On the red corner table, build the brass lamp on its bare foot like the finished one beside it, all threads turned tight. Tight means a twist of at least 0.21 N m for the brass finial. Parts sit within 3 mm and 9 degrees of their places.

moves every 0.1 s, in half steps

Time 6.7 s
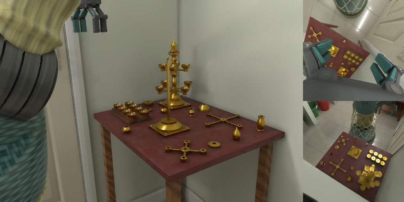C517 R444509492500600500427500568112e491404392

hold
B504500506
B513500520
R501502504 B523501537
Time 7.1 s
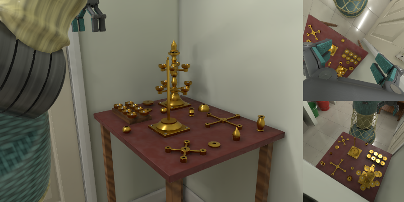C517 R441508496500600500424500565112e492404397

R500504507 B531501551
B536502556
B535502556
B530501548
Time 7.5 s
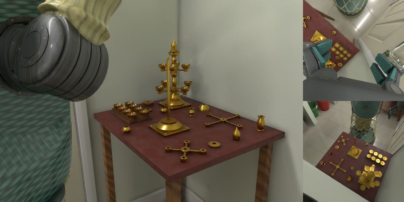C517 R428509515500600500414500551112e495404424

B522501533
B510500516
R500496496
hold
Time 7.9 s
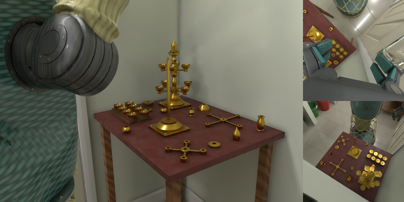C517 R424508519501600500412500548112e495404435

R502500499
hold
hold
hold
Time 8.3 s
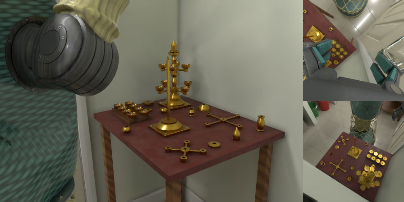C517 R425508519500600500412500548112e495404435

R509504500498504501500
R521512503496508502500
R538522507495514502500
R557530509494522505500
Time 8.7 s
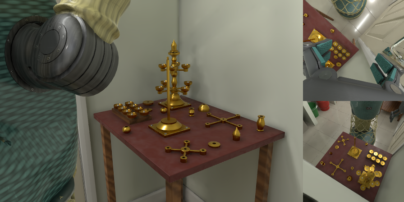C517 R429511520499600498415501553112e498405435

R576538512492528506500e546520505
R587546513490532507500e556524507
R592550513491534509500e558526507
R593548515491534509500e559528504
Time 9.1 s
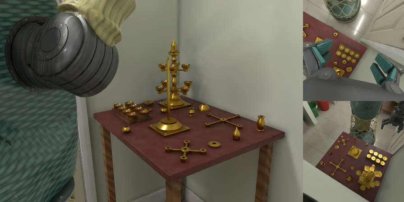C517 R450522523491599491433500574112e509410436

R592548513492536510500e558530502
R593550515493536510460e559532499
R593548515493534510500
R591548516494534511500
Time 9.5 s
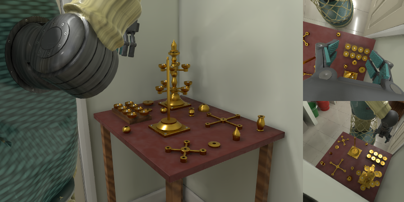C517 R470533527479597489455500589077e523418437

R591546516494534511500
R593548515496536511500e563540493
R589548517499536512500
R592548518497534512500
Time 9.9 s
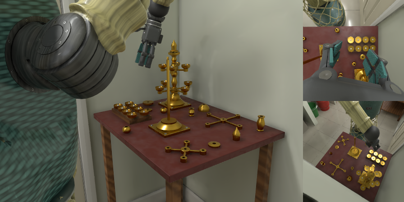C517 R491543530467594494481500598072e537427435

R592548518499534512500
R588548519499534512500e560546486
R586546520501534513500e561552485
R589548521501536513500e556550483
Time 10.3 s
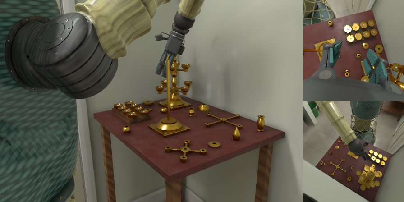C517 R508553534458591501503500600072e550438433

R587548522503536512500e552550483
R586546525503536512500
R582544526503534512500
R581546529505534511500
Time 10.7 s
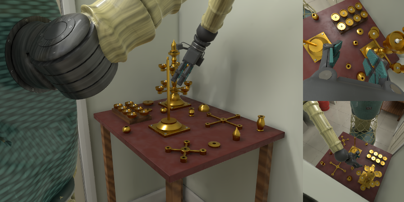C517 R530564541451586517533500594072e561449430

R578548531508536512500
R572544533508536512500e542558485
R569544535507536510500e537558490
R563544537509536509500
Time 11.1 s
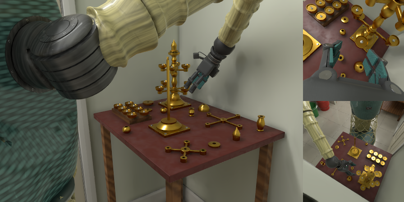C517 R546575548451580534557501582072e569462428

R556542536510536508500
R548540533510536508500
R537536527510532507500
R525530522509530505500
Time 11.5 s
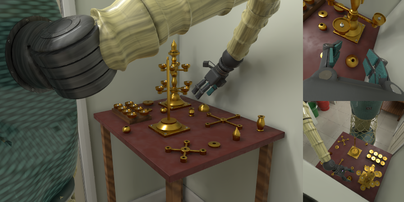C517 R556583554456575549574500567072e575472427

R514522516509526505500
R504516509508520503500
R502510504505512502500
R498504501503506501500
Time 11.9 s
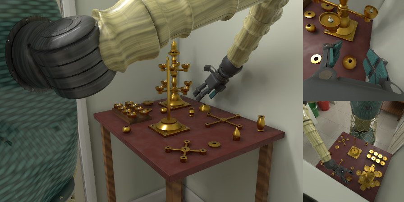C517 R558587556462571559584500554072e577476425

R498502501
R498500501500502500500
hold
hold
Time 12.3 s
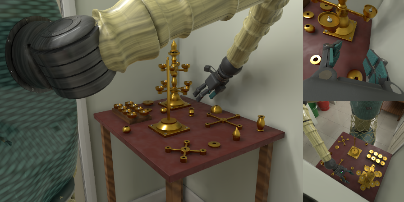C517 R558588556463571560585500553072e577477425

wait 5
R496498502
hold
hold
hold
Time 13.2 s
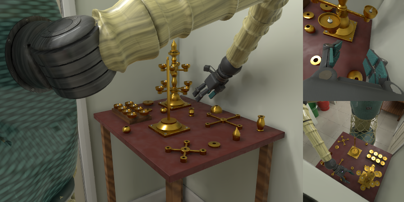C517 R558587557463571560585500553072e577476425

R499500498500504500500
R501498497500508500500
R500496496500514500500
R501496493500522500500
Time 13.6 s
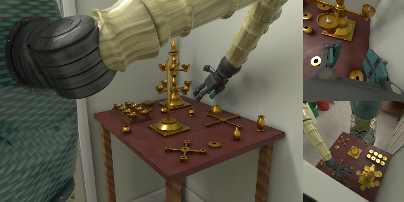C517 R558587556466571562588500548072e577474424

R500496491500528500500
R504496489500532500500
R505496491499536498500
R507496490499538498500
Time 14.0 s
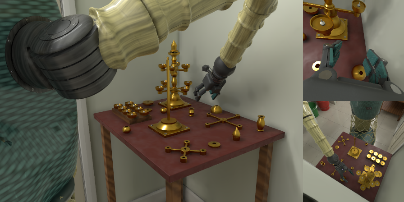C517 R559587554482571568597500525072e573467424

R504496489500536500500
R506496489500536500500
R507498492500538500500
R508496494499536498500e464464532
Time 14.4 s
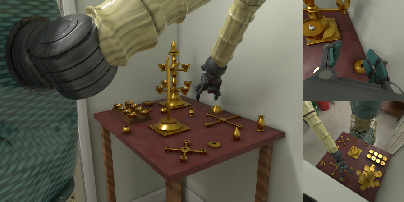C517 R561586552502570571600501497072e568459428

R508498494499536498500e458464539
R513498494499536498500e458468539
R513498494500536500500e455470542
R514498496500538500500e455474542
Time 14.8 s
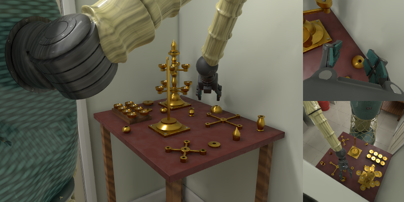C517 R563586550521571568595500470072e560452436

R512498497499538498500e455478545
R516500497499536498500e451478547
R519498498500536500500
R517498499500536500500
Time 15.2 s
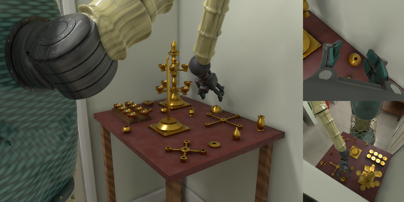C517 R567586550539571559583501445072e550448445

R518500501499536498500
R519502502499534498500
R516502501500530500500
R513504500500528500500e461500540
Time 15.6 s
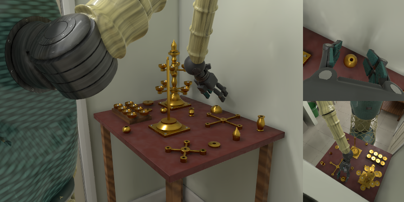C517 R571586550553571547567500425072e542447453

R510504502499524498500e464502536
R503506503499520498500e475506527
R502506499500514500500
R502502499500508500500
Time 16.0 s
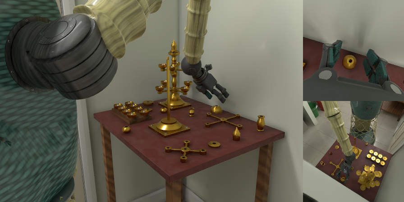C517 R573587550559570539555500417072e536448459

R500500500
hold
hold
hold
hold
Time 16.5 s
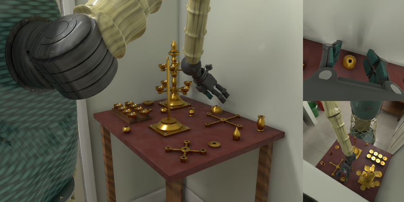C517 R573587550560570538553500415072e536448460

hold
hold
R499514498
R499526498
R500536500
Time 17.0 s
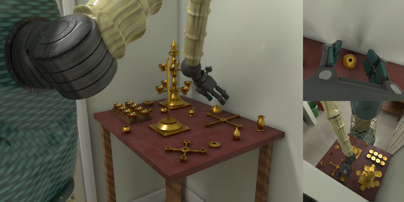C517 R573590550560571538553500415072e537451461

R498538501
R498534501
R500524500e501518513
R500516500
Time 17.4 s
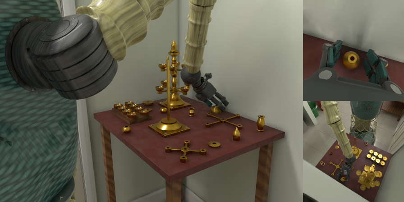C517 R573598550560571538553500415072e538456463

R500510500
hold
hold
R498500501498500501469
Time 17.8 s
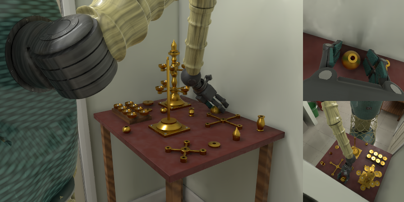C517 R573599550560571538553500415072e539457464

hold
hold
hold
hold
hold
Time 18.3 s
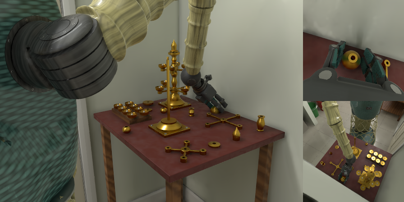C517 R573599550560571537553500415055e538457464

R499490498
R499476498
R500454500
R500438500
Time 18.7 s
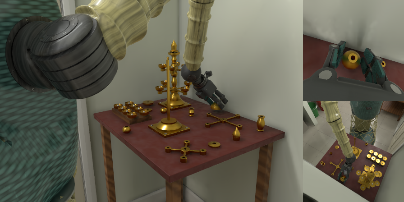C517 R573593550560571537553500415055e538454462

R497436499e484454479
R498446501e485460481
R498460501500492500500e495472480
R497472497500484500500e508478474
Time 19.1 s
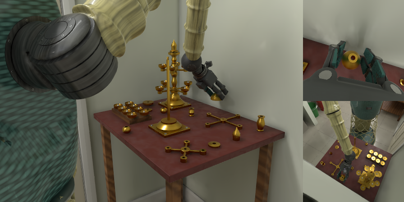C517 R573583550558571540557500418055e535445458

R494470492502478499500e518476463
R488466488501472502500e526474451
R478460481500466500500e533470437
R475458474500464500500e538472428
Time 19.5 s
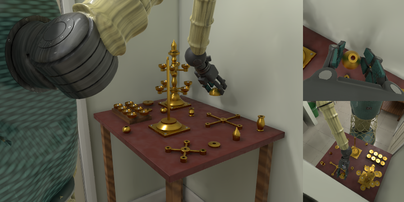C517 R569576546548571552574500433055e541439447

R472458471500464500500e539474421
R470460468501464502500e538478419
R469460466501462502500
R468458464500462500500
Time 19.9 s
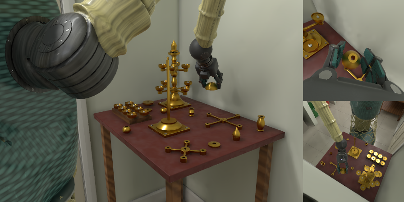C517 R563567539531571564590500456055e549434429

R468458464500462500500
R466460465500462500500
R466460465500462500500
R466460463500464500500
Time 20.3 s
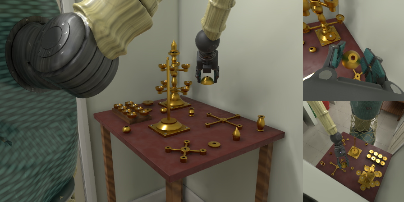C517 R555559531512570570599500483055e555431411

R466460463500464500500
R466458463500462500500
R467460462500462500500
R467460462500462500500
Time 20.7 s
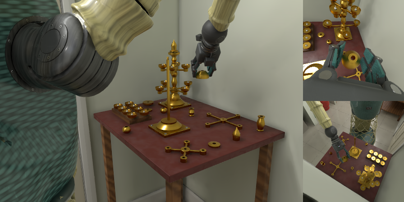C517 R548551523492570571599499511055e558429396

R466460463498462501500
R466460463498462501500
R466460463500464500500
R467460462500464500500e506504451
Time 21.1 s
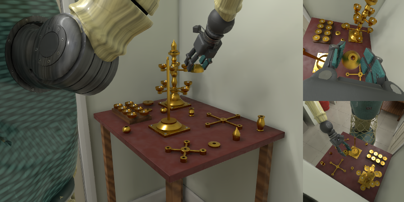C517 R541542514473571566592499538055e558427384

R467460462500462500500e506506455
R467460462500462500500
R468460464498464501500
R468460464498464501500
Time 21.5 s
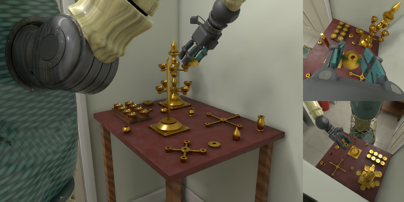C517 R534534506456571555578499563055e558427375

R466460463501462502500
R467462462501462502500
R471464465500466500500
R472466471500470500500e506506484
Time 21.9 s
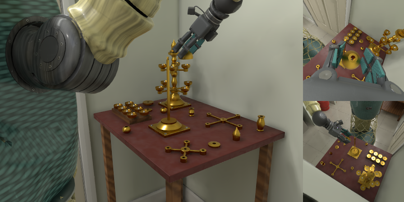C517 R527527498443571542559499581055e559427369

R476470476498474501500e506508489
R485478481498480501500e504506494
R488484488501486502500e503504497
R490488493500492500500e500500500
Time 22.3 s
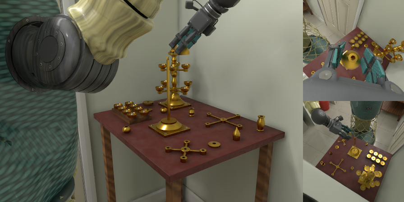C517 R524523494438571534547500588055e560429367

R497494497500496500500
hold
R500498500
hold
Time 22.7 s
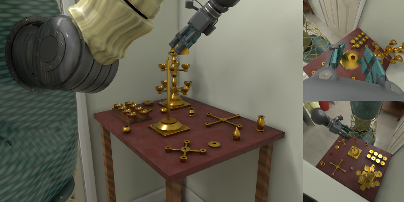C517 R524522494437571533546500589055e560429367

hold
hold
hold
R491498504
R480500509
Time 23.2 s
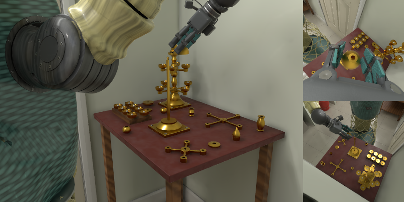C517 R523522494437571533546500589055e560429367

R466502518
R455502523
R455502523
R463500519500502500500
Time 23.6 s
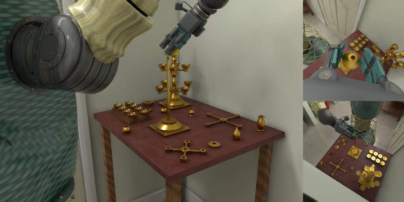C517 R514523498437571533546500589055e558426374

R476502511
R487506506
R496512502
R500518500
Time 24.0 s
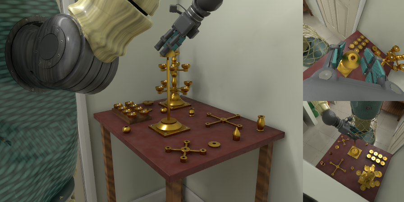C517 R511526500438571533547500588055e558426377

R500522500
R500522500
R500522500
R499524498
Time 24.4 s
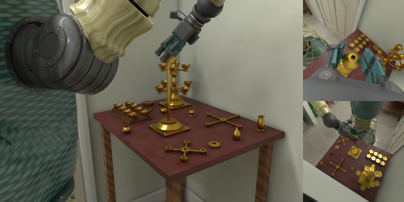C517 R511531500438571533547500588055e559428379

R499532498e517520512
R497544499
R497564499
R497582499
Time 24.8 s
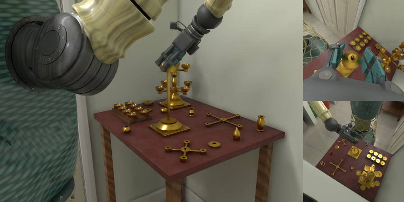C517 R511541500438571533547499588055e564433383

R499594498
R499598498
R499598498e536562541
R499598498
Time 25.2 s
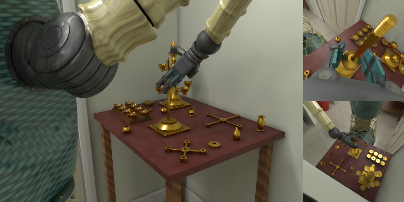C517 R511563500437571533547500588054e571445393

R499598498
R499594498
R499572498
R499546498
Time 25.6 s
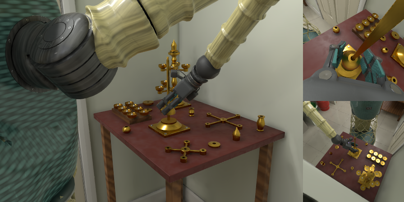C517 R511583501437570533547500588054e577458401

R499526498
R499516498
R499510498
R499506498
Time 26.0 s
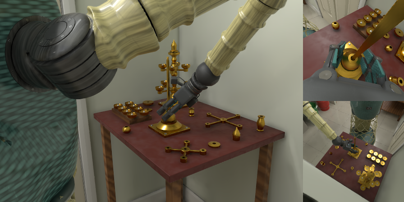C517 R511588501438571534547499588054e579462403

R499502498
hold
R497498499
hold
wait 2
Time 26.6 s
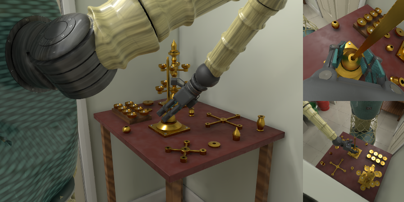C517 R511589501438571534547499588054e579463403

R499498498500500500515
hold
hold
hold
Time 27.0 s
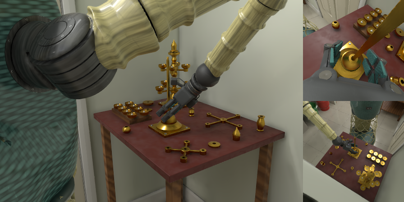C517 R511589500438571534547499588069e579462403

R502496499
R509490496
R521478488
R534466478e500482452
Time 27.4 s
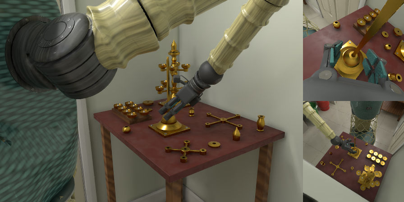C517 R514585498438571534547499588069e579461400

R547462463e502478431
R561466446e502482418
R569478434500498500489
R569490425
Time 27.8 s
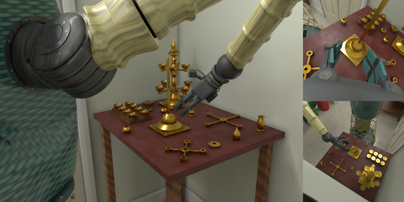C517 R528579486437570534547499588069e579457382

R567500421
R567504419e501508410
R564508423e499512417
R556514430
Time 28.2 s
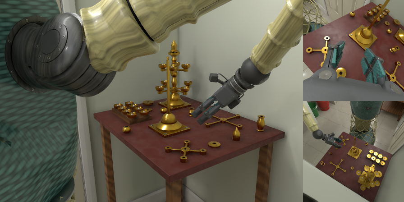C517 R541580470437570534547499588058e580459362

R545522444
R530528460
R518530476
R508524490
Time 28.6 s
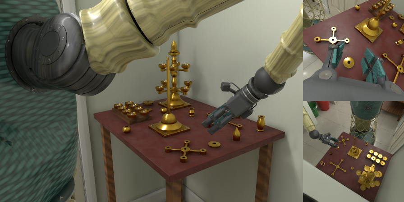C517 R548585461437570534546499589058e580463354

R501514497
hold
R498500501
hold
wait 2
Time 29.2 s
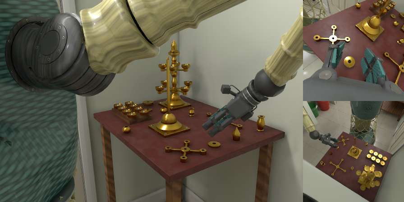C517 R548587461437570533546499589058e581463355

hold
hold
R500512500
R500524500
R501534502e512526508
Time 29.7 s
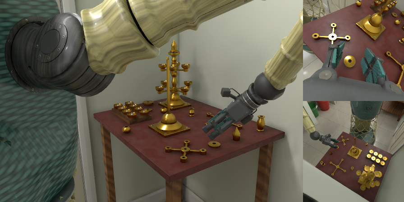C517 R549591461437570533546499589058e582465356

R500536500500502500500e513532505
R498532501
R498524501
R500518500
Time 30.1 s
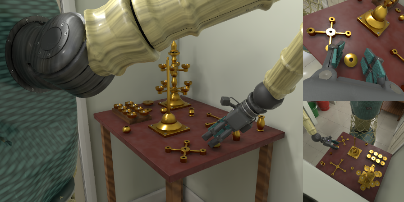C517 R549598461437570534547499588058e584471358

R500510500
hold
R498500501
R498500501500500500469
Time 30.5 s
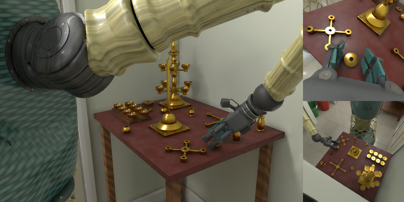C517 R549599461437570534547499588058e585472358

hold
hold
hold
hold
hold
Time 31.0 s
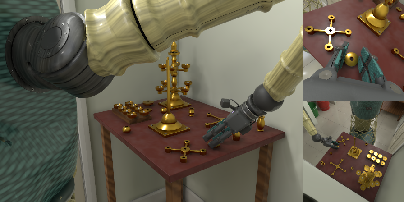C517 R549599461437570534547499588038e585472358

R500490500
R500476500
R498456501
R498438501
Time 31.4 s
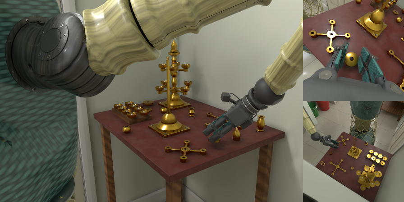C517 R549592461438570534547499588038e583468357

R496424502e476452480
R492418506e473450479
R481414517e472448491
R471410528e472446502
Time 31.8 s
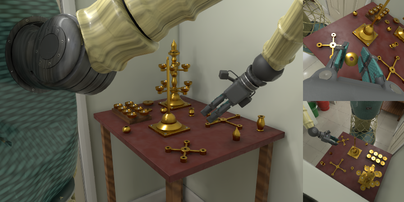C517 R546574464438570534547499588038e577456353

R465410538e471446509
R462412542e473452512
R459416541e473454512
R460414542e472454515
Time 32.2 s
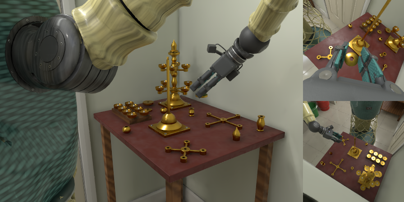C517 R538555472438571533547500588038e570444356

R458416543e472456515
R456416544e471458518
R455420547e472460520
R454422549e471462524
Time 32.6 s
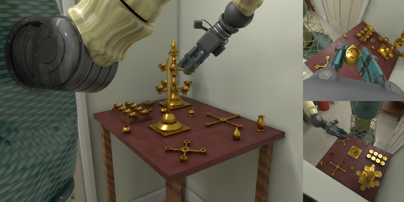C517 R528537482438571533547500588038e563434360

R451426551e474464529
R448432554e474466534
R450446554e476472539
R453460550e481478541
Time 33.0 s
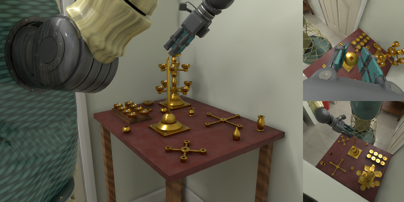C517 R517523494438571533547500588038e557425368

R460478542e489486538
R469494534e496494535
R482506519e502502523
R493510508e503506512
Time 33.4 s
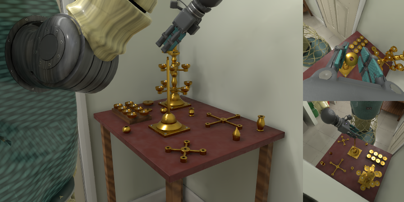C517 R511522500438571533547500588038e555423376

R498508501
hold
hold
hold
R499506498
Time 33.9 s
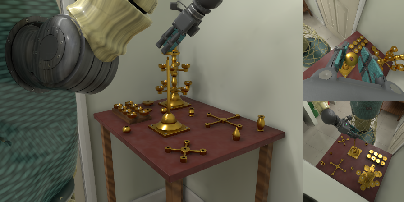C517 R511523500438570534547499588038e555424376

R499512498
R500518500
R500522500
R500522500
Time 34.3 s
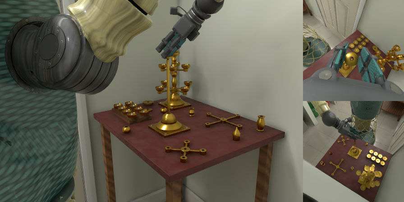C517 R511527500437570533547500588038e557425378

R500522500499500498500
R500524500
R498528501
R500536500
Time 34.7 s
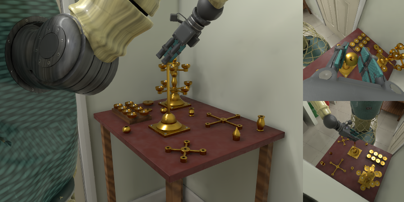C517 R511533500438571533547499588038e558427381

R500546500
R500564500e531536525
R500582500e536546532
R499594498
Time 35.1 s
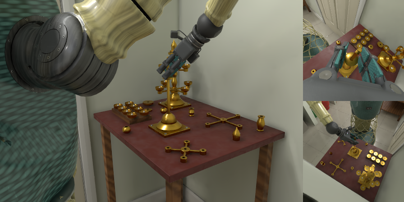C517 R511549500438571533547500588038e564434387

R497598499
R498596501
R500594500
R499582498
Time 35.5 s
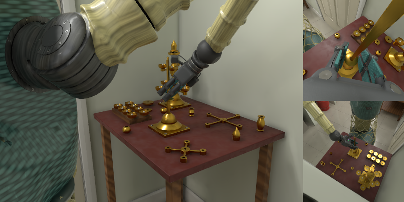C517 R511571500438571533547500589038e571446396

R499564498
R499542498
R500526500
R500516500
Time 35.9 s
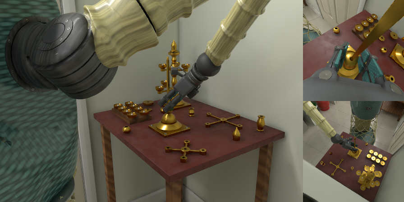C517 R511580500438571533547499588038e575454401

R498510501
R498506501
R500504500
hold
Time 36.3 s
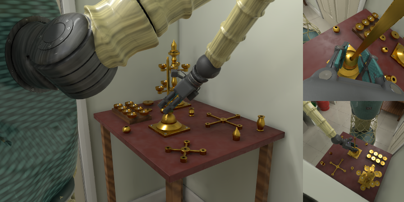C517 R511581500438571533547500588038e575455402

R499500498
hold
hold
R498500501500498500517
Re505508496
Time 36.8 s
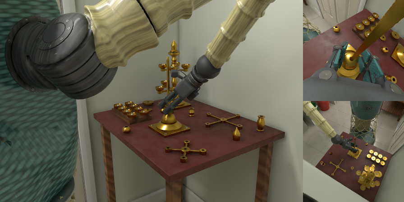C517 R511581500438571533546499589043e576455402

hold
hold
R504494498500502500500
R509488496500504500500
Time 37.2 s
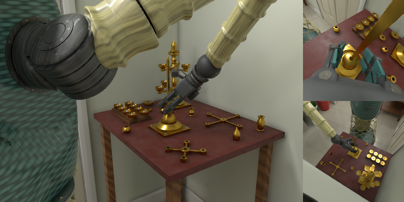C517 R512581500438571534547499588055e576456400

R523478487500508500500
R539468480500514500500
R554466478500522500500
R563474480500530500500
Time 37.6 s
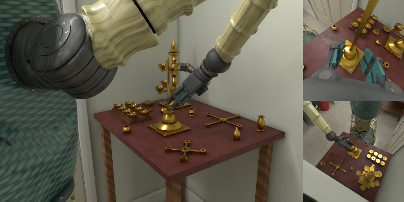C517 R520575496442571540556499583055e576452389

R568488489500534500500
R567498502500538500500
R563504513500538500491
R562506520499538498500
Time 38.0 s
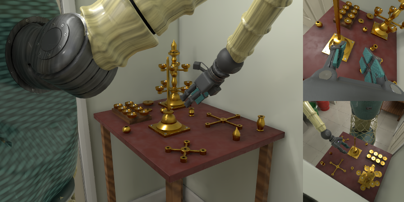C517 R537574497457570556579500561046e576451379

R561510527499538498500
R561510532500538500500
R559512533500536500500
R557512533499536498500
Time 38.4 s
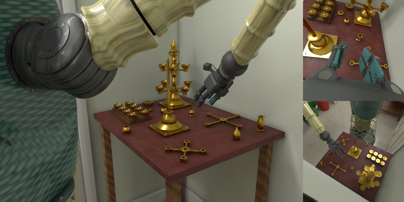C517 R550577504474570566593500537046e577453379

R556512536501538497500
R556512536502540499500
R554514532500538500500
R554516532500538500500
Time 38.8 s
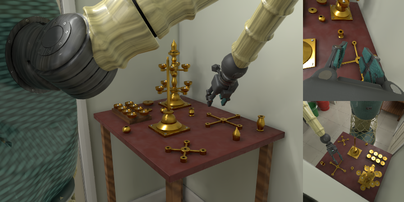C517 R563580511494571571600500508046e578456384

R546520529501536497500e508518532
R538522525501534497500e508520532
R526522519500530500500
R516524510500524500500
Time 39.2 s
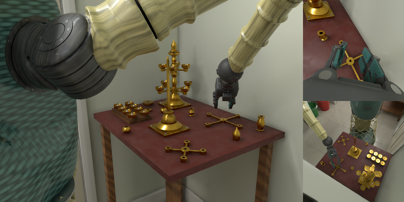C517 R570584516510571570599500486046e580460390

R507520506501516497500
R501514502502510499500
R498508501500506500500
R498502501
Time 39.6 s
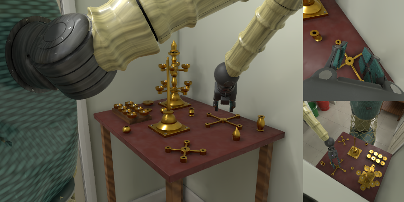C517 R572588516516570569597500477046e581464392

hold
hold
hold
hold
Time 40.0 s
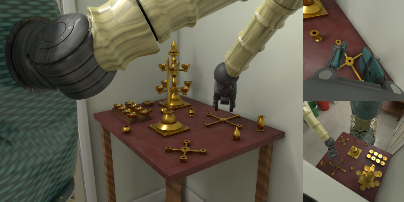C517 R572587516516570569597500477046e581463393

R498510501
R500524500
R500534500
R500536500
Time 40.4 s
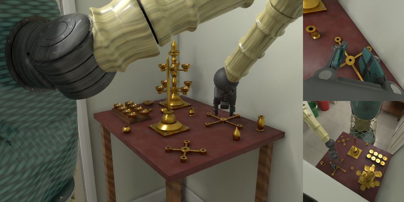C517 R572593517516571569597500477046e583468393

R498530501
R499524498
R500516500
R498510501
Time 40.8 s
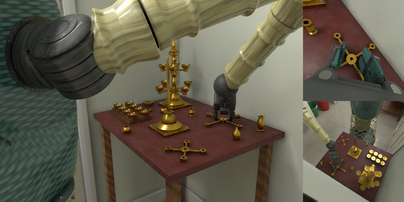C517 R572598517516570569597500477046e585474394

R498504501
hold
hold
R500500500500500500471
hold
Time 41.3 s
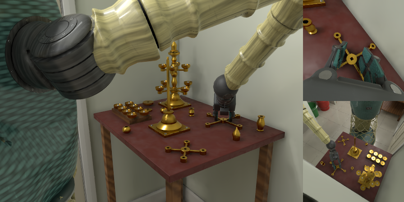C517 R572599517516570569597500477043e585474394

hold
hold
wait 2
R498490501
R498476501
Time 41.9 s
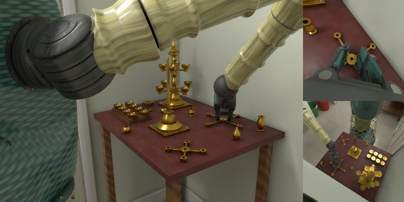C517 R572599517516570569597500477031e585474394

R498454501
R498436501
R497436499
R497446499e478448495
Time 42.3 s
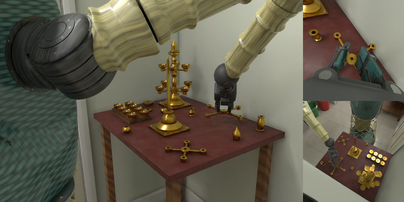C517 R572589517516570569597500477031e581464392

R497460499500492500500e482460495
R495468498500482500500e486468489
R490464493500474500500
R483454488500468500500
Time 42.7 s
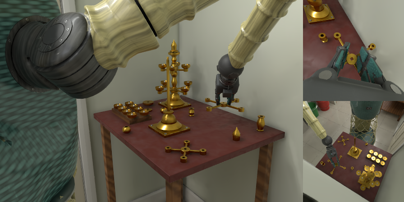C517 R570579516507570571599500489031e578456389

R475448483500466500500
R469448479500464500500
R466450478499462498500
R465450476500462500500
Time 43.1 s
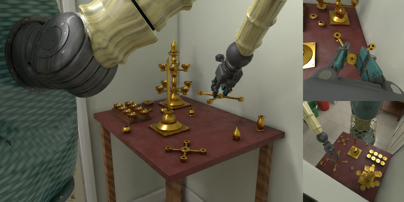C517 R564568511488570570599500517031e573446383

R464450475500462500500
R464450475500462500500
R462448475500462500500
R461450476500462500500
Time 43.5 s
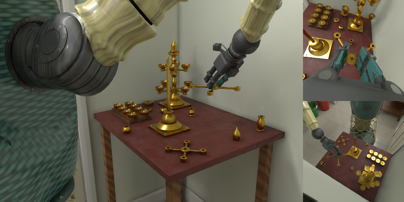C517 R557558505469570564590500544031e568439378

R458448475500462500500e483478481
R456450476500462500500e486482484
R455448479500462500500e486482489
R452448482500462500500e487484495
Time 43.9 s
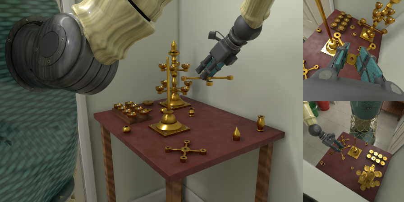C517 R547547500452570553573499568031e565434374

R449446484500462500500e485484500
R446446487500462500500e485484505
R441444492500462500500e485484511
R439444497500462500500e486484517
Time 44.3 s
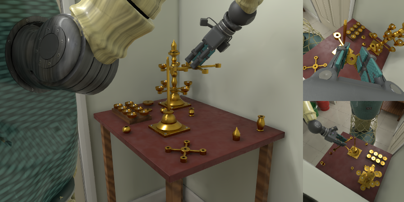C517 R536535497440571537551499586031e561430375

R439448501500464500500e487486524
R440452503498468501500e487486525
R448458506498474501500e489488525
R459466507501480502500e491492519
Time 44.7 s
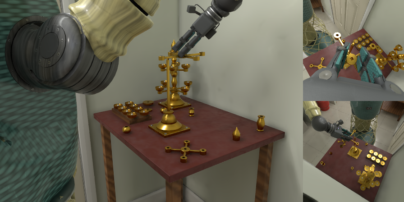C517 R524525497433571521529500596031e558426380

R471478504501486502500
R483486501501492502500
R492492501
hold
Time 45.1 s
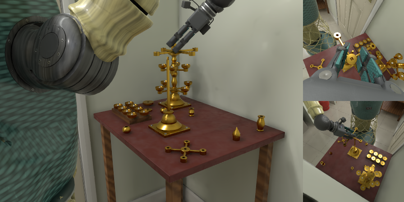C517 R520522498431571516522499597031e557426382

hold
hold
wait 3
R496498502
R492498501
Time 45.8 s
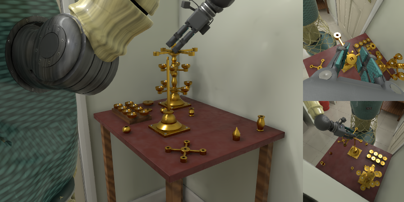C517 R519522498431570516522499597031e557426382

R490498502
R488498503
R488500503
R490500502
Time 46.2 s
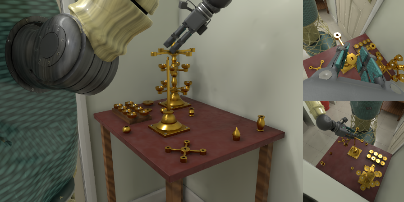C517 R517522499431570516522500597031e556425383

R490498502
R487498501
R487498501
R490498502
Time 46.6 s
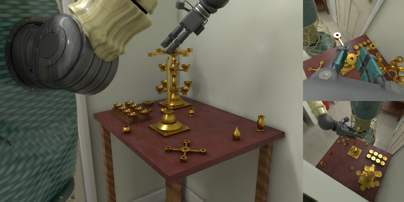C517 R514523499431570516522500597031e556425384

R491498504
R490500502
R488500503
R488500503
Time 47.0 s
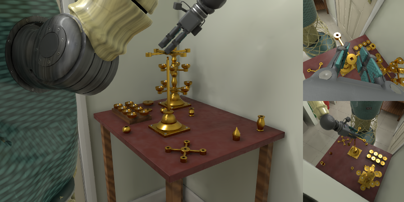C517 R512523500431570516522499597031e555424385

R492502501
R494506501
R496506500
R497506499
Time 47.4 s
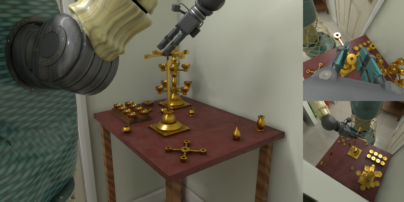C517 R511525500431570516522500597031e555424386

R500508500
R500508500
R500508500
R498510501
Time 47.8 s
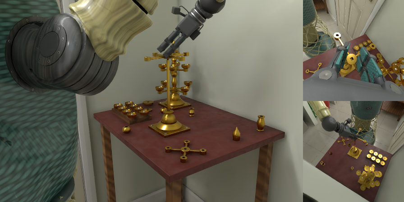C517 R511527500431570516523499597031e556425387

R498508501
R498508501
R498508501
R498508501
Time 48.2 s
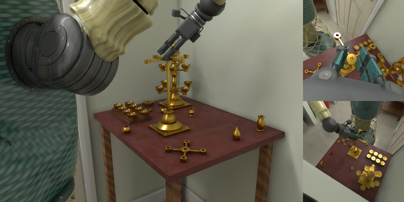C517 R511529500431571516522500597031e556426388

R498508501
R498508501
R498506501
hold
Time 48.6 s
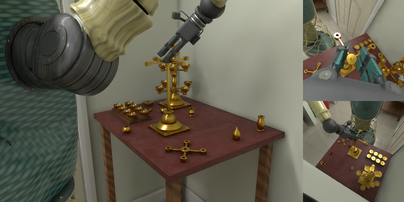C517 R511531500431571516522500597031e557426389

hold
hold
R498508501e507508501
R498520501e510512508
R498536501500500500500e514516516
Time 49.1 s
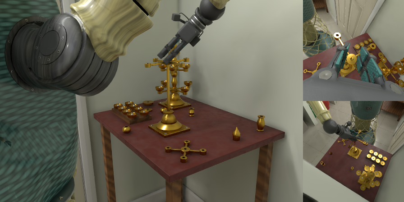C517 R511533500431571516522499597031e558428390

R498550501e516522521
R498568501e521532528
R500584500e526540537
R500594500e530546541
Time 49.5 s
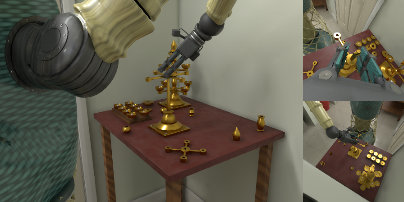C517 R511548500431570516522500597031e563434396

R500598500e529552544
R500596500e526554543
R500590500e525552539
R500568500e519540531
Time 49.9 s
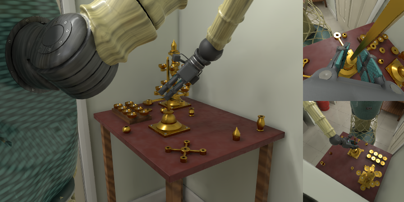C517 R511570500431570516522500597031e569446406

R500546500e512528521
R499526498e506516513
R499516498e503510507
R500510500e502508505
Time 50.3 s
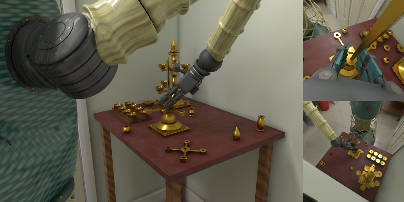C517 R511577500431571516523499597031e571451409

R500506500e502506504
R500502500e501502502
hold
R500498500
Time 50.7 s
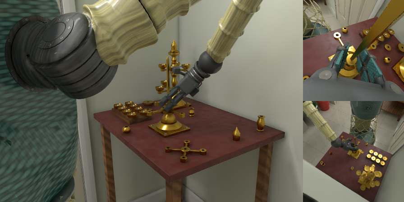C517 R511579500431571516523500597031e572452410

hold
hold
R500498500500500500513
hold
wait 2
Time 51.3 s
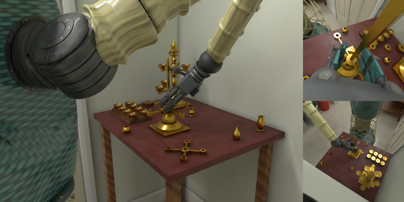C517 R511579500431570516523500597044e572452410

R502498499
R508490499
R524480494500504500500
R542470490500508500500
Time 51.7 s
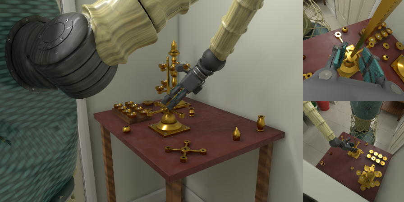C517 R515576499431570518525499597044e572451407

R559466484500512500500
R579468481500516500500e508488430
R595478481500520500500e512498429
R602490482500522500500e512504435
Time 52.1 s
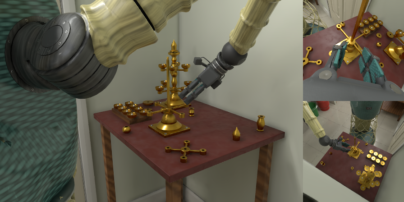C517 R534570495434570527538499593044e573448393

R601500485499524498503e513510446
R601506489499524498500
R602508493500524500500
R602512493500524500500
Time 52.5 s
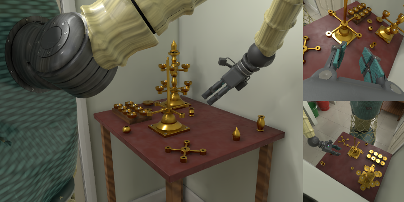C517 R554571493439570537552499586047e576452382

R603514495499526498500
R601514496499526498500e513522475
R601514496500526500500
R604518497500526500500
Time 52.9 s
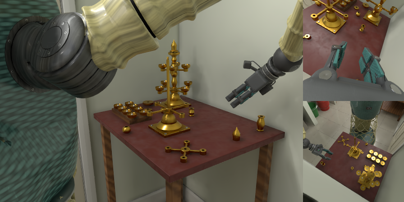C517 R580574492449570550569500572047e579457376

R598520497499526498500
R587522498499524498500
R568522500499522498500
R550528499499520498500
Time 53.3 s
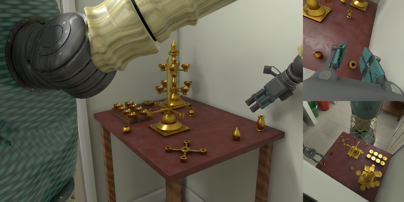C517 R598580491458571557581500559047e582462375

R529528500502516499500
R513522500502510499500
R502512499499506498500
R498502501499502498500
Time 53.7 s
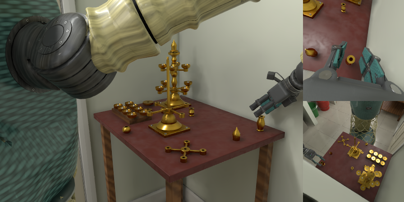C517 R601584491462570560585500553047e583465374

R496498502
hold
hold
hold
hold
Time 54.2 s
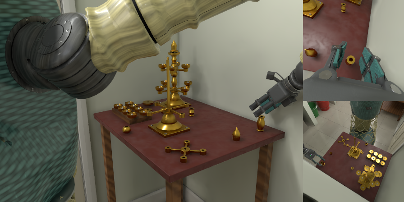C517 R601584491462570560584499554047e583465374

hold
hold
R500510500
R498522501e508520499
R498532501
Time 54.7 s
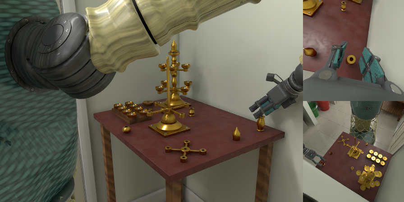C517 R600586492462571560584499554047e584467375

R500536500
R500532500
R497524499500502500500
R497516499
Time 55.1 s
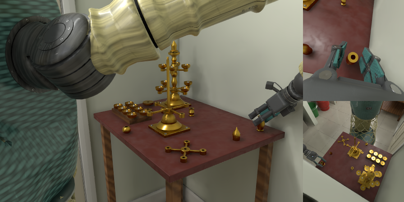C517 R601593492462570560585500553047e586472376

R500510500500500500500
R500504500
hold
R498498501500500500469
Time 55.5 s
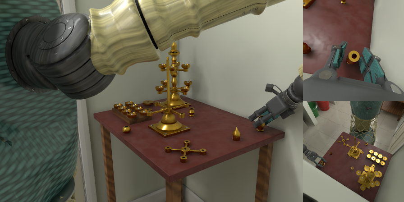C517 R601595491462570560585500553047e586473376

hold
hold
hold
hold
hold
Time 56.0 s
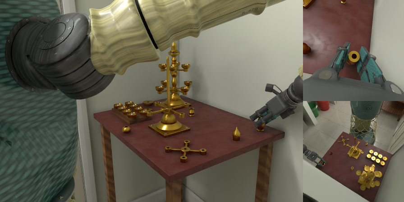C517 R601595492462570560585500553030e586473376

R498488501
R500474500
R498452501
R497436499
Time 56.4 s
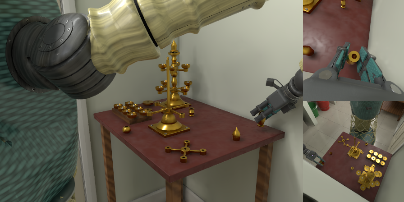C517 R601588492462570560585500553030e585469375

R496428500500498500500
R489432501500494500500
R469432503500490500500e481458491
R448430506500486500500e478454490
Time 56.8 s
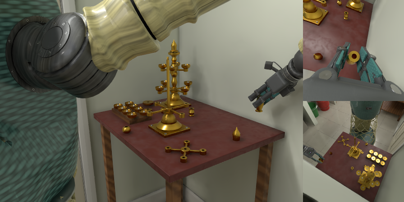C517 R596573492459570558582500557030e581459373

R427430509500486500500e473450495
R416432509500486500500e471448498
R414434508500486500500e471448498
R414436508500486500500e471450498
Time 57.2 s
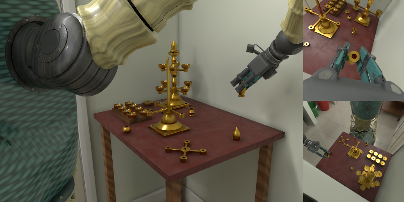C517 R578558494454571554575499566030e574447371

R412438509500488500500e469454499
R410438510500488500500
R410436510500486500500
R412438509499486503500
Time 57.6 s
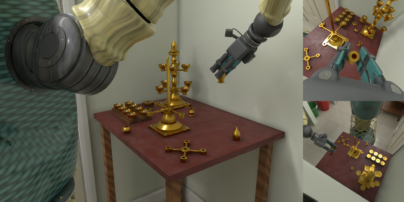C517 R559545495449571549569499573030e566436371

R410440510499488503500
R410440510500488500500e469462499
R410440510500486500500e470464501
R410438510501486502500
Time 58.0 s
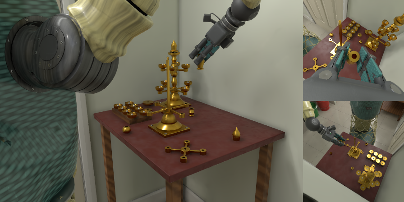C517 R539532497445571544561499579030e559427372

R410442510501486502500
R412444509500488500500
R418450509500488500500
R425458508501488502500
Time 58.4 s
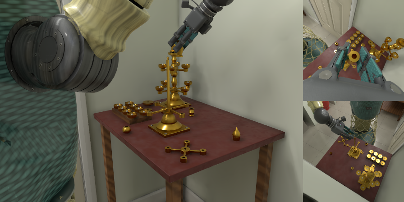C517 R520521499441571538554499584030e550419374

R439474506501488502500e491492509
R456486505501488502500
R473498503501490502500
R487506501500494500500
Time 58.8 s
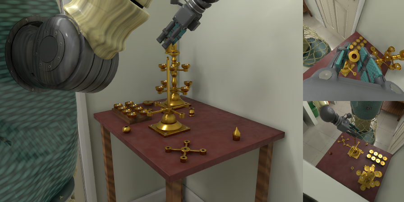C517 R511519500438571534547499588030e549418377

R496506500
hold
hold
hold
R498504501
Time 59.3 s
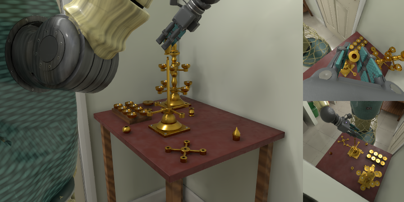C517 R511519500438571533547499588030e549418377

R498510501
R500518500
R500522500
R500522500
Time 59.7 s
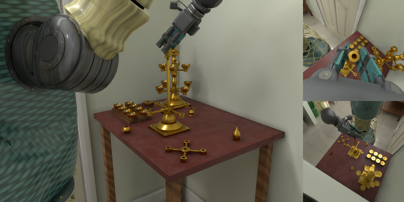C517 R511523500438571533547500588030e551419379

R500522500
R499524498
R500526500
R500534500
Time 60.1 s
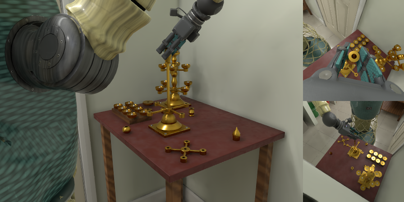C517 R511529500438571533547499588030e553421381

R500544500
R500564500e531534525
R500582500
R500594500
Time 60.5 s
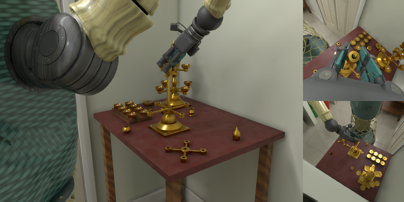C517 R511543500438571533547500589030e559428387

R499596498
R499592498
R499584498
R500564500
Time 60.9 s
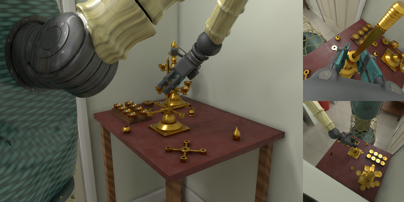C517 R511564500437571533547499588030e567440397

R500540500
R499522498
R497514499
R500510500
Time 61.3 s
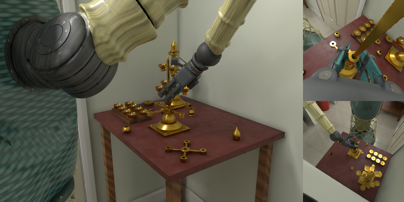C517 R511571500438570534547499588028e570445400

R500506500e506510499
R499502498e504508498
R500500500
hold
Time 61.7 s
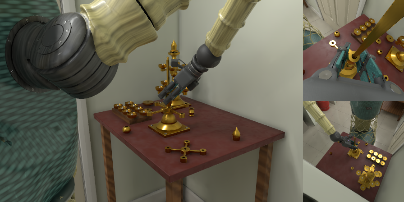C517 R511572500438571533547499588028e570446400

hold
hold
R497500499500500500516
hold
hold
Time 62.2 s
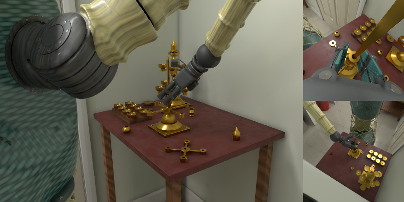C517 R511572500438571533547499588043e570446400

hold
R504496498
R509490496500498500500
R518480492501498502500
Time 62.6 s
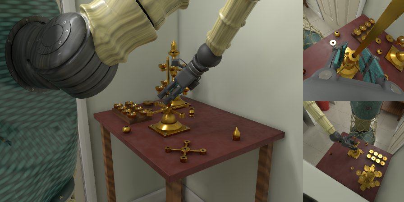C517 R512571500437571533546499589045e570445399

R531468486502496504500
R545462484
R553464487501496502500
R551474501501496502500
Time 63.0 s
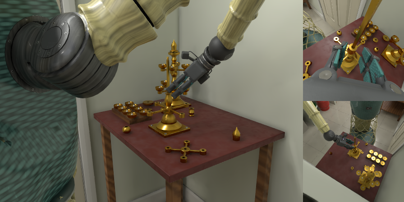C517 R521563497435569532544499590045e570443390

R544490520
R532506541498500501505e507518530
R516520563500502500500
R501530579499504498500
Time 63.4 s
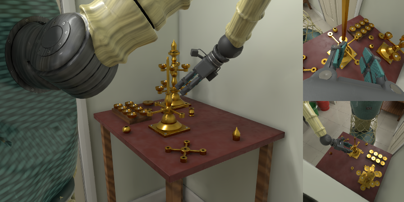C517 R529564505434568532544500590050e572447396

R485534588499506498500
R473536589501506497500
R466538586501508497500
R464540585499508498500
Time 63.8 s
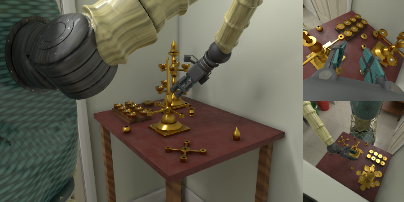C517 R524572524437570534547500588050e569452415

R459540584500508500500
R459540578502508499500
R464538567501506497500
R471536553501506497500
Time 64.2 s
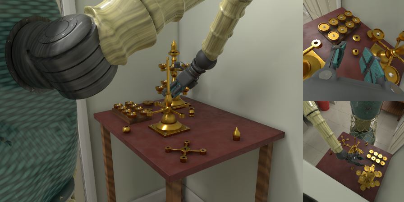C517 R516581541439570536551500586050e565459433

R474534538502506499500
R482528524
R490518511500504500500
R494510505
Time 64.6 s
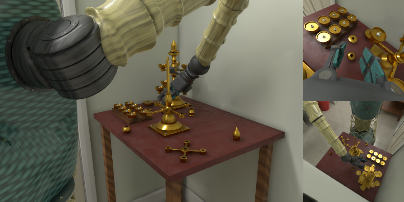C517 R512587547440570538554500584050e563464440

hold
hold
hold
R500500500
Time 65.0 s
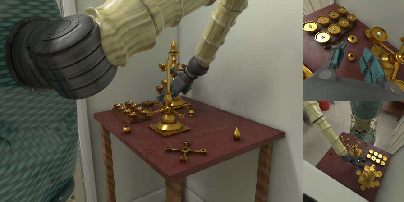C517 R512587547440570538554500584050e563464440

hold
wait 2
R496510502
R492522506
R489532509
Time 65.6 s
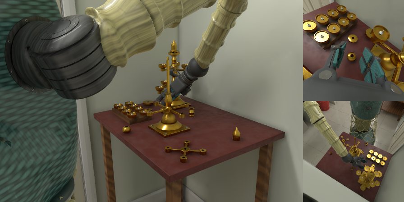C517 R511590548440570538554500584050e564466442

R487536510e503530516
R486532508501500497500e504528514
R487524506e503522512
R493516503e501514508
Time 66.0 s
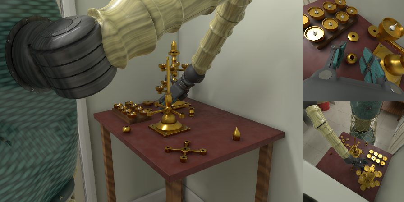C517 R509597550441571539554499584050e564472445

R496512502e500508504
hold
R498502501
R498500501500500500469
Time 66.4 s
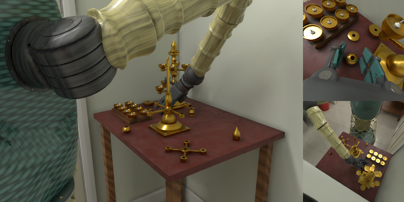C517 R508598550441571539554499584050e564473446

hold
R500498500
hold
hold
hold
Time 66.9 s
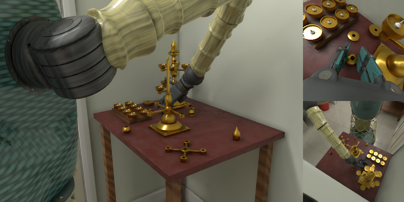C517 R508598550441571539554499584031e564473446

R500488500
R500476500
R497456499
R497440499
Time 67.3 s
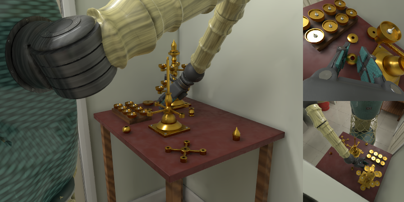C517 R508593550441571539554499584031e563469444

R499432498500498500500
R498430496500496500500
R499428487498490501500
R497424475498484501500
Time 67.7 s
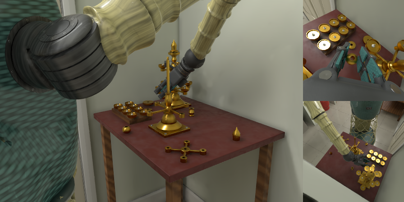C517 R508578549440571536551499586031e560457440

R495416460500482500500
R495410450500482500500
R495406445500482500500e495444441
R494408443498480501500
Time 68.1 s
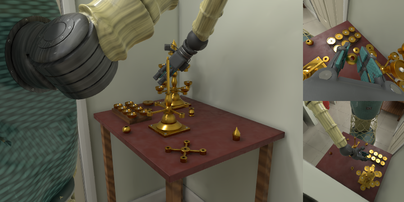C517 R507559539436571529540499592031e558444429

R496408443498480501500
R497410440498480501500
R498410437500480500500
R499412435500480500500
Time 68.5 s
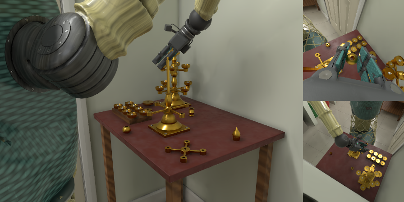C517 R506539525432571519526499596031e555432415

R503418430498478501500e498470428
R506426427498478501500e503478430
R513442428498478501500e503484435
R517458431500478500500e506492445
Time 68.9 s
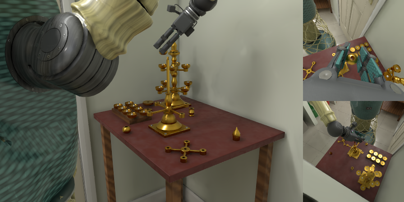C517 R508523509430571508511499599031e555426399

R515480441498478501500
R513498457498480501500
R509512476498486501500
R505512491500492500500
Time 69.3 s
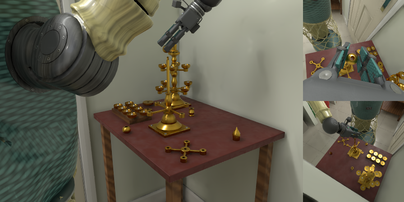C517 R511522500429571499498500600031e557427393

R501508497500496500500
hold
hold
hold
R498504501
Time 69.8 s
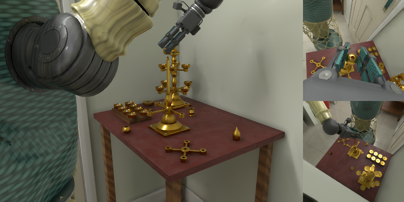C517 R511523499429571498496500600031e557428394

R498510501
R500518500
R500522500
R500522500
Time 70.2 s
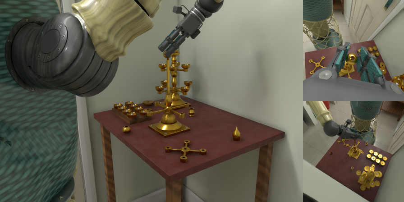C517 R511527499429571497496500600031e558429396

R498522501
R498524501
R500526500
R500534500
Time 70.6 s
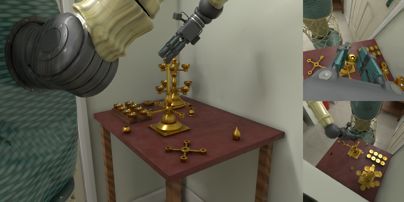C517 R511532499429571497496500600031e559431398

R500546500
R498564501e520530524
R498578501
R499580498
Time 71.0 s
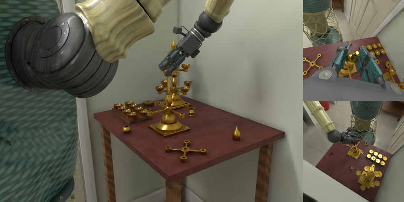C517 R511546500429571497496500600031e563437403

R499570498
R500548500
R500530500
R500518500
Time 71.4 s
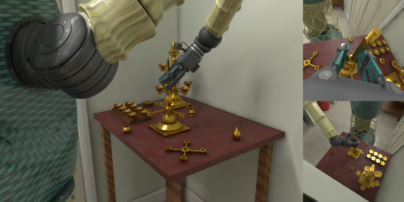C517 R511558500429571498496500600031e565442409

R500512500
R500508500
R500506500
hold
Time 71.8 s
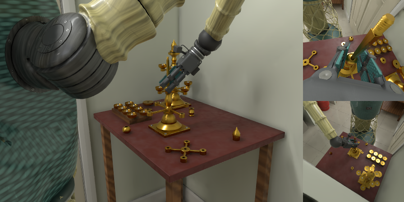C517 R511560500429571498496499600031e565443410

hold
hold
R498500501500500500516
hold
hold
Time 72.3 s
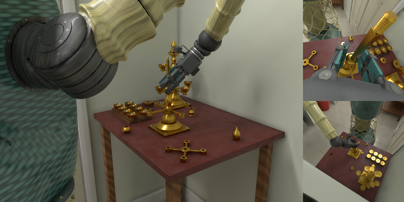C517 R511560500429571498496499600044e566443410

hold
R504494498
R511488499
R524480500500498500500e504500485
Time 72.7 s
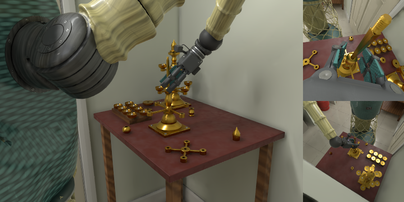C517 R512559500429571498496499600047e566442409

R539472500500496500500e506500480
R553474496500494500500e506500480
R557488490500492500500e510506484
R549508473500488500500e513514485
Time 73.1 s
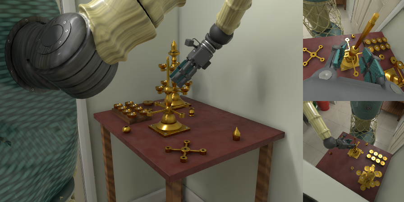C517 R523554498429571495492499600047e567443404

R536526453500482500500e516516482
R520536432500480500500e516516477
R505542414499478498500e515512471
R494546408499476498500
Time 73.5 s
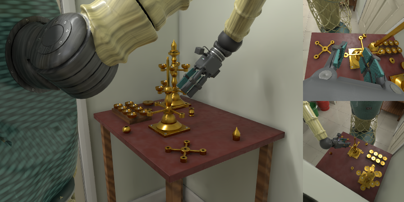C517 R528562484431571485478499597047e571447399

R488548406498476501500
R485550408498476501500
R482552407499478498500e511512480
R481552414499478498500e510514484
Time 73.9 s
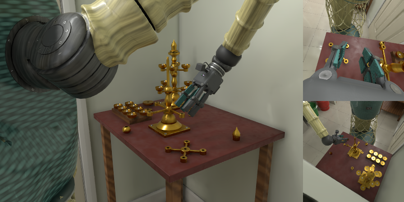C517 R526573464434571473461499592047e574449393

R483550424499478498500e508514499
R486550440499480498500
R491544460500484500500
R494536476500488500500
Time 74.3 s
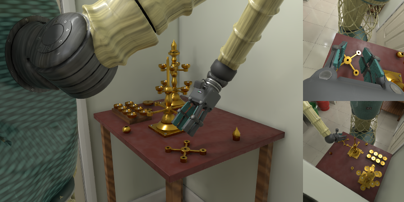C517 R523584450439571464448499586047e576453394

R498524490499492498500
R499512498499494498500
R500504500500498500500
hold
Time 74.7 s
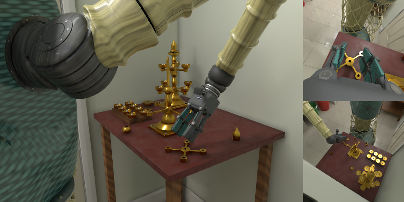C517 R523588449441571461445499583047e576454398

hold
R498500501
hold
hold
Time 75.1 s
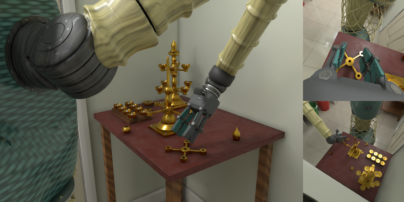C517 R523588449441571461445499583047e576454398

hold
R500510500
R498522501
R498532501e507524516
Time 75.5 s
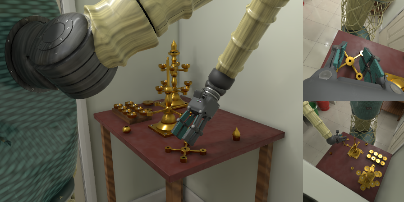C517 R522591449441571461445499583047e576456399

R500536500e508526518
R500532500e507522516
R498524501e506516513
R498516501e503510507
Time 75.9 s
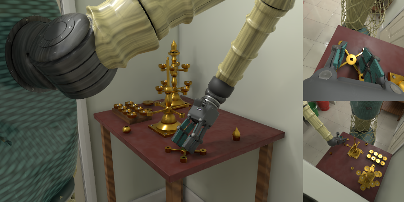C517 R523597449441571461445499583047e578461403

R500510500e502508505
Re501504502
R498502501
R498500501500500500470
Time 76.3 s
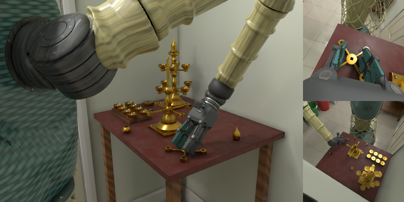C517 R522599449441571461445499583047e578462404

hold
hold
hold
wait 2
R500490500
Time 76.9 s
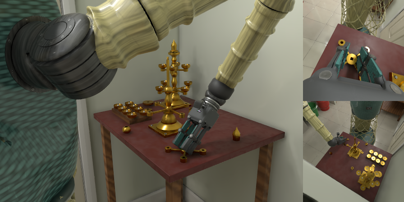C517 R523599449441571461445499583031e578462404

R500478500
R498456501
R498436501e488462468
R499422503e485456458
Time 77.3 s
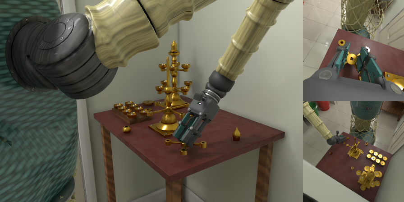C517 R523590449441571462445499583031e576456399

R499416507e482454460
R497410521e478456471
R494408536498502501500e476458480
R494408545e474460492
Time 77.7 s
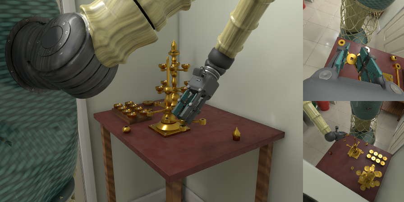C517 R522571453441571462445500584031e572446392

R494408549e475462498
R493412552500502500500e477464502
R494412553e474466505
R492414554e474470510
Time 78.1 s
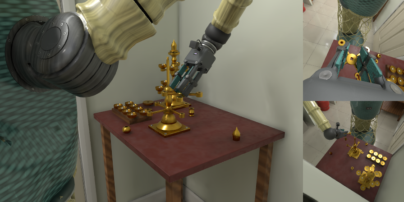C517 R521554463441571462446500584031e566437392

R490414555e475472512
R489416558
R488418560501502502500
R482424567
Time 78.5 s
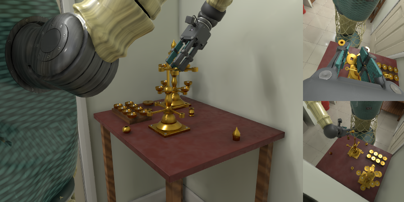C517 R519533477440571463447500585031e559430396

R480432571
R475448571e475488551
R475466566e479496551
R479486556e483500549
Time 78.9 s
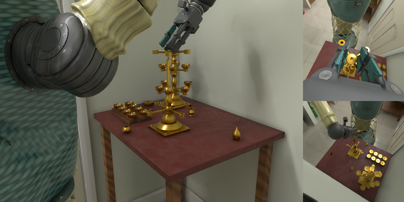C517 R514521492440571463447500585031e553427407

R482502543e489506543
R489510525e497508528
R496512511500500500500
hold
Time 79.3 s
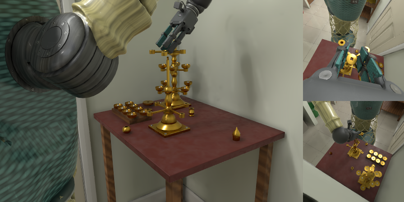C517 R511523499440571462447500585031e552428413

hold
hold
hold
hold
R498502501
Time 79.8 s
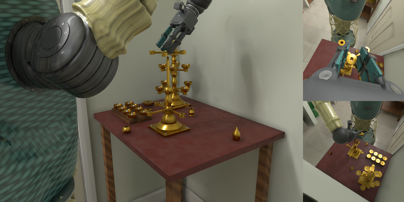C517 R511523499440571463447500585031e552428414

R500506500
R500508500
R500508500
R499508498
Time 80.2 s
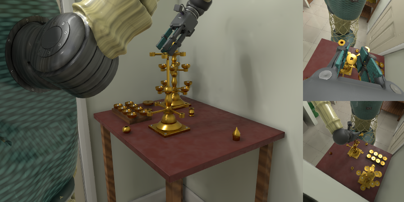C517 R511524499440571463447499585031e552429414

R499508498
R500508500
R498510501
R498510501
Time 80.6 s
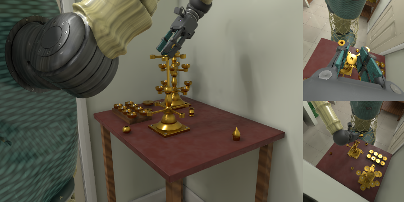C517 R512527499440571462447500585031e552430415

R498508501
R497506499
R497508499
R497508499
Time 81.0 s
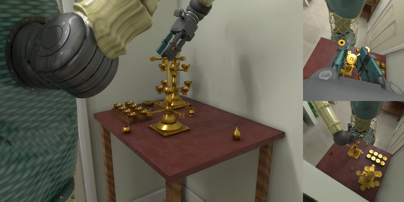C517 R512529499440571463447500585031e553430416

R498508501
R498508501
hold
hold
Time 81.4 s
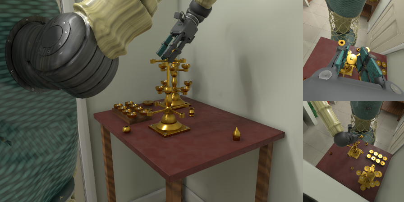C517 R512531499440571462447500585031e553431417

R497508499
R497522499
R497536499e512518512
R498548501e515524518
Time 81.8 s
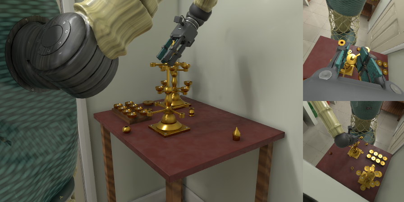C517 R512536499440571463447500585031e554433418

R498562501e513528523
R498572501e512532527
R500558500
R500538500
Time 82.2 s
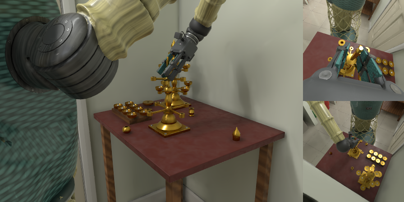C517 R512548499440570462447500585031e557439424

R497522499
R498512501
R500508500
R500506500
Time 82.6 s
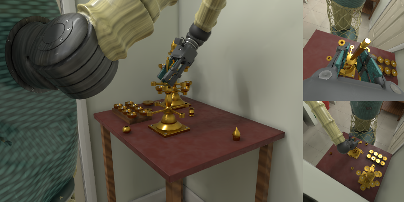C517 R512553499440571463447500585031e557441425

hold
hold
hold
R497500499500500500513
hold
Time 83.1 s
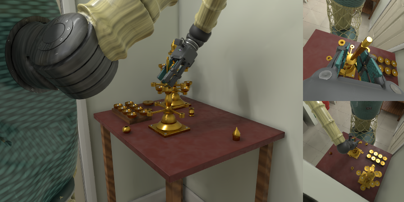C517 R512554499440571463447499585032e557441426

hold
hold
R503496501
R507492506501496497500
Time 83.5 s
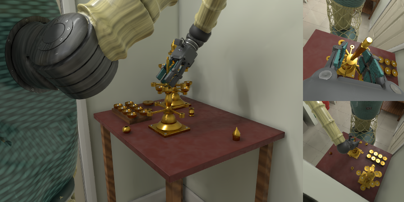C517 R512554499440571463447499585044e557441425

R513484509502490495500
R518476516504482494500
R522470523506476493500
R522470529508472490500
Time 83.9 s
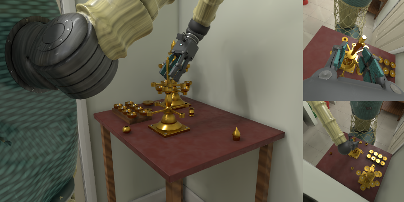C517 R516549502448574458436499577044e554439428

R516476535510468489500e475490527
R506482537510466489500
R497490537511466491500
R486494537513466490500
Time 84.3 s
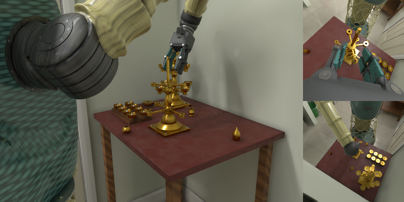C517 R518545509463581454421500562044e547436435

R475502536515466489505
R467508533516468491500
R458516528515468493500e473496528
R452522524515468495500e476498524
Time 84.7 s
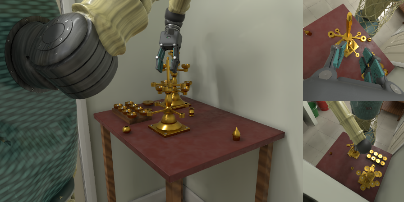C517 R511547518483588456407500537049e540434442

R447530518517466494500e473494523
R441536509518466496500
R436542500516468497500
R437548491517468499500
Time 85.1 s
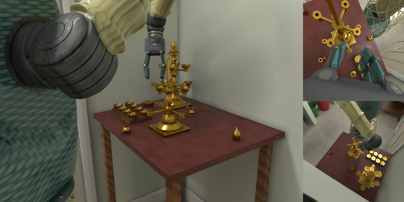C517 R498555520496593465401500512049e534433447

R436552481518468501500
R438556469518468501500e485496507
R442556458518468501500e489496505
R441558448519468502500e488492503
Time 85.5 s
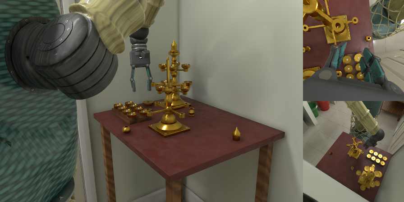C517 R485567514504597477401501486049e529432450

R447558441518468505500
R450560435516466506500
R458558438516468506500
R465552448514472507500e479496512
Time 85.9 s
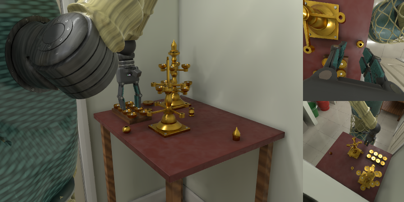C517 R474581500504600491408501462049e524430452

R476542462511476506500e488502512
R487536475510480507500
R492526488507486506500
R498516495503492503500
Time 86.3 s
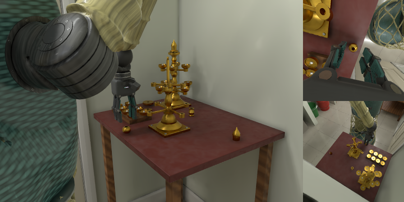C517 R470589494501600499414500448049e521431455

R500508500503496501500
hold
hold
hold
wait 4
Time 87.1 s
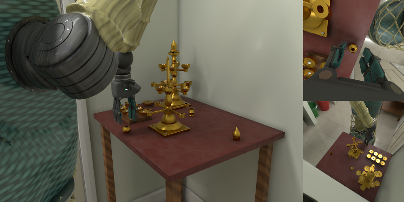C517 R470590494500600500415500447049e521431455

R500510500
R500522500
R501532502
R501534502
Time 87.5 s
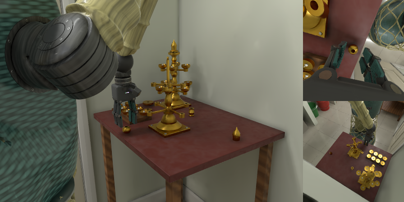C517 R470594494500600500415500447049e518433459

R500530500e489518525
R499524498
R500518500
R500512500
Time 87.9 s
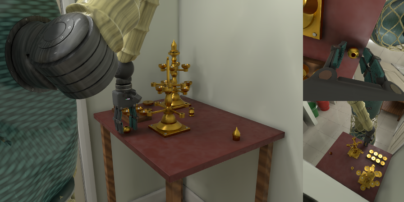C517 R470600495500600500415500447049e516436464

hold
hold
hold
R500500500500500500470
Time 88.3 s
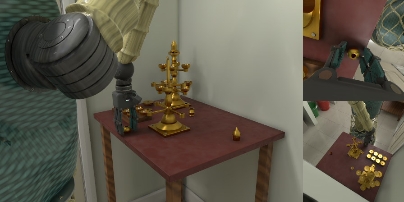C517 R470601494500600500415500447049e516436464

hold
hold
hold
hold
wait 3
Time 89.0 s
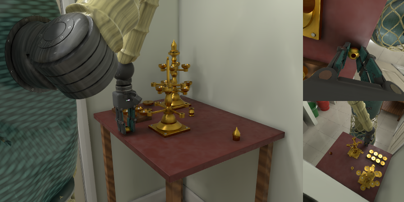C517 R470601495500600500415500447029e516436464

R497490499
R497476499
R500454500
R502434499e539472445
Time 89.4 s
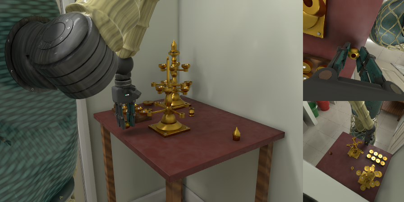C517 R470593494500600500415501447029e517433460

R504416500e549466429
R511406499e551464420
R523400498e557466408
R533402496e559474403
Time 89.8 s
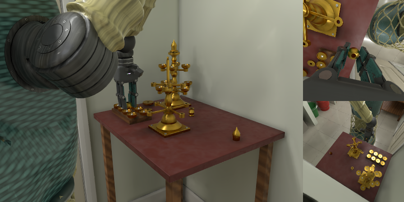C517 R474573494500600500415501447029e529425442

R542402496e556478400
R547402496498502501500e551482400
R547404496e546486404
R548406500499502498500e540490409
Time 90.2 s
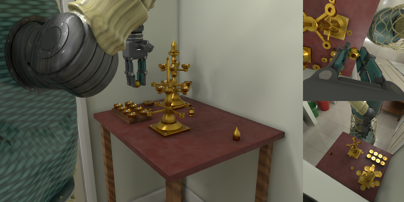C517 R484551493500600500415500447029e540421420

R552406503e534494414
R556408503e531498418
R562414507e527502428
R565420512e524504441
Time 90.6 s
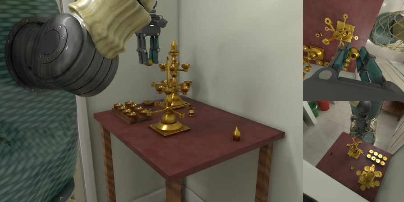C517 R497531494500600500415500448029e548420401

R568434520e522508457
R565452523
R557476524499498498500
R545494521
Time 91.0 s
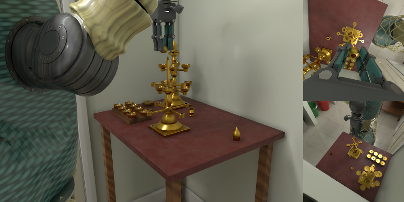C517 R510523498500600499415500447029e552423395

R526508514
R511510506
R503508501
hold
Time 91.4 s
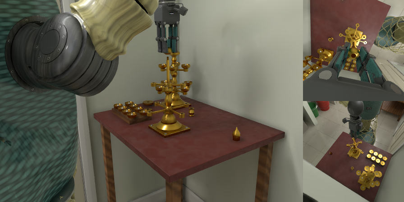C517 R513525499500600500415500447029e553424395

hold
R498498501
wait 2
R500504500
R500510500
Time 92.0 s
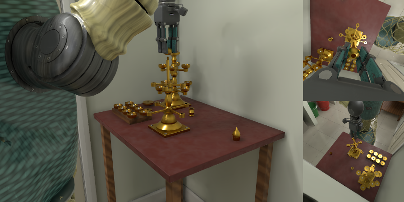C517 R513525500501600500415500447029e553424396

R500518500
R498522501e510512507
R498524501e510512507
R500524500503500501500e505506506
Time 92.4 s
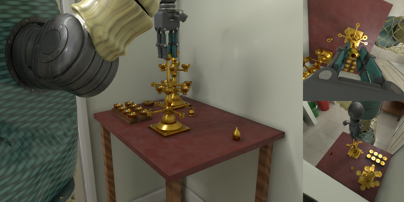C517 R513531500500600500415500447029e554426398

R500522500e505504506
R499524498e504506509
R499534498e503510516
R500544500e504512523
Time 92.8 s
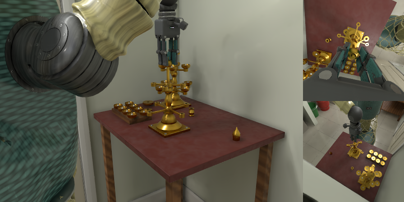C517 R513538499500600500415500447029e556427400

R498554501e503514527
R498560501e505516531
R500548500
R500530500
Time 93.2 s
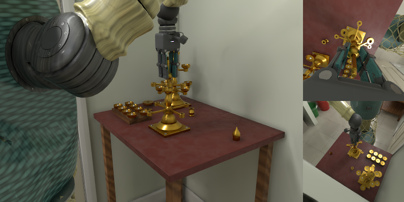C517 R513549500500600500415500447029e557430406

R499518498
R497512499
R500508500
R500506500
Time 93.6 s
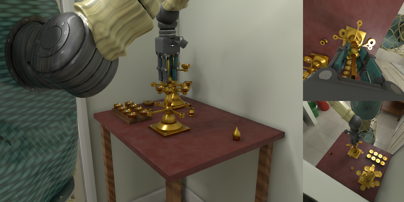C517 R513552500500600501415500447029e557431407

hold
hold
R500500500500498500518
hold
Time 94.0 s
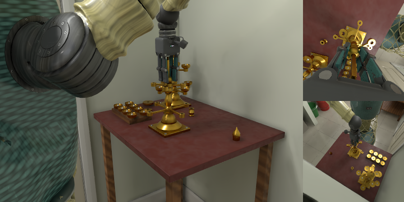C517 R513552500500600501416500446035e557431408

hold
hold
R497498499
R498490501500502500500
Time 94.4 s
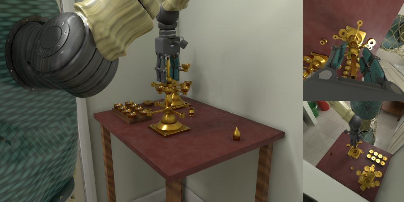C517 R513552500500600501416500446047e557431408

R499480503
R494464507500502500500
R488456517500504500500e489490496
R480466533500504500500e486492517
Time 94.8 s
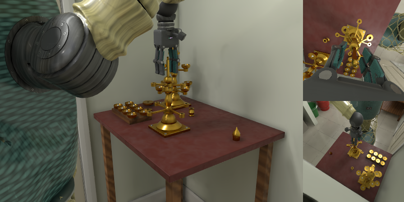C517 R511544502500600501414500448047e555429406

R477484550500504500500e481496541
R480508568500504500500
R490528579501504502497
R506546581
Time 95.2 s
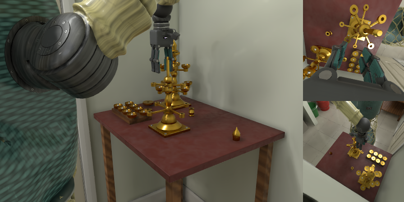C517 R508546515500600500413500451046e551430419

R524558577e500542572
R541564565e511550559
R553568553e516552545
R563570542504498498500e520552535
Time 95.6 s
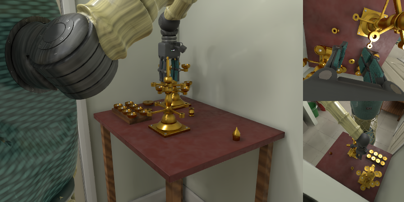C517 R517561531499600500413499451044e552440433

R570570532e525552526
R572570522502496499500e527552521
R571570516499496498500e525552517
R565566512
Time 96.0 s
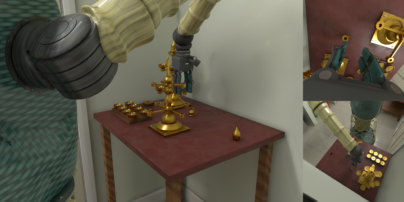C517 R532576536499600500414500449044e557452439

R556560507499498498500
R539552504502496499500
R526544504502496499500
R513530500
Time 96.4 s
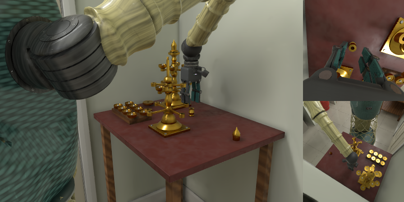C517 R540587538499600500415500447044e561460441

R504518500
R500508500499500498500
hold
hold
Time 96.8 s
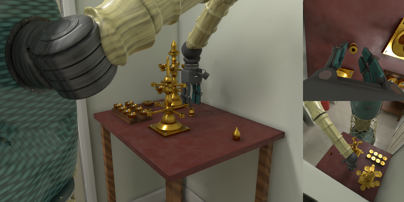C517 R541589538500600500415500447044e560461443

hold
R500510500e506510499
R500522500
R500532500
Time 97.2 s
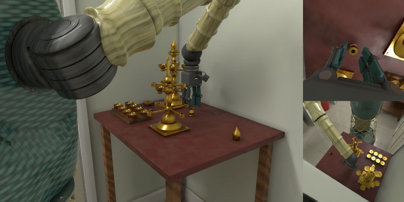C517 R541592538500600500415500447044e561463443

R500534500
R497532499
R497526499
R500516500
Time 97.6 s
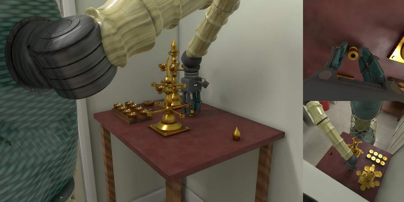C517 R541599538500600500415500447044e561466446

R500510500
hold
R500502500
R500500500500500500469
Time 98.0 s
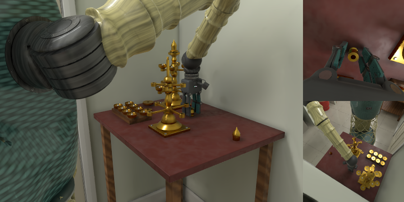C517 R541600538500600500415500447044e561467447

hold
hold
hold
hold
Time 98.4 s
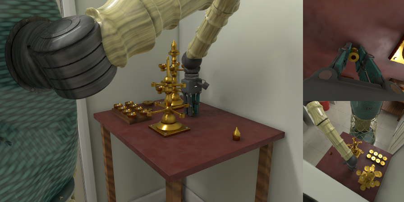C517 R541600538500600500415500447023e561467447

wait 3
R498490501
R498478501
R500458500e506484480
R500442500
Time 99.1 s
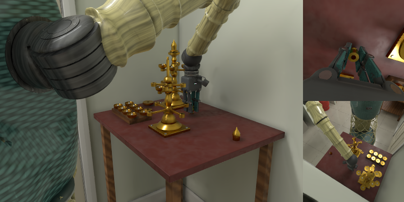C517 R541595538500600500415500447023e561465445

R498428496
R496418495
R489410485e501452458
R482408471e503452448
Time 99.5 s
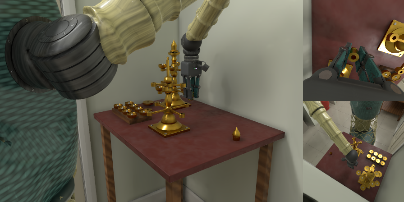C517 R540578536500600500415500447023e561455437

R481410463
R477412460500498500500
R475412459
R473412455e497454440
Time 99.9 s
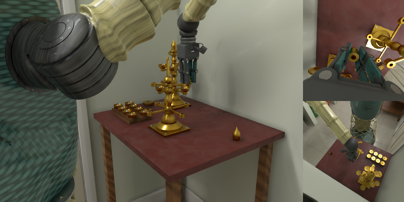C517 R535558527501600501416501446023e559443424

R472414453e499460439
R472416453e495460441
R470418452e491462442
R465420452
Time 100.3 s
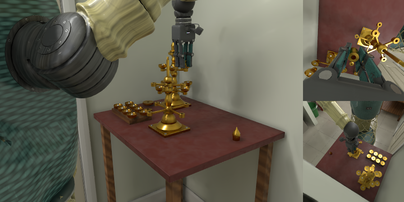C517 R529540517501600501416501446023e558434411

R460424450498500501500
R455430450
R455446454e488476455
R457460458e491482465
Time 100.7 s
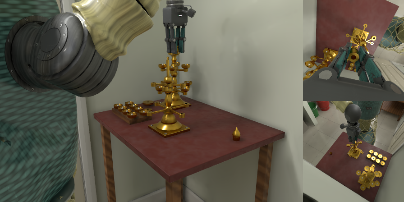C517 R519525506501600501416501446023e555427399

R462480465e491486476
R468496473498502501500e494490487
R480506485
R491510495
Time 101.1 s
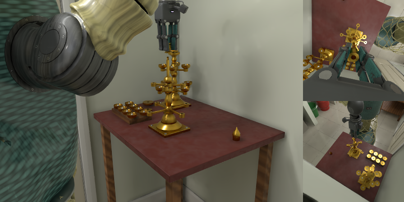C517 R513523500501600500416501446023e554424395

R497508499
hold
hold
R498504501
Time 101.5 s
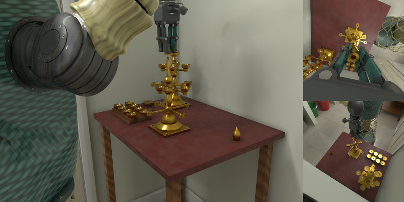C517 R513524499500600500415500447023e554424395

R498512501
R500518500
R500522500
R500524500
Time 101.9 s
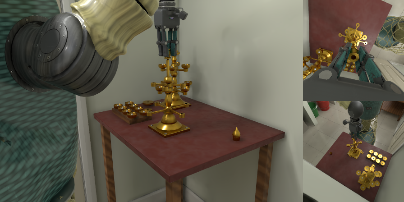C517 R513529500500600500416500446023e554425397

R498524501
R500522500
R500524500
R497534499e508512512
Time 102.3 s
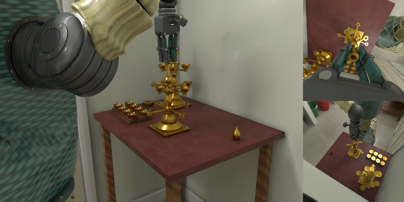C517 R513535500500600500415500447023e554426399

R497542499e509516516
R500540500e507512516
R500532500
R500522500
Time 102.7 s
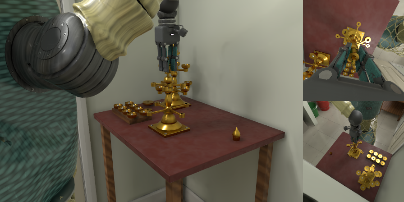C517 R513543500500600500416500446023e556429403

R498514501
R498510501
R500506500
R500504500
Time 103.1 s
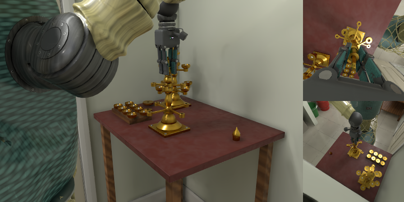C517 R513545500500600500415500447023e556429405

hold
hold
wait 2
R499500498500500500518
hold
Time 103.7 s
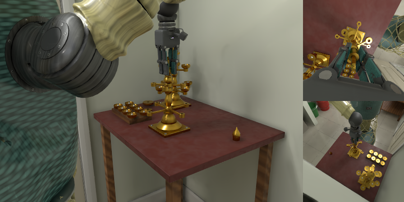C517 R513545499501600500415500447026e556429405

R498500501
hold
hold
hold
R500494500
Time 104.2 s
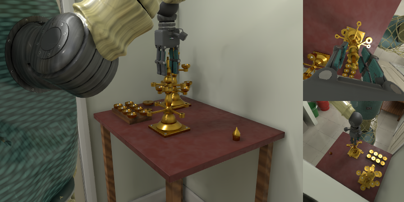C517 R513545500500600500415500447041e556429405

R500484500
R495468504
R490452511499500498500
R483452525497500499500e483486510
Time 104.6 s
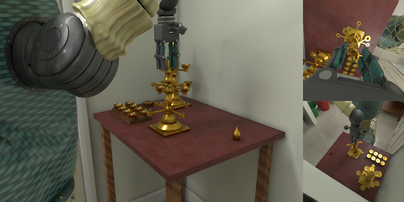C517 R512539501501600500416501446041e554426403

R474466538497500499500e482492532
R469494552
R460524558
R454550558500502500506
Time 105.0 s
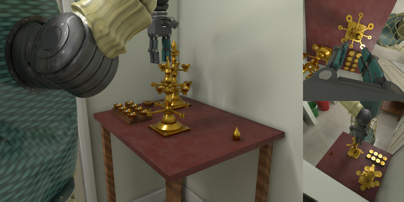C517 R505537511501600498416500446041e548425415

R456572553e474520589
R459584545e480530586
R463592539503502501500e478534582
R464594536e477534579
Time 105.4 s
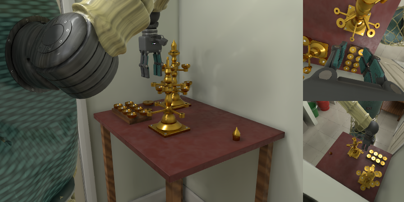C517 R496554522501600498415500448047e542431434

R464596532e475538580
R469592527503502501500e476538573
R472588526e478540567
R478574519
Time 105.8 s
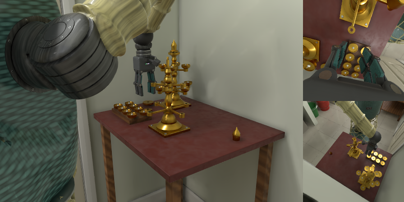C517 R489574529501600499414500449047e537440451

R486562513503500501500
R494544507
R498528501
R498514501
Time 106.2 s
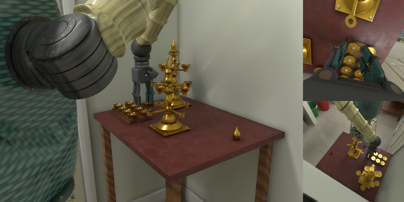C517 R487585530500600500414500449047e534445458

R497506499
hold
hold
hold
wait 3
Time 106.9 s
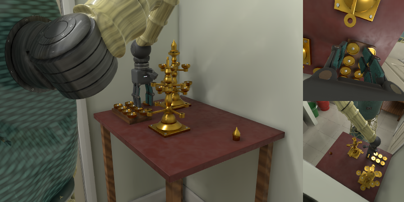C517 R487586530500600500414500449047e534445459

R501510502
R501520502500502500500
R500528500e501518513
R500530500
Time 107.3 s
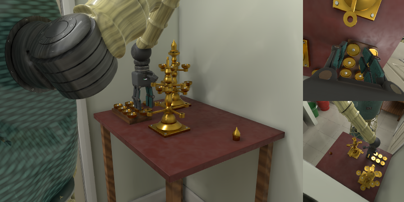C517 R487590531500600500414500450047e534447460

R502528499
R500522500
R498516501
R500510500
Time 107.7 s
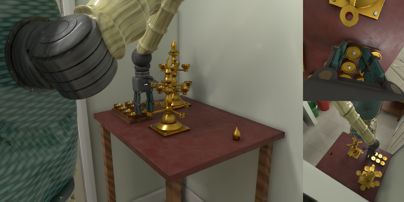C517 R487595531500600500414500450047e533450463

hold
hold
R498500501500500500482
hold
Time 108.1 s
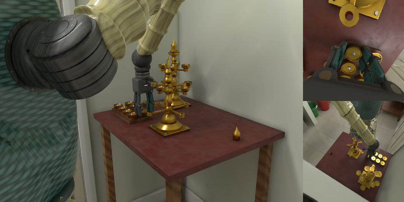C517 R487595531500600500414500450046e533450463

hold
hold
hold
hold
R500488500
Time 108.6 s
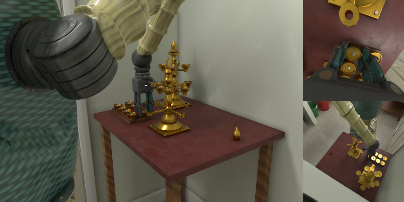C517 R487595531500600500414500450041e533450463

R500476500
R499460498
R499444498e509474472
R500434500500502500500e511470466
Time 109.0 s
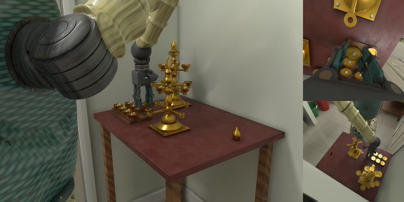C517 R487585531500600500414500450041e534446459

R504434500500506500500e510470465
R518446501500516500500
R538460502500524500500
R565474503500530500500
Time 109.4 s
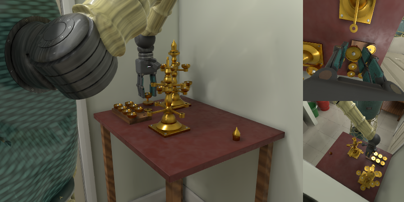C517 R493575531500600500407500462041e536440452

R584484501500534500500e531496466
R595490501500536500500e536502464
R598492499500538500500e531502466
R596494494499538498500e529500467
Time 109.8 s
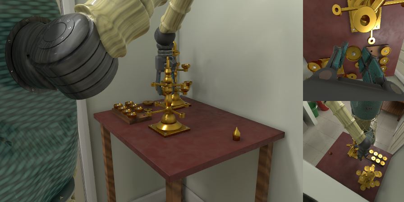C517 R514573531500600500401500490041e544440444

R593494486499536498500
R579496471500534500500
R563494460500530500500
R543492454499524498500
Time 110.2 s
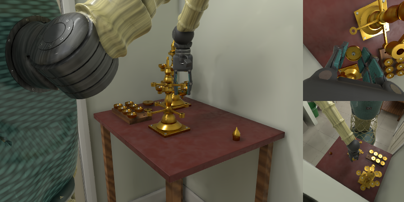C517 R531572524499600500401499515041e549438435

R523494454499518498500
R511496466499510498500e504488474
R503498479499506498500
R502498490
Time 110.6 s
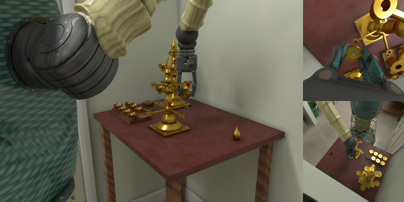C517 R533572517500600500402500522041e550435429

hold
hold
hold
R500500500
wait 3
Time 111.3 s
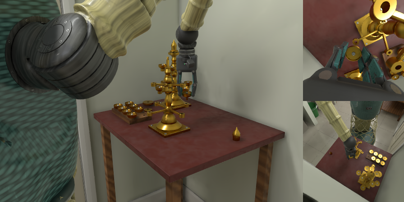C517 R533572517501600500402501522041e549435429

R498498496
R496498491
R497498488
R498498490
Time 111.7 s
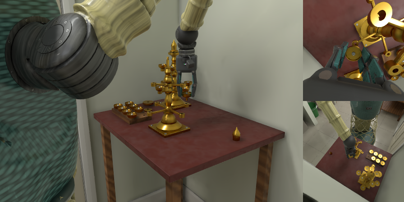C517 R533572515501600500402501522041e549434428

R498498490
R496498491
R496498491501500502500
R498498490
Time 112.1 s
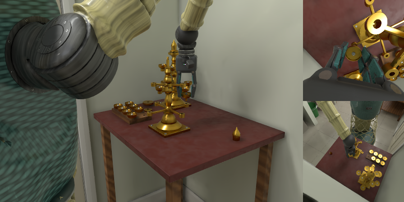C517 R532572513500600500402500522041e550433427

R498498490
R498500490
R497502493
R498506495
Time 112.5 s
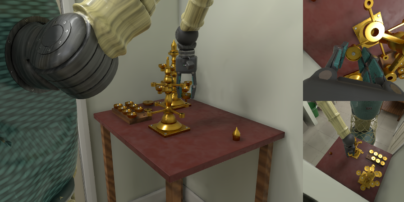C517 R532572511500600500402500522041e550433425

R499508498
R500508500
R500508500
R497508499
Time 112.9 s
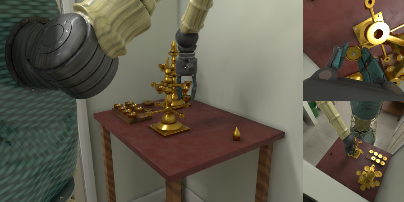C517 R532574511500600500402500522041e550433427

R497508499
R500510500
R500510500
R500508500e506508504
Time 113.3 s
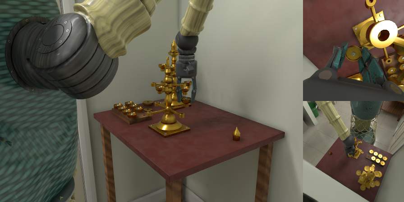C517 R532577511500600500402500522041e550434428

hold
hold
hold
R498500501500500500510
R498500501500500500508
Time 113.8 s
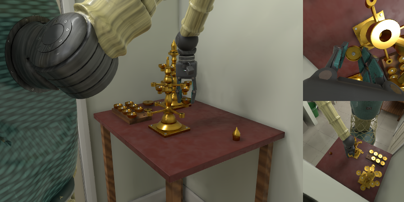C517 R532577511500600500402500522043e550435428

hold
R499498498
R499494498
R500484500500498500500
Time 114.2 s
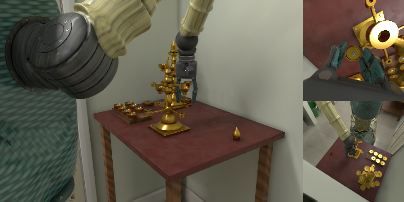C517 R532577511500600500402500522049e550434428

R504470505498492501500
R509454511498486501500
R515454524497484499500
R518464540497480499500e512514501
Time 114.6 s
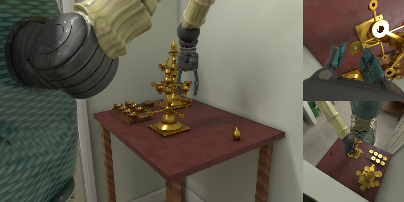C517 R534568514500600499401500513049e551433424

R506484552498478501500e510524522
R484500558498478501500e498524543
R453508556499476498497e482518557
R423512548499476498497e470512560
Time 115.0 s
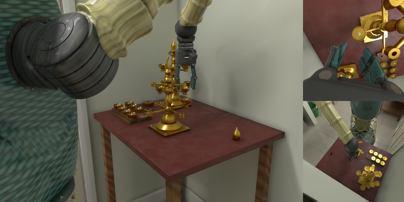C517 R530567526500600497400500496049e551438433

R403514533502476499500e462504557
R397518514502476499500e461498549
R397520501502478499500
R396522493501480502500
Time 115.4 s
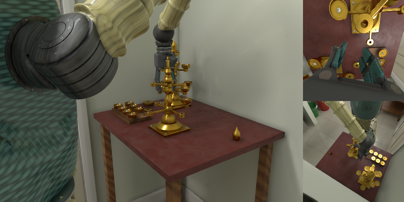C517 R508571530501600498403501478046e542438444

R397522486501480502500
R399524480501478502500e461496535
R402528479503480501500e463500534
R414532480503482501500
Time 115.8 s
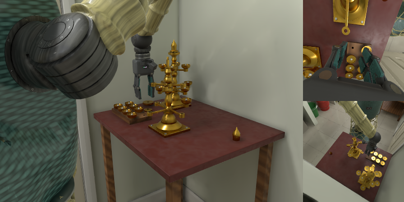C517 R489575527501600499407501464046e532437453

R430534481501482502500
R450532486501482502500
R469530490501486502500
R485524496501492502500
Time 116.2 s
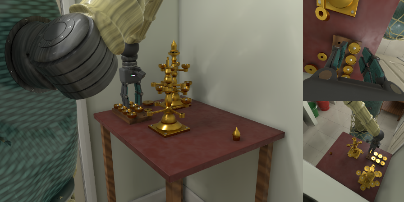C517 R474584523501600500413501451046e525439460

R495514498501496502500
hold
R500500500
hold
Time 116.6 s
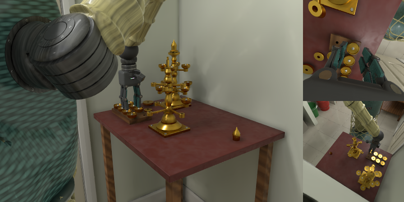C517 R474586523500600500414500449046e525440461

hold
hold
R500510500
R500520500
R500528500
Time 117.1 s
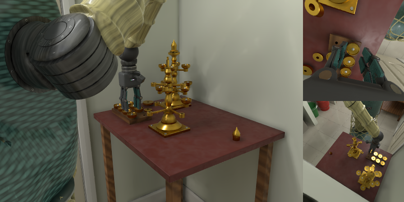C517 R474587523500600500414500449046e525441462

R502532499e499520518
R502530499
R500524500
R498514501
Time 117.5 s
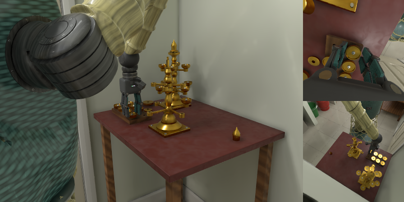C517 R474594523500600500414500449046e524444465

R498508501
R500504500
hold
R500500500
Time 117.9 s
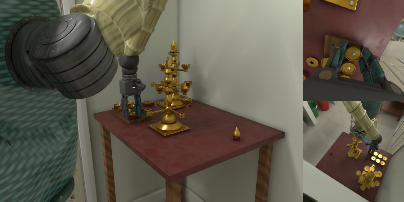C517 R474596523500600500414500449046e524445466

R500500500500500500483
hold
hold
hold
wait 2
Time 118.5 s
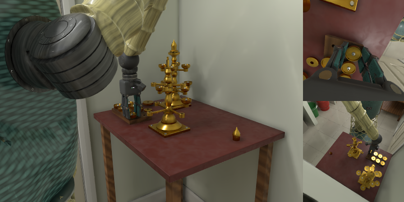C517 R474596523500600500414500449041e524445466

R500490500
R500478500
R497462499
R497448499
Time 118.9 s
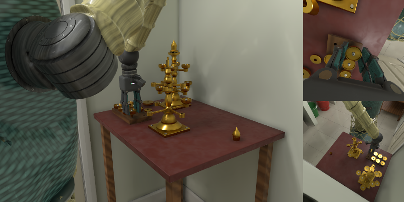C517 R474590523500600500414500449041e524442464

R500438500e517476466
R501434497
R505432482
R508432464
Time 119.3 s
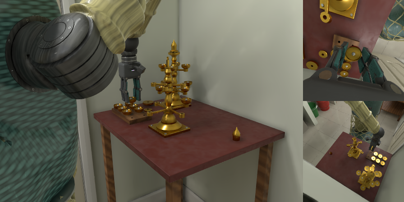C517 R475575520500600501414500449041e527435455

R510432445e525458429
R517434431e532458420
R525436425e534460410
R531438424e536464405
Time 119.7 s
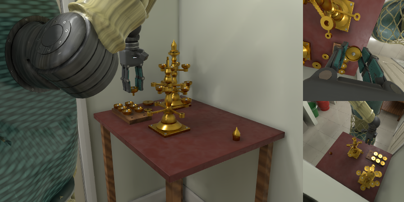C517 R479561505500600501414501449041e534425437

R539442427497498499500e540474400
R547444430e545482396
R558450434e548490393
R567454439e551500389
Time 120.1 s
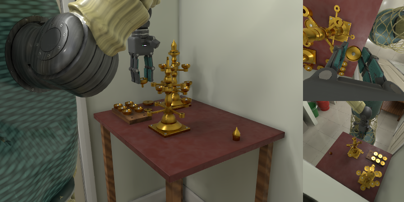C517 R488550492500600501414501449041e543420413

R577464447498498501500
R586476457
R593492467499498498500e549526419
R594508475e545534435
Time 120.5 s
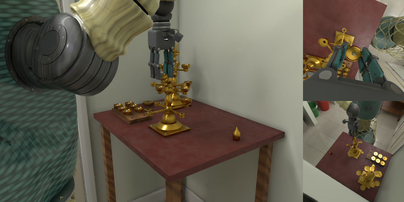C517 R509545481500600501415500447041e555425391

R585526488e538534463
R570538499
R550542504499498498500
R533540505
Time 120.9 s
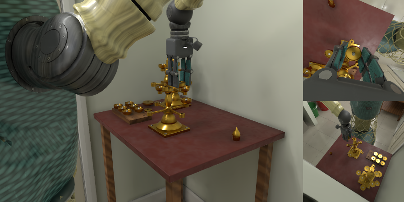C517 R523553480500600500416500446041e562432386

R517528503
R506518504
R501508502
hold
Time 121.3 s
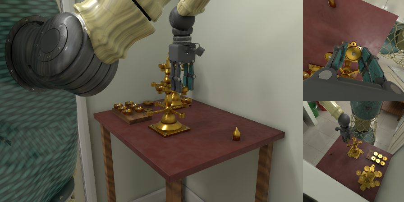C517 R524557481500600500416500446041e563433388

hold
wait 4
R500508500
R500520500e506510513
R498538501e508514523
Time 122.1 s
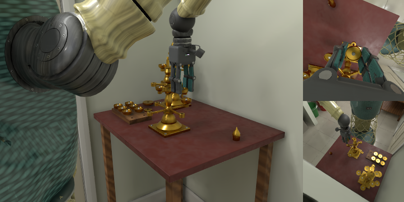C517 R524559481500600500416500446041e564434390

R497552499e506516532
R500552500e504516533
R500542500e504514529
R498528501e503510521
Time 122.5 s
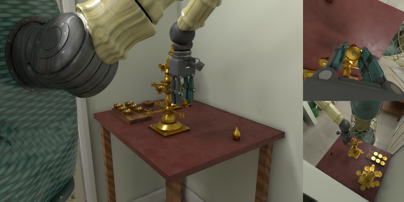C517 R524570481500600500416500446041e565437397

R499518498500502500500
hold
hold
R498498501
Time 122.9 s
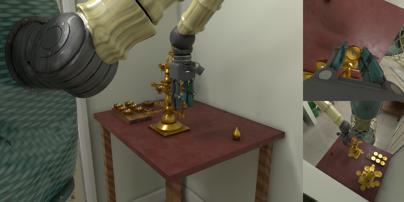C517 R524573481500600500415500447041e565438398

hold
R500500500
R500504500
R500506500
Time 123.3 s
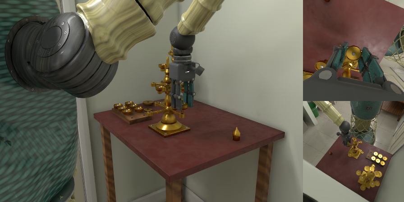C517 R524573481500600500415500447041e565438399

R498508501
R498508501
R500508500
R500508500
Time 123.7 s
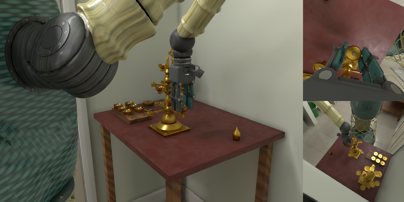C517 R524575481500600500415500447041e565439400

R500508500
R498508501
hold
hold
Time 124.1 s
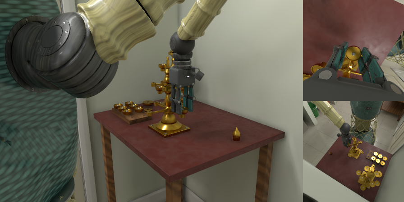C517 R524577481500600500415500447041e565439402

R499498498
hold
hold
hold
R500498500500500500510
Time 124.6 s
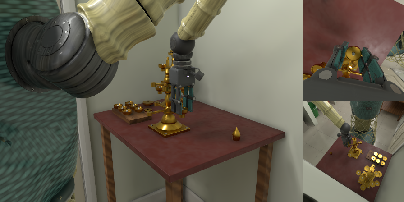C517 R524577481500600500415500447041e565439402

R500500500500500500508
hold
R498500501
R498494501
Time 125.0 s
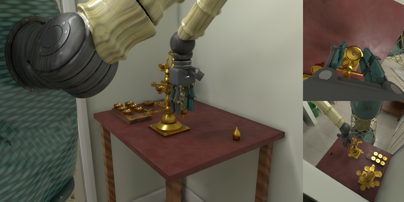C517 R524577481500600500415500447049e565439402

R497484499
R492470493503500501500e503494468
R485456482505500502500
R470458468506500504500
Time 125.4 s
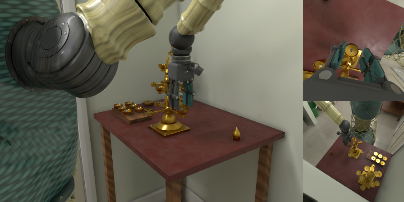C517 R523571479499600502415501447049e565437395

R448470453503502503500e492480458
R428486454503502501500e483476486
R415500462501502502500
R410510486499504503497
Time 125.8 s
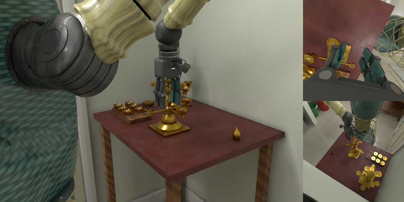C517 R508567469498600505414501448049e561432392

R408516515500502500497e453474596
R412518544498500501500
R426518569498502501500
R440518585498502501500e452506616
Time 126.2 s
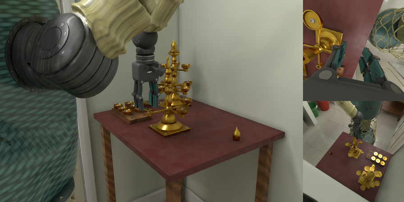C517 R490571477499600504414501450046e549427416

R449516596498500501500e462520605
R461516601e468528594
R468516604500500500500e473532585
R478514607e478538578
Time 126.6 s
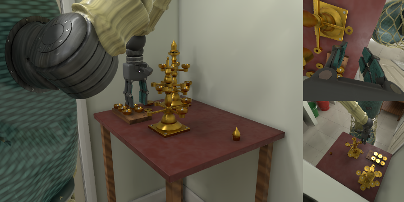C517 R481574499499600502413500450046e541432437

R485514608500500500500e481540570
R492516609e482544567
R498516606500500500500e484546562
R503518602499498498500e484546558
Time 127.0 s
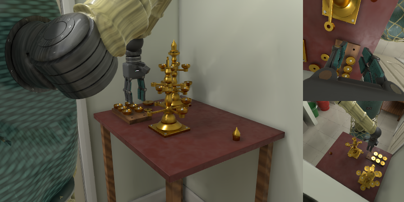C517 R479578522499600501414500450046e537441452

R505520594e485546553
R505524579e488542545
R505524559e491536537
R504524538502500499500
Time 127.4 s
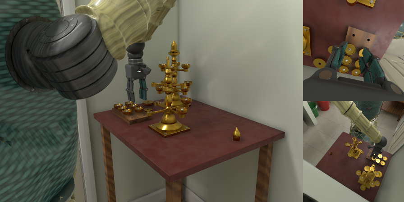C517 R480582539500600500414500449046e535451463

R505520520
R501514508500500500500
hold
hold
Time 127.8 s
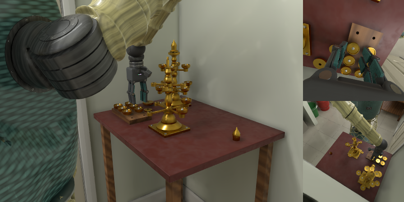C517 R480586542500600500414500449046e534454465

hold
hold
hold
R500510500
R500522500
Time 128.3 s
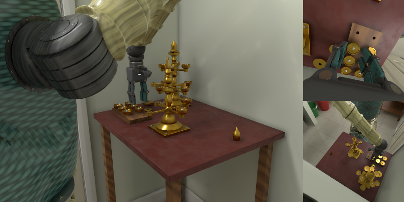C517 R480586542500600500414500449046e534454465

R500530500
R500532500
R502528499
R500522500e501514508
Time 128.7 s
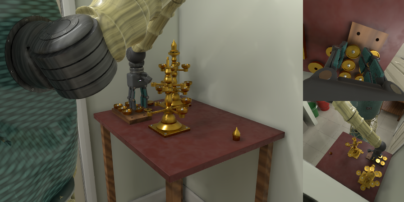C517 R480593542500600500414500449046e533457468

R500514500e502510505
R500510500e501504502
Re498502501
hold
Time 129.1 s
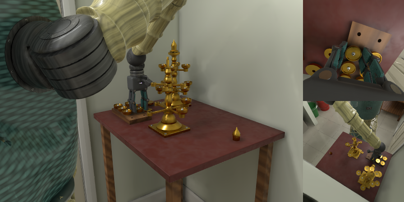C517 R480596542500600500414500449046e533459469

hold
R500500500500500500483
hold
hold
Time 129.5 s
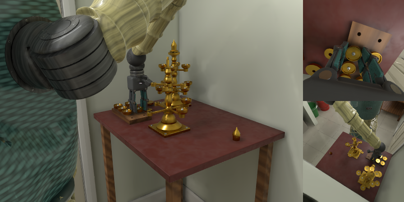C517 R480596542500600500414500449041e533459469

hold
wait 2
R499490498
R499478498
R500462500e504480485
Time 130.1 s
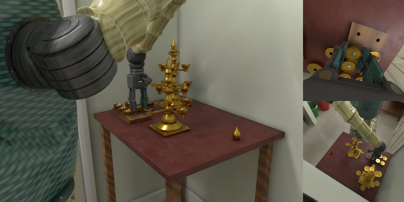C517 R480594542500600500414500449041e533457468

R498450501e507478481
R498446501e506474480
R500448500e503474479
R500456500500506500500e502478481
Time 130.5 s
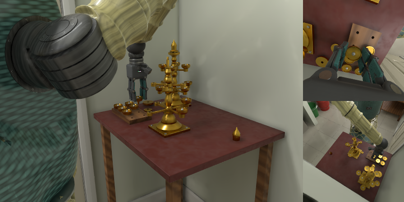C517 R480581542500600500414500450041e534452464

R503466497500512500500
R513472490500518500500
R523476483500526500500
R529480476500532500500
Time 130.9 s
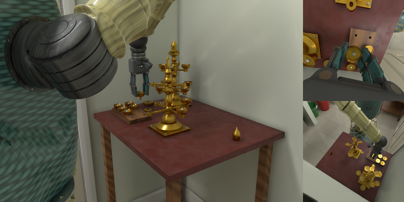C517 R484576539500600500406500465041e535446459

R536484473500534500500e510474469
R539490469499534498500e514480467
R541490470499534498500e512478468
R541490468498534501500
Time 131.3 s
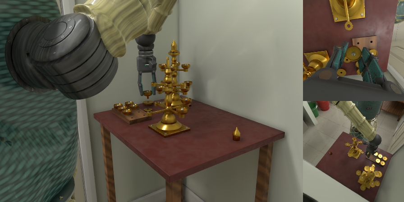C517 R493573532500600500400500491041e537441452

R537490470500534500500
R535492471500532500500
R532492474500528500500
R527494481499522498500
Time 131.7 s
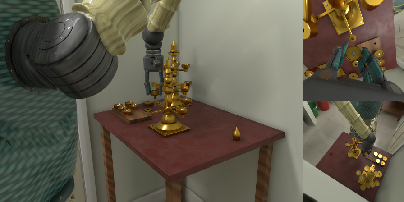C517 R500572526500600500401500514041e539436445

R520496486499518498500
R511496491498512501500
R507496492500506500500
Re506502495
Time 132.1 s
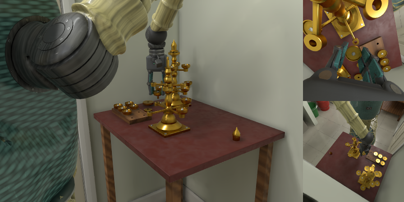C517 R503571524500600500402500522041e539434443

R500498500
hold
hold
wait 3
R498500496
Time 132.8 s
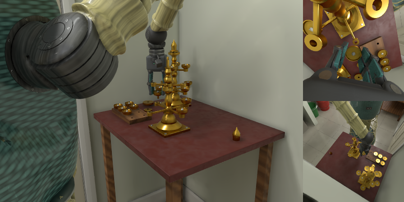C517 R503571524500600500402500522041e540434442

R497498493
R498498490500502500500
R498498490
R496498491
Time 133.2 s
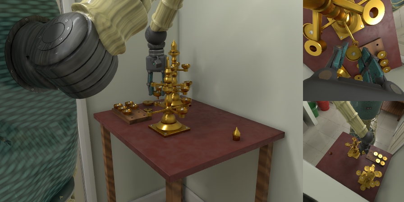C517 R503571523500600500403500522041e539433442

R496498491
R498498490
R497498488
R497500488
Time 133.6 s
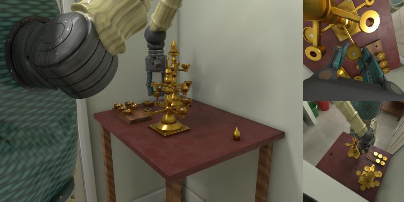C517 R502571520500600500403500522041e539432441

R498500490498500501500
R497502493
R498506495
R498508496
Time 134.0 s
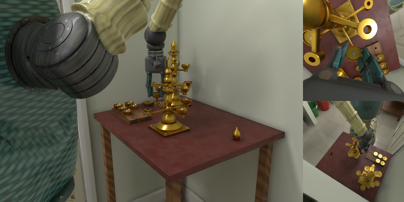C517 R502572519500600500403500522041e539432440

R499508498
R499508498
R500508500
R500508500
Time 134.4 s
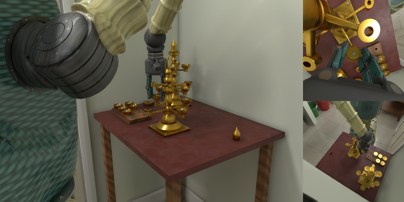C517 R501574518500600500403500522041e539433442

R500510500
R500508500
R500508500
R500506500
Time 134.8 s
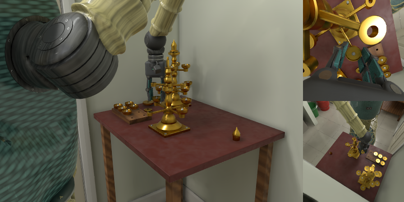C517 R502577518500600500403500522041e539434443

hold
hold
hold
R497500499500500500510
R497500499500500500508
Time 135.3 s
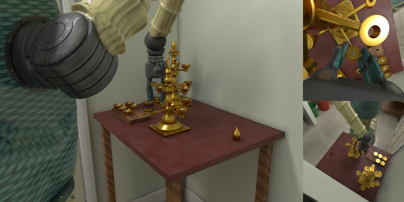C517 R501577518500600500403500522042e538434443

hold
hold
R500494500
R500486500
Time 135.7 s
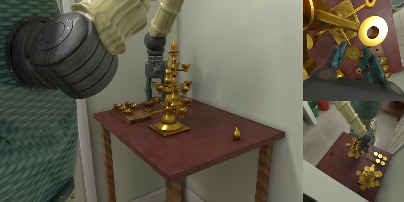C517 R501577518500600500403500522049e538434443

R495474502500496500500e504494485
R486462504500494500500e501490484
R471462509500492500500e492486493
R451472513500488500500e481490511
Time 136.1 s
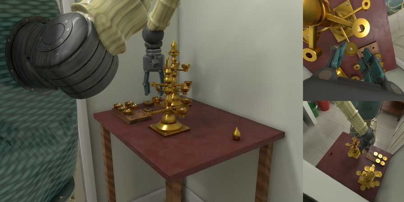C517 R498570519500600500402500518049e538431440

R436490523500482500500e472500530
R424508530500476500500e465512549
R420526536500472500497e463524563
R422536540500470500500e465534569
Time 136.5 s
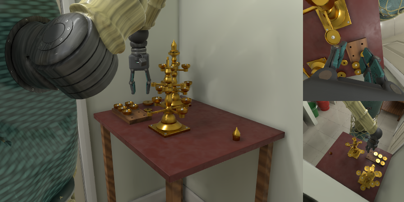C517 R482571526500600500400500501047e530433450

R430542539500470500500e468540565
R442544533502472499500e473538556
R458542524503476501500e481536546
R471538518501482502500
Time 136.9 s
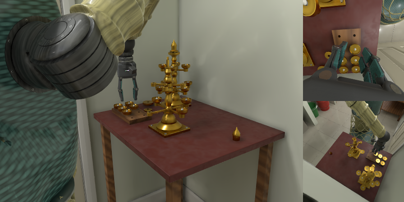C517 R469580533501600500402501480046e524442464

R484532509501488502500
R495522502500492500500
R500512500500496500500
hold
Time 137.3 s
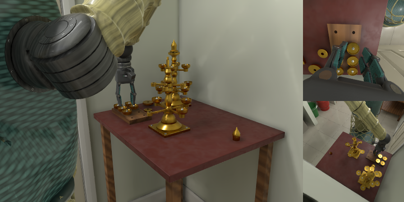C517 R467586534500600499404500473046e523446467

hold
hold
hold
hold
R500510500
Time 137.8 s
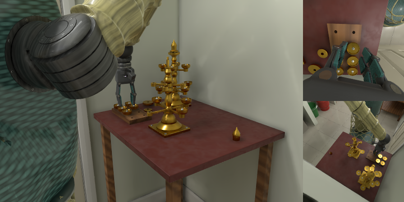C517 R467586534500600500404500473046e523446467

R500520500
R498530501
R498532501
R500528500e497516512
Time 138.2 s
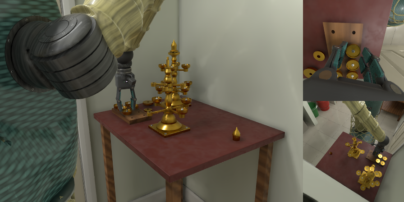C517 R467592534500600500404500473046e521449470

R502522499e500514509
R499516498e499508507
R497510499502500499500e498504505
R500504500e499502503
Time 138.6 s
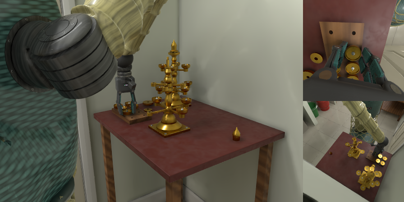C517 R467595534501600500404501473046e521451472

hold
R500500500
R498500501500500500483
hold
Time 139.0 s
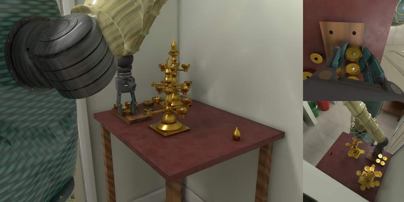C517 R467595535501600500404501473042e521451472

hold
hold
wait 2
R499490498
R499476498
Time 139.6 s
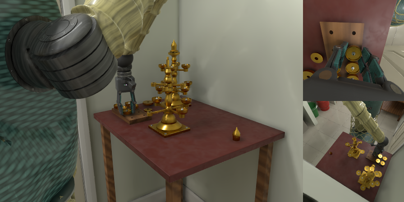C517 R467594534501600500404501473042e521450472

R500456500
R500442500
R501434497500502500500e514470467
R502432495500506500500
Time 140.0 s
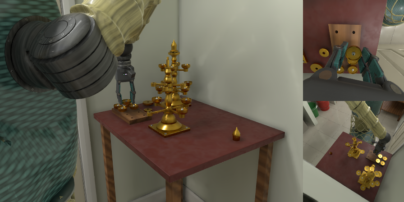C517 R467581534501600501403501474042e523444466

R505446478498512501500
R509460456498516501500
R517474431500520500500
R525482410500524500500e510450440
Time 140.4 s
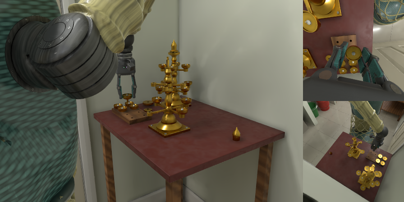C517 R470574522500600501401500488042e524434456

R527488400500526500500e511452438
R531492398498526501500e507452438
R537492402497526499500e509456437
R545492411497524499500
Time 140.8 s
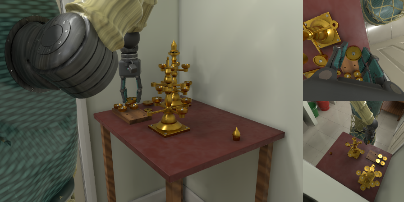C517 R478572500500600501400500508042e526423442

R556494435498522501500
R566496461498518501500
R562496487499514498500e534502463
R554498502499510498500e530508475
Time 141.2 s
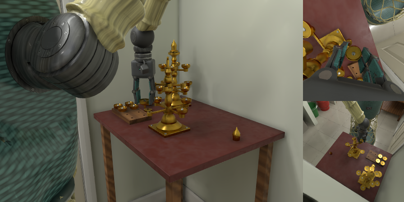C517 R491571493500600500402500520042e533421431

R538500507
R521500508499502498500
R509498505
hold
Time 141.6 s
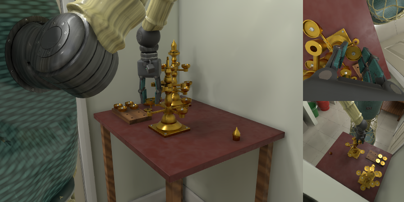C517 R496571494501600500402501522042e535422429

hold
hold
R500500500
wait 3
R498498496
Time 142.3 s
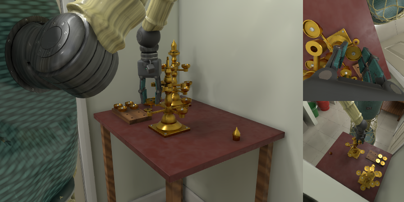C517 R496571494501600500402501522042e535422429

R497498493
R496498491
R496498491
R498498490
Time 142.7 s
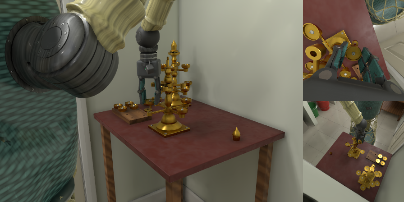C517 R495571492501600500402501522042e535421428

R498498490
R498498490
R496500491
R496500491
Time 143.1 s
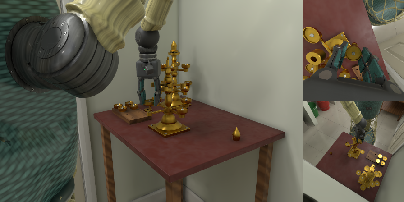C517 R495571490501600500402501522042e534420427

R496500491
R498502490501500502500
R499506492
R498508496e502504505
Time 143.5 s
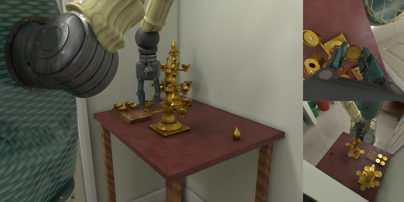C517 R494573488500600500402500522042e534419427

R498508501e501506508
R498508501e500504509
R500508500e497504508
R500508500e497502508
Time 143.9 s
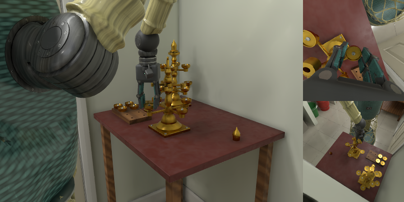C517 R494575488500600500402500522042e534420429

R500508500e497504508
R500508500e497502508
R500508500e497504508
R500506500e499502507
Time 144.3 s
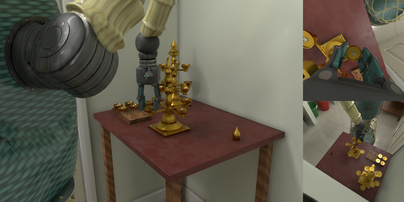C517 R494577488500600500402500522042e533421431

Re499502503
hold
hold
hold
R497500499500500500510
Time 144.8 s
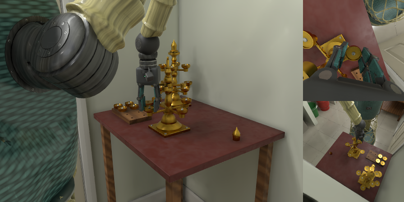C517 R494577488500600500402500522042e533421431

R497500499500500500507
hold
hold
R500494500
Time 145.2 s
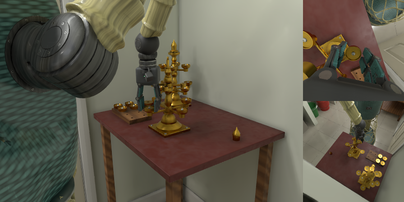C517 R494577488500600500402500522049e533421431

R500486500
R494472501500496500500
R486458502502492499500e506488469
R471456509502488499500e499488478
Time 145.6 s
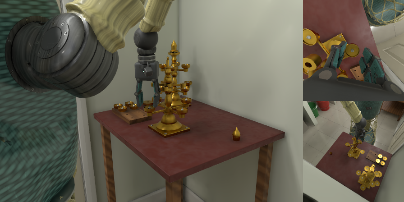C517 R493571488500600501402500519049e534419427

R455466516502484499500e487492501
R444484532502482499500e479500527
R439500550500478500500e478514552
R447510568500474500497e484530567
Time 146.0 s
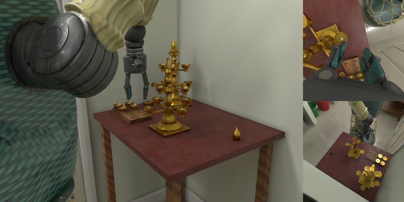C517 R481567495501600502400501505049e530419432

R461516584500474500500
R474520593501474502500
R483522598501476502500
R492522598500476500500e507558563
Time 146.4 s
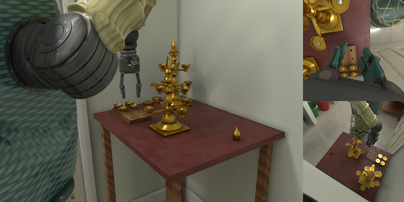C517 R475571515500600501401500485046e528429447

R495522601500476500500e508562562
R497524600500476500500e505562559
R496526598502476499500e500562557
R499526590502478499500
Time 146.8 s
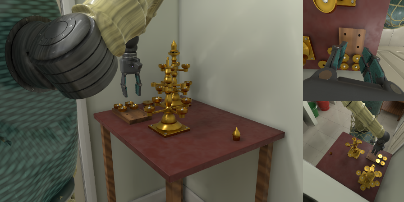C517 R474576537500600500406500467046e529444461

R500526581502478499500
R501530565502480499500
R500532544500482500500
R501528526500486500500
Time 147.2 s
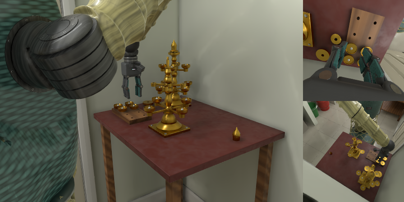C517 R473582551500600499412500453046e527455471

R501522511502492499500
R501512502502496499500
hold
R500500500
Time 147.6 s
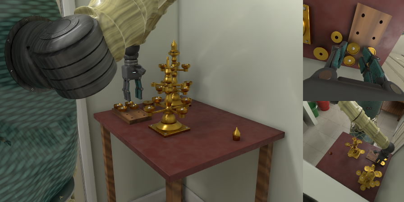C517 R474585553500600500414500449046e527457472

hold
hold
hold
R500510500e507510501
R500522500
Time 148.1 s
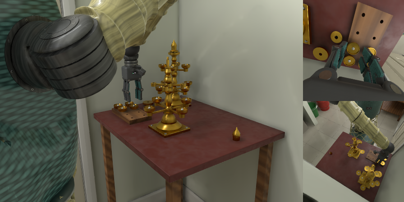C517 R474587553500600500414500449046e527458473

R500530500
R500532500
R500528500
R500522500
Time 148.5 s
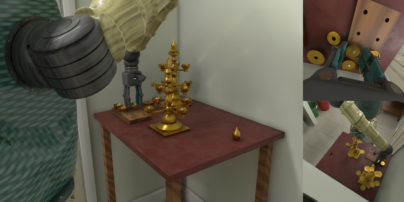C517 R474593553500600500414500449046e527462475

R500516500
R500510500
R500504500
hold
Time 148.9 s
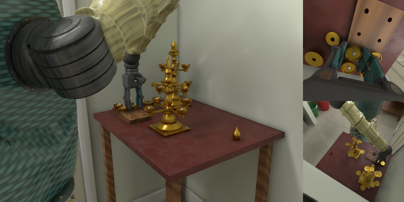C517 R474595553500600500414500449046e526463476

R500500500501500502483
hold
hold
hold
hold
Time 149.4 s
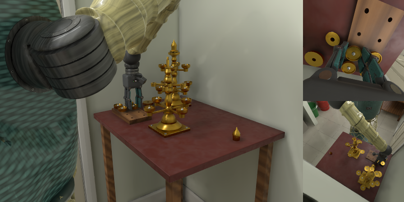C517 R474595553500600500414500449041e527463476

hold
R497490499
R497476499
R500458500e507482486
R500444500e509474481
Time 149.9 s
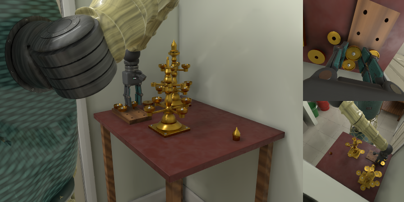C517 R474591553500600500414500449041e528460474

R502430499500502500500e506464475
R505422496500506500500e507458468
R520428482499512498500e514456458
R541434468500518500500e527454448
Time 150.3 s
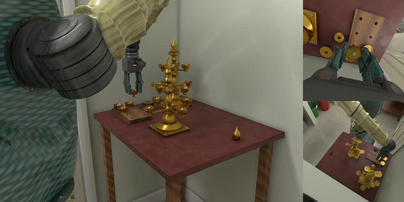C517 R476575551500600500411500454041e530451467

R557438456500522500500e536452435
R569440449498522501500e541454426
R574444445497522499500e541458422
R574446445499522498500e541460420
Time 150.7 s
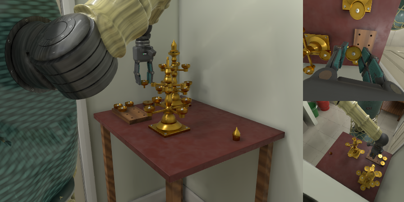C517 R490562541500600501405500469041e538441451

R575448442500524500500e539464416
R575448442498522501500e537468417
R569454444497520499500e533474423
R562460452497518499500
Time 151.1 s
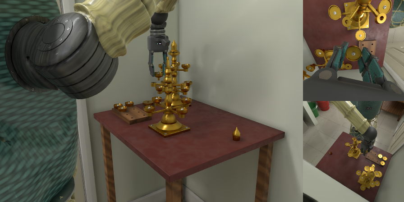C517 R506551528500600501401500485041e547434432

R552472459499516498500
R541480468500512500500
R527488477500508500500
R517492488
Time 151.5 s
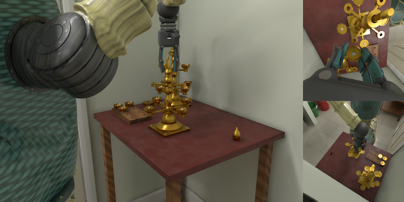C517 R515546520500600501400500495041e551431421

R506496495497502499500
hold
hold
hold
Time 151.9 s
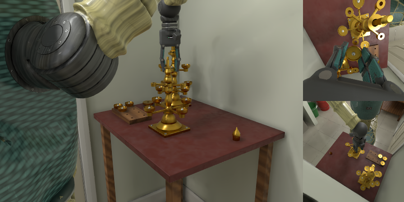C517 R516546520500600500400500496041e551431421

hold
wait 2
R499498498
R499498494
R499498489e506502489
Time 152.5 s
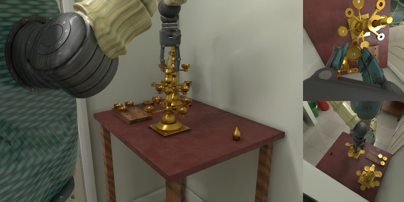C517 R516546519500600500400500496041e551430420

R499498489e508502488
R499500489
R499500489
R499498489
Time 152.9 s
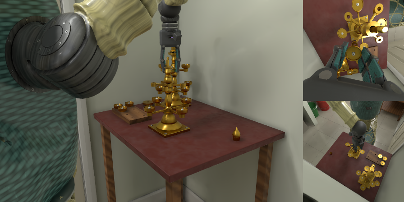C517 R516546517500600500400500496041e552431418

R499498489502500499500
R499500489
R499500489
R499502492
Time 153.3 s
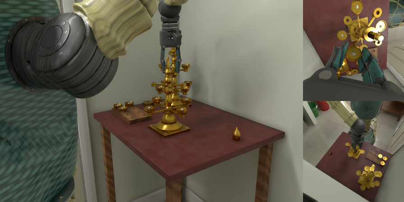C517 R516546514500600501400500496041e552430416

R500504496
R499508498
R499508498
R499508498
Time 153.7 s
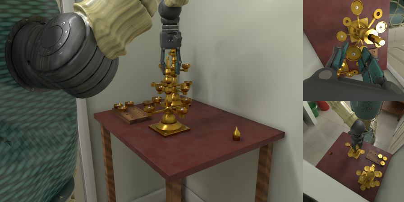C517 R516548514500600500400500496041e552430416

R498508501
R498510501
R500510500
R500508500
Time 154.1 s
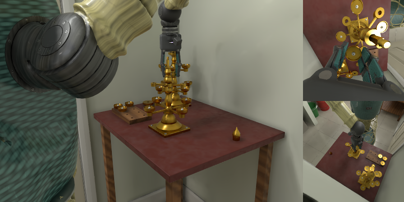C517 R516550514500600500400500496041e552431417

R500508500
R499506498
hold
hold
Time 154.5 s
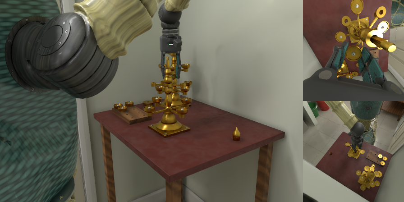C517 R516552514500600501400500496041e552431418

hold
R498500501500500500510
R498500501500500500508e504506500
hold
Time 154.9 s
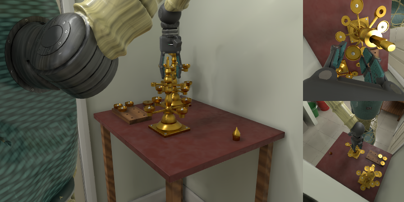C517 R516552514500600501400500496049e553431418

hold
R500498500
R500490500
R498482501500498500500
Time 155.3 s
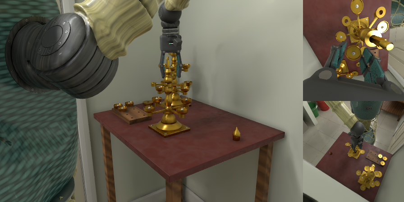C517 R516551514500600501400500496049e553431418

R493468503500496500500
R484454509500492500500
R471458518498490501500e488492508
R457476526497488499500e484496527
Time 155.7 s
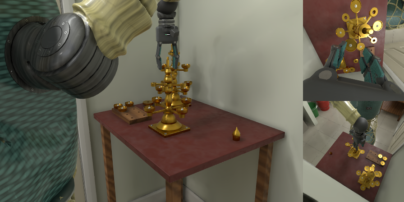C517 R512542516500600500401500489049e551429417

R440500536497486499500e475500551
R425520543500484500497e467504568
R420536545500484500497e463512578
R421546545500484500500e462518581
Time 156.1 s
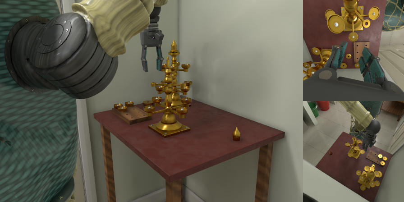C517 R496548526501600499403501478046e544430431

R425554543501484502500e462524581
R425560543501484502500e462528581
R428564539503484501500e461532579
R428566539503486501500e460536577
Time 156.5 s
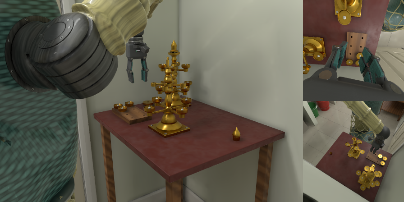C517 R481559534501600499406500467046e535436449

R431566538503486501500e459540574
R433568537500484500500e458542572
R441564534500486500500e461542564
R449560528503488501500e466540555
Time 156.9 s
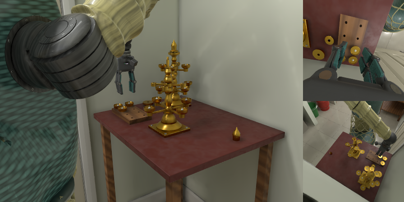C517 R465575543501600499410500456046e525445466

R463554519503488501500
R475546513503490501500
R486534508503492501500
R496522502
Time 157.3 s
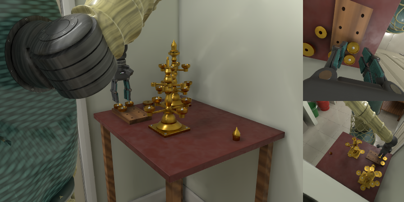C517 R461585546500600500414500450046e521452473

R500510500500498500500
hold
hold
hold
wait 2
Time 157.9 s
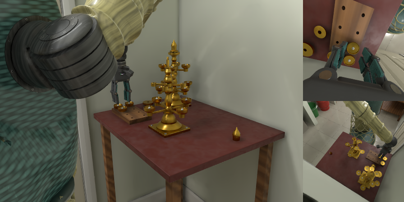C517 R461585545500600500414500449046e520453474

R500510500
R500522500
R500530500e500520511
R500532500
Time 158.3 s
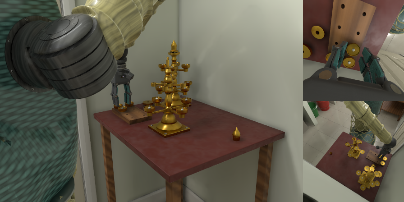C517 R461589546501600500414500449046e520455475

R500530500
R498522501
R500514500
R502510499
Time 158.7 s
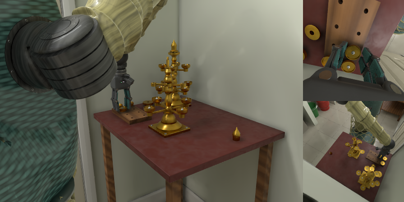C517 R461595546500600500414500449046e519458477

hold
R500502500
R498500501500500500483
hold
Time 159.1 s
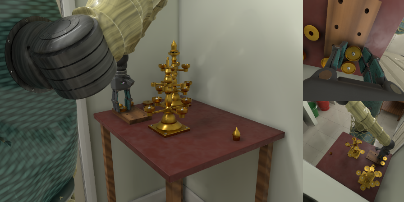C517 R461595546500600500414500449041e519458478

hold
hold
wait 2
R500490500
R500478500
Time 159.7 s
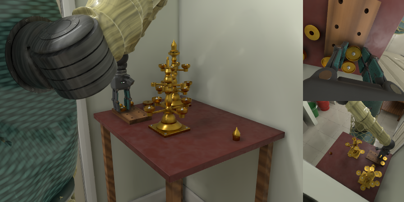C517 R461594546500600500414500449041e519458478

R500462500e510482484
R500450500e512476479
R500440500e512472477
R501438497500498500500
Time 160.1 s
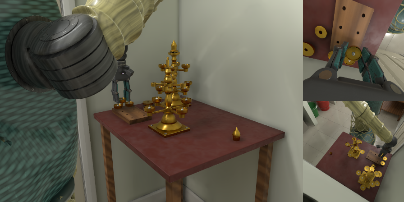C517 R461583546500600500414500449041e521453473

R513440494500490500500
R528440489500484500500
R548440480498480501500e552480450
R565436475498480501500e564482438
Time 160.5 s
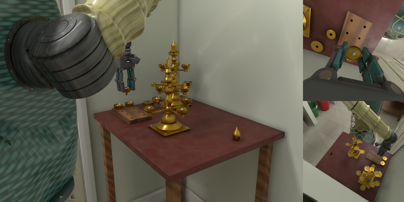C517 R469570542500600500421500439041e528447465

R574438470500480500500e565482431
R575442468500480500500e563484430
R577442467500482500500e561486426
R579444466499482498500e556490426
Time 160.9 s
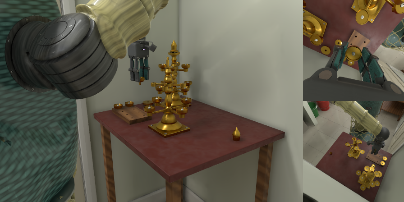C517 R486557535500600501431501428041e543443449

R581446465499482498500e555494427
R581448465499482498500e552494426
R580450464498482501500e549498425
R581452461498482501500e548502423
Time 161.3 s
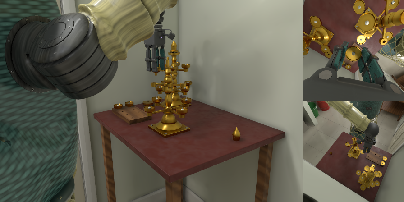C517 R504545527499600500442500419041e555442431

R579454457499482498500e545504420
R577458452499482498500e542506419
R574460445499480498500e543508415
R568466438499478498500e540512414
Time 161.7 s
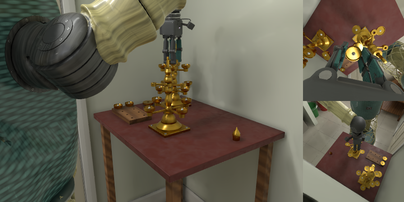C517 R521536516500600501455501411041e565444412

R555478433499478498500
R536490433498478501500
R512502435498480501500
R491518441499482498500
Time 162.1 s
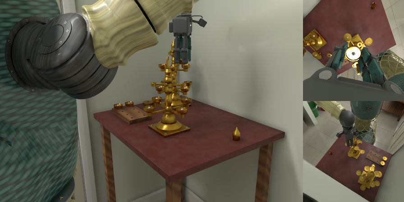C517 R527536501500600501469501405041e572447395

R479526454499484498500e514516474
R478528471498488501500
R486526484498492501500
R495516494500496500500
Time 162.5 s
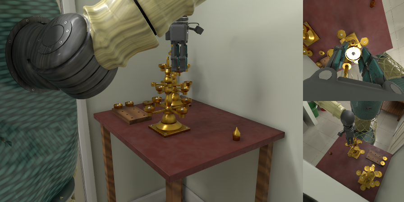C517 R523541495500600500477500403041e574450392

R497506499500498500500
hold
hold
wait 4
R500500500
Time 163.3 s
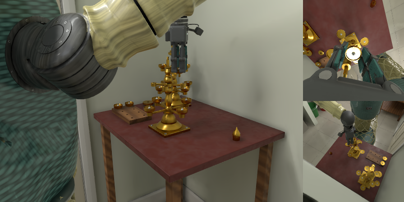C517 R523542495500600500478500402041e574450392

R503502501
R505506502
R507506501
R507506501
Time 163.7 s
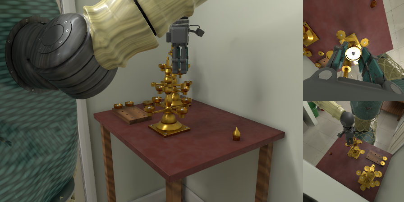C517 R525543495500600500478500402041e575451392

R505506502
R505506502
R505506502
R505506502
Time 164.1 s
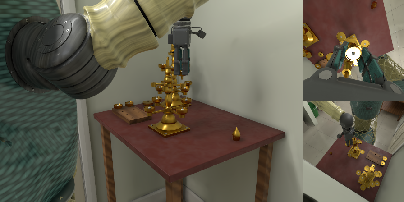C517 R526545496500600500478500402041e575452392

R503508503
R503508501
R503508501
R500508500
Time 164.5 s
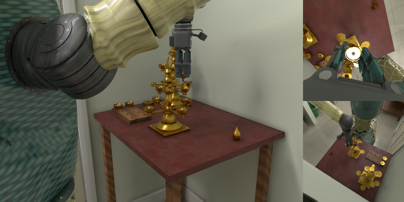C517 R527547496500600500478500402041e575452393

R498508501
R498508501
R499508498
R499508498
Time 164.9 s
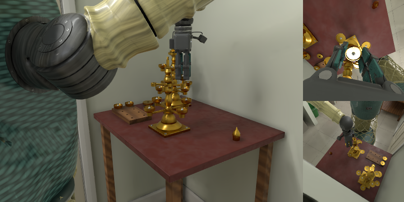C517 R527549496500600500478500402041e576453394

R500508500
R498508501
R498508501e505508502
R500506500
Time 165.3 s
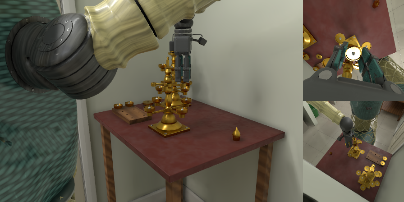C517 R527551496500600500478500402041e576454394

R500502500
hold
hold
hold
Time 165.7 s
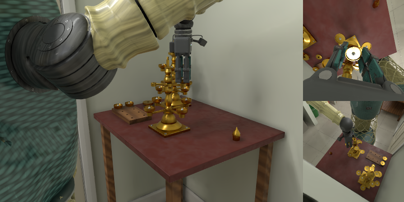C517 R527552496500600500478500402041e576454395

R500500500500500500510
R500500500500500500508
R498498501
hold
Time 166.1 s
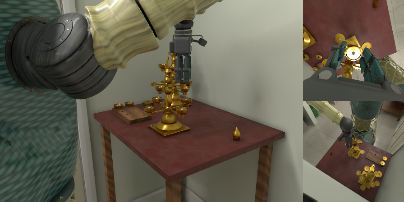C517 R527552496500600500478500402049e576454395

R498496501
R500486500500498500500
R500472504499494498500
R502458514499490498500
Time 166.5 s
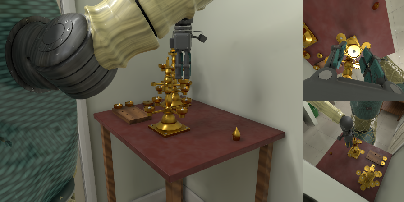C517 R527549497501600500480500402049e576453394

R503452531501488497500
R503458556501486497500e484486538
R496474574498484496500e480490566
R481494590498482496500e474494587
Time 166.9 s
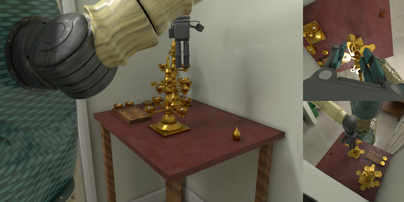C517 R527540510503600500492500400049e572450402

R462508596499484498497e468498598
R448518589502486499500e466502599
R438528581503486501500e464506595
R432536573503488501500e463510592
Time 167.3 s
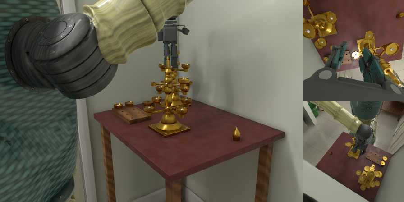C517 R517543527503600499503499400046e564450424

R428542568503490501500e461516588
R425546563503492501500e459518584
R425550556501492502500e457522583
R424552554501490502500e458526581
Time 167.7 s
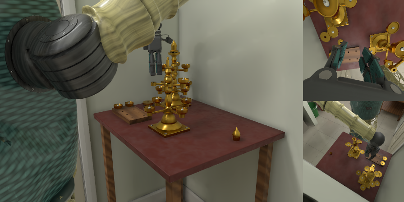C517 R499555543502600500511499401046e555454444

R423554553503490501500e456530577
R424558550503492501500e453532576
R425558547501492502500e452536573
R425560547501492502500e451540571
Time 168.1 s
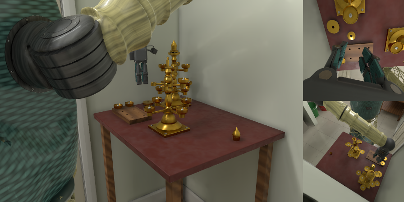C517 R483567554501600500518499402046e544461461

R429562546501492502500e451542566
R437558540503492501500e455542560
R447554533503492501500e462538548
R462550524501492502500e473536537
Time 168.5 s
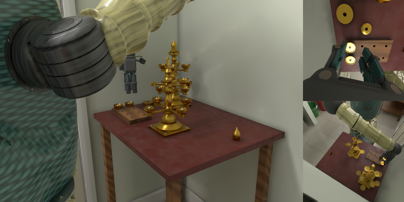C517 R469580563501600500524500403046e534470474

R475542513501494502500e483530525
R488528508502496499500e492518512
R496516502502498499500
hold
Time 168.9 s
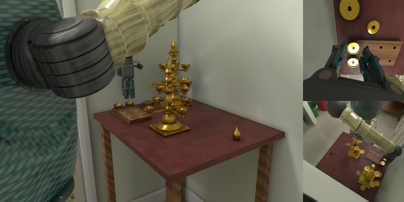C517 R467585564501600500526500404046e532475478

hold
hold
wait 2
R500510500
R500522500
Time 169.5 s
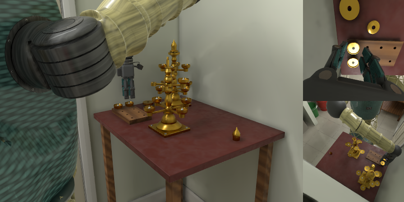C517 R467586564501600500526500404046e532475478

R500530500498498501500
R498532501
R499530498
R500522500
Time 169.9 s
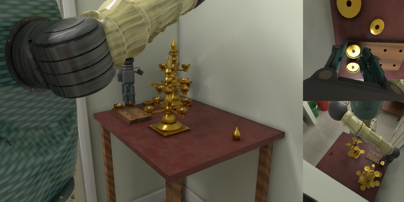C517 R467593564500600499527499404046e531479480

R500514500
R500510500
hold
hold
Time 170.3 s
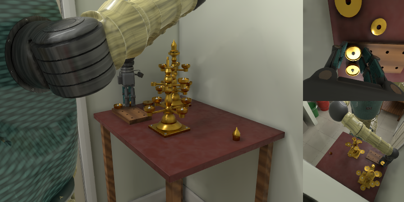C517 R467595564500600500527500404046e531480481

R498500501500500500483
hold
hold
hold
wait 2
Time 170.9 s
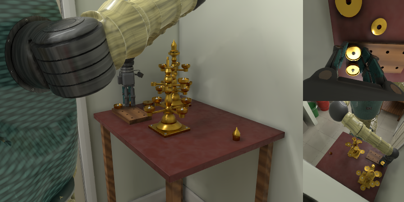C517 R467595564500600500527500404042e531480481

R500490500e506498495
R500476500e507492492
R500458500e506480489
R499444498e504468485
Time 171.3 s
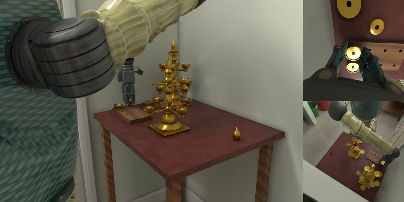C517 R467591564500600500527500404042e532478479

R499432498500502500500e505462482
R501426493e508460479
R511430475500504500500e518454468
R519438454500508500500e528450454
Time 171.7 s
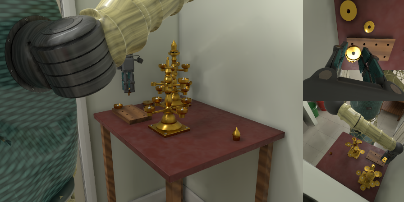C517 R468576562500600500525500403042e534469474

R527442433500510500500e539446441
R531446418500510500500e546448433
R535448412498508501500e549450425
R536452409498508501500e546454422
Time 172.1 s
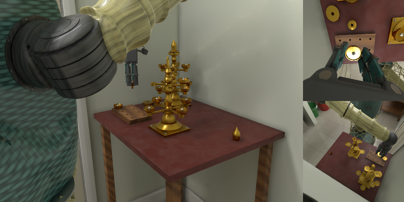C517 R475564545500600501518501402042e543457459

R536454409497510499500e547458419
R537454408497510499500e543462417
R537456408497508499500e544464412
R536458409498508501500e541470411
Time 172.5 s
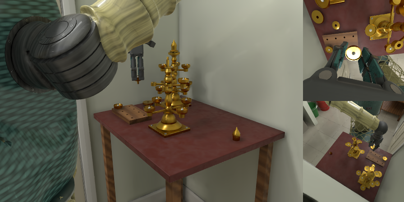C517 R483554525501600501512501401042e553448441

R535462414498508501500e539476412
R532470422497508499500e534484421
R528480437497506499500
R523486450498506501500
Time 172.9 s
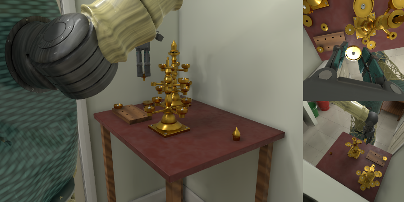C517 R490547508500600501506501400042e561444423

R516492467
R509496481
R503498492499500498500
hold
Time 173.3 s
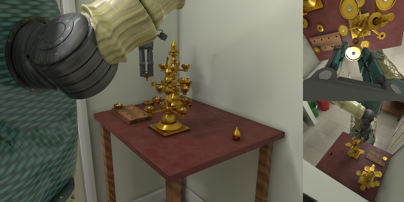C517 R492546503500600500504500400042e563444417

R500498500
hold
hold
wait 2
R500498500
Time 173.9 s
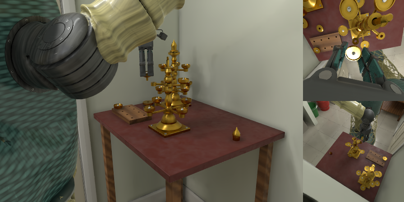C517 R492546503500600500504500400042e563443417

R504500500
R509500500
R512498501
R512498501
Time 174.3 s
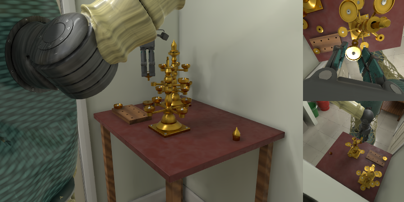C517 R494546503500600500505500400042e564444416

R509498500
R509500500
R511498499
R509498500
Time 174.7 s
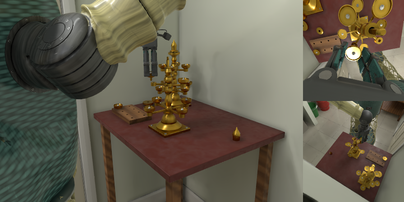C517 R497546503500600500504500400042e565444415

R509500500500502500500
R507504501
R505506502
R503506501
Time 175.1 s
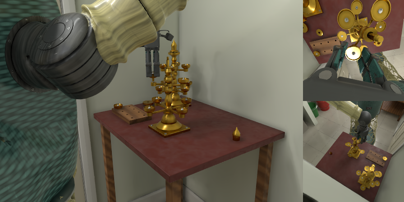C517 R498547503500600500503500400042e565445414

R500508500e505510502
R499508498
R500508500
R500508500
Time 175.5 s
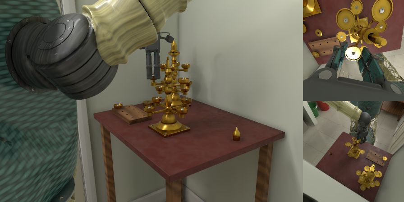C517 R499549503500600500503500400042e566447415

R498508501
R498508501
R500508500
R499506498
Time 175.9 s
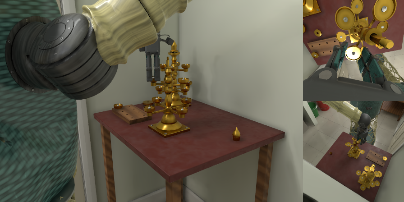C517 R499551503500600500504500400042e566447416

hold
hold
hold
R498500501500500500510
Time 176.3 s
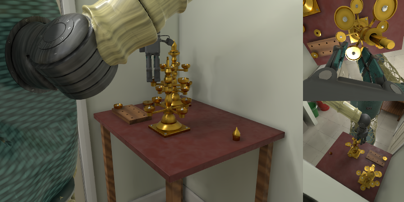C517 R499552503500600500504500400042e566447416

R498500501500500500507
R500500500
hold
R500494500
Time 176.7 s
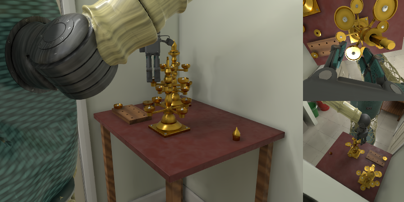C517 R499552503500600500504500400049e566447416

R498484501500498500500
R494470505500496500500
R490456511500492500500
R480458524499490498500e485486516
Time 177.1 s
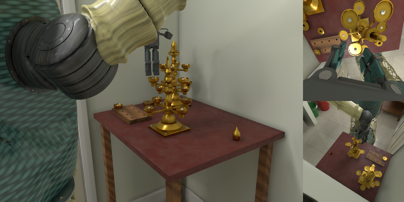C517 R497544505500600500508500400049e565445415

R467474539499488498500e479492540
R454496554500486500500e470498564
R443518568500484500500e461504584
R439534574500484500497e456514597
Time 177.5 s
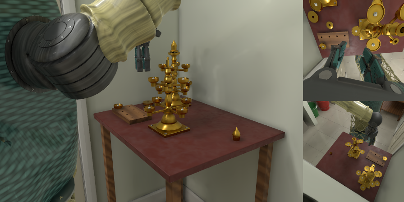C517 R486545518501600500519499402049e558444428

R439544574502484499500e455522595
R440552571503486501500e457528590
R443556568503486501500e457536588
R443560568502484499500e456540586
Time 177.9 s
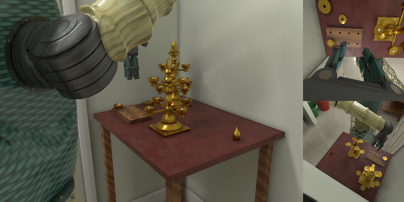C517 R474556533501600500530499405046e548450449

R445562567501484502500
R445566567501486502500
R448566563503486501500
R450564560503486501500e455552566
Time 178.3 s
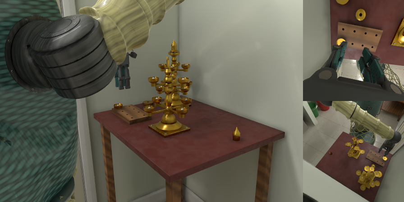C517 R462570548501600499541499409046e537460467

R456562553503486501500e461556559
R466558542502488499500e467548548
R477552530502490499500
R486540517503492501500
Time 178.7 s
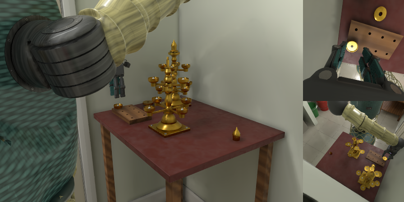C517 R455582556501600500549499413046e529471478

R494526507501494502500
R500514500500496500500
R500506500
hold
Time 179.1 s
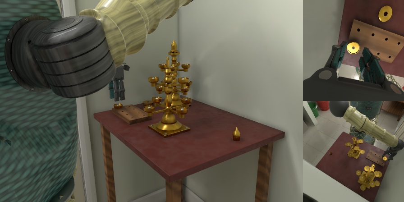C517 R454585557501600500551499414046e528473480

hold
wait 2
R500508500
R501520502
R501530502501500502500
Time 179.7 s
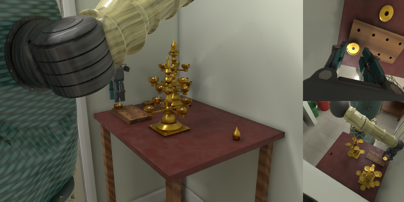C517 R454587557501600500551500414046e528474480

R500532500e502522505
R500528500e501520506
R500524500e498512505
R500516500e498510505
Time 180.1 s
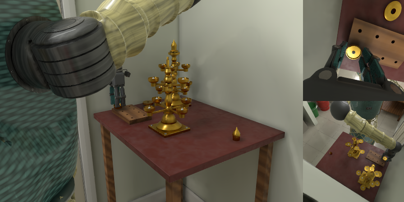C517 R454594557500600500551500414046e528478482

R499510498e501506502
Re500500500
hold
hold
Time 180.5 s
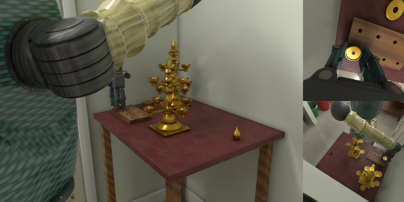C517 R454595557500600500551500414046e528479482

R500500500500500500483
hold
hold
hold
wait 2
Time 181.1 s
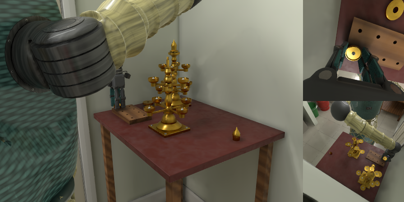C517 R454595557500600500551500414041e528479482

R500490500
R500478500
R500462500e503482492
R500448500e507474486
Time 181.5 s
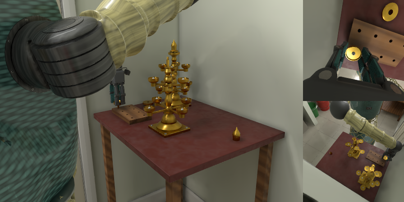C517 R454591557500600500551500414041e528477481

R500436500e506468484
R500432496500498500500e507466481
R507434481500492500500e516464473
R517436464499486498500e529462463
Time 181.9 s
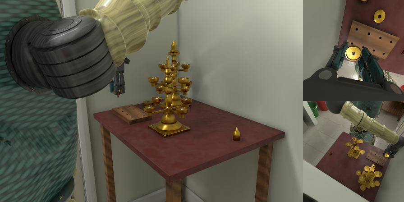C517 R456575554500600501554500416041e531469476

R528436446500484500500
R534440430500484500500
R540442423498486501500e554460431
R541444420497486499500e555468429
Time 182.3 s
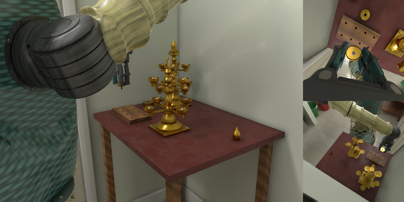C517 R463562539500600501564501423041e541459463

R541446420497486499500
R541448420498486501500
R542450419498484501500e553476419
R545454416497484499500e555482413
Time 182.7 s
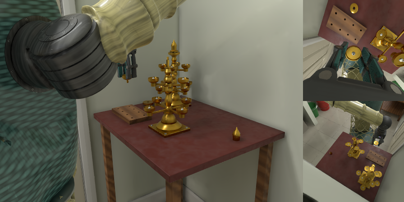C517 R473551521500600501572501431041e553453445

R548458417497486499500e552488412
R550462418499486498500e551492409
R553468419499484498500e552500406
R558476419498484501500
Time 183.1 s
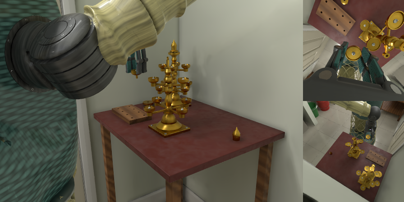C517 R484543503501600501580500440041e565451425

R565488420498486501500
R568496423497486499500e551526400
R563504432497486499500e544534409
R559512442497486499500e538536419
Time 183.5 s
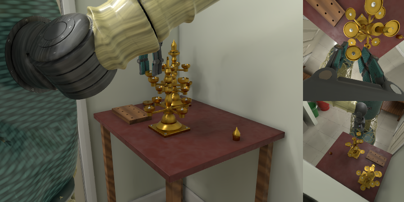C517 R497543488500600501585500447041e576457403

R548514456499490498500
R538512467500492500500
R526510479
R517506488499498498500
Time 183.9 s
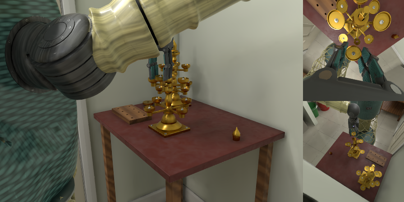C517 R506546480500600501588500453041e581462391

R506502495499498498500
hold
hold
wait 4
R501498502
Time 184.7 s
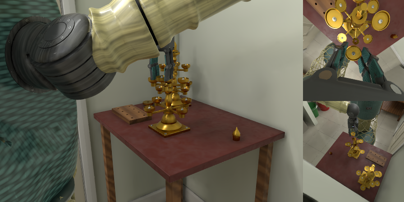C517 R506546480501600500589500454041e581463390

R502498505
R504498509
R505500511
R504500509
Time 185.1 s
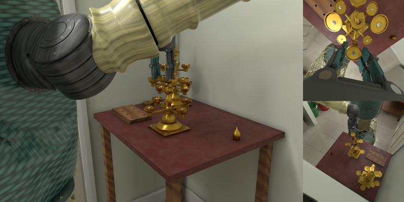C517 R508546482501600500589500454041e581463391

R504498509
R504498509
R502498510
R502500510
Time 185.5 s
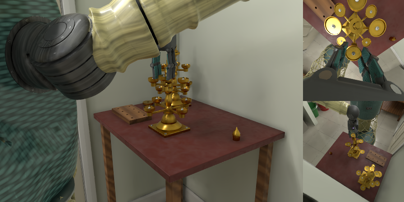C517 R509546484501600500589500454041e581462392

R504500509
R504502509
R502506505
R501508502e504510505
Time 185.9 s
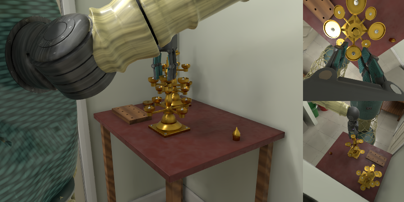C517 R509547486501600500589500454041e581463393

R500508500
R500508500
R498508501
R498508501
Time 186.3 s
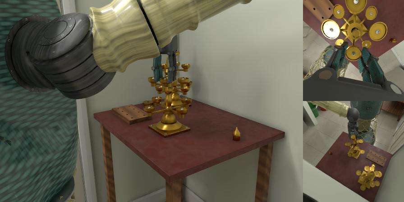C517 R509549486501600500589500454041e582464394

R500508500
R500508500
R498508501
R498506501
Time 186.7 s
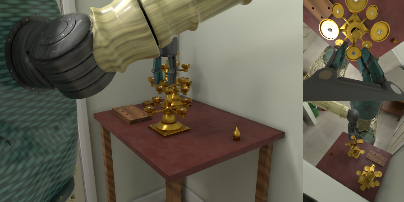C517 R509551486501600500589500454041e582465394

hold
hold
hold
R500500500498500501510
R500500500498500501508
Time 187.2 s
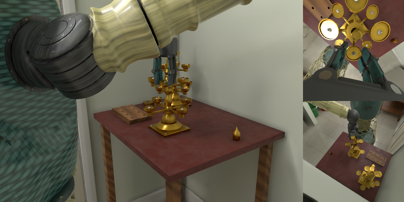C517 R510552486500600500589500454043e582465394

hold
hold
R497494499500502500500
R497484499500504500500
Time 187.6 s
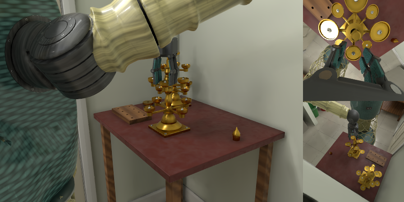C517 R510551486500600500588500453049e582465394

R491468504500506500500
R480454509498510501500
R462454522498514501500e479470531
R442464537498516501500e471466557
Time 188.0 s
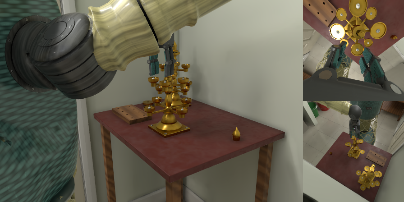C517 R505543488500600499585500447049e579459397

R432482553498518501500e460464582
R428498568498516501500e454468598
R433512581498516501525e451478606
R444522589501514502500e452490603
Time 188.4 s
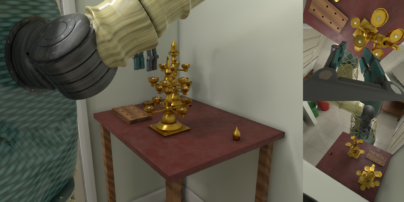C517 R490541502499600497577499436052e568452418

R456530592503512501500e456502597
R463534594503512501500e456510592
R469540596500510500500e457518590
R475544595502510499500e459524583
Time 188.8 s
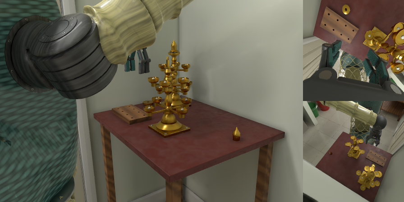C517 R481549523499600497571499430074e558454440

R481546594503510501500e460528577
R488548594503510501500e460534575
R492552594504510498500e462538570
R495554595504508498500e463544568
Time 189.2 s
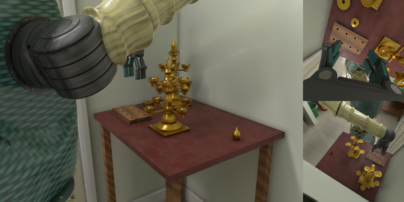C517 R478559544499600498565499424074e549461457

R503554593502508499500e463546563
R510556590502510499500e465548558
R518558588504510498500e472552550
R531558587504508498500
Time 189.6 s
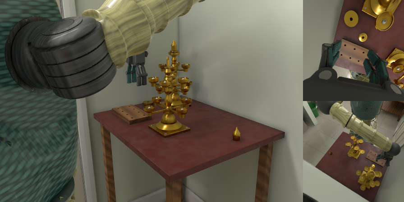C517 R479571564499600498560499420074e541472470

R540558578504508498500
R543556566504506498500
R540550550504506498500e492546521
R535544534e498540514
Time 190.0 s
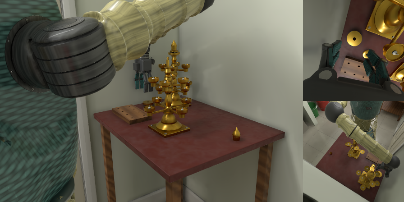C517 R487583579499600499555500417074e536484478

R528536522503504497500e498528510
R514526511
R503514503502502499500
hold
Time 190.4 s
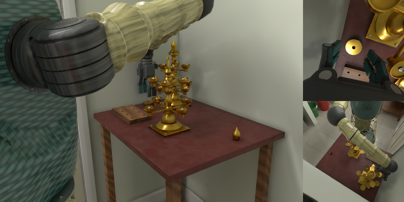C517 R490589582500600500554500416074e536488480

hold
R500500500
hold
hold
R500512500
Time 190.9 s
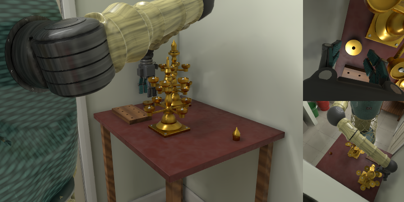C517 R490589582500600500553500415074e536488480

R500524500
R500534500
R500536500
R500532500
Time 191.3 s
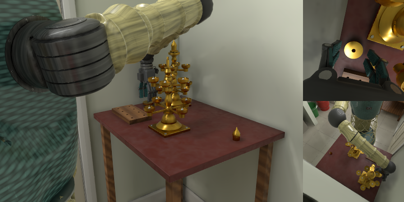C517 R490596582500600500553500415074e535491481

R502524499
R502518499
R500510500
R498504501
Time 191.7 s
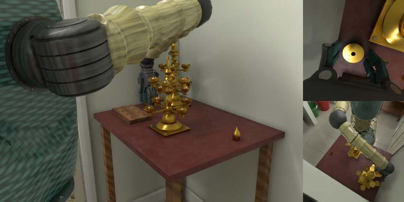C517 R491600582500600500553500415074e535494482

hold
R499500498500500500469
hold
hold
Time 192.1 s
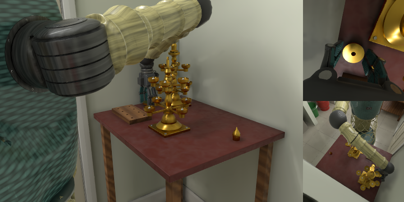C517 R490601582500600500553500415056e535494482

hold
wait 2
R500490500e504502498
R500476500
R500454500
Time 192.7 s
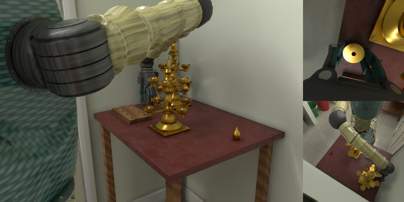C517 R490599582500600500553500415056e535493481

R500432500
R498418496e505458487
R496412491e509454481
R494408476500498500500e513446475
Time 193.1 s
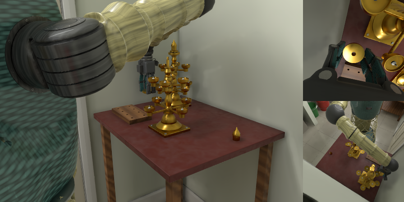C517 R490582581500600500553500415056e537484478

R492404462e517438466
R497406449e526436455
R503416439
R511424431
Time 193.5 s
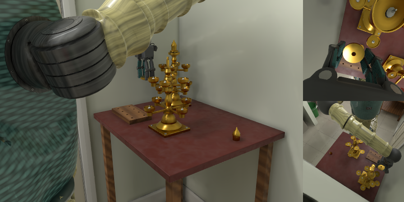C517 R489563571501600501554501416056e542470468

R516426425
R521430420e543456430
R523434419
R526440418
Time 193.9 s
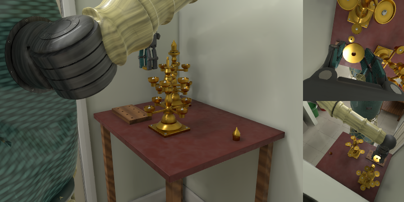C517 R494548553501600501554501416056e551458452

R525440416
R527442415e541470420
R530444416e540478418
R532448415e538480415
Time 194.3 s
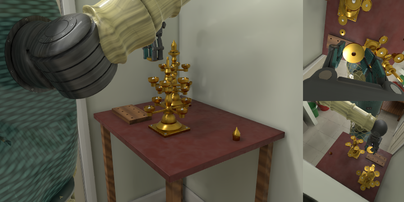C517 R500535535500600501554501416056e560451434

R530450412
R531452409
R531458409
R530468416e532502415
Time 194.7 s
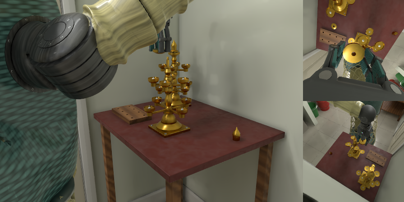C517 R507525515500600501554501416056e567447413

R527478424
R524490436498502501500
R517500451
R511508471
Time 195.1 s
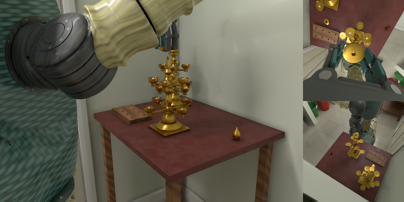C517 R512523501500600501554501416056e573449398

R506510489497500499500
R501506497
hold
hold
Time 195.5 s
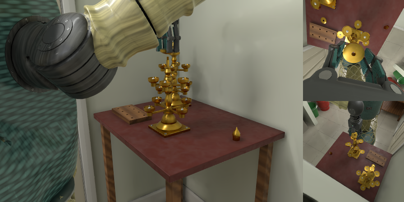C517 R513524499500600500554500416056e573450397

hold
hold
R498504501
R496512502
R498518501
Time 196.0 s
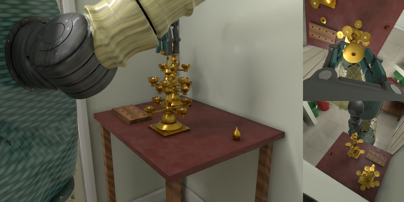C517 R512526499500600500554500416056e573450398

R500520500
R500522500e508514503
R500522500
R500522500
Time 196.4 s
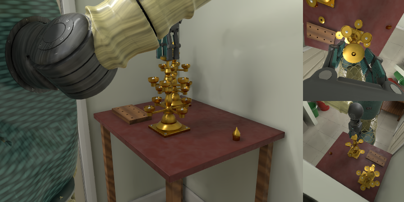C517 R513532500500600500554500416056e575453399

R498522501
R497516499
R497512499
R500508500
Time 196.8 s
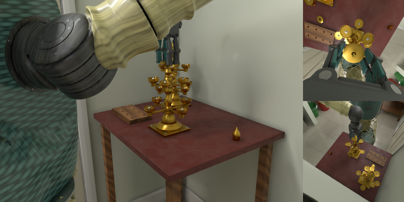C517 R513536499500600500554500416056e575454400

R500506500
hold
hold
hold
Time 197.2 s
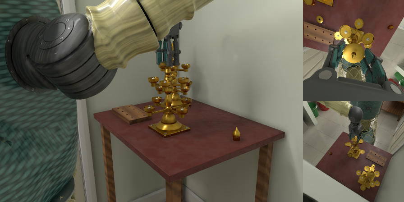C517 R513537499500600500554500416056e575454400

R498500501500500500515
hold
hold
hold
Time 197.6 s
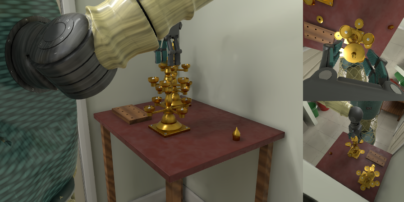C517 R513537500500600500554500416071e575454400

R500494500
R498484501
R495468504
R491452513e491486504
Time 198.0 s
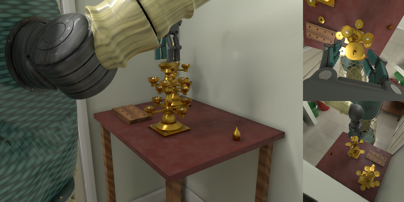C517 R512532500500600500554500416071e574452400

R484450527
R476464544
R466486561500498500500
R460514575
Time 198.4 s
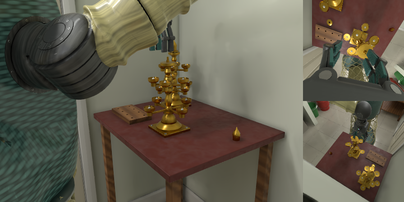C517 R506526511500600500554500416071e569448409

R462540581500498500487e472508592
R468560578502496499500e475520590
R472572570e476526583
R474578564502498499500e477530579
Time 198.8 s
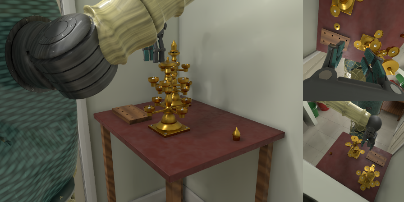C517 R499539528501600499556499417058e563451429

R478582563502496499500e479536574
R480588562e479540574
R481590559504498498500e479542569
R482588557504498498500e478546567
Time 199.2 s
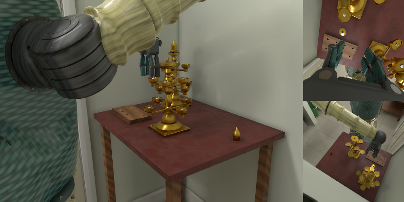C517 R495558541501600500558499418058e557459445

R484590556502498499500e476548564
R486590557503498501500e475552562
R486590552503496501500e479556556
R488582545e478552552
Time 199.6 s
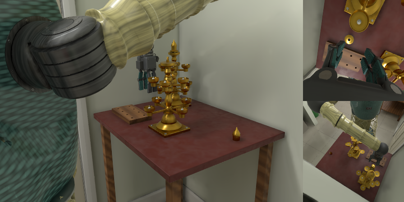C517 R491577553501600500560500420058e552471460

R492570535500498500500e481546541
R496558524e489542529
R498544514e494526516
R501528506501498502500
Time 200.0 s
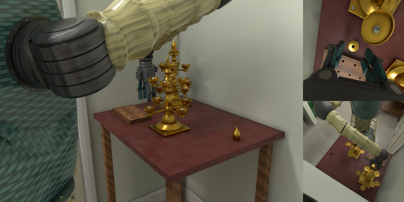C517 R490588558501600500560499420058e549480467

R501512502
R500506500
hold
hold
hold
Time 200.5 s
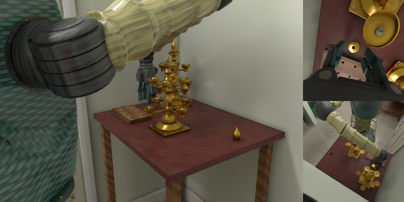C517 R490590558500600500561500421058e549481467

R500510500
R500524500
R500534500
R498536501
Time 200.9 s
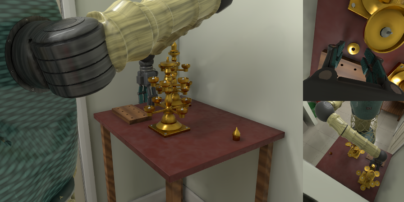C517 R491595559500600500561500421058e548483468

R498532501e499520507
R499526498e502518504
R501518497e500512504
R500510500e499504503
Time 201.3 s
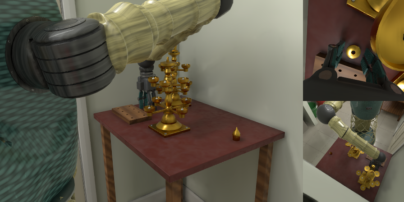C517 R490601558500600500561500421058e548487470

Re499504503
hold
R500500500
R500500500502502499469
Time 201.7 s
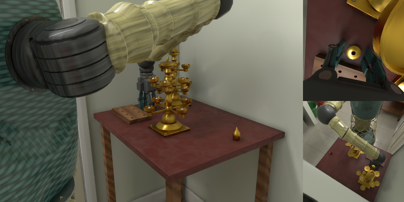C517 R490601559500600500561500421058e548487470

hold
R500498500500500500500
hold
hold
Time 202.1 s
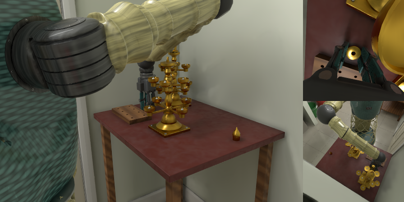C517 R491601559500600500560500420037e548487470

hold
R498490501
R498478501
R499460498
R499442498e505472487
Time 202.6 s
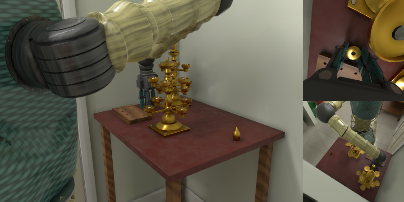C517 R490597559500600501560500420037e548484469

R501430497e506470484
R502424495e504460480
R506420480500502500500e512454468
R511416466e521450455
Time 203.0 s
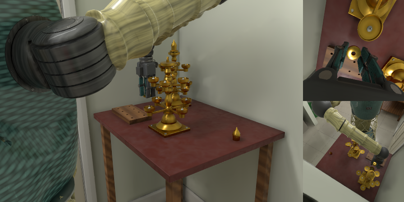C517 R491581557500600501560500420037e550475463

R513416452498502501500e524448447
R517418446498504501500e526450442
R518420443e527454439
R517420442498502501500e526456437
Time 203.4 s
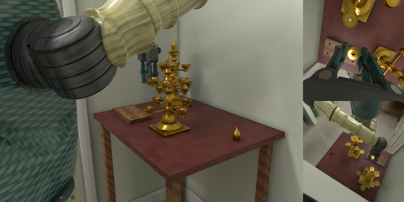C517 R495562545500600501558501419037e556464450

R519420441e525456434
R519422441497502499500e524460432
R520422438497504499500e523464430
R522424437
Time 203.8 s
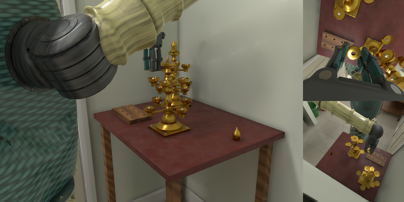C517 R499545532501600501557500418037e562455435

R523426435498502501500
R524428432498502501500
R528436430498502501500e524484419
R531442429500504500500e526492418
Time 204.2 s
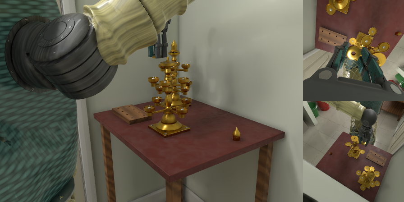C517 R504530517500600501556500417037e567449417

R530456431e525496420
R528470437497502499500e521500431
R524488447
R521502460
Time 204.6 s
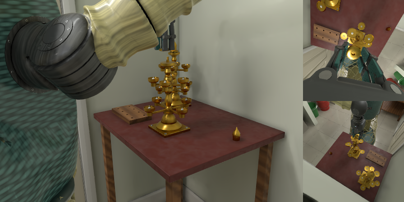C517 R511523503501600501554500416037e572449401

R513510476
R504512489500502500500
R499508498
hold
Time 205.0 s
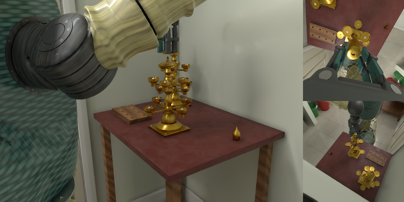C517 R513525499501600500553500415037e574450397

hold
hold
R500506500
R500512500
R500518500
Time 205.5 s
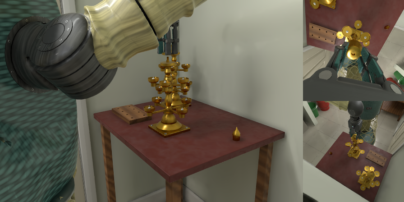C517 R513526499500600500553500415037e574451398

R500522500
R500524500
R500522500
R498516501e505512506
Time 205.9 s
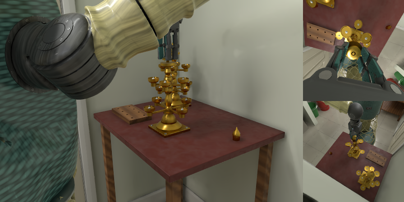C517 R513532499501600500553500415037e574452399

R498508501
hold
hold
hold
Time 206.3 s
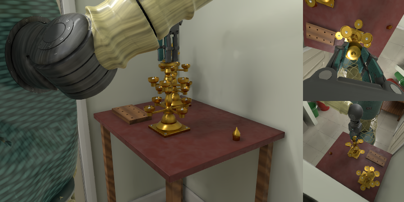C517 R513533500500600500553500415037e575453399

R500500500500500500517
hold
hold
hold
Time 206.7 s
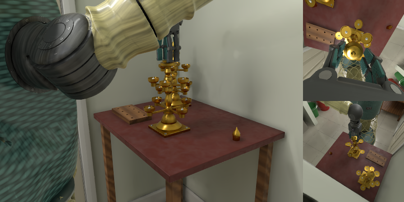C517 R513533499500600500553500415054e575453399

R498494501
R499484498
R505470496498500501500
R515456493
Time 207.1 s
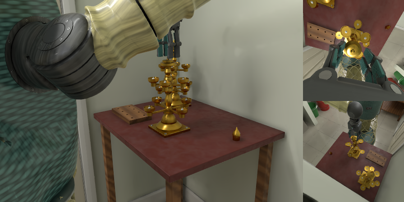C517 R514528499500600500553500415055e575452398

R529458487
R547474478
R566500470e526532446
R576526465499500503500e533548441
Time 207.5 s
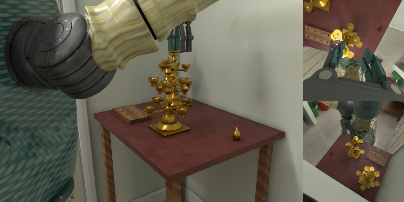C517 R523524494500600500553500415055e578455388

R579546462498500501491e532554439
R576560463
R570570466
R565574468
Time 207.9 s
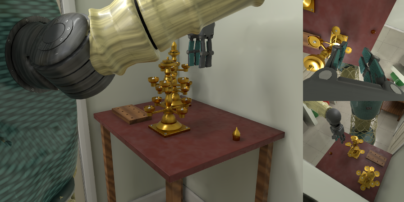C517 R542539486499600499553500415046e584467376

R563578469
R559582471e519556459
R557584472e518558461
R556584473501500497500
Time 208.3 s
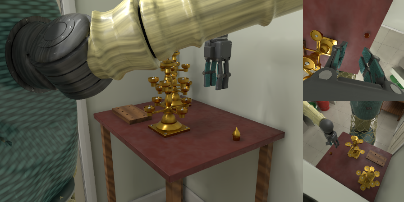C517 R556557479499600499553500415046e588479367

R556584473
R552584474
R550584475
R543578478e506538480
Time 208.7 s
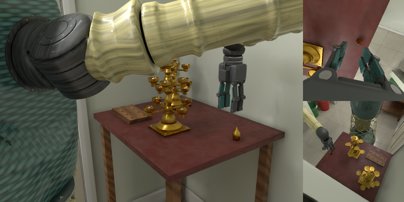C517 R568576474499600499553500415046e590488360

R535568484e506536484
R523558487501500497500
R512542492
R505526498
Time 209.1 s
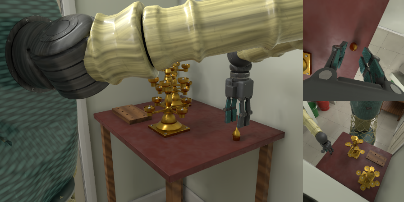C517 R572588471500600500553500415046e590493359

R502514499
hold
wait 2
R498498501
hold
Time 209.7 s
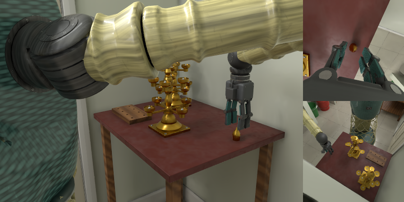C517 R573589471500600500553500415046e591494359

hold
R498512501
R498524501
R501532502
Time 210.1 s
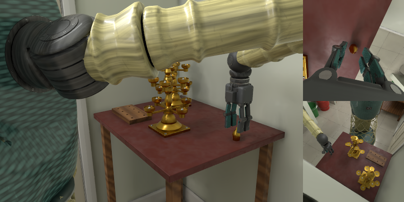C517 R573593471500600500553500415046e591494360

R501536502
R498532501
R498524501
R498516501
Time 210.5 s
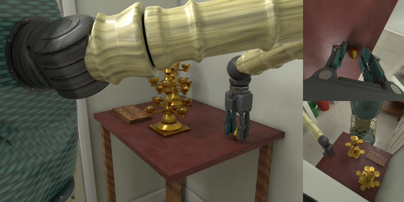C517 R573599472500600500553500415046e591495363

R498510501
R500504500
R499502498
R499500498500500500469
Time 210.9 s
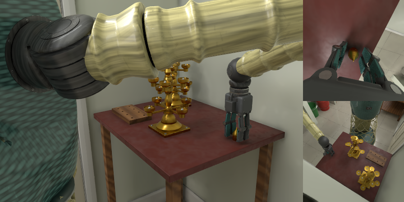C517 R573600472500600500553500415046e591495363

hold
hold
hold
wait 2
R498490501
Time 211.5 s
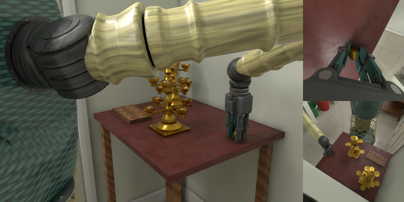C517 R573600472500600500553500415026e591495363

R498478501
R498458501e499500478
R498438501
R498428501
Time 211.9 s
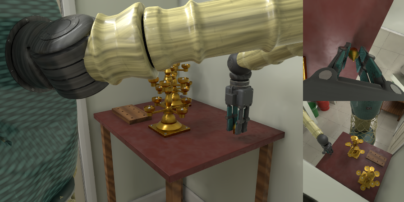C517 R573592471500600500553500415026e591495360

R493424503
R478420510
R461418516500498500500
R450418521e496470515
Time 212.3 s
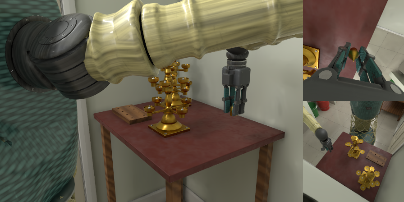C517 R569577473500600500553500416026e590489358

R442418522
R440420523
R439422526
R436422525
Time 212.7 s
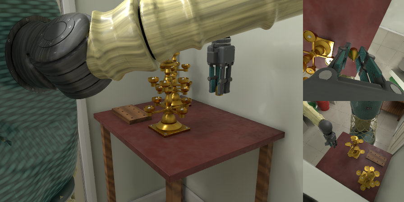C517 R555557478501600500554500416026e588480364

R437422526e490460535
R435424527e487458539
R435426527
R433426531
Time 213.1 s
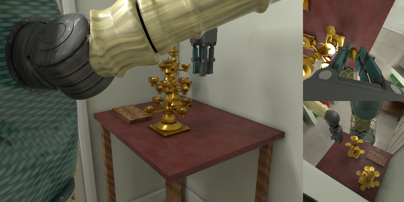C517 R541540484501600500554500416026e585469373

R431430531
R429436537e477450555
R428444539
R431456538
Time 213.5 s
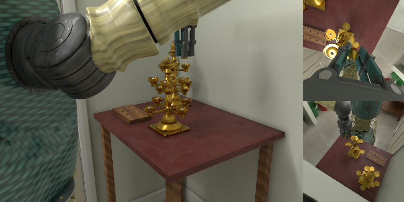C517 R526526491501600500554500416026e579457385

R437468535
R448484530
R461498526e487488539
R476508515
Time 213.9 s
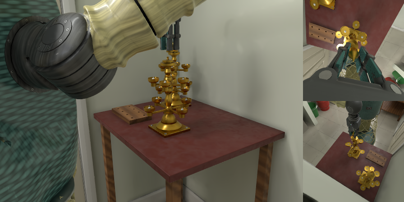C517 R514522498501600500554499416026e574450396

R490510507501502502500
R498506501
R500502500500500500500
hold
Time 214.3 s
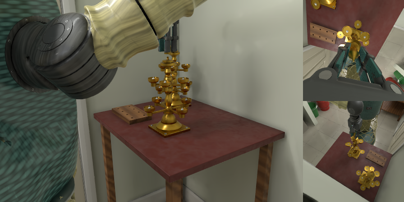C517 R513524499500600500553500415026e574450397

hold
hold
hold
R498502501
R498508501
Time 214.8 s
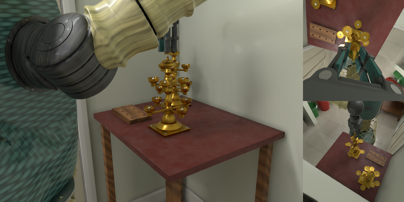C517 R513524499500600500554500416026e574450397

R498510501
R498508501
R498508501
R500508500
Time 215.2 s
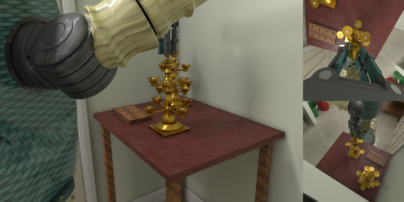C517 R512527499500600500554500416026e574451398

R500508500
R500498500
hold
hold
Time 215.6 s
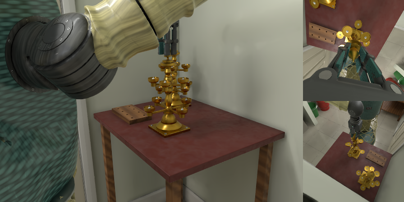C517 R513527499500600500554500416026e574451398

hold
hold
hold
R501500502
hold
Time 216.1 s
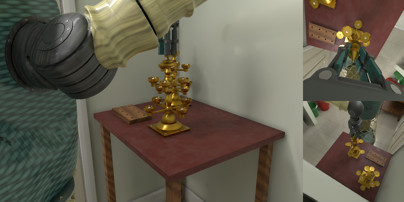C517 R513527500500600500554500416026e574451398

R498502501
hold
R499502498
R500502500
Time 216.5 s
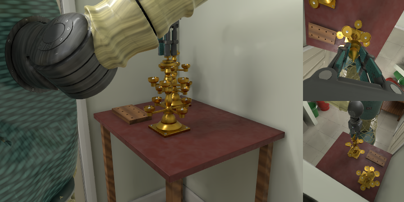C517 R513528499500600500554500416026e574451398

R498502501
R498502501
hold
R500502500
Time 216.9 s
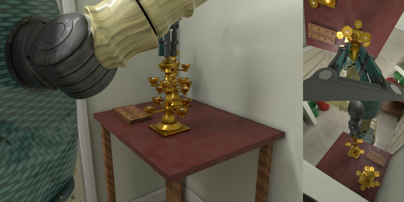C517 R513528500500600500554500416026e574451398

R500502500
R497502499
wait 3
R498502501
hold
hold
R500502500
hold
R498502501
hold
R501502502
hold
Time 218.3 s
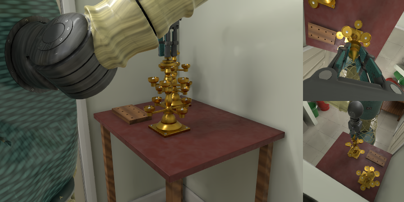C517 R513528500500600500554500416026e574451398

R499500498
R499502498
hold
R497502499
hold
R496502500
hold
R496502502
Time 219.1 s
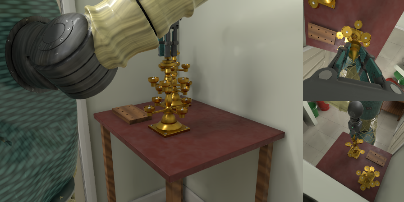C517 R513528500500600500554500416026e574451398

R497500503
hold
R497502503
R499502503
R501502502500498500500
R500502500
R502502499
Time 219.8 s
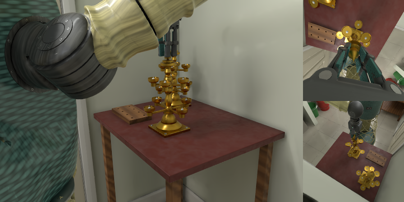C517 R513528500500600500554500416026e574451398

hold
R501502497
R499502498
R499502498500502500500
R501502497
R503500497
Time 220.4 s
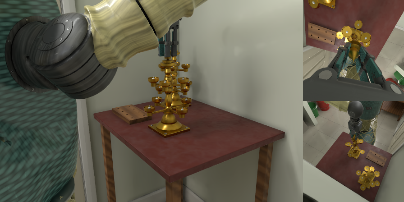C517 R513528500500600500554500416026e574451398

R502502495
R500498500
hold
hold
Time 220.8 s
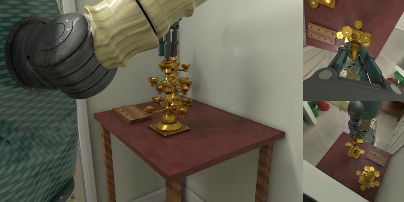C517 R513528500500600500554500416026e574451398

hold
hold
R500498500500546500500
R500498500500590500500e482468495
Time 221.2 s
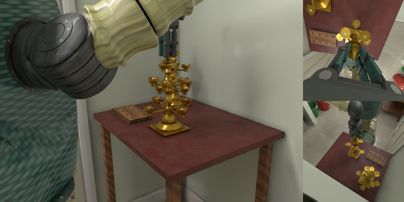C517 R513528500500600500532500405026e573449398

R500498500500606500500
R502498499500608500500e475460494
R502498499499606498500
R500498500499606498500e468456497
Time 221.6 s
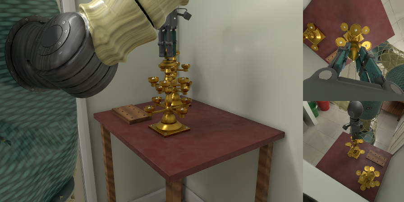C517 R513528500500600501462501407026e567440397

R500498500500606500500
R502498499500608500500e462452498
R502498499499606498500
R502498499498606501500e452448502
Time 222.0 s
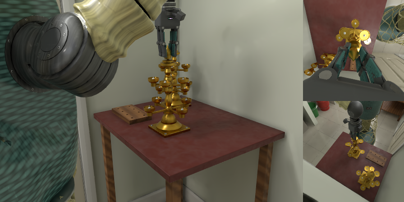C517 R513528500500600501404500474026e559430396

R502498499498606501500e450448501
R502498499499606498500e444446503
R502498499499606498500
R502498499499606498500e429442508
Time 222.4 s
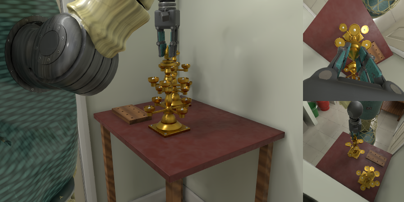C517 R513529500500600501410499543026e547419397

R502498499499608498500
R502498499499606498500e416442514
R502498499499608498500
R502498499500606500500e405448519
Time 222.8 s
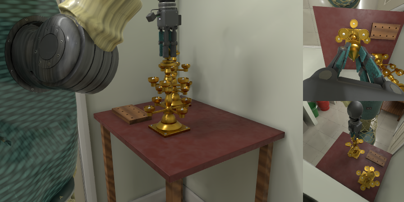C517 R513529500500600501480499598026e530406400

R502498499499606498500e403454522
R502498499497606499500
R502498499499606498500e394462528
R502496499499608498500
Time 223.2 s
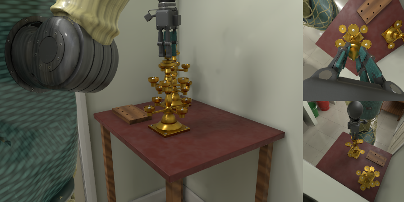C517 R513529499500600501557500582026e509397405

R502496499499608498500e390474534
R502496499499606498500
R504496498499606498500
R504496498499598498500e400492537
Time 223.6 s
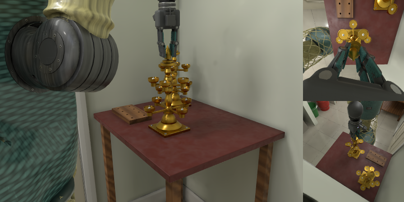C517 R512529499500600501599500515026e486393412

R504496500499562498500
hold
hold
R500500500500500500500
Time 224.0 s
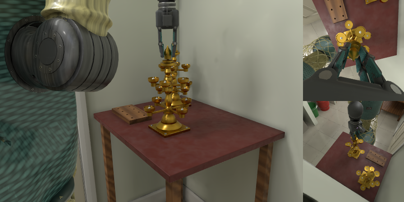C517 R512529499500600500600500496026e479393415

hold
hold
hold
R500498500500500500500
hold
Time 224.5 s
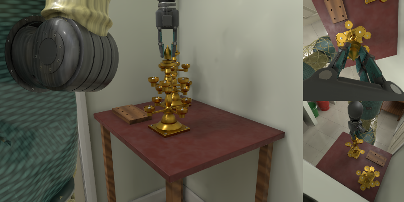C517 R512529499500600500600500495026e478393416

hold
hold
R500498500500498500510
R500500500500498500509
hold
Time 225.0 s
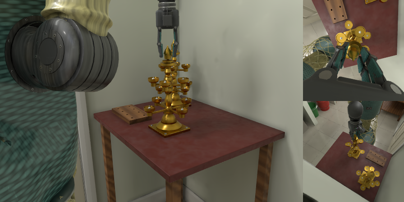C517 R513529499500600500600500496036e478393416

hold
hold
R500498500499472498500
R502498499499430498500e563502474
R502498499500408500500
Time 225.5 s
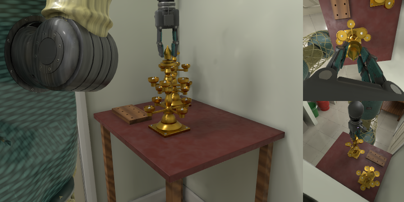C517 R513529500501600500598499521035e484393413

R502500499500402500500e601512465
R498500501500402500500
R498500501500402500500
R500500500500400500500e599530470
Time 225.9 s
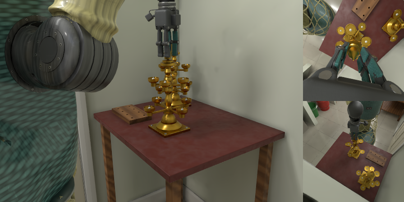C517 R513529499501600500556499583035e505396406

R500500500500402500500
R500502500498402501500e597540478
R498500501498402501500
R498500501500402500500e588546482
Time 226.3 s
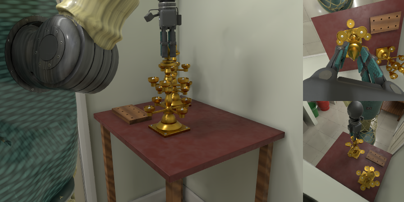C517 R513529499500600500483500599035e526405401

R498500501500402500500
R500500500500402500500e579552486
R498502501500402500500
R497502499500400500500e569554493
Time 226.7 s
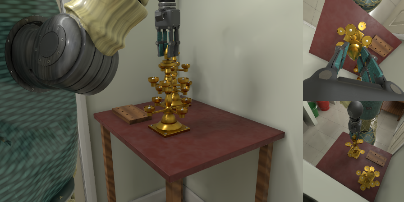C517 R513529500500600500420500560035e543416398

R497500499500400500500
R500500500500402500500e557554496
R500500500500402500500
R498500501500400500500e548552500
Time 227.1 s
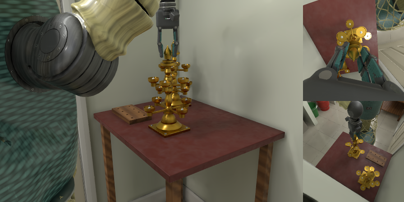C517 R513529499500600501401500489035e556427396

R498500501500400500500
R498500501500402500500e540548501
R498500501500400500500
R499502498500400500500e532544503
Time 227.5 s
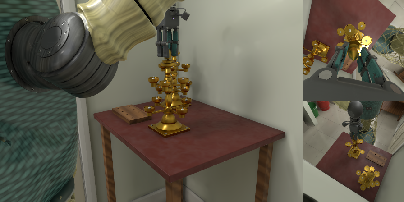C517 R513529500500600501437501423035e565438397

R500500500500402500500
R498500501500402500500e528542505
R498500501500402500500
R500502500500400500500e522538505
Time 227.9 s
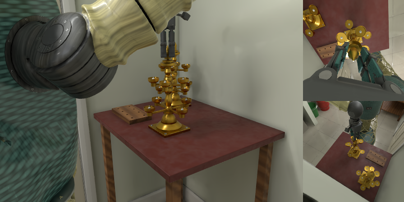C517 R513529500500600500506500400035e571446397

R497500499500400500500
R497500499500428500500
R500500500500468500500e508514503
hold
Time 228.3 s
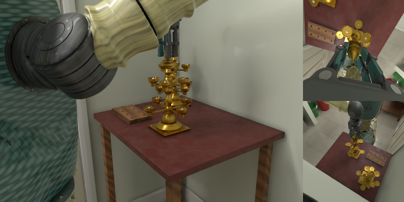C517 R513529499500600500556500417035e574452398

R498500501500500500478
hold
hold
hold
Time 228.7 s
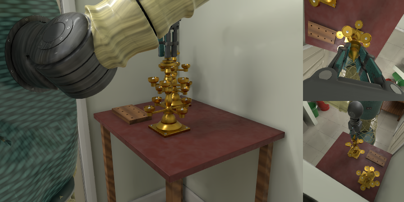C517 R513529500500600500556500417026e574452398

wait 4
R499500498
hold
hold
R499500498500546500500
R499500498500592500500e482470495
R499500498500606500500
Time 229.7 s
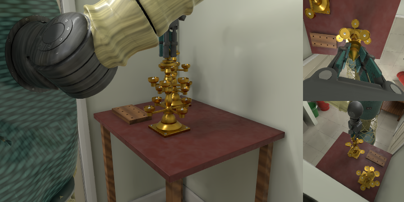C517 R513529500500600500525500403026e573449398

R499500498500608500500e476462496
R499500498499608498500
R501500497498608501500e470456496
R501500497498608501500e468458497
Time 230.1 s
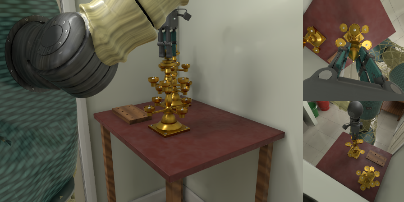C517 R513529500500600501447501415026e567440397

R501500497497608499500
R501500497497608499500e458450499
R501498497499606498500
R501498497500608500500e452448500
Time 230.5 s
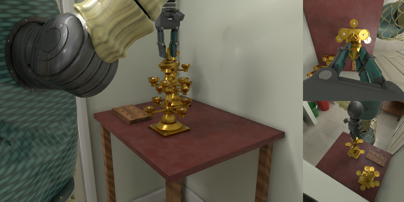C517 R513529500500600500404500471026e558429396

R501498497500608500500
R501498497500608500500e441444505
R501498497497608499500
R501498497497608499500e428444511
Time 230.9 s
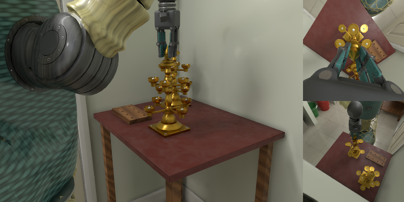C517 R513529500499600501419499558026e545417397

R501498497499608498500
R501498497499608498500e414444513
R501498497499608498500
R502498499499606498500e404450520
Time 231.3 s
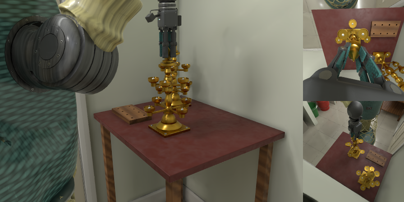C517 R513529500500600501487499599026e528405400

R502498499499608498500
R502498499499608498500e396458528
R504498498499608498500
R504498498500608500500
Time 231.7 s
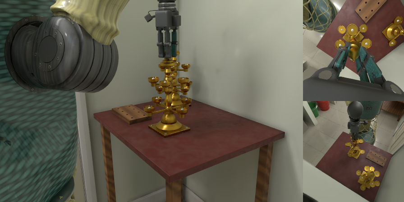C517 R513529500500600501563500578026e506397406

R504498498500608500500e392476534
R504496498499606498500e395484535
R504496498499600498500
R504496498499564498500
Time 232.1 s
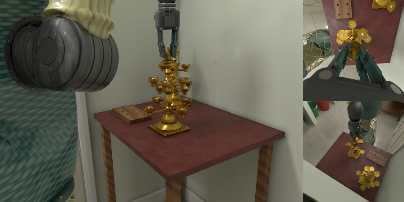C517 R512529500499600501600501509026e484393413

R504496498499522498500
R504496498499504498500
hold
R500500500500500500500
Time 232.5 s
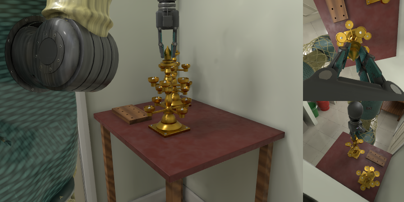C517 R512529500500600501600500499026e481393415

hold
hold
hold
R500500500500500500510
hold
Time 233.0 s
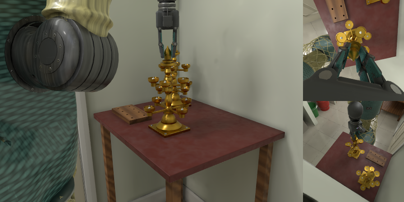C517 R512529499500600501600500499028e481393415

hold
hold
R499498498500496500500
R501498497499464498500
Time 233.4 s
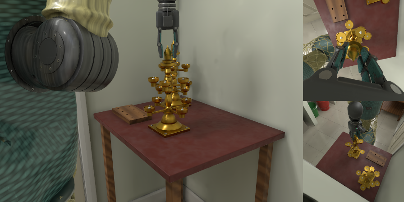C517 R513529499500600501600500501036e481393415

R502498499499424498500e569504473
R502498499500404500500
R502500499500398500500e602516464
R500500500500398500500
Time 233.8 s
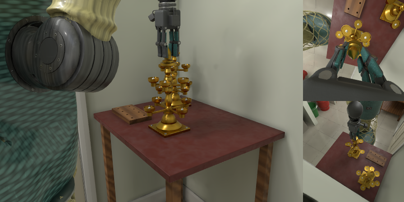C517 R513529499500600500578500563036e499395408

R498500501500398500500e600528470
R498500501500398500500
R500500500500398500500e598540475
R498500501500398500500
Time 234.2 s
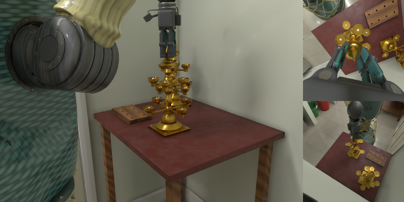C517 R513529499500600501521499598036e520402402

R498502501500398500500e593548482
R500500500500400500500
R500500500498400501500e582554487
R497500499499398498500
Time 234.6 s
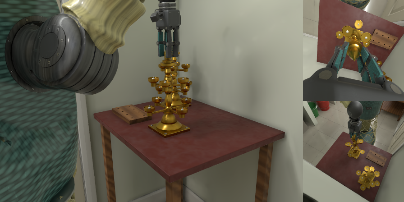C517 R513529499500600500438500578036e540413398

R498502501500398500500e571556492
R498500501500398500500
R500502500500398500500e562556496
R497500499500400500500
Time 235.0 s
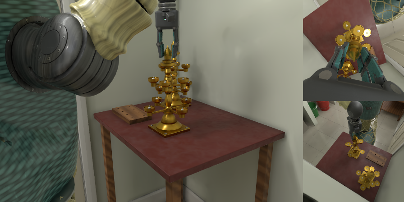C517 R513529499500600501401500511036e554425396

R498500501500400500500e548552500
R498500501500398500500
R500502500500398500500e540550501
R500500500500398500500
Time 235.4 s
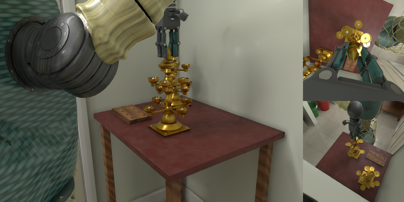C517 R513529499500600501422501438036e564436396

R498500501500396500500e535546504
R498500501500398500500
R500500500500398500500e527540505
R499500498500398500500
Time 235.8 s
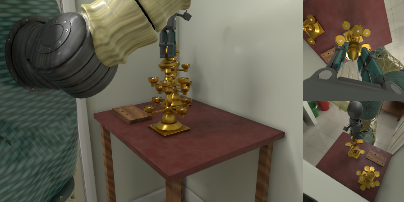C517 R513529499500600500489500401036e571445397

R498500501500402500500e522538505
R498500501500434500500
R500500500500474500500
hold
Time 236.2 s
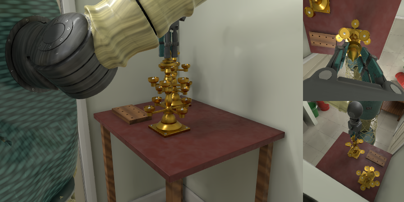C517 R513529499500600500537500407036e574450398

R497500499500500500477
R498500501
hold
hold
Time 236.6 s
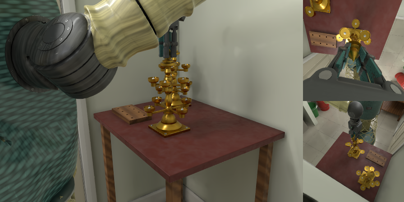C517 R513529500500600500538500407026e574450398

hold
hold
R499498498500542500500
R501498497500586500500e482470495
R501498497499600498500
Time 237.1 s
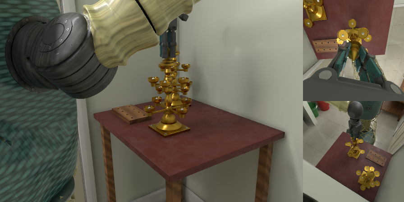C517 R513529500500600501507501400026e572447397

R501498497499602498500e476462496
R501498497499602498500
R501498497500602500500e470458496
R501498497500602500500
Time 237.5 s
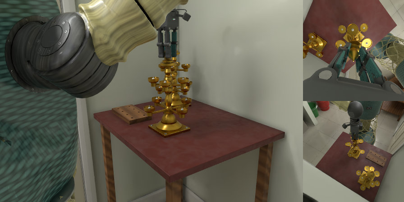C517 R513529500500600501436501423026e566439397

R501498497498602501500e464454499
R501498497498604501500e462454500
R501498497498604501500
R501498497497602499500e452450500
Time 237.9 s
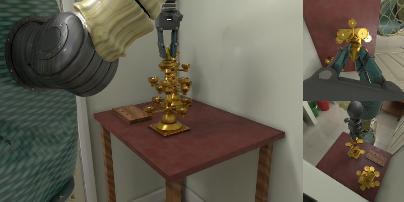C517 R513529500500600501401500489026e557428397

R501498497497600499500
R501498497499602498500e443446504
R501498497499604498500
R501498497499602498500e431444507
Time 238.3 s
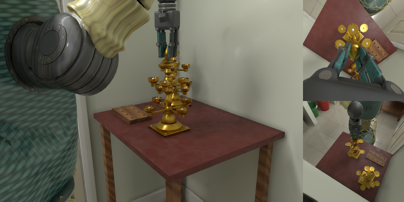C517 R513529500500600501421499561026e546417397

R501498497499602498500
R501498497500602500500
R501498497497602499500e414448515
R501498497497602499500
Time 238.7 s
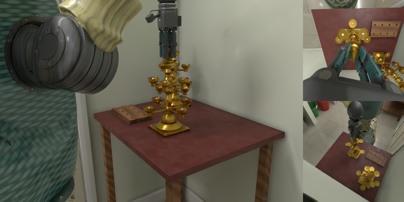C517 R513530500500600501486499599026e529406400

R501498497499602498500e408456520
R502498499499602498500
R504498498499602498500
R504498498499602498500e401468528
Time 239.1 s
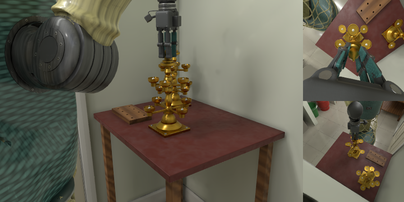C517 R513530500500600501558500581026e509398405

R504496498499602498500
R504496498500600500500
R504496498499596498500e402486531
R504496498499560498500
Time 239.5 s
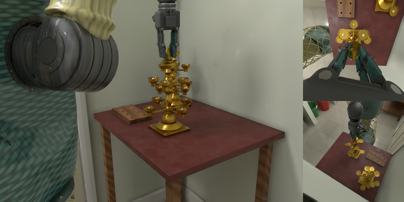C517 R512530499499600501596500528026e489393412

R504496498499522498500
hold
hold
R500500500500500500500
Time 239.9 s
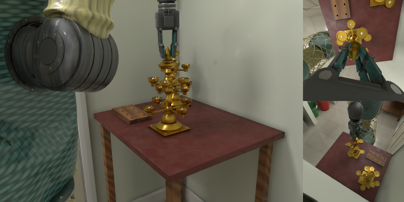C517 R512530500500600500599500511026e486393413

hold
hold
hold
R500500500500500500510
hold
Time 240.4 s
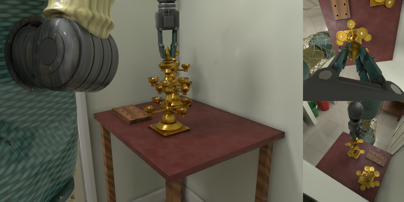C517 R512530499500600500599500511029e486393413

hold
hold
R499498498500498500500
R501498497499464498500
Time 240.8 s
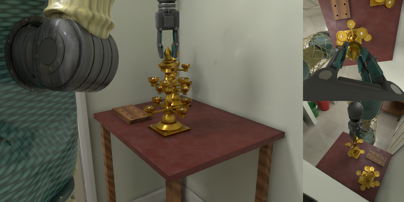C517 R513530499500600500599500511036e486393413

R502498499499422498500e573508471
R502498499500402500500
R502500499500396500500e605522465
R498500501500396500500
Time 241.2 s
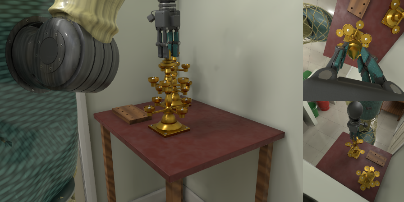C517 R513529499500600500577500564036e504396406

R498500501500396500500e601534471
R500500500500398500500
R500500500500396500500e597544478
R498500501498396501500
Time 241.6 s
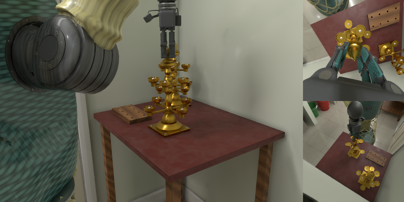C517 R513529499501600501507499600036e526404401

R498500501498398501500e587552484
R498500501500396500500
R499500498500396500500e578558489
R499500498500398500500
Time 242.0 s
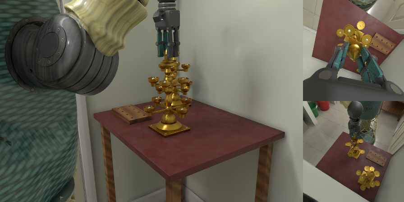C517 R513529499500600500427500568036e544416397

R500502500500398500500e566556494
R498502501500396500500
R498500501500396500500e555554499
R498500501500398500500
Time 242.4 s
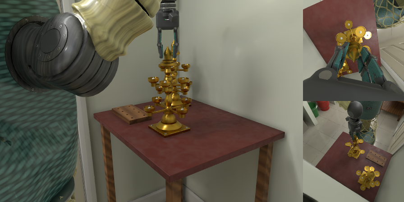C517 R513529499500600501400500495036e557428396

R500502500500398500500e545552502
R498500501500396500500
R498500501500396500500e536548501
R498500501500396500500
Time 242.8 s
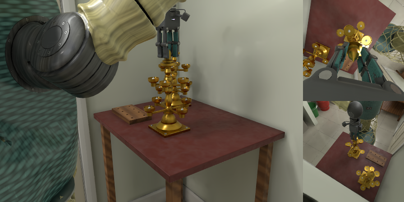C517 R513529499500600501433501425036e566439397

R499500498500396500500e530544504
R500500500500396500500
R500502500500396500500e524540504
R498500501500398500500
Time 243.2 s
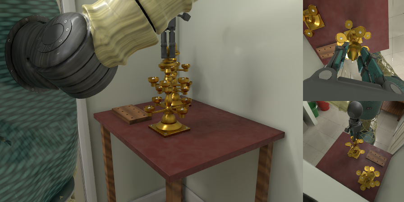C517 R513529499500600500507500400036e572448397

R497500499500398500500e520538506
R500500500500430500500
R500500500500474500500
hold
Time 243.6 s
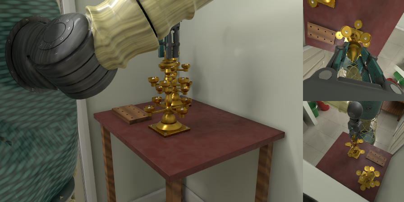C517 R513529499500600500555500416036e575453398

R496498500500500500478
R498500501
hold
hold
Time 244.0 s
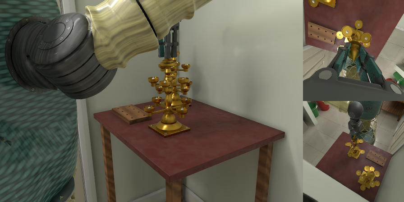C517 R513529500500600500555500416027e575453398

hold
hold
R501500497500546500500
R501500497500592500500e484470494
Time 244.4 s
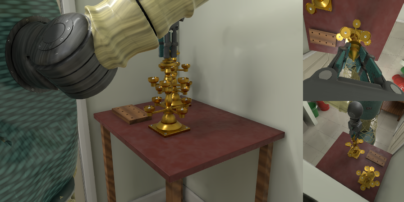C517 R513529500500600500543500410026e574451398

R501500497499606498500
R501500497499608498500e476462496
R501500497500610500500
R501500497498608501500e472458497
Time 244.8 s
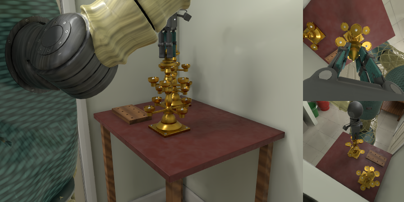C517 R513529500500600501454501411026e569443397

R501500497498608501500
R501500497497608499500e464454499
R501500497497610499500
R501500497500608500500e458450499
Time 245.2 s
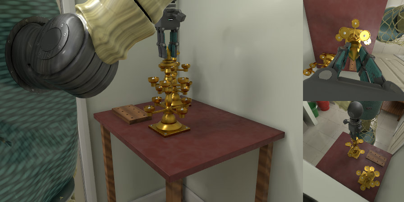C517 R513529500500600501404500472026e562433397

R501500497500608500500
R501500497497610499500e448446502
R501500497497610499500
R501500497499608498500e436442505
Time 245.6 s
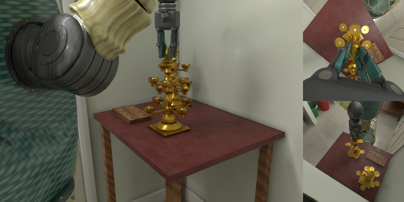C517 R513530500500600501414499551026e551422397

R501500497499610498500
R501500497499608498500e424440511
R501500497497608499500
R501498497498608501500e411444516
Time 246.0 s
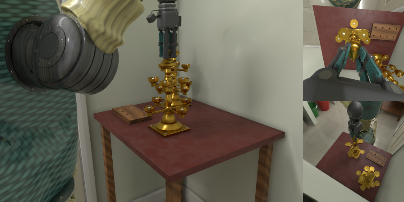C517 R513530500499600501478499598026e535410399

R501498497499608498500e407448518
R501498497499610498500
R501498497499610498500e395456526
R502498499497608499500
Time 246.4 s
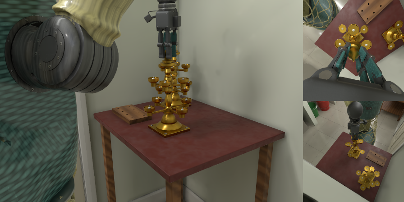C517 R513530499500600501548499588026e515400404

R504498498498608501500
R504498498499606498500e393474531
R504498498499608498500
R504498498499600498500e397486534
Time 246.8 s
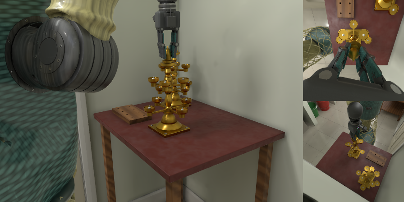C517 R512530499499600501599501517026e492394411

R504498498499562498500
R504498498499524498500
hold
hold
R500500500500500500500
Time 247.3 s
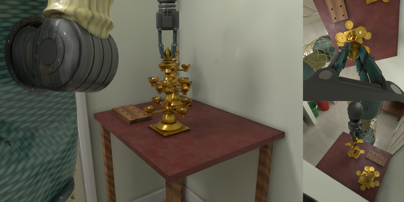C517 R512530499499600500600501498026e485393414

hold
hold
hold
R500500500500500500510
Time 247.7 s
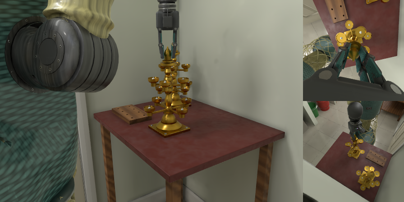C517 R512530499499600500600501498027e485393414

R500500500500500500509
hold
hold
R500500500500498500500
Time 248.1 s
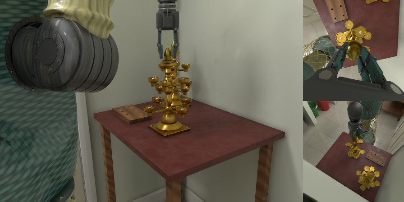C517 R513530499499600500600501498035e485393414

R502498499499464498500
R502498499501420497500e568506471
R502498499499400498500e597512462
R501500497500396500500
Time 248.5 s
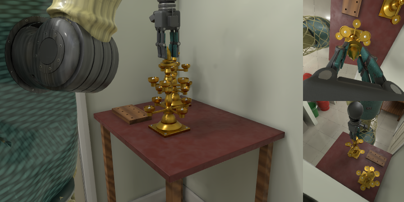C517 R513530499500600500584500555035e497395409

R500500500500394500500e601526467
R498500501500394500500
R498500501500396500500e600538474
R500500500500396500500
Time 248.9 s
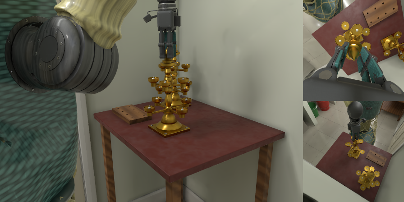C517 R513530499500600501518499598035e519402402

R500500500500396500500e596548480
R498500501500394500500
R500502500500396500500e584556486
R497502499498396501500
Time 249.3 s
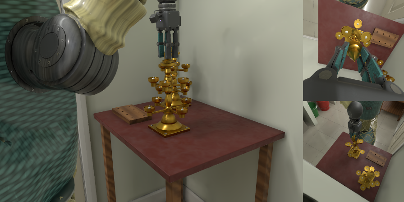C517 R513530499500600501441500580035e539413398

R498500501500394500500e574558493
R498500501500394500500e569558493
R500500500500396500500
R500500500500396500500e554556497
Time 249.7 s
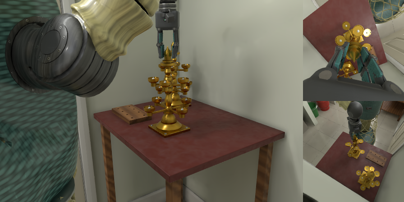C517 R513530499500600501401500513035e554425397

R498500501500394500500
R498502501500394500500e547552501
R498500501500394500500
R497500499500394500500e538548502
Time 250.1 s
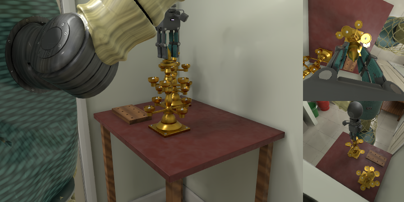C517 R513530499500600500422500437035e564436397

R497500499500394500500
R500502500500394500500e530546504
R500502500500392500500
R500500500500394500500e526542504
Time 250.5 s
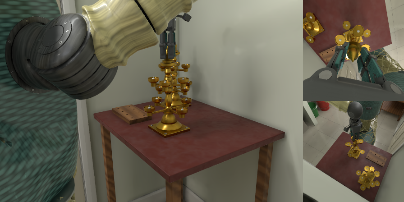C517 R513530499500600500493500400035e571446397

R498498501500394500500
R498500501500398500500e520536506
R498502501500432500500
R500500500500474500500
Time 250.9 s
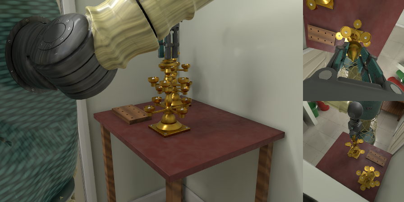C517 R513530499500600500551500414035e575453398

hold
R497498499500500500478
hold
hold
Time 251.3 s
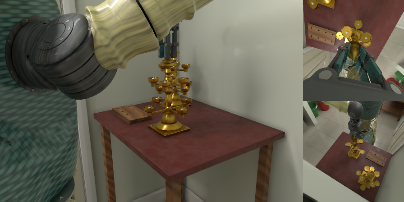C517 R513530500500600500552500415027e575453398

hold
hold
hold
R499500498500546500500
R499500498500590500500e485472496
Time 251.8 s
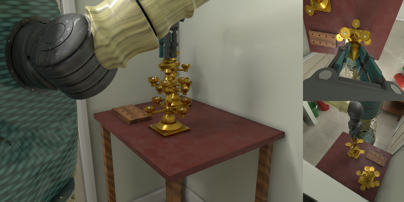C517 R513530500500600500531500405026e574452398

R501500497500604500500
R501500497500606500500e477462493
R501500497500606500500
R501500497498606501500e472460497
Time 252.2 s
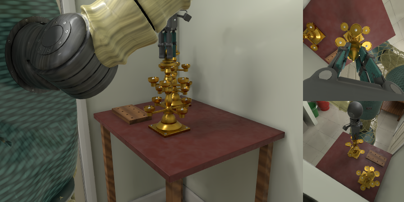C517 R513530500500600501454501411026e569444397

R501500497497608499500e471460500
R501500497497608499500
R501500497498608501500e462452500
R501500497500608500500
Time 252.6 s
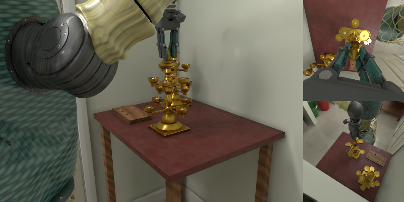C517 R513530500500600501407500463026e563434397

R501500497499608498500e454448501
R501500497497606499500
R501500497498608501500e444446503
R501500497500608500500e440444503
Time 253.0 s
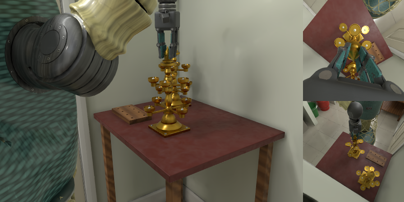C517 R513530500499600501413499550026e552423397

R501500497499608498500
R501500497497606499500e425442510
R501498497497608499500e422446511
R501498497499608498500
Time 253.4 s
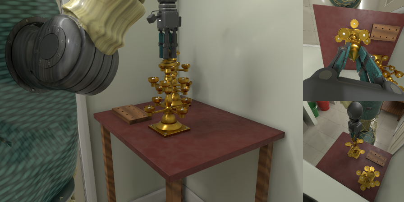C517 R513530500499600501476499597026e537411399

R501498497499606498500e408446520
R501498497497608499500
R504498498497608499500e402454525
R504498498499604498500
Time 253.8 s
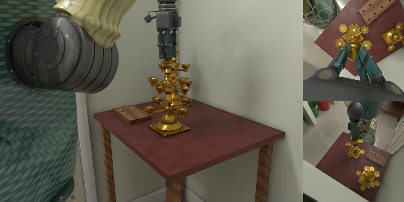C517 R513530500500600500553500585026e517401403

R504498498499586498500e415470521
R504498498499562498500
R504498498500534500500
R502498499500514500500
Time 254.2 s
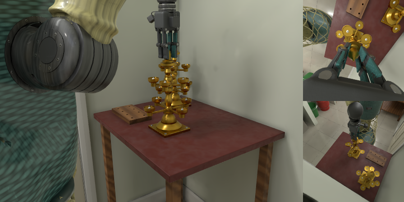C517 R513530499500600500580500560026e504397407

hold
hold
R500500500500500500500
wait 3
R500500500500500500516
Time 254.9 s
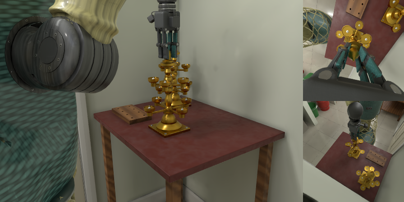C517 R513530499500600500580500560026e504396407

hold
hold
hold
R500496500
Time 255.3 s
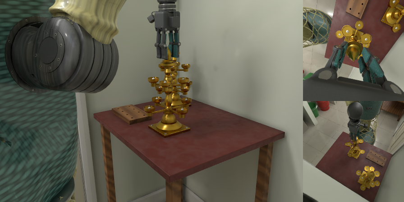C517 R513530499500600500580500560042e504396407

R502488499500502500500
R501474497
R499456498
R498440496e489488461
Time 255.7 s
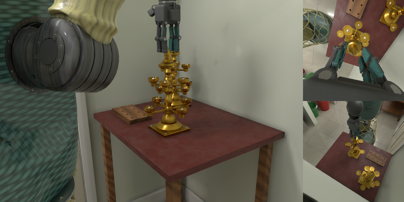C517 R513523499500600500581500559042e502395403

R498430490e489486452
R496432482e489486448
R497444473499500498500e509494443
R495460465499500498527e561512431
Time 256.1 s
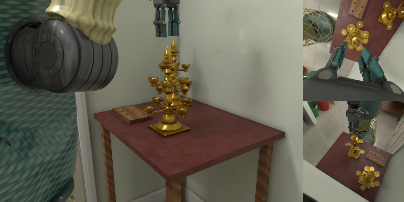C517 R512510495500600501581499559042e502393392

R496476453e609534420
R497486444e627550418
R495490441e621558423
R489492437e611562425
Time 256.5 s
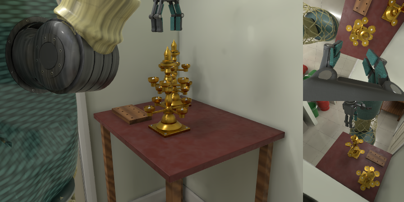C517 R511506482501600501581499559069e526402374

R490494434e602568429
R492496440e584564442
R494498452e562552457
R493500470e539534474
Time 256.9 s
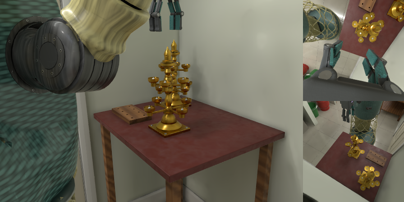C517 R510505470501600501581498559069e545416360

R494500483e523522487
R498500490
hold
hold
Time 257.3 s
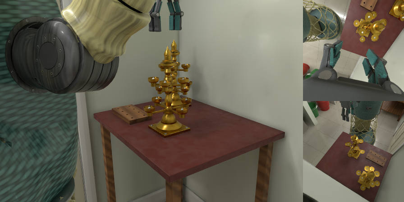C517 R510505468501600501581499559069e548419358

hold
hold
hold
hold
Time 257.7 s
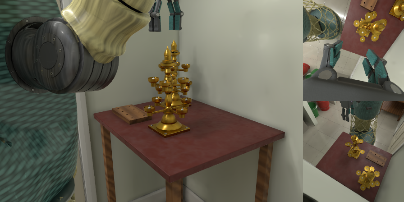C517 R509505468501600501581499559069e548418358

hold
hold
hold
hold
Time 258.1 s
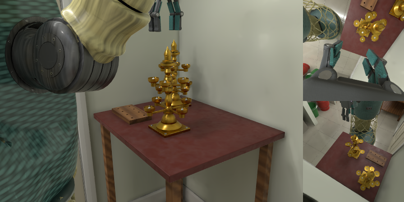C517 R509505468501600501581499559069e548418358

done
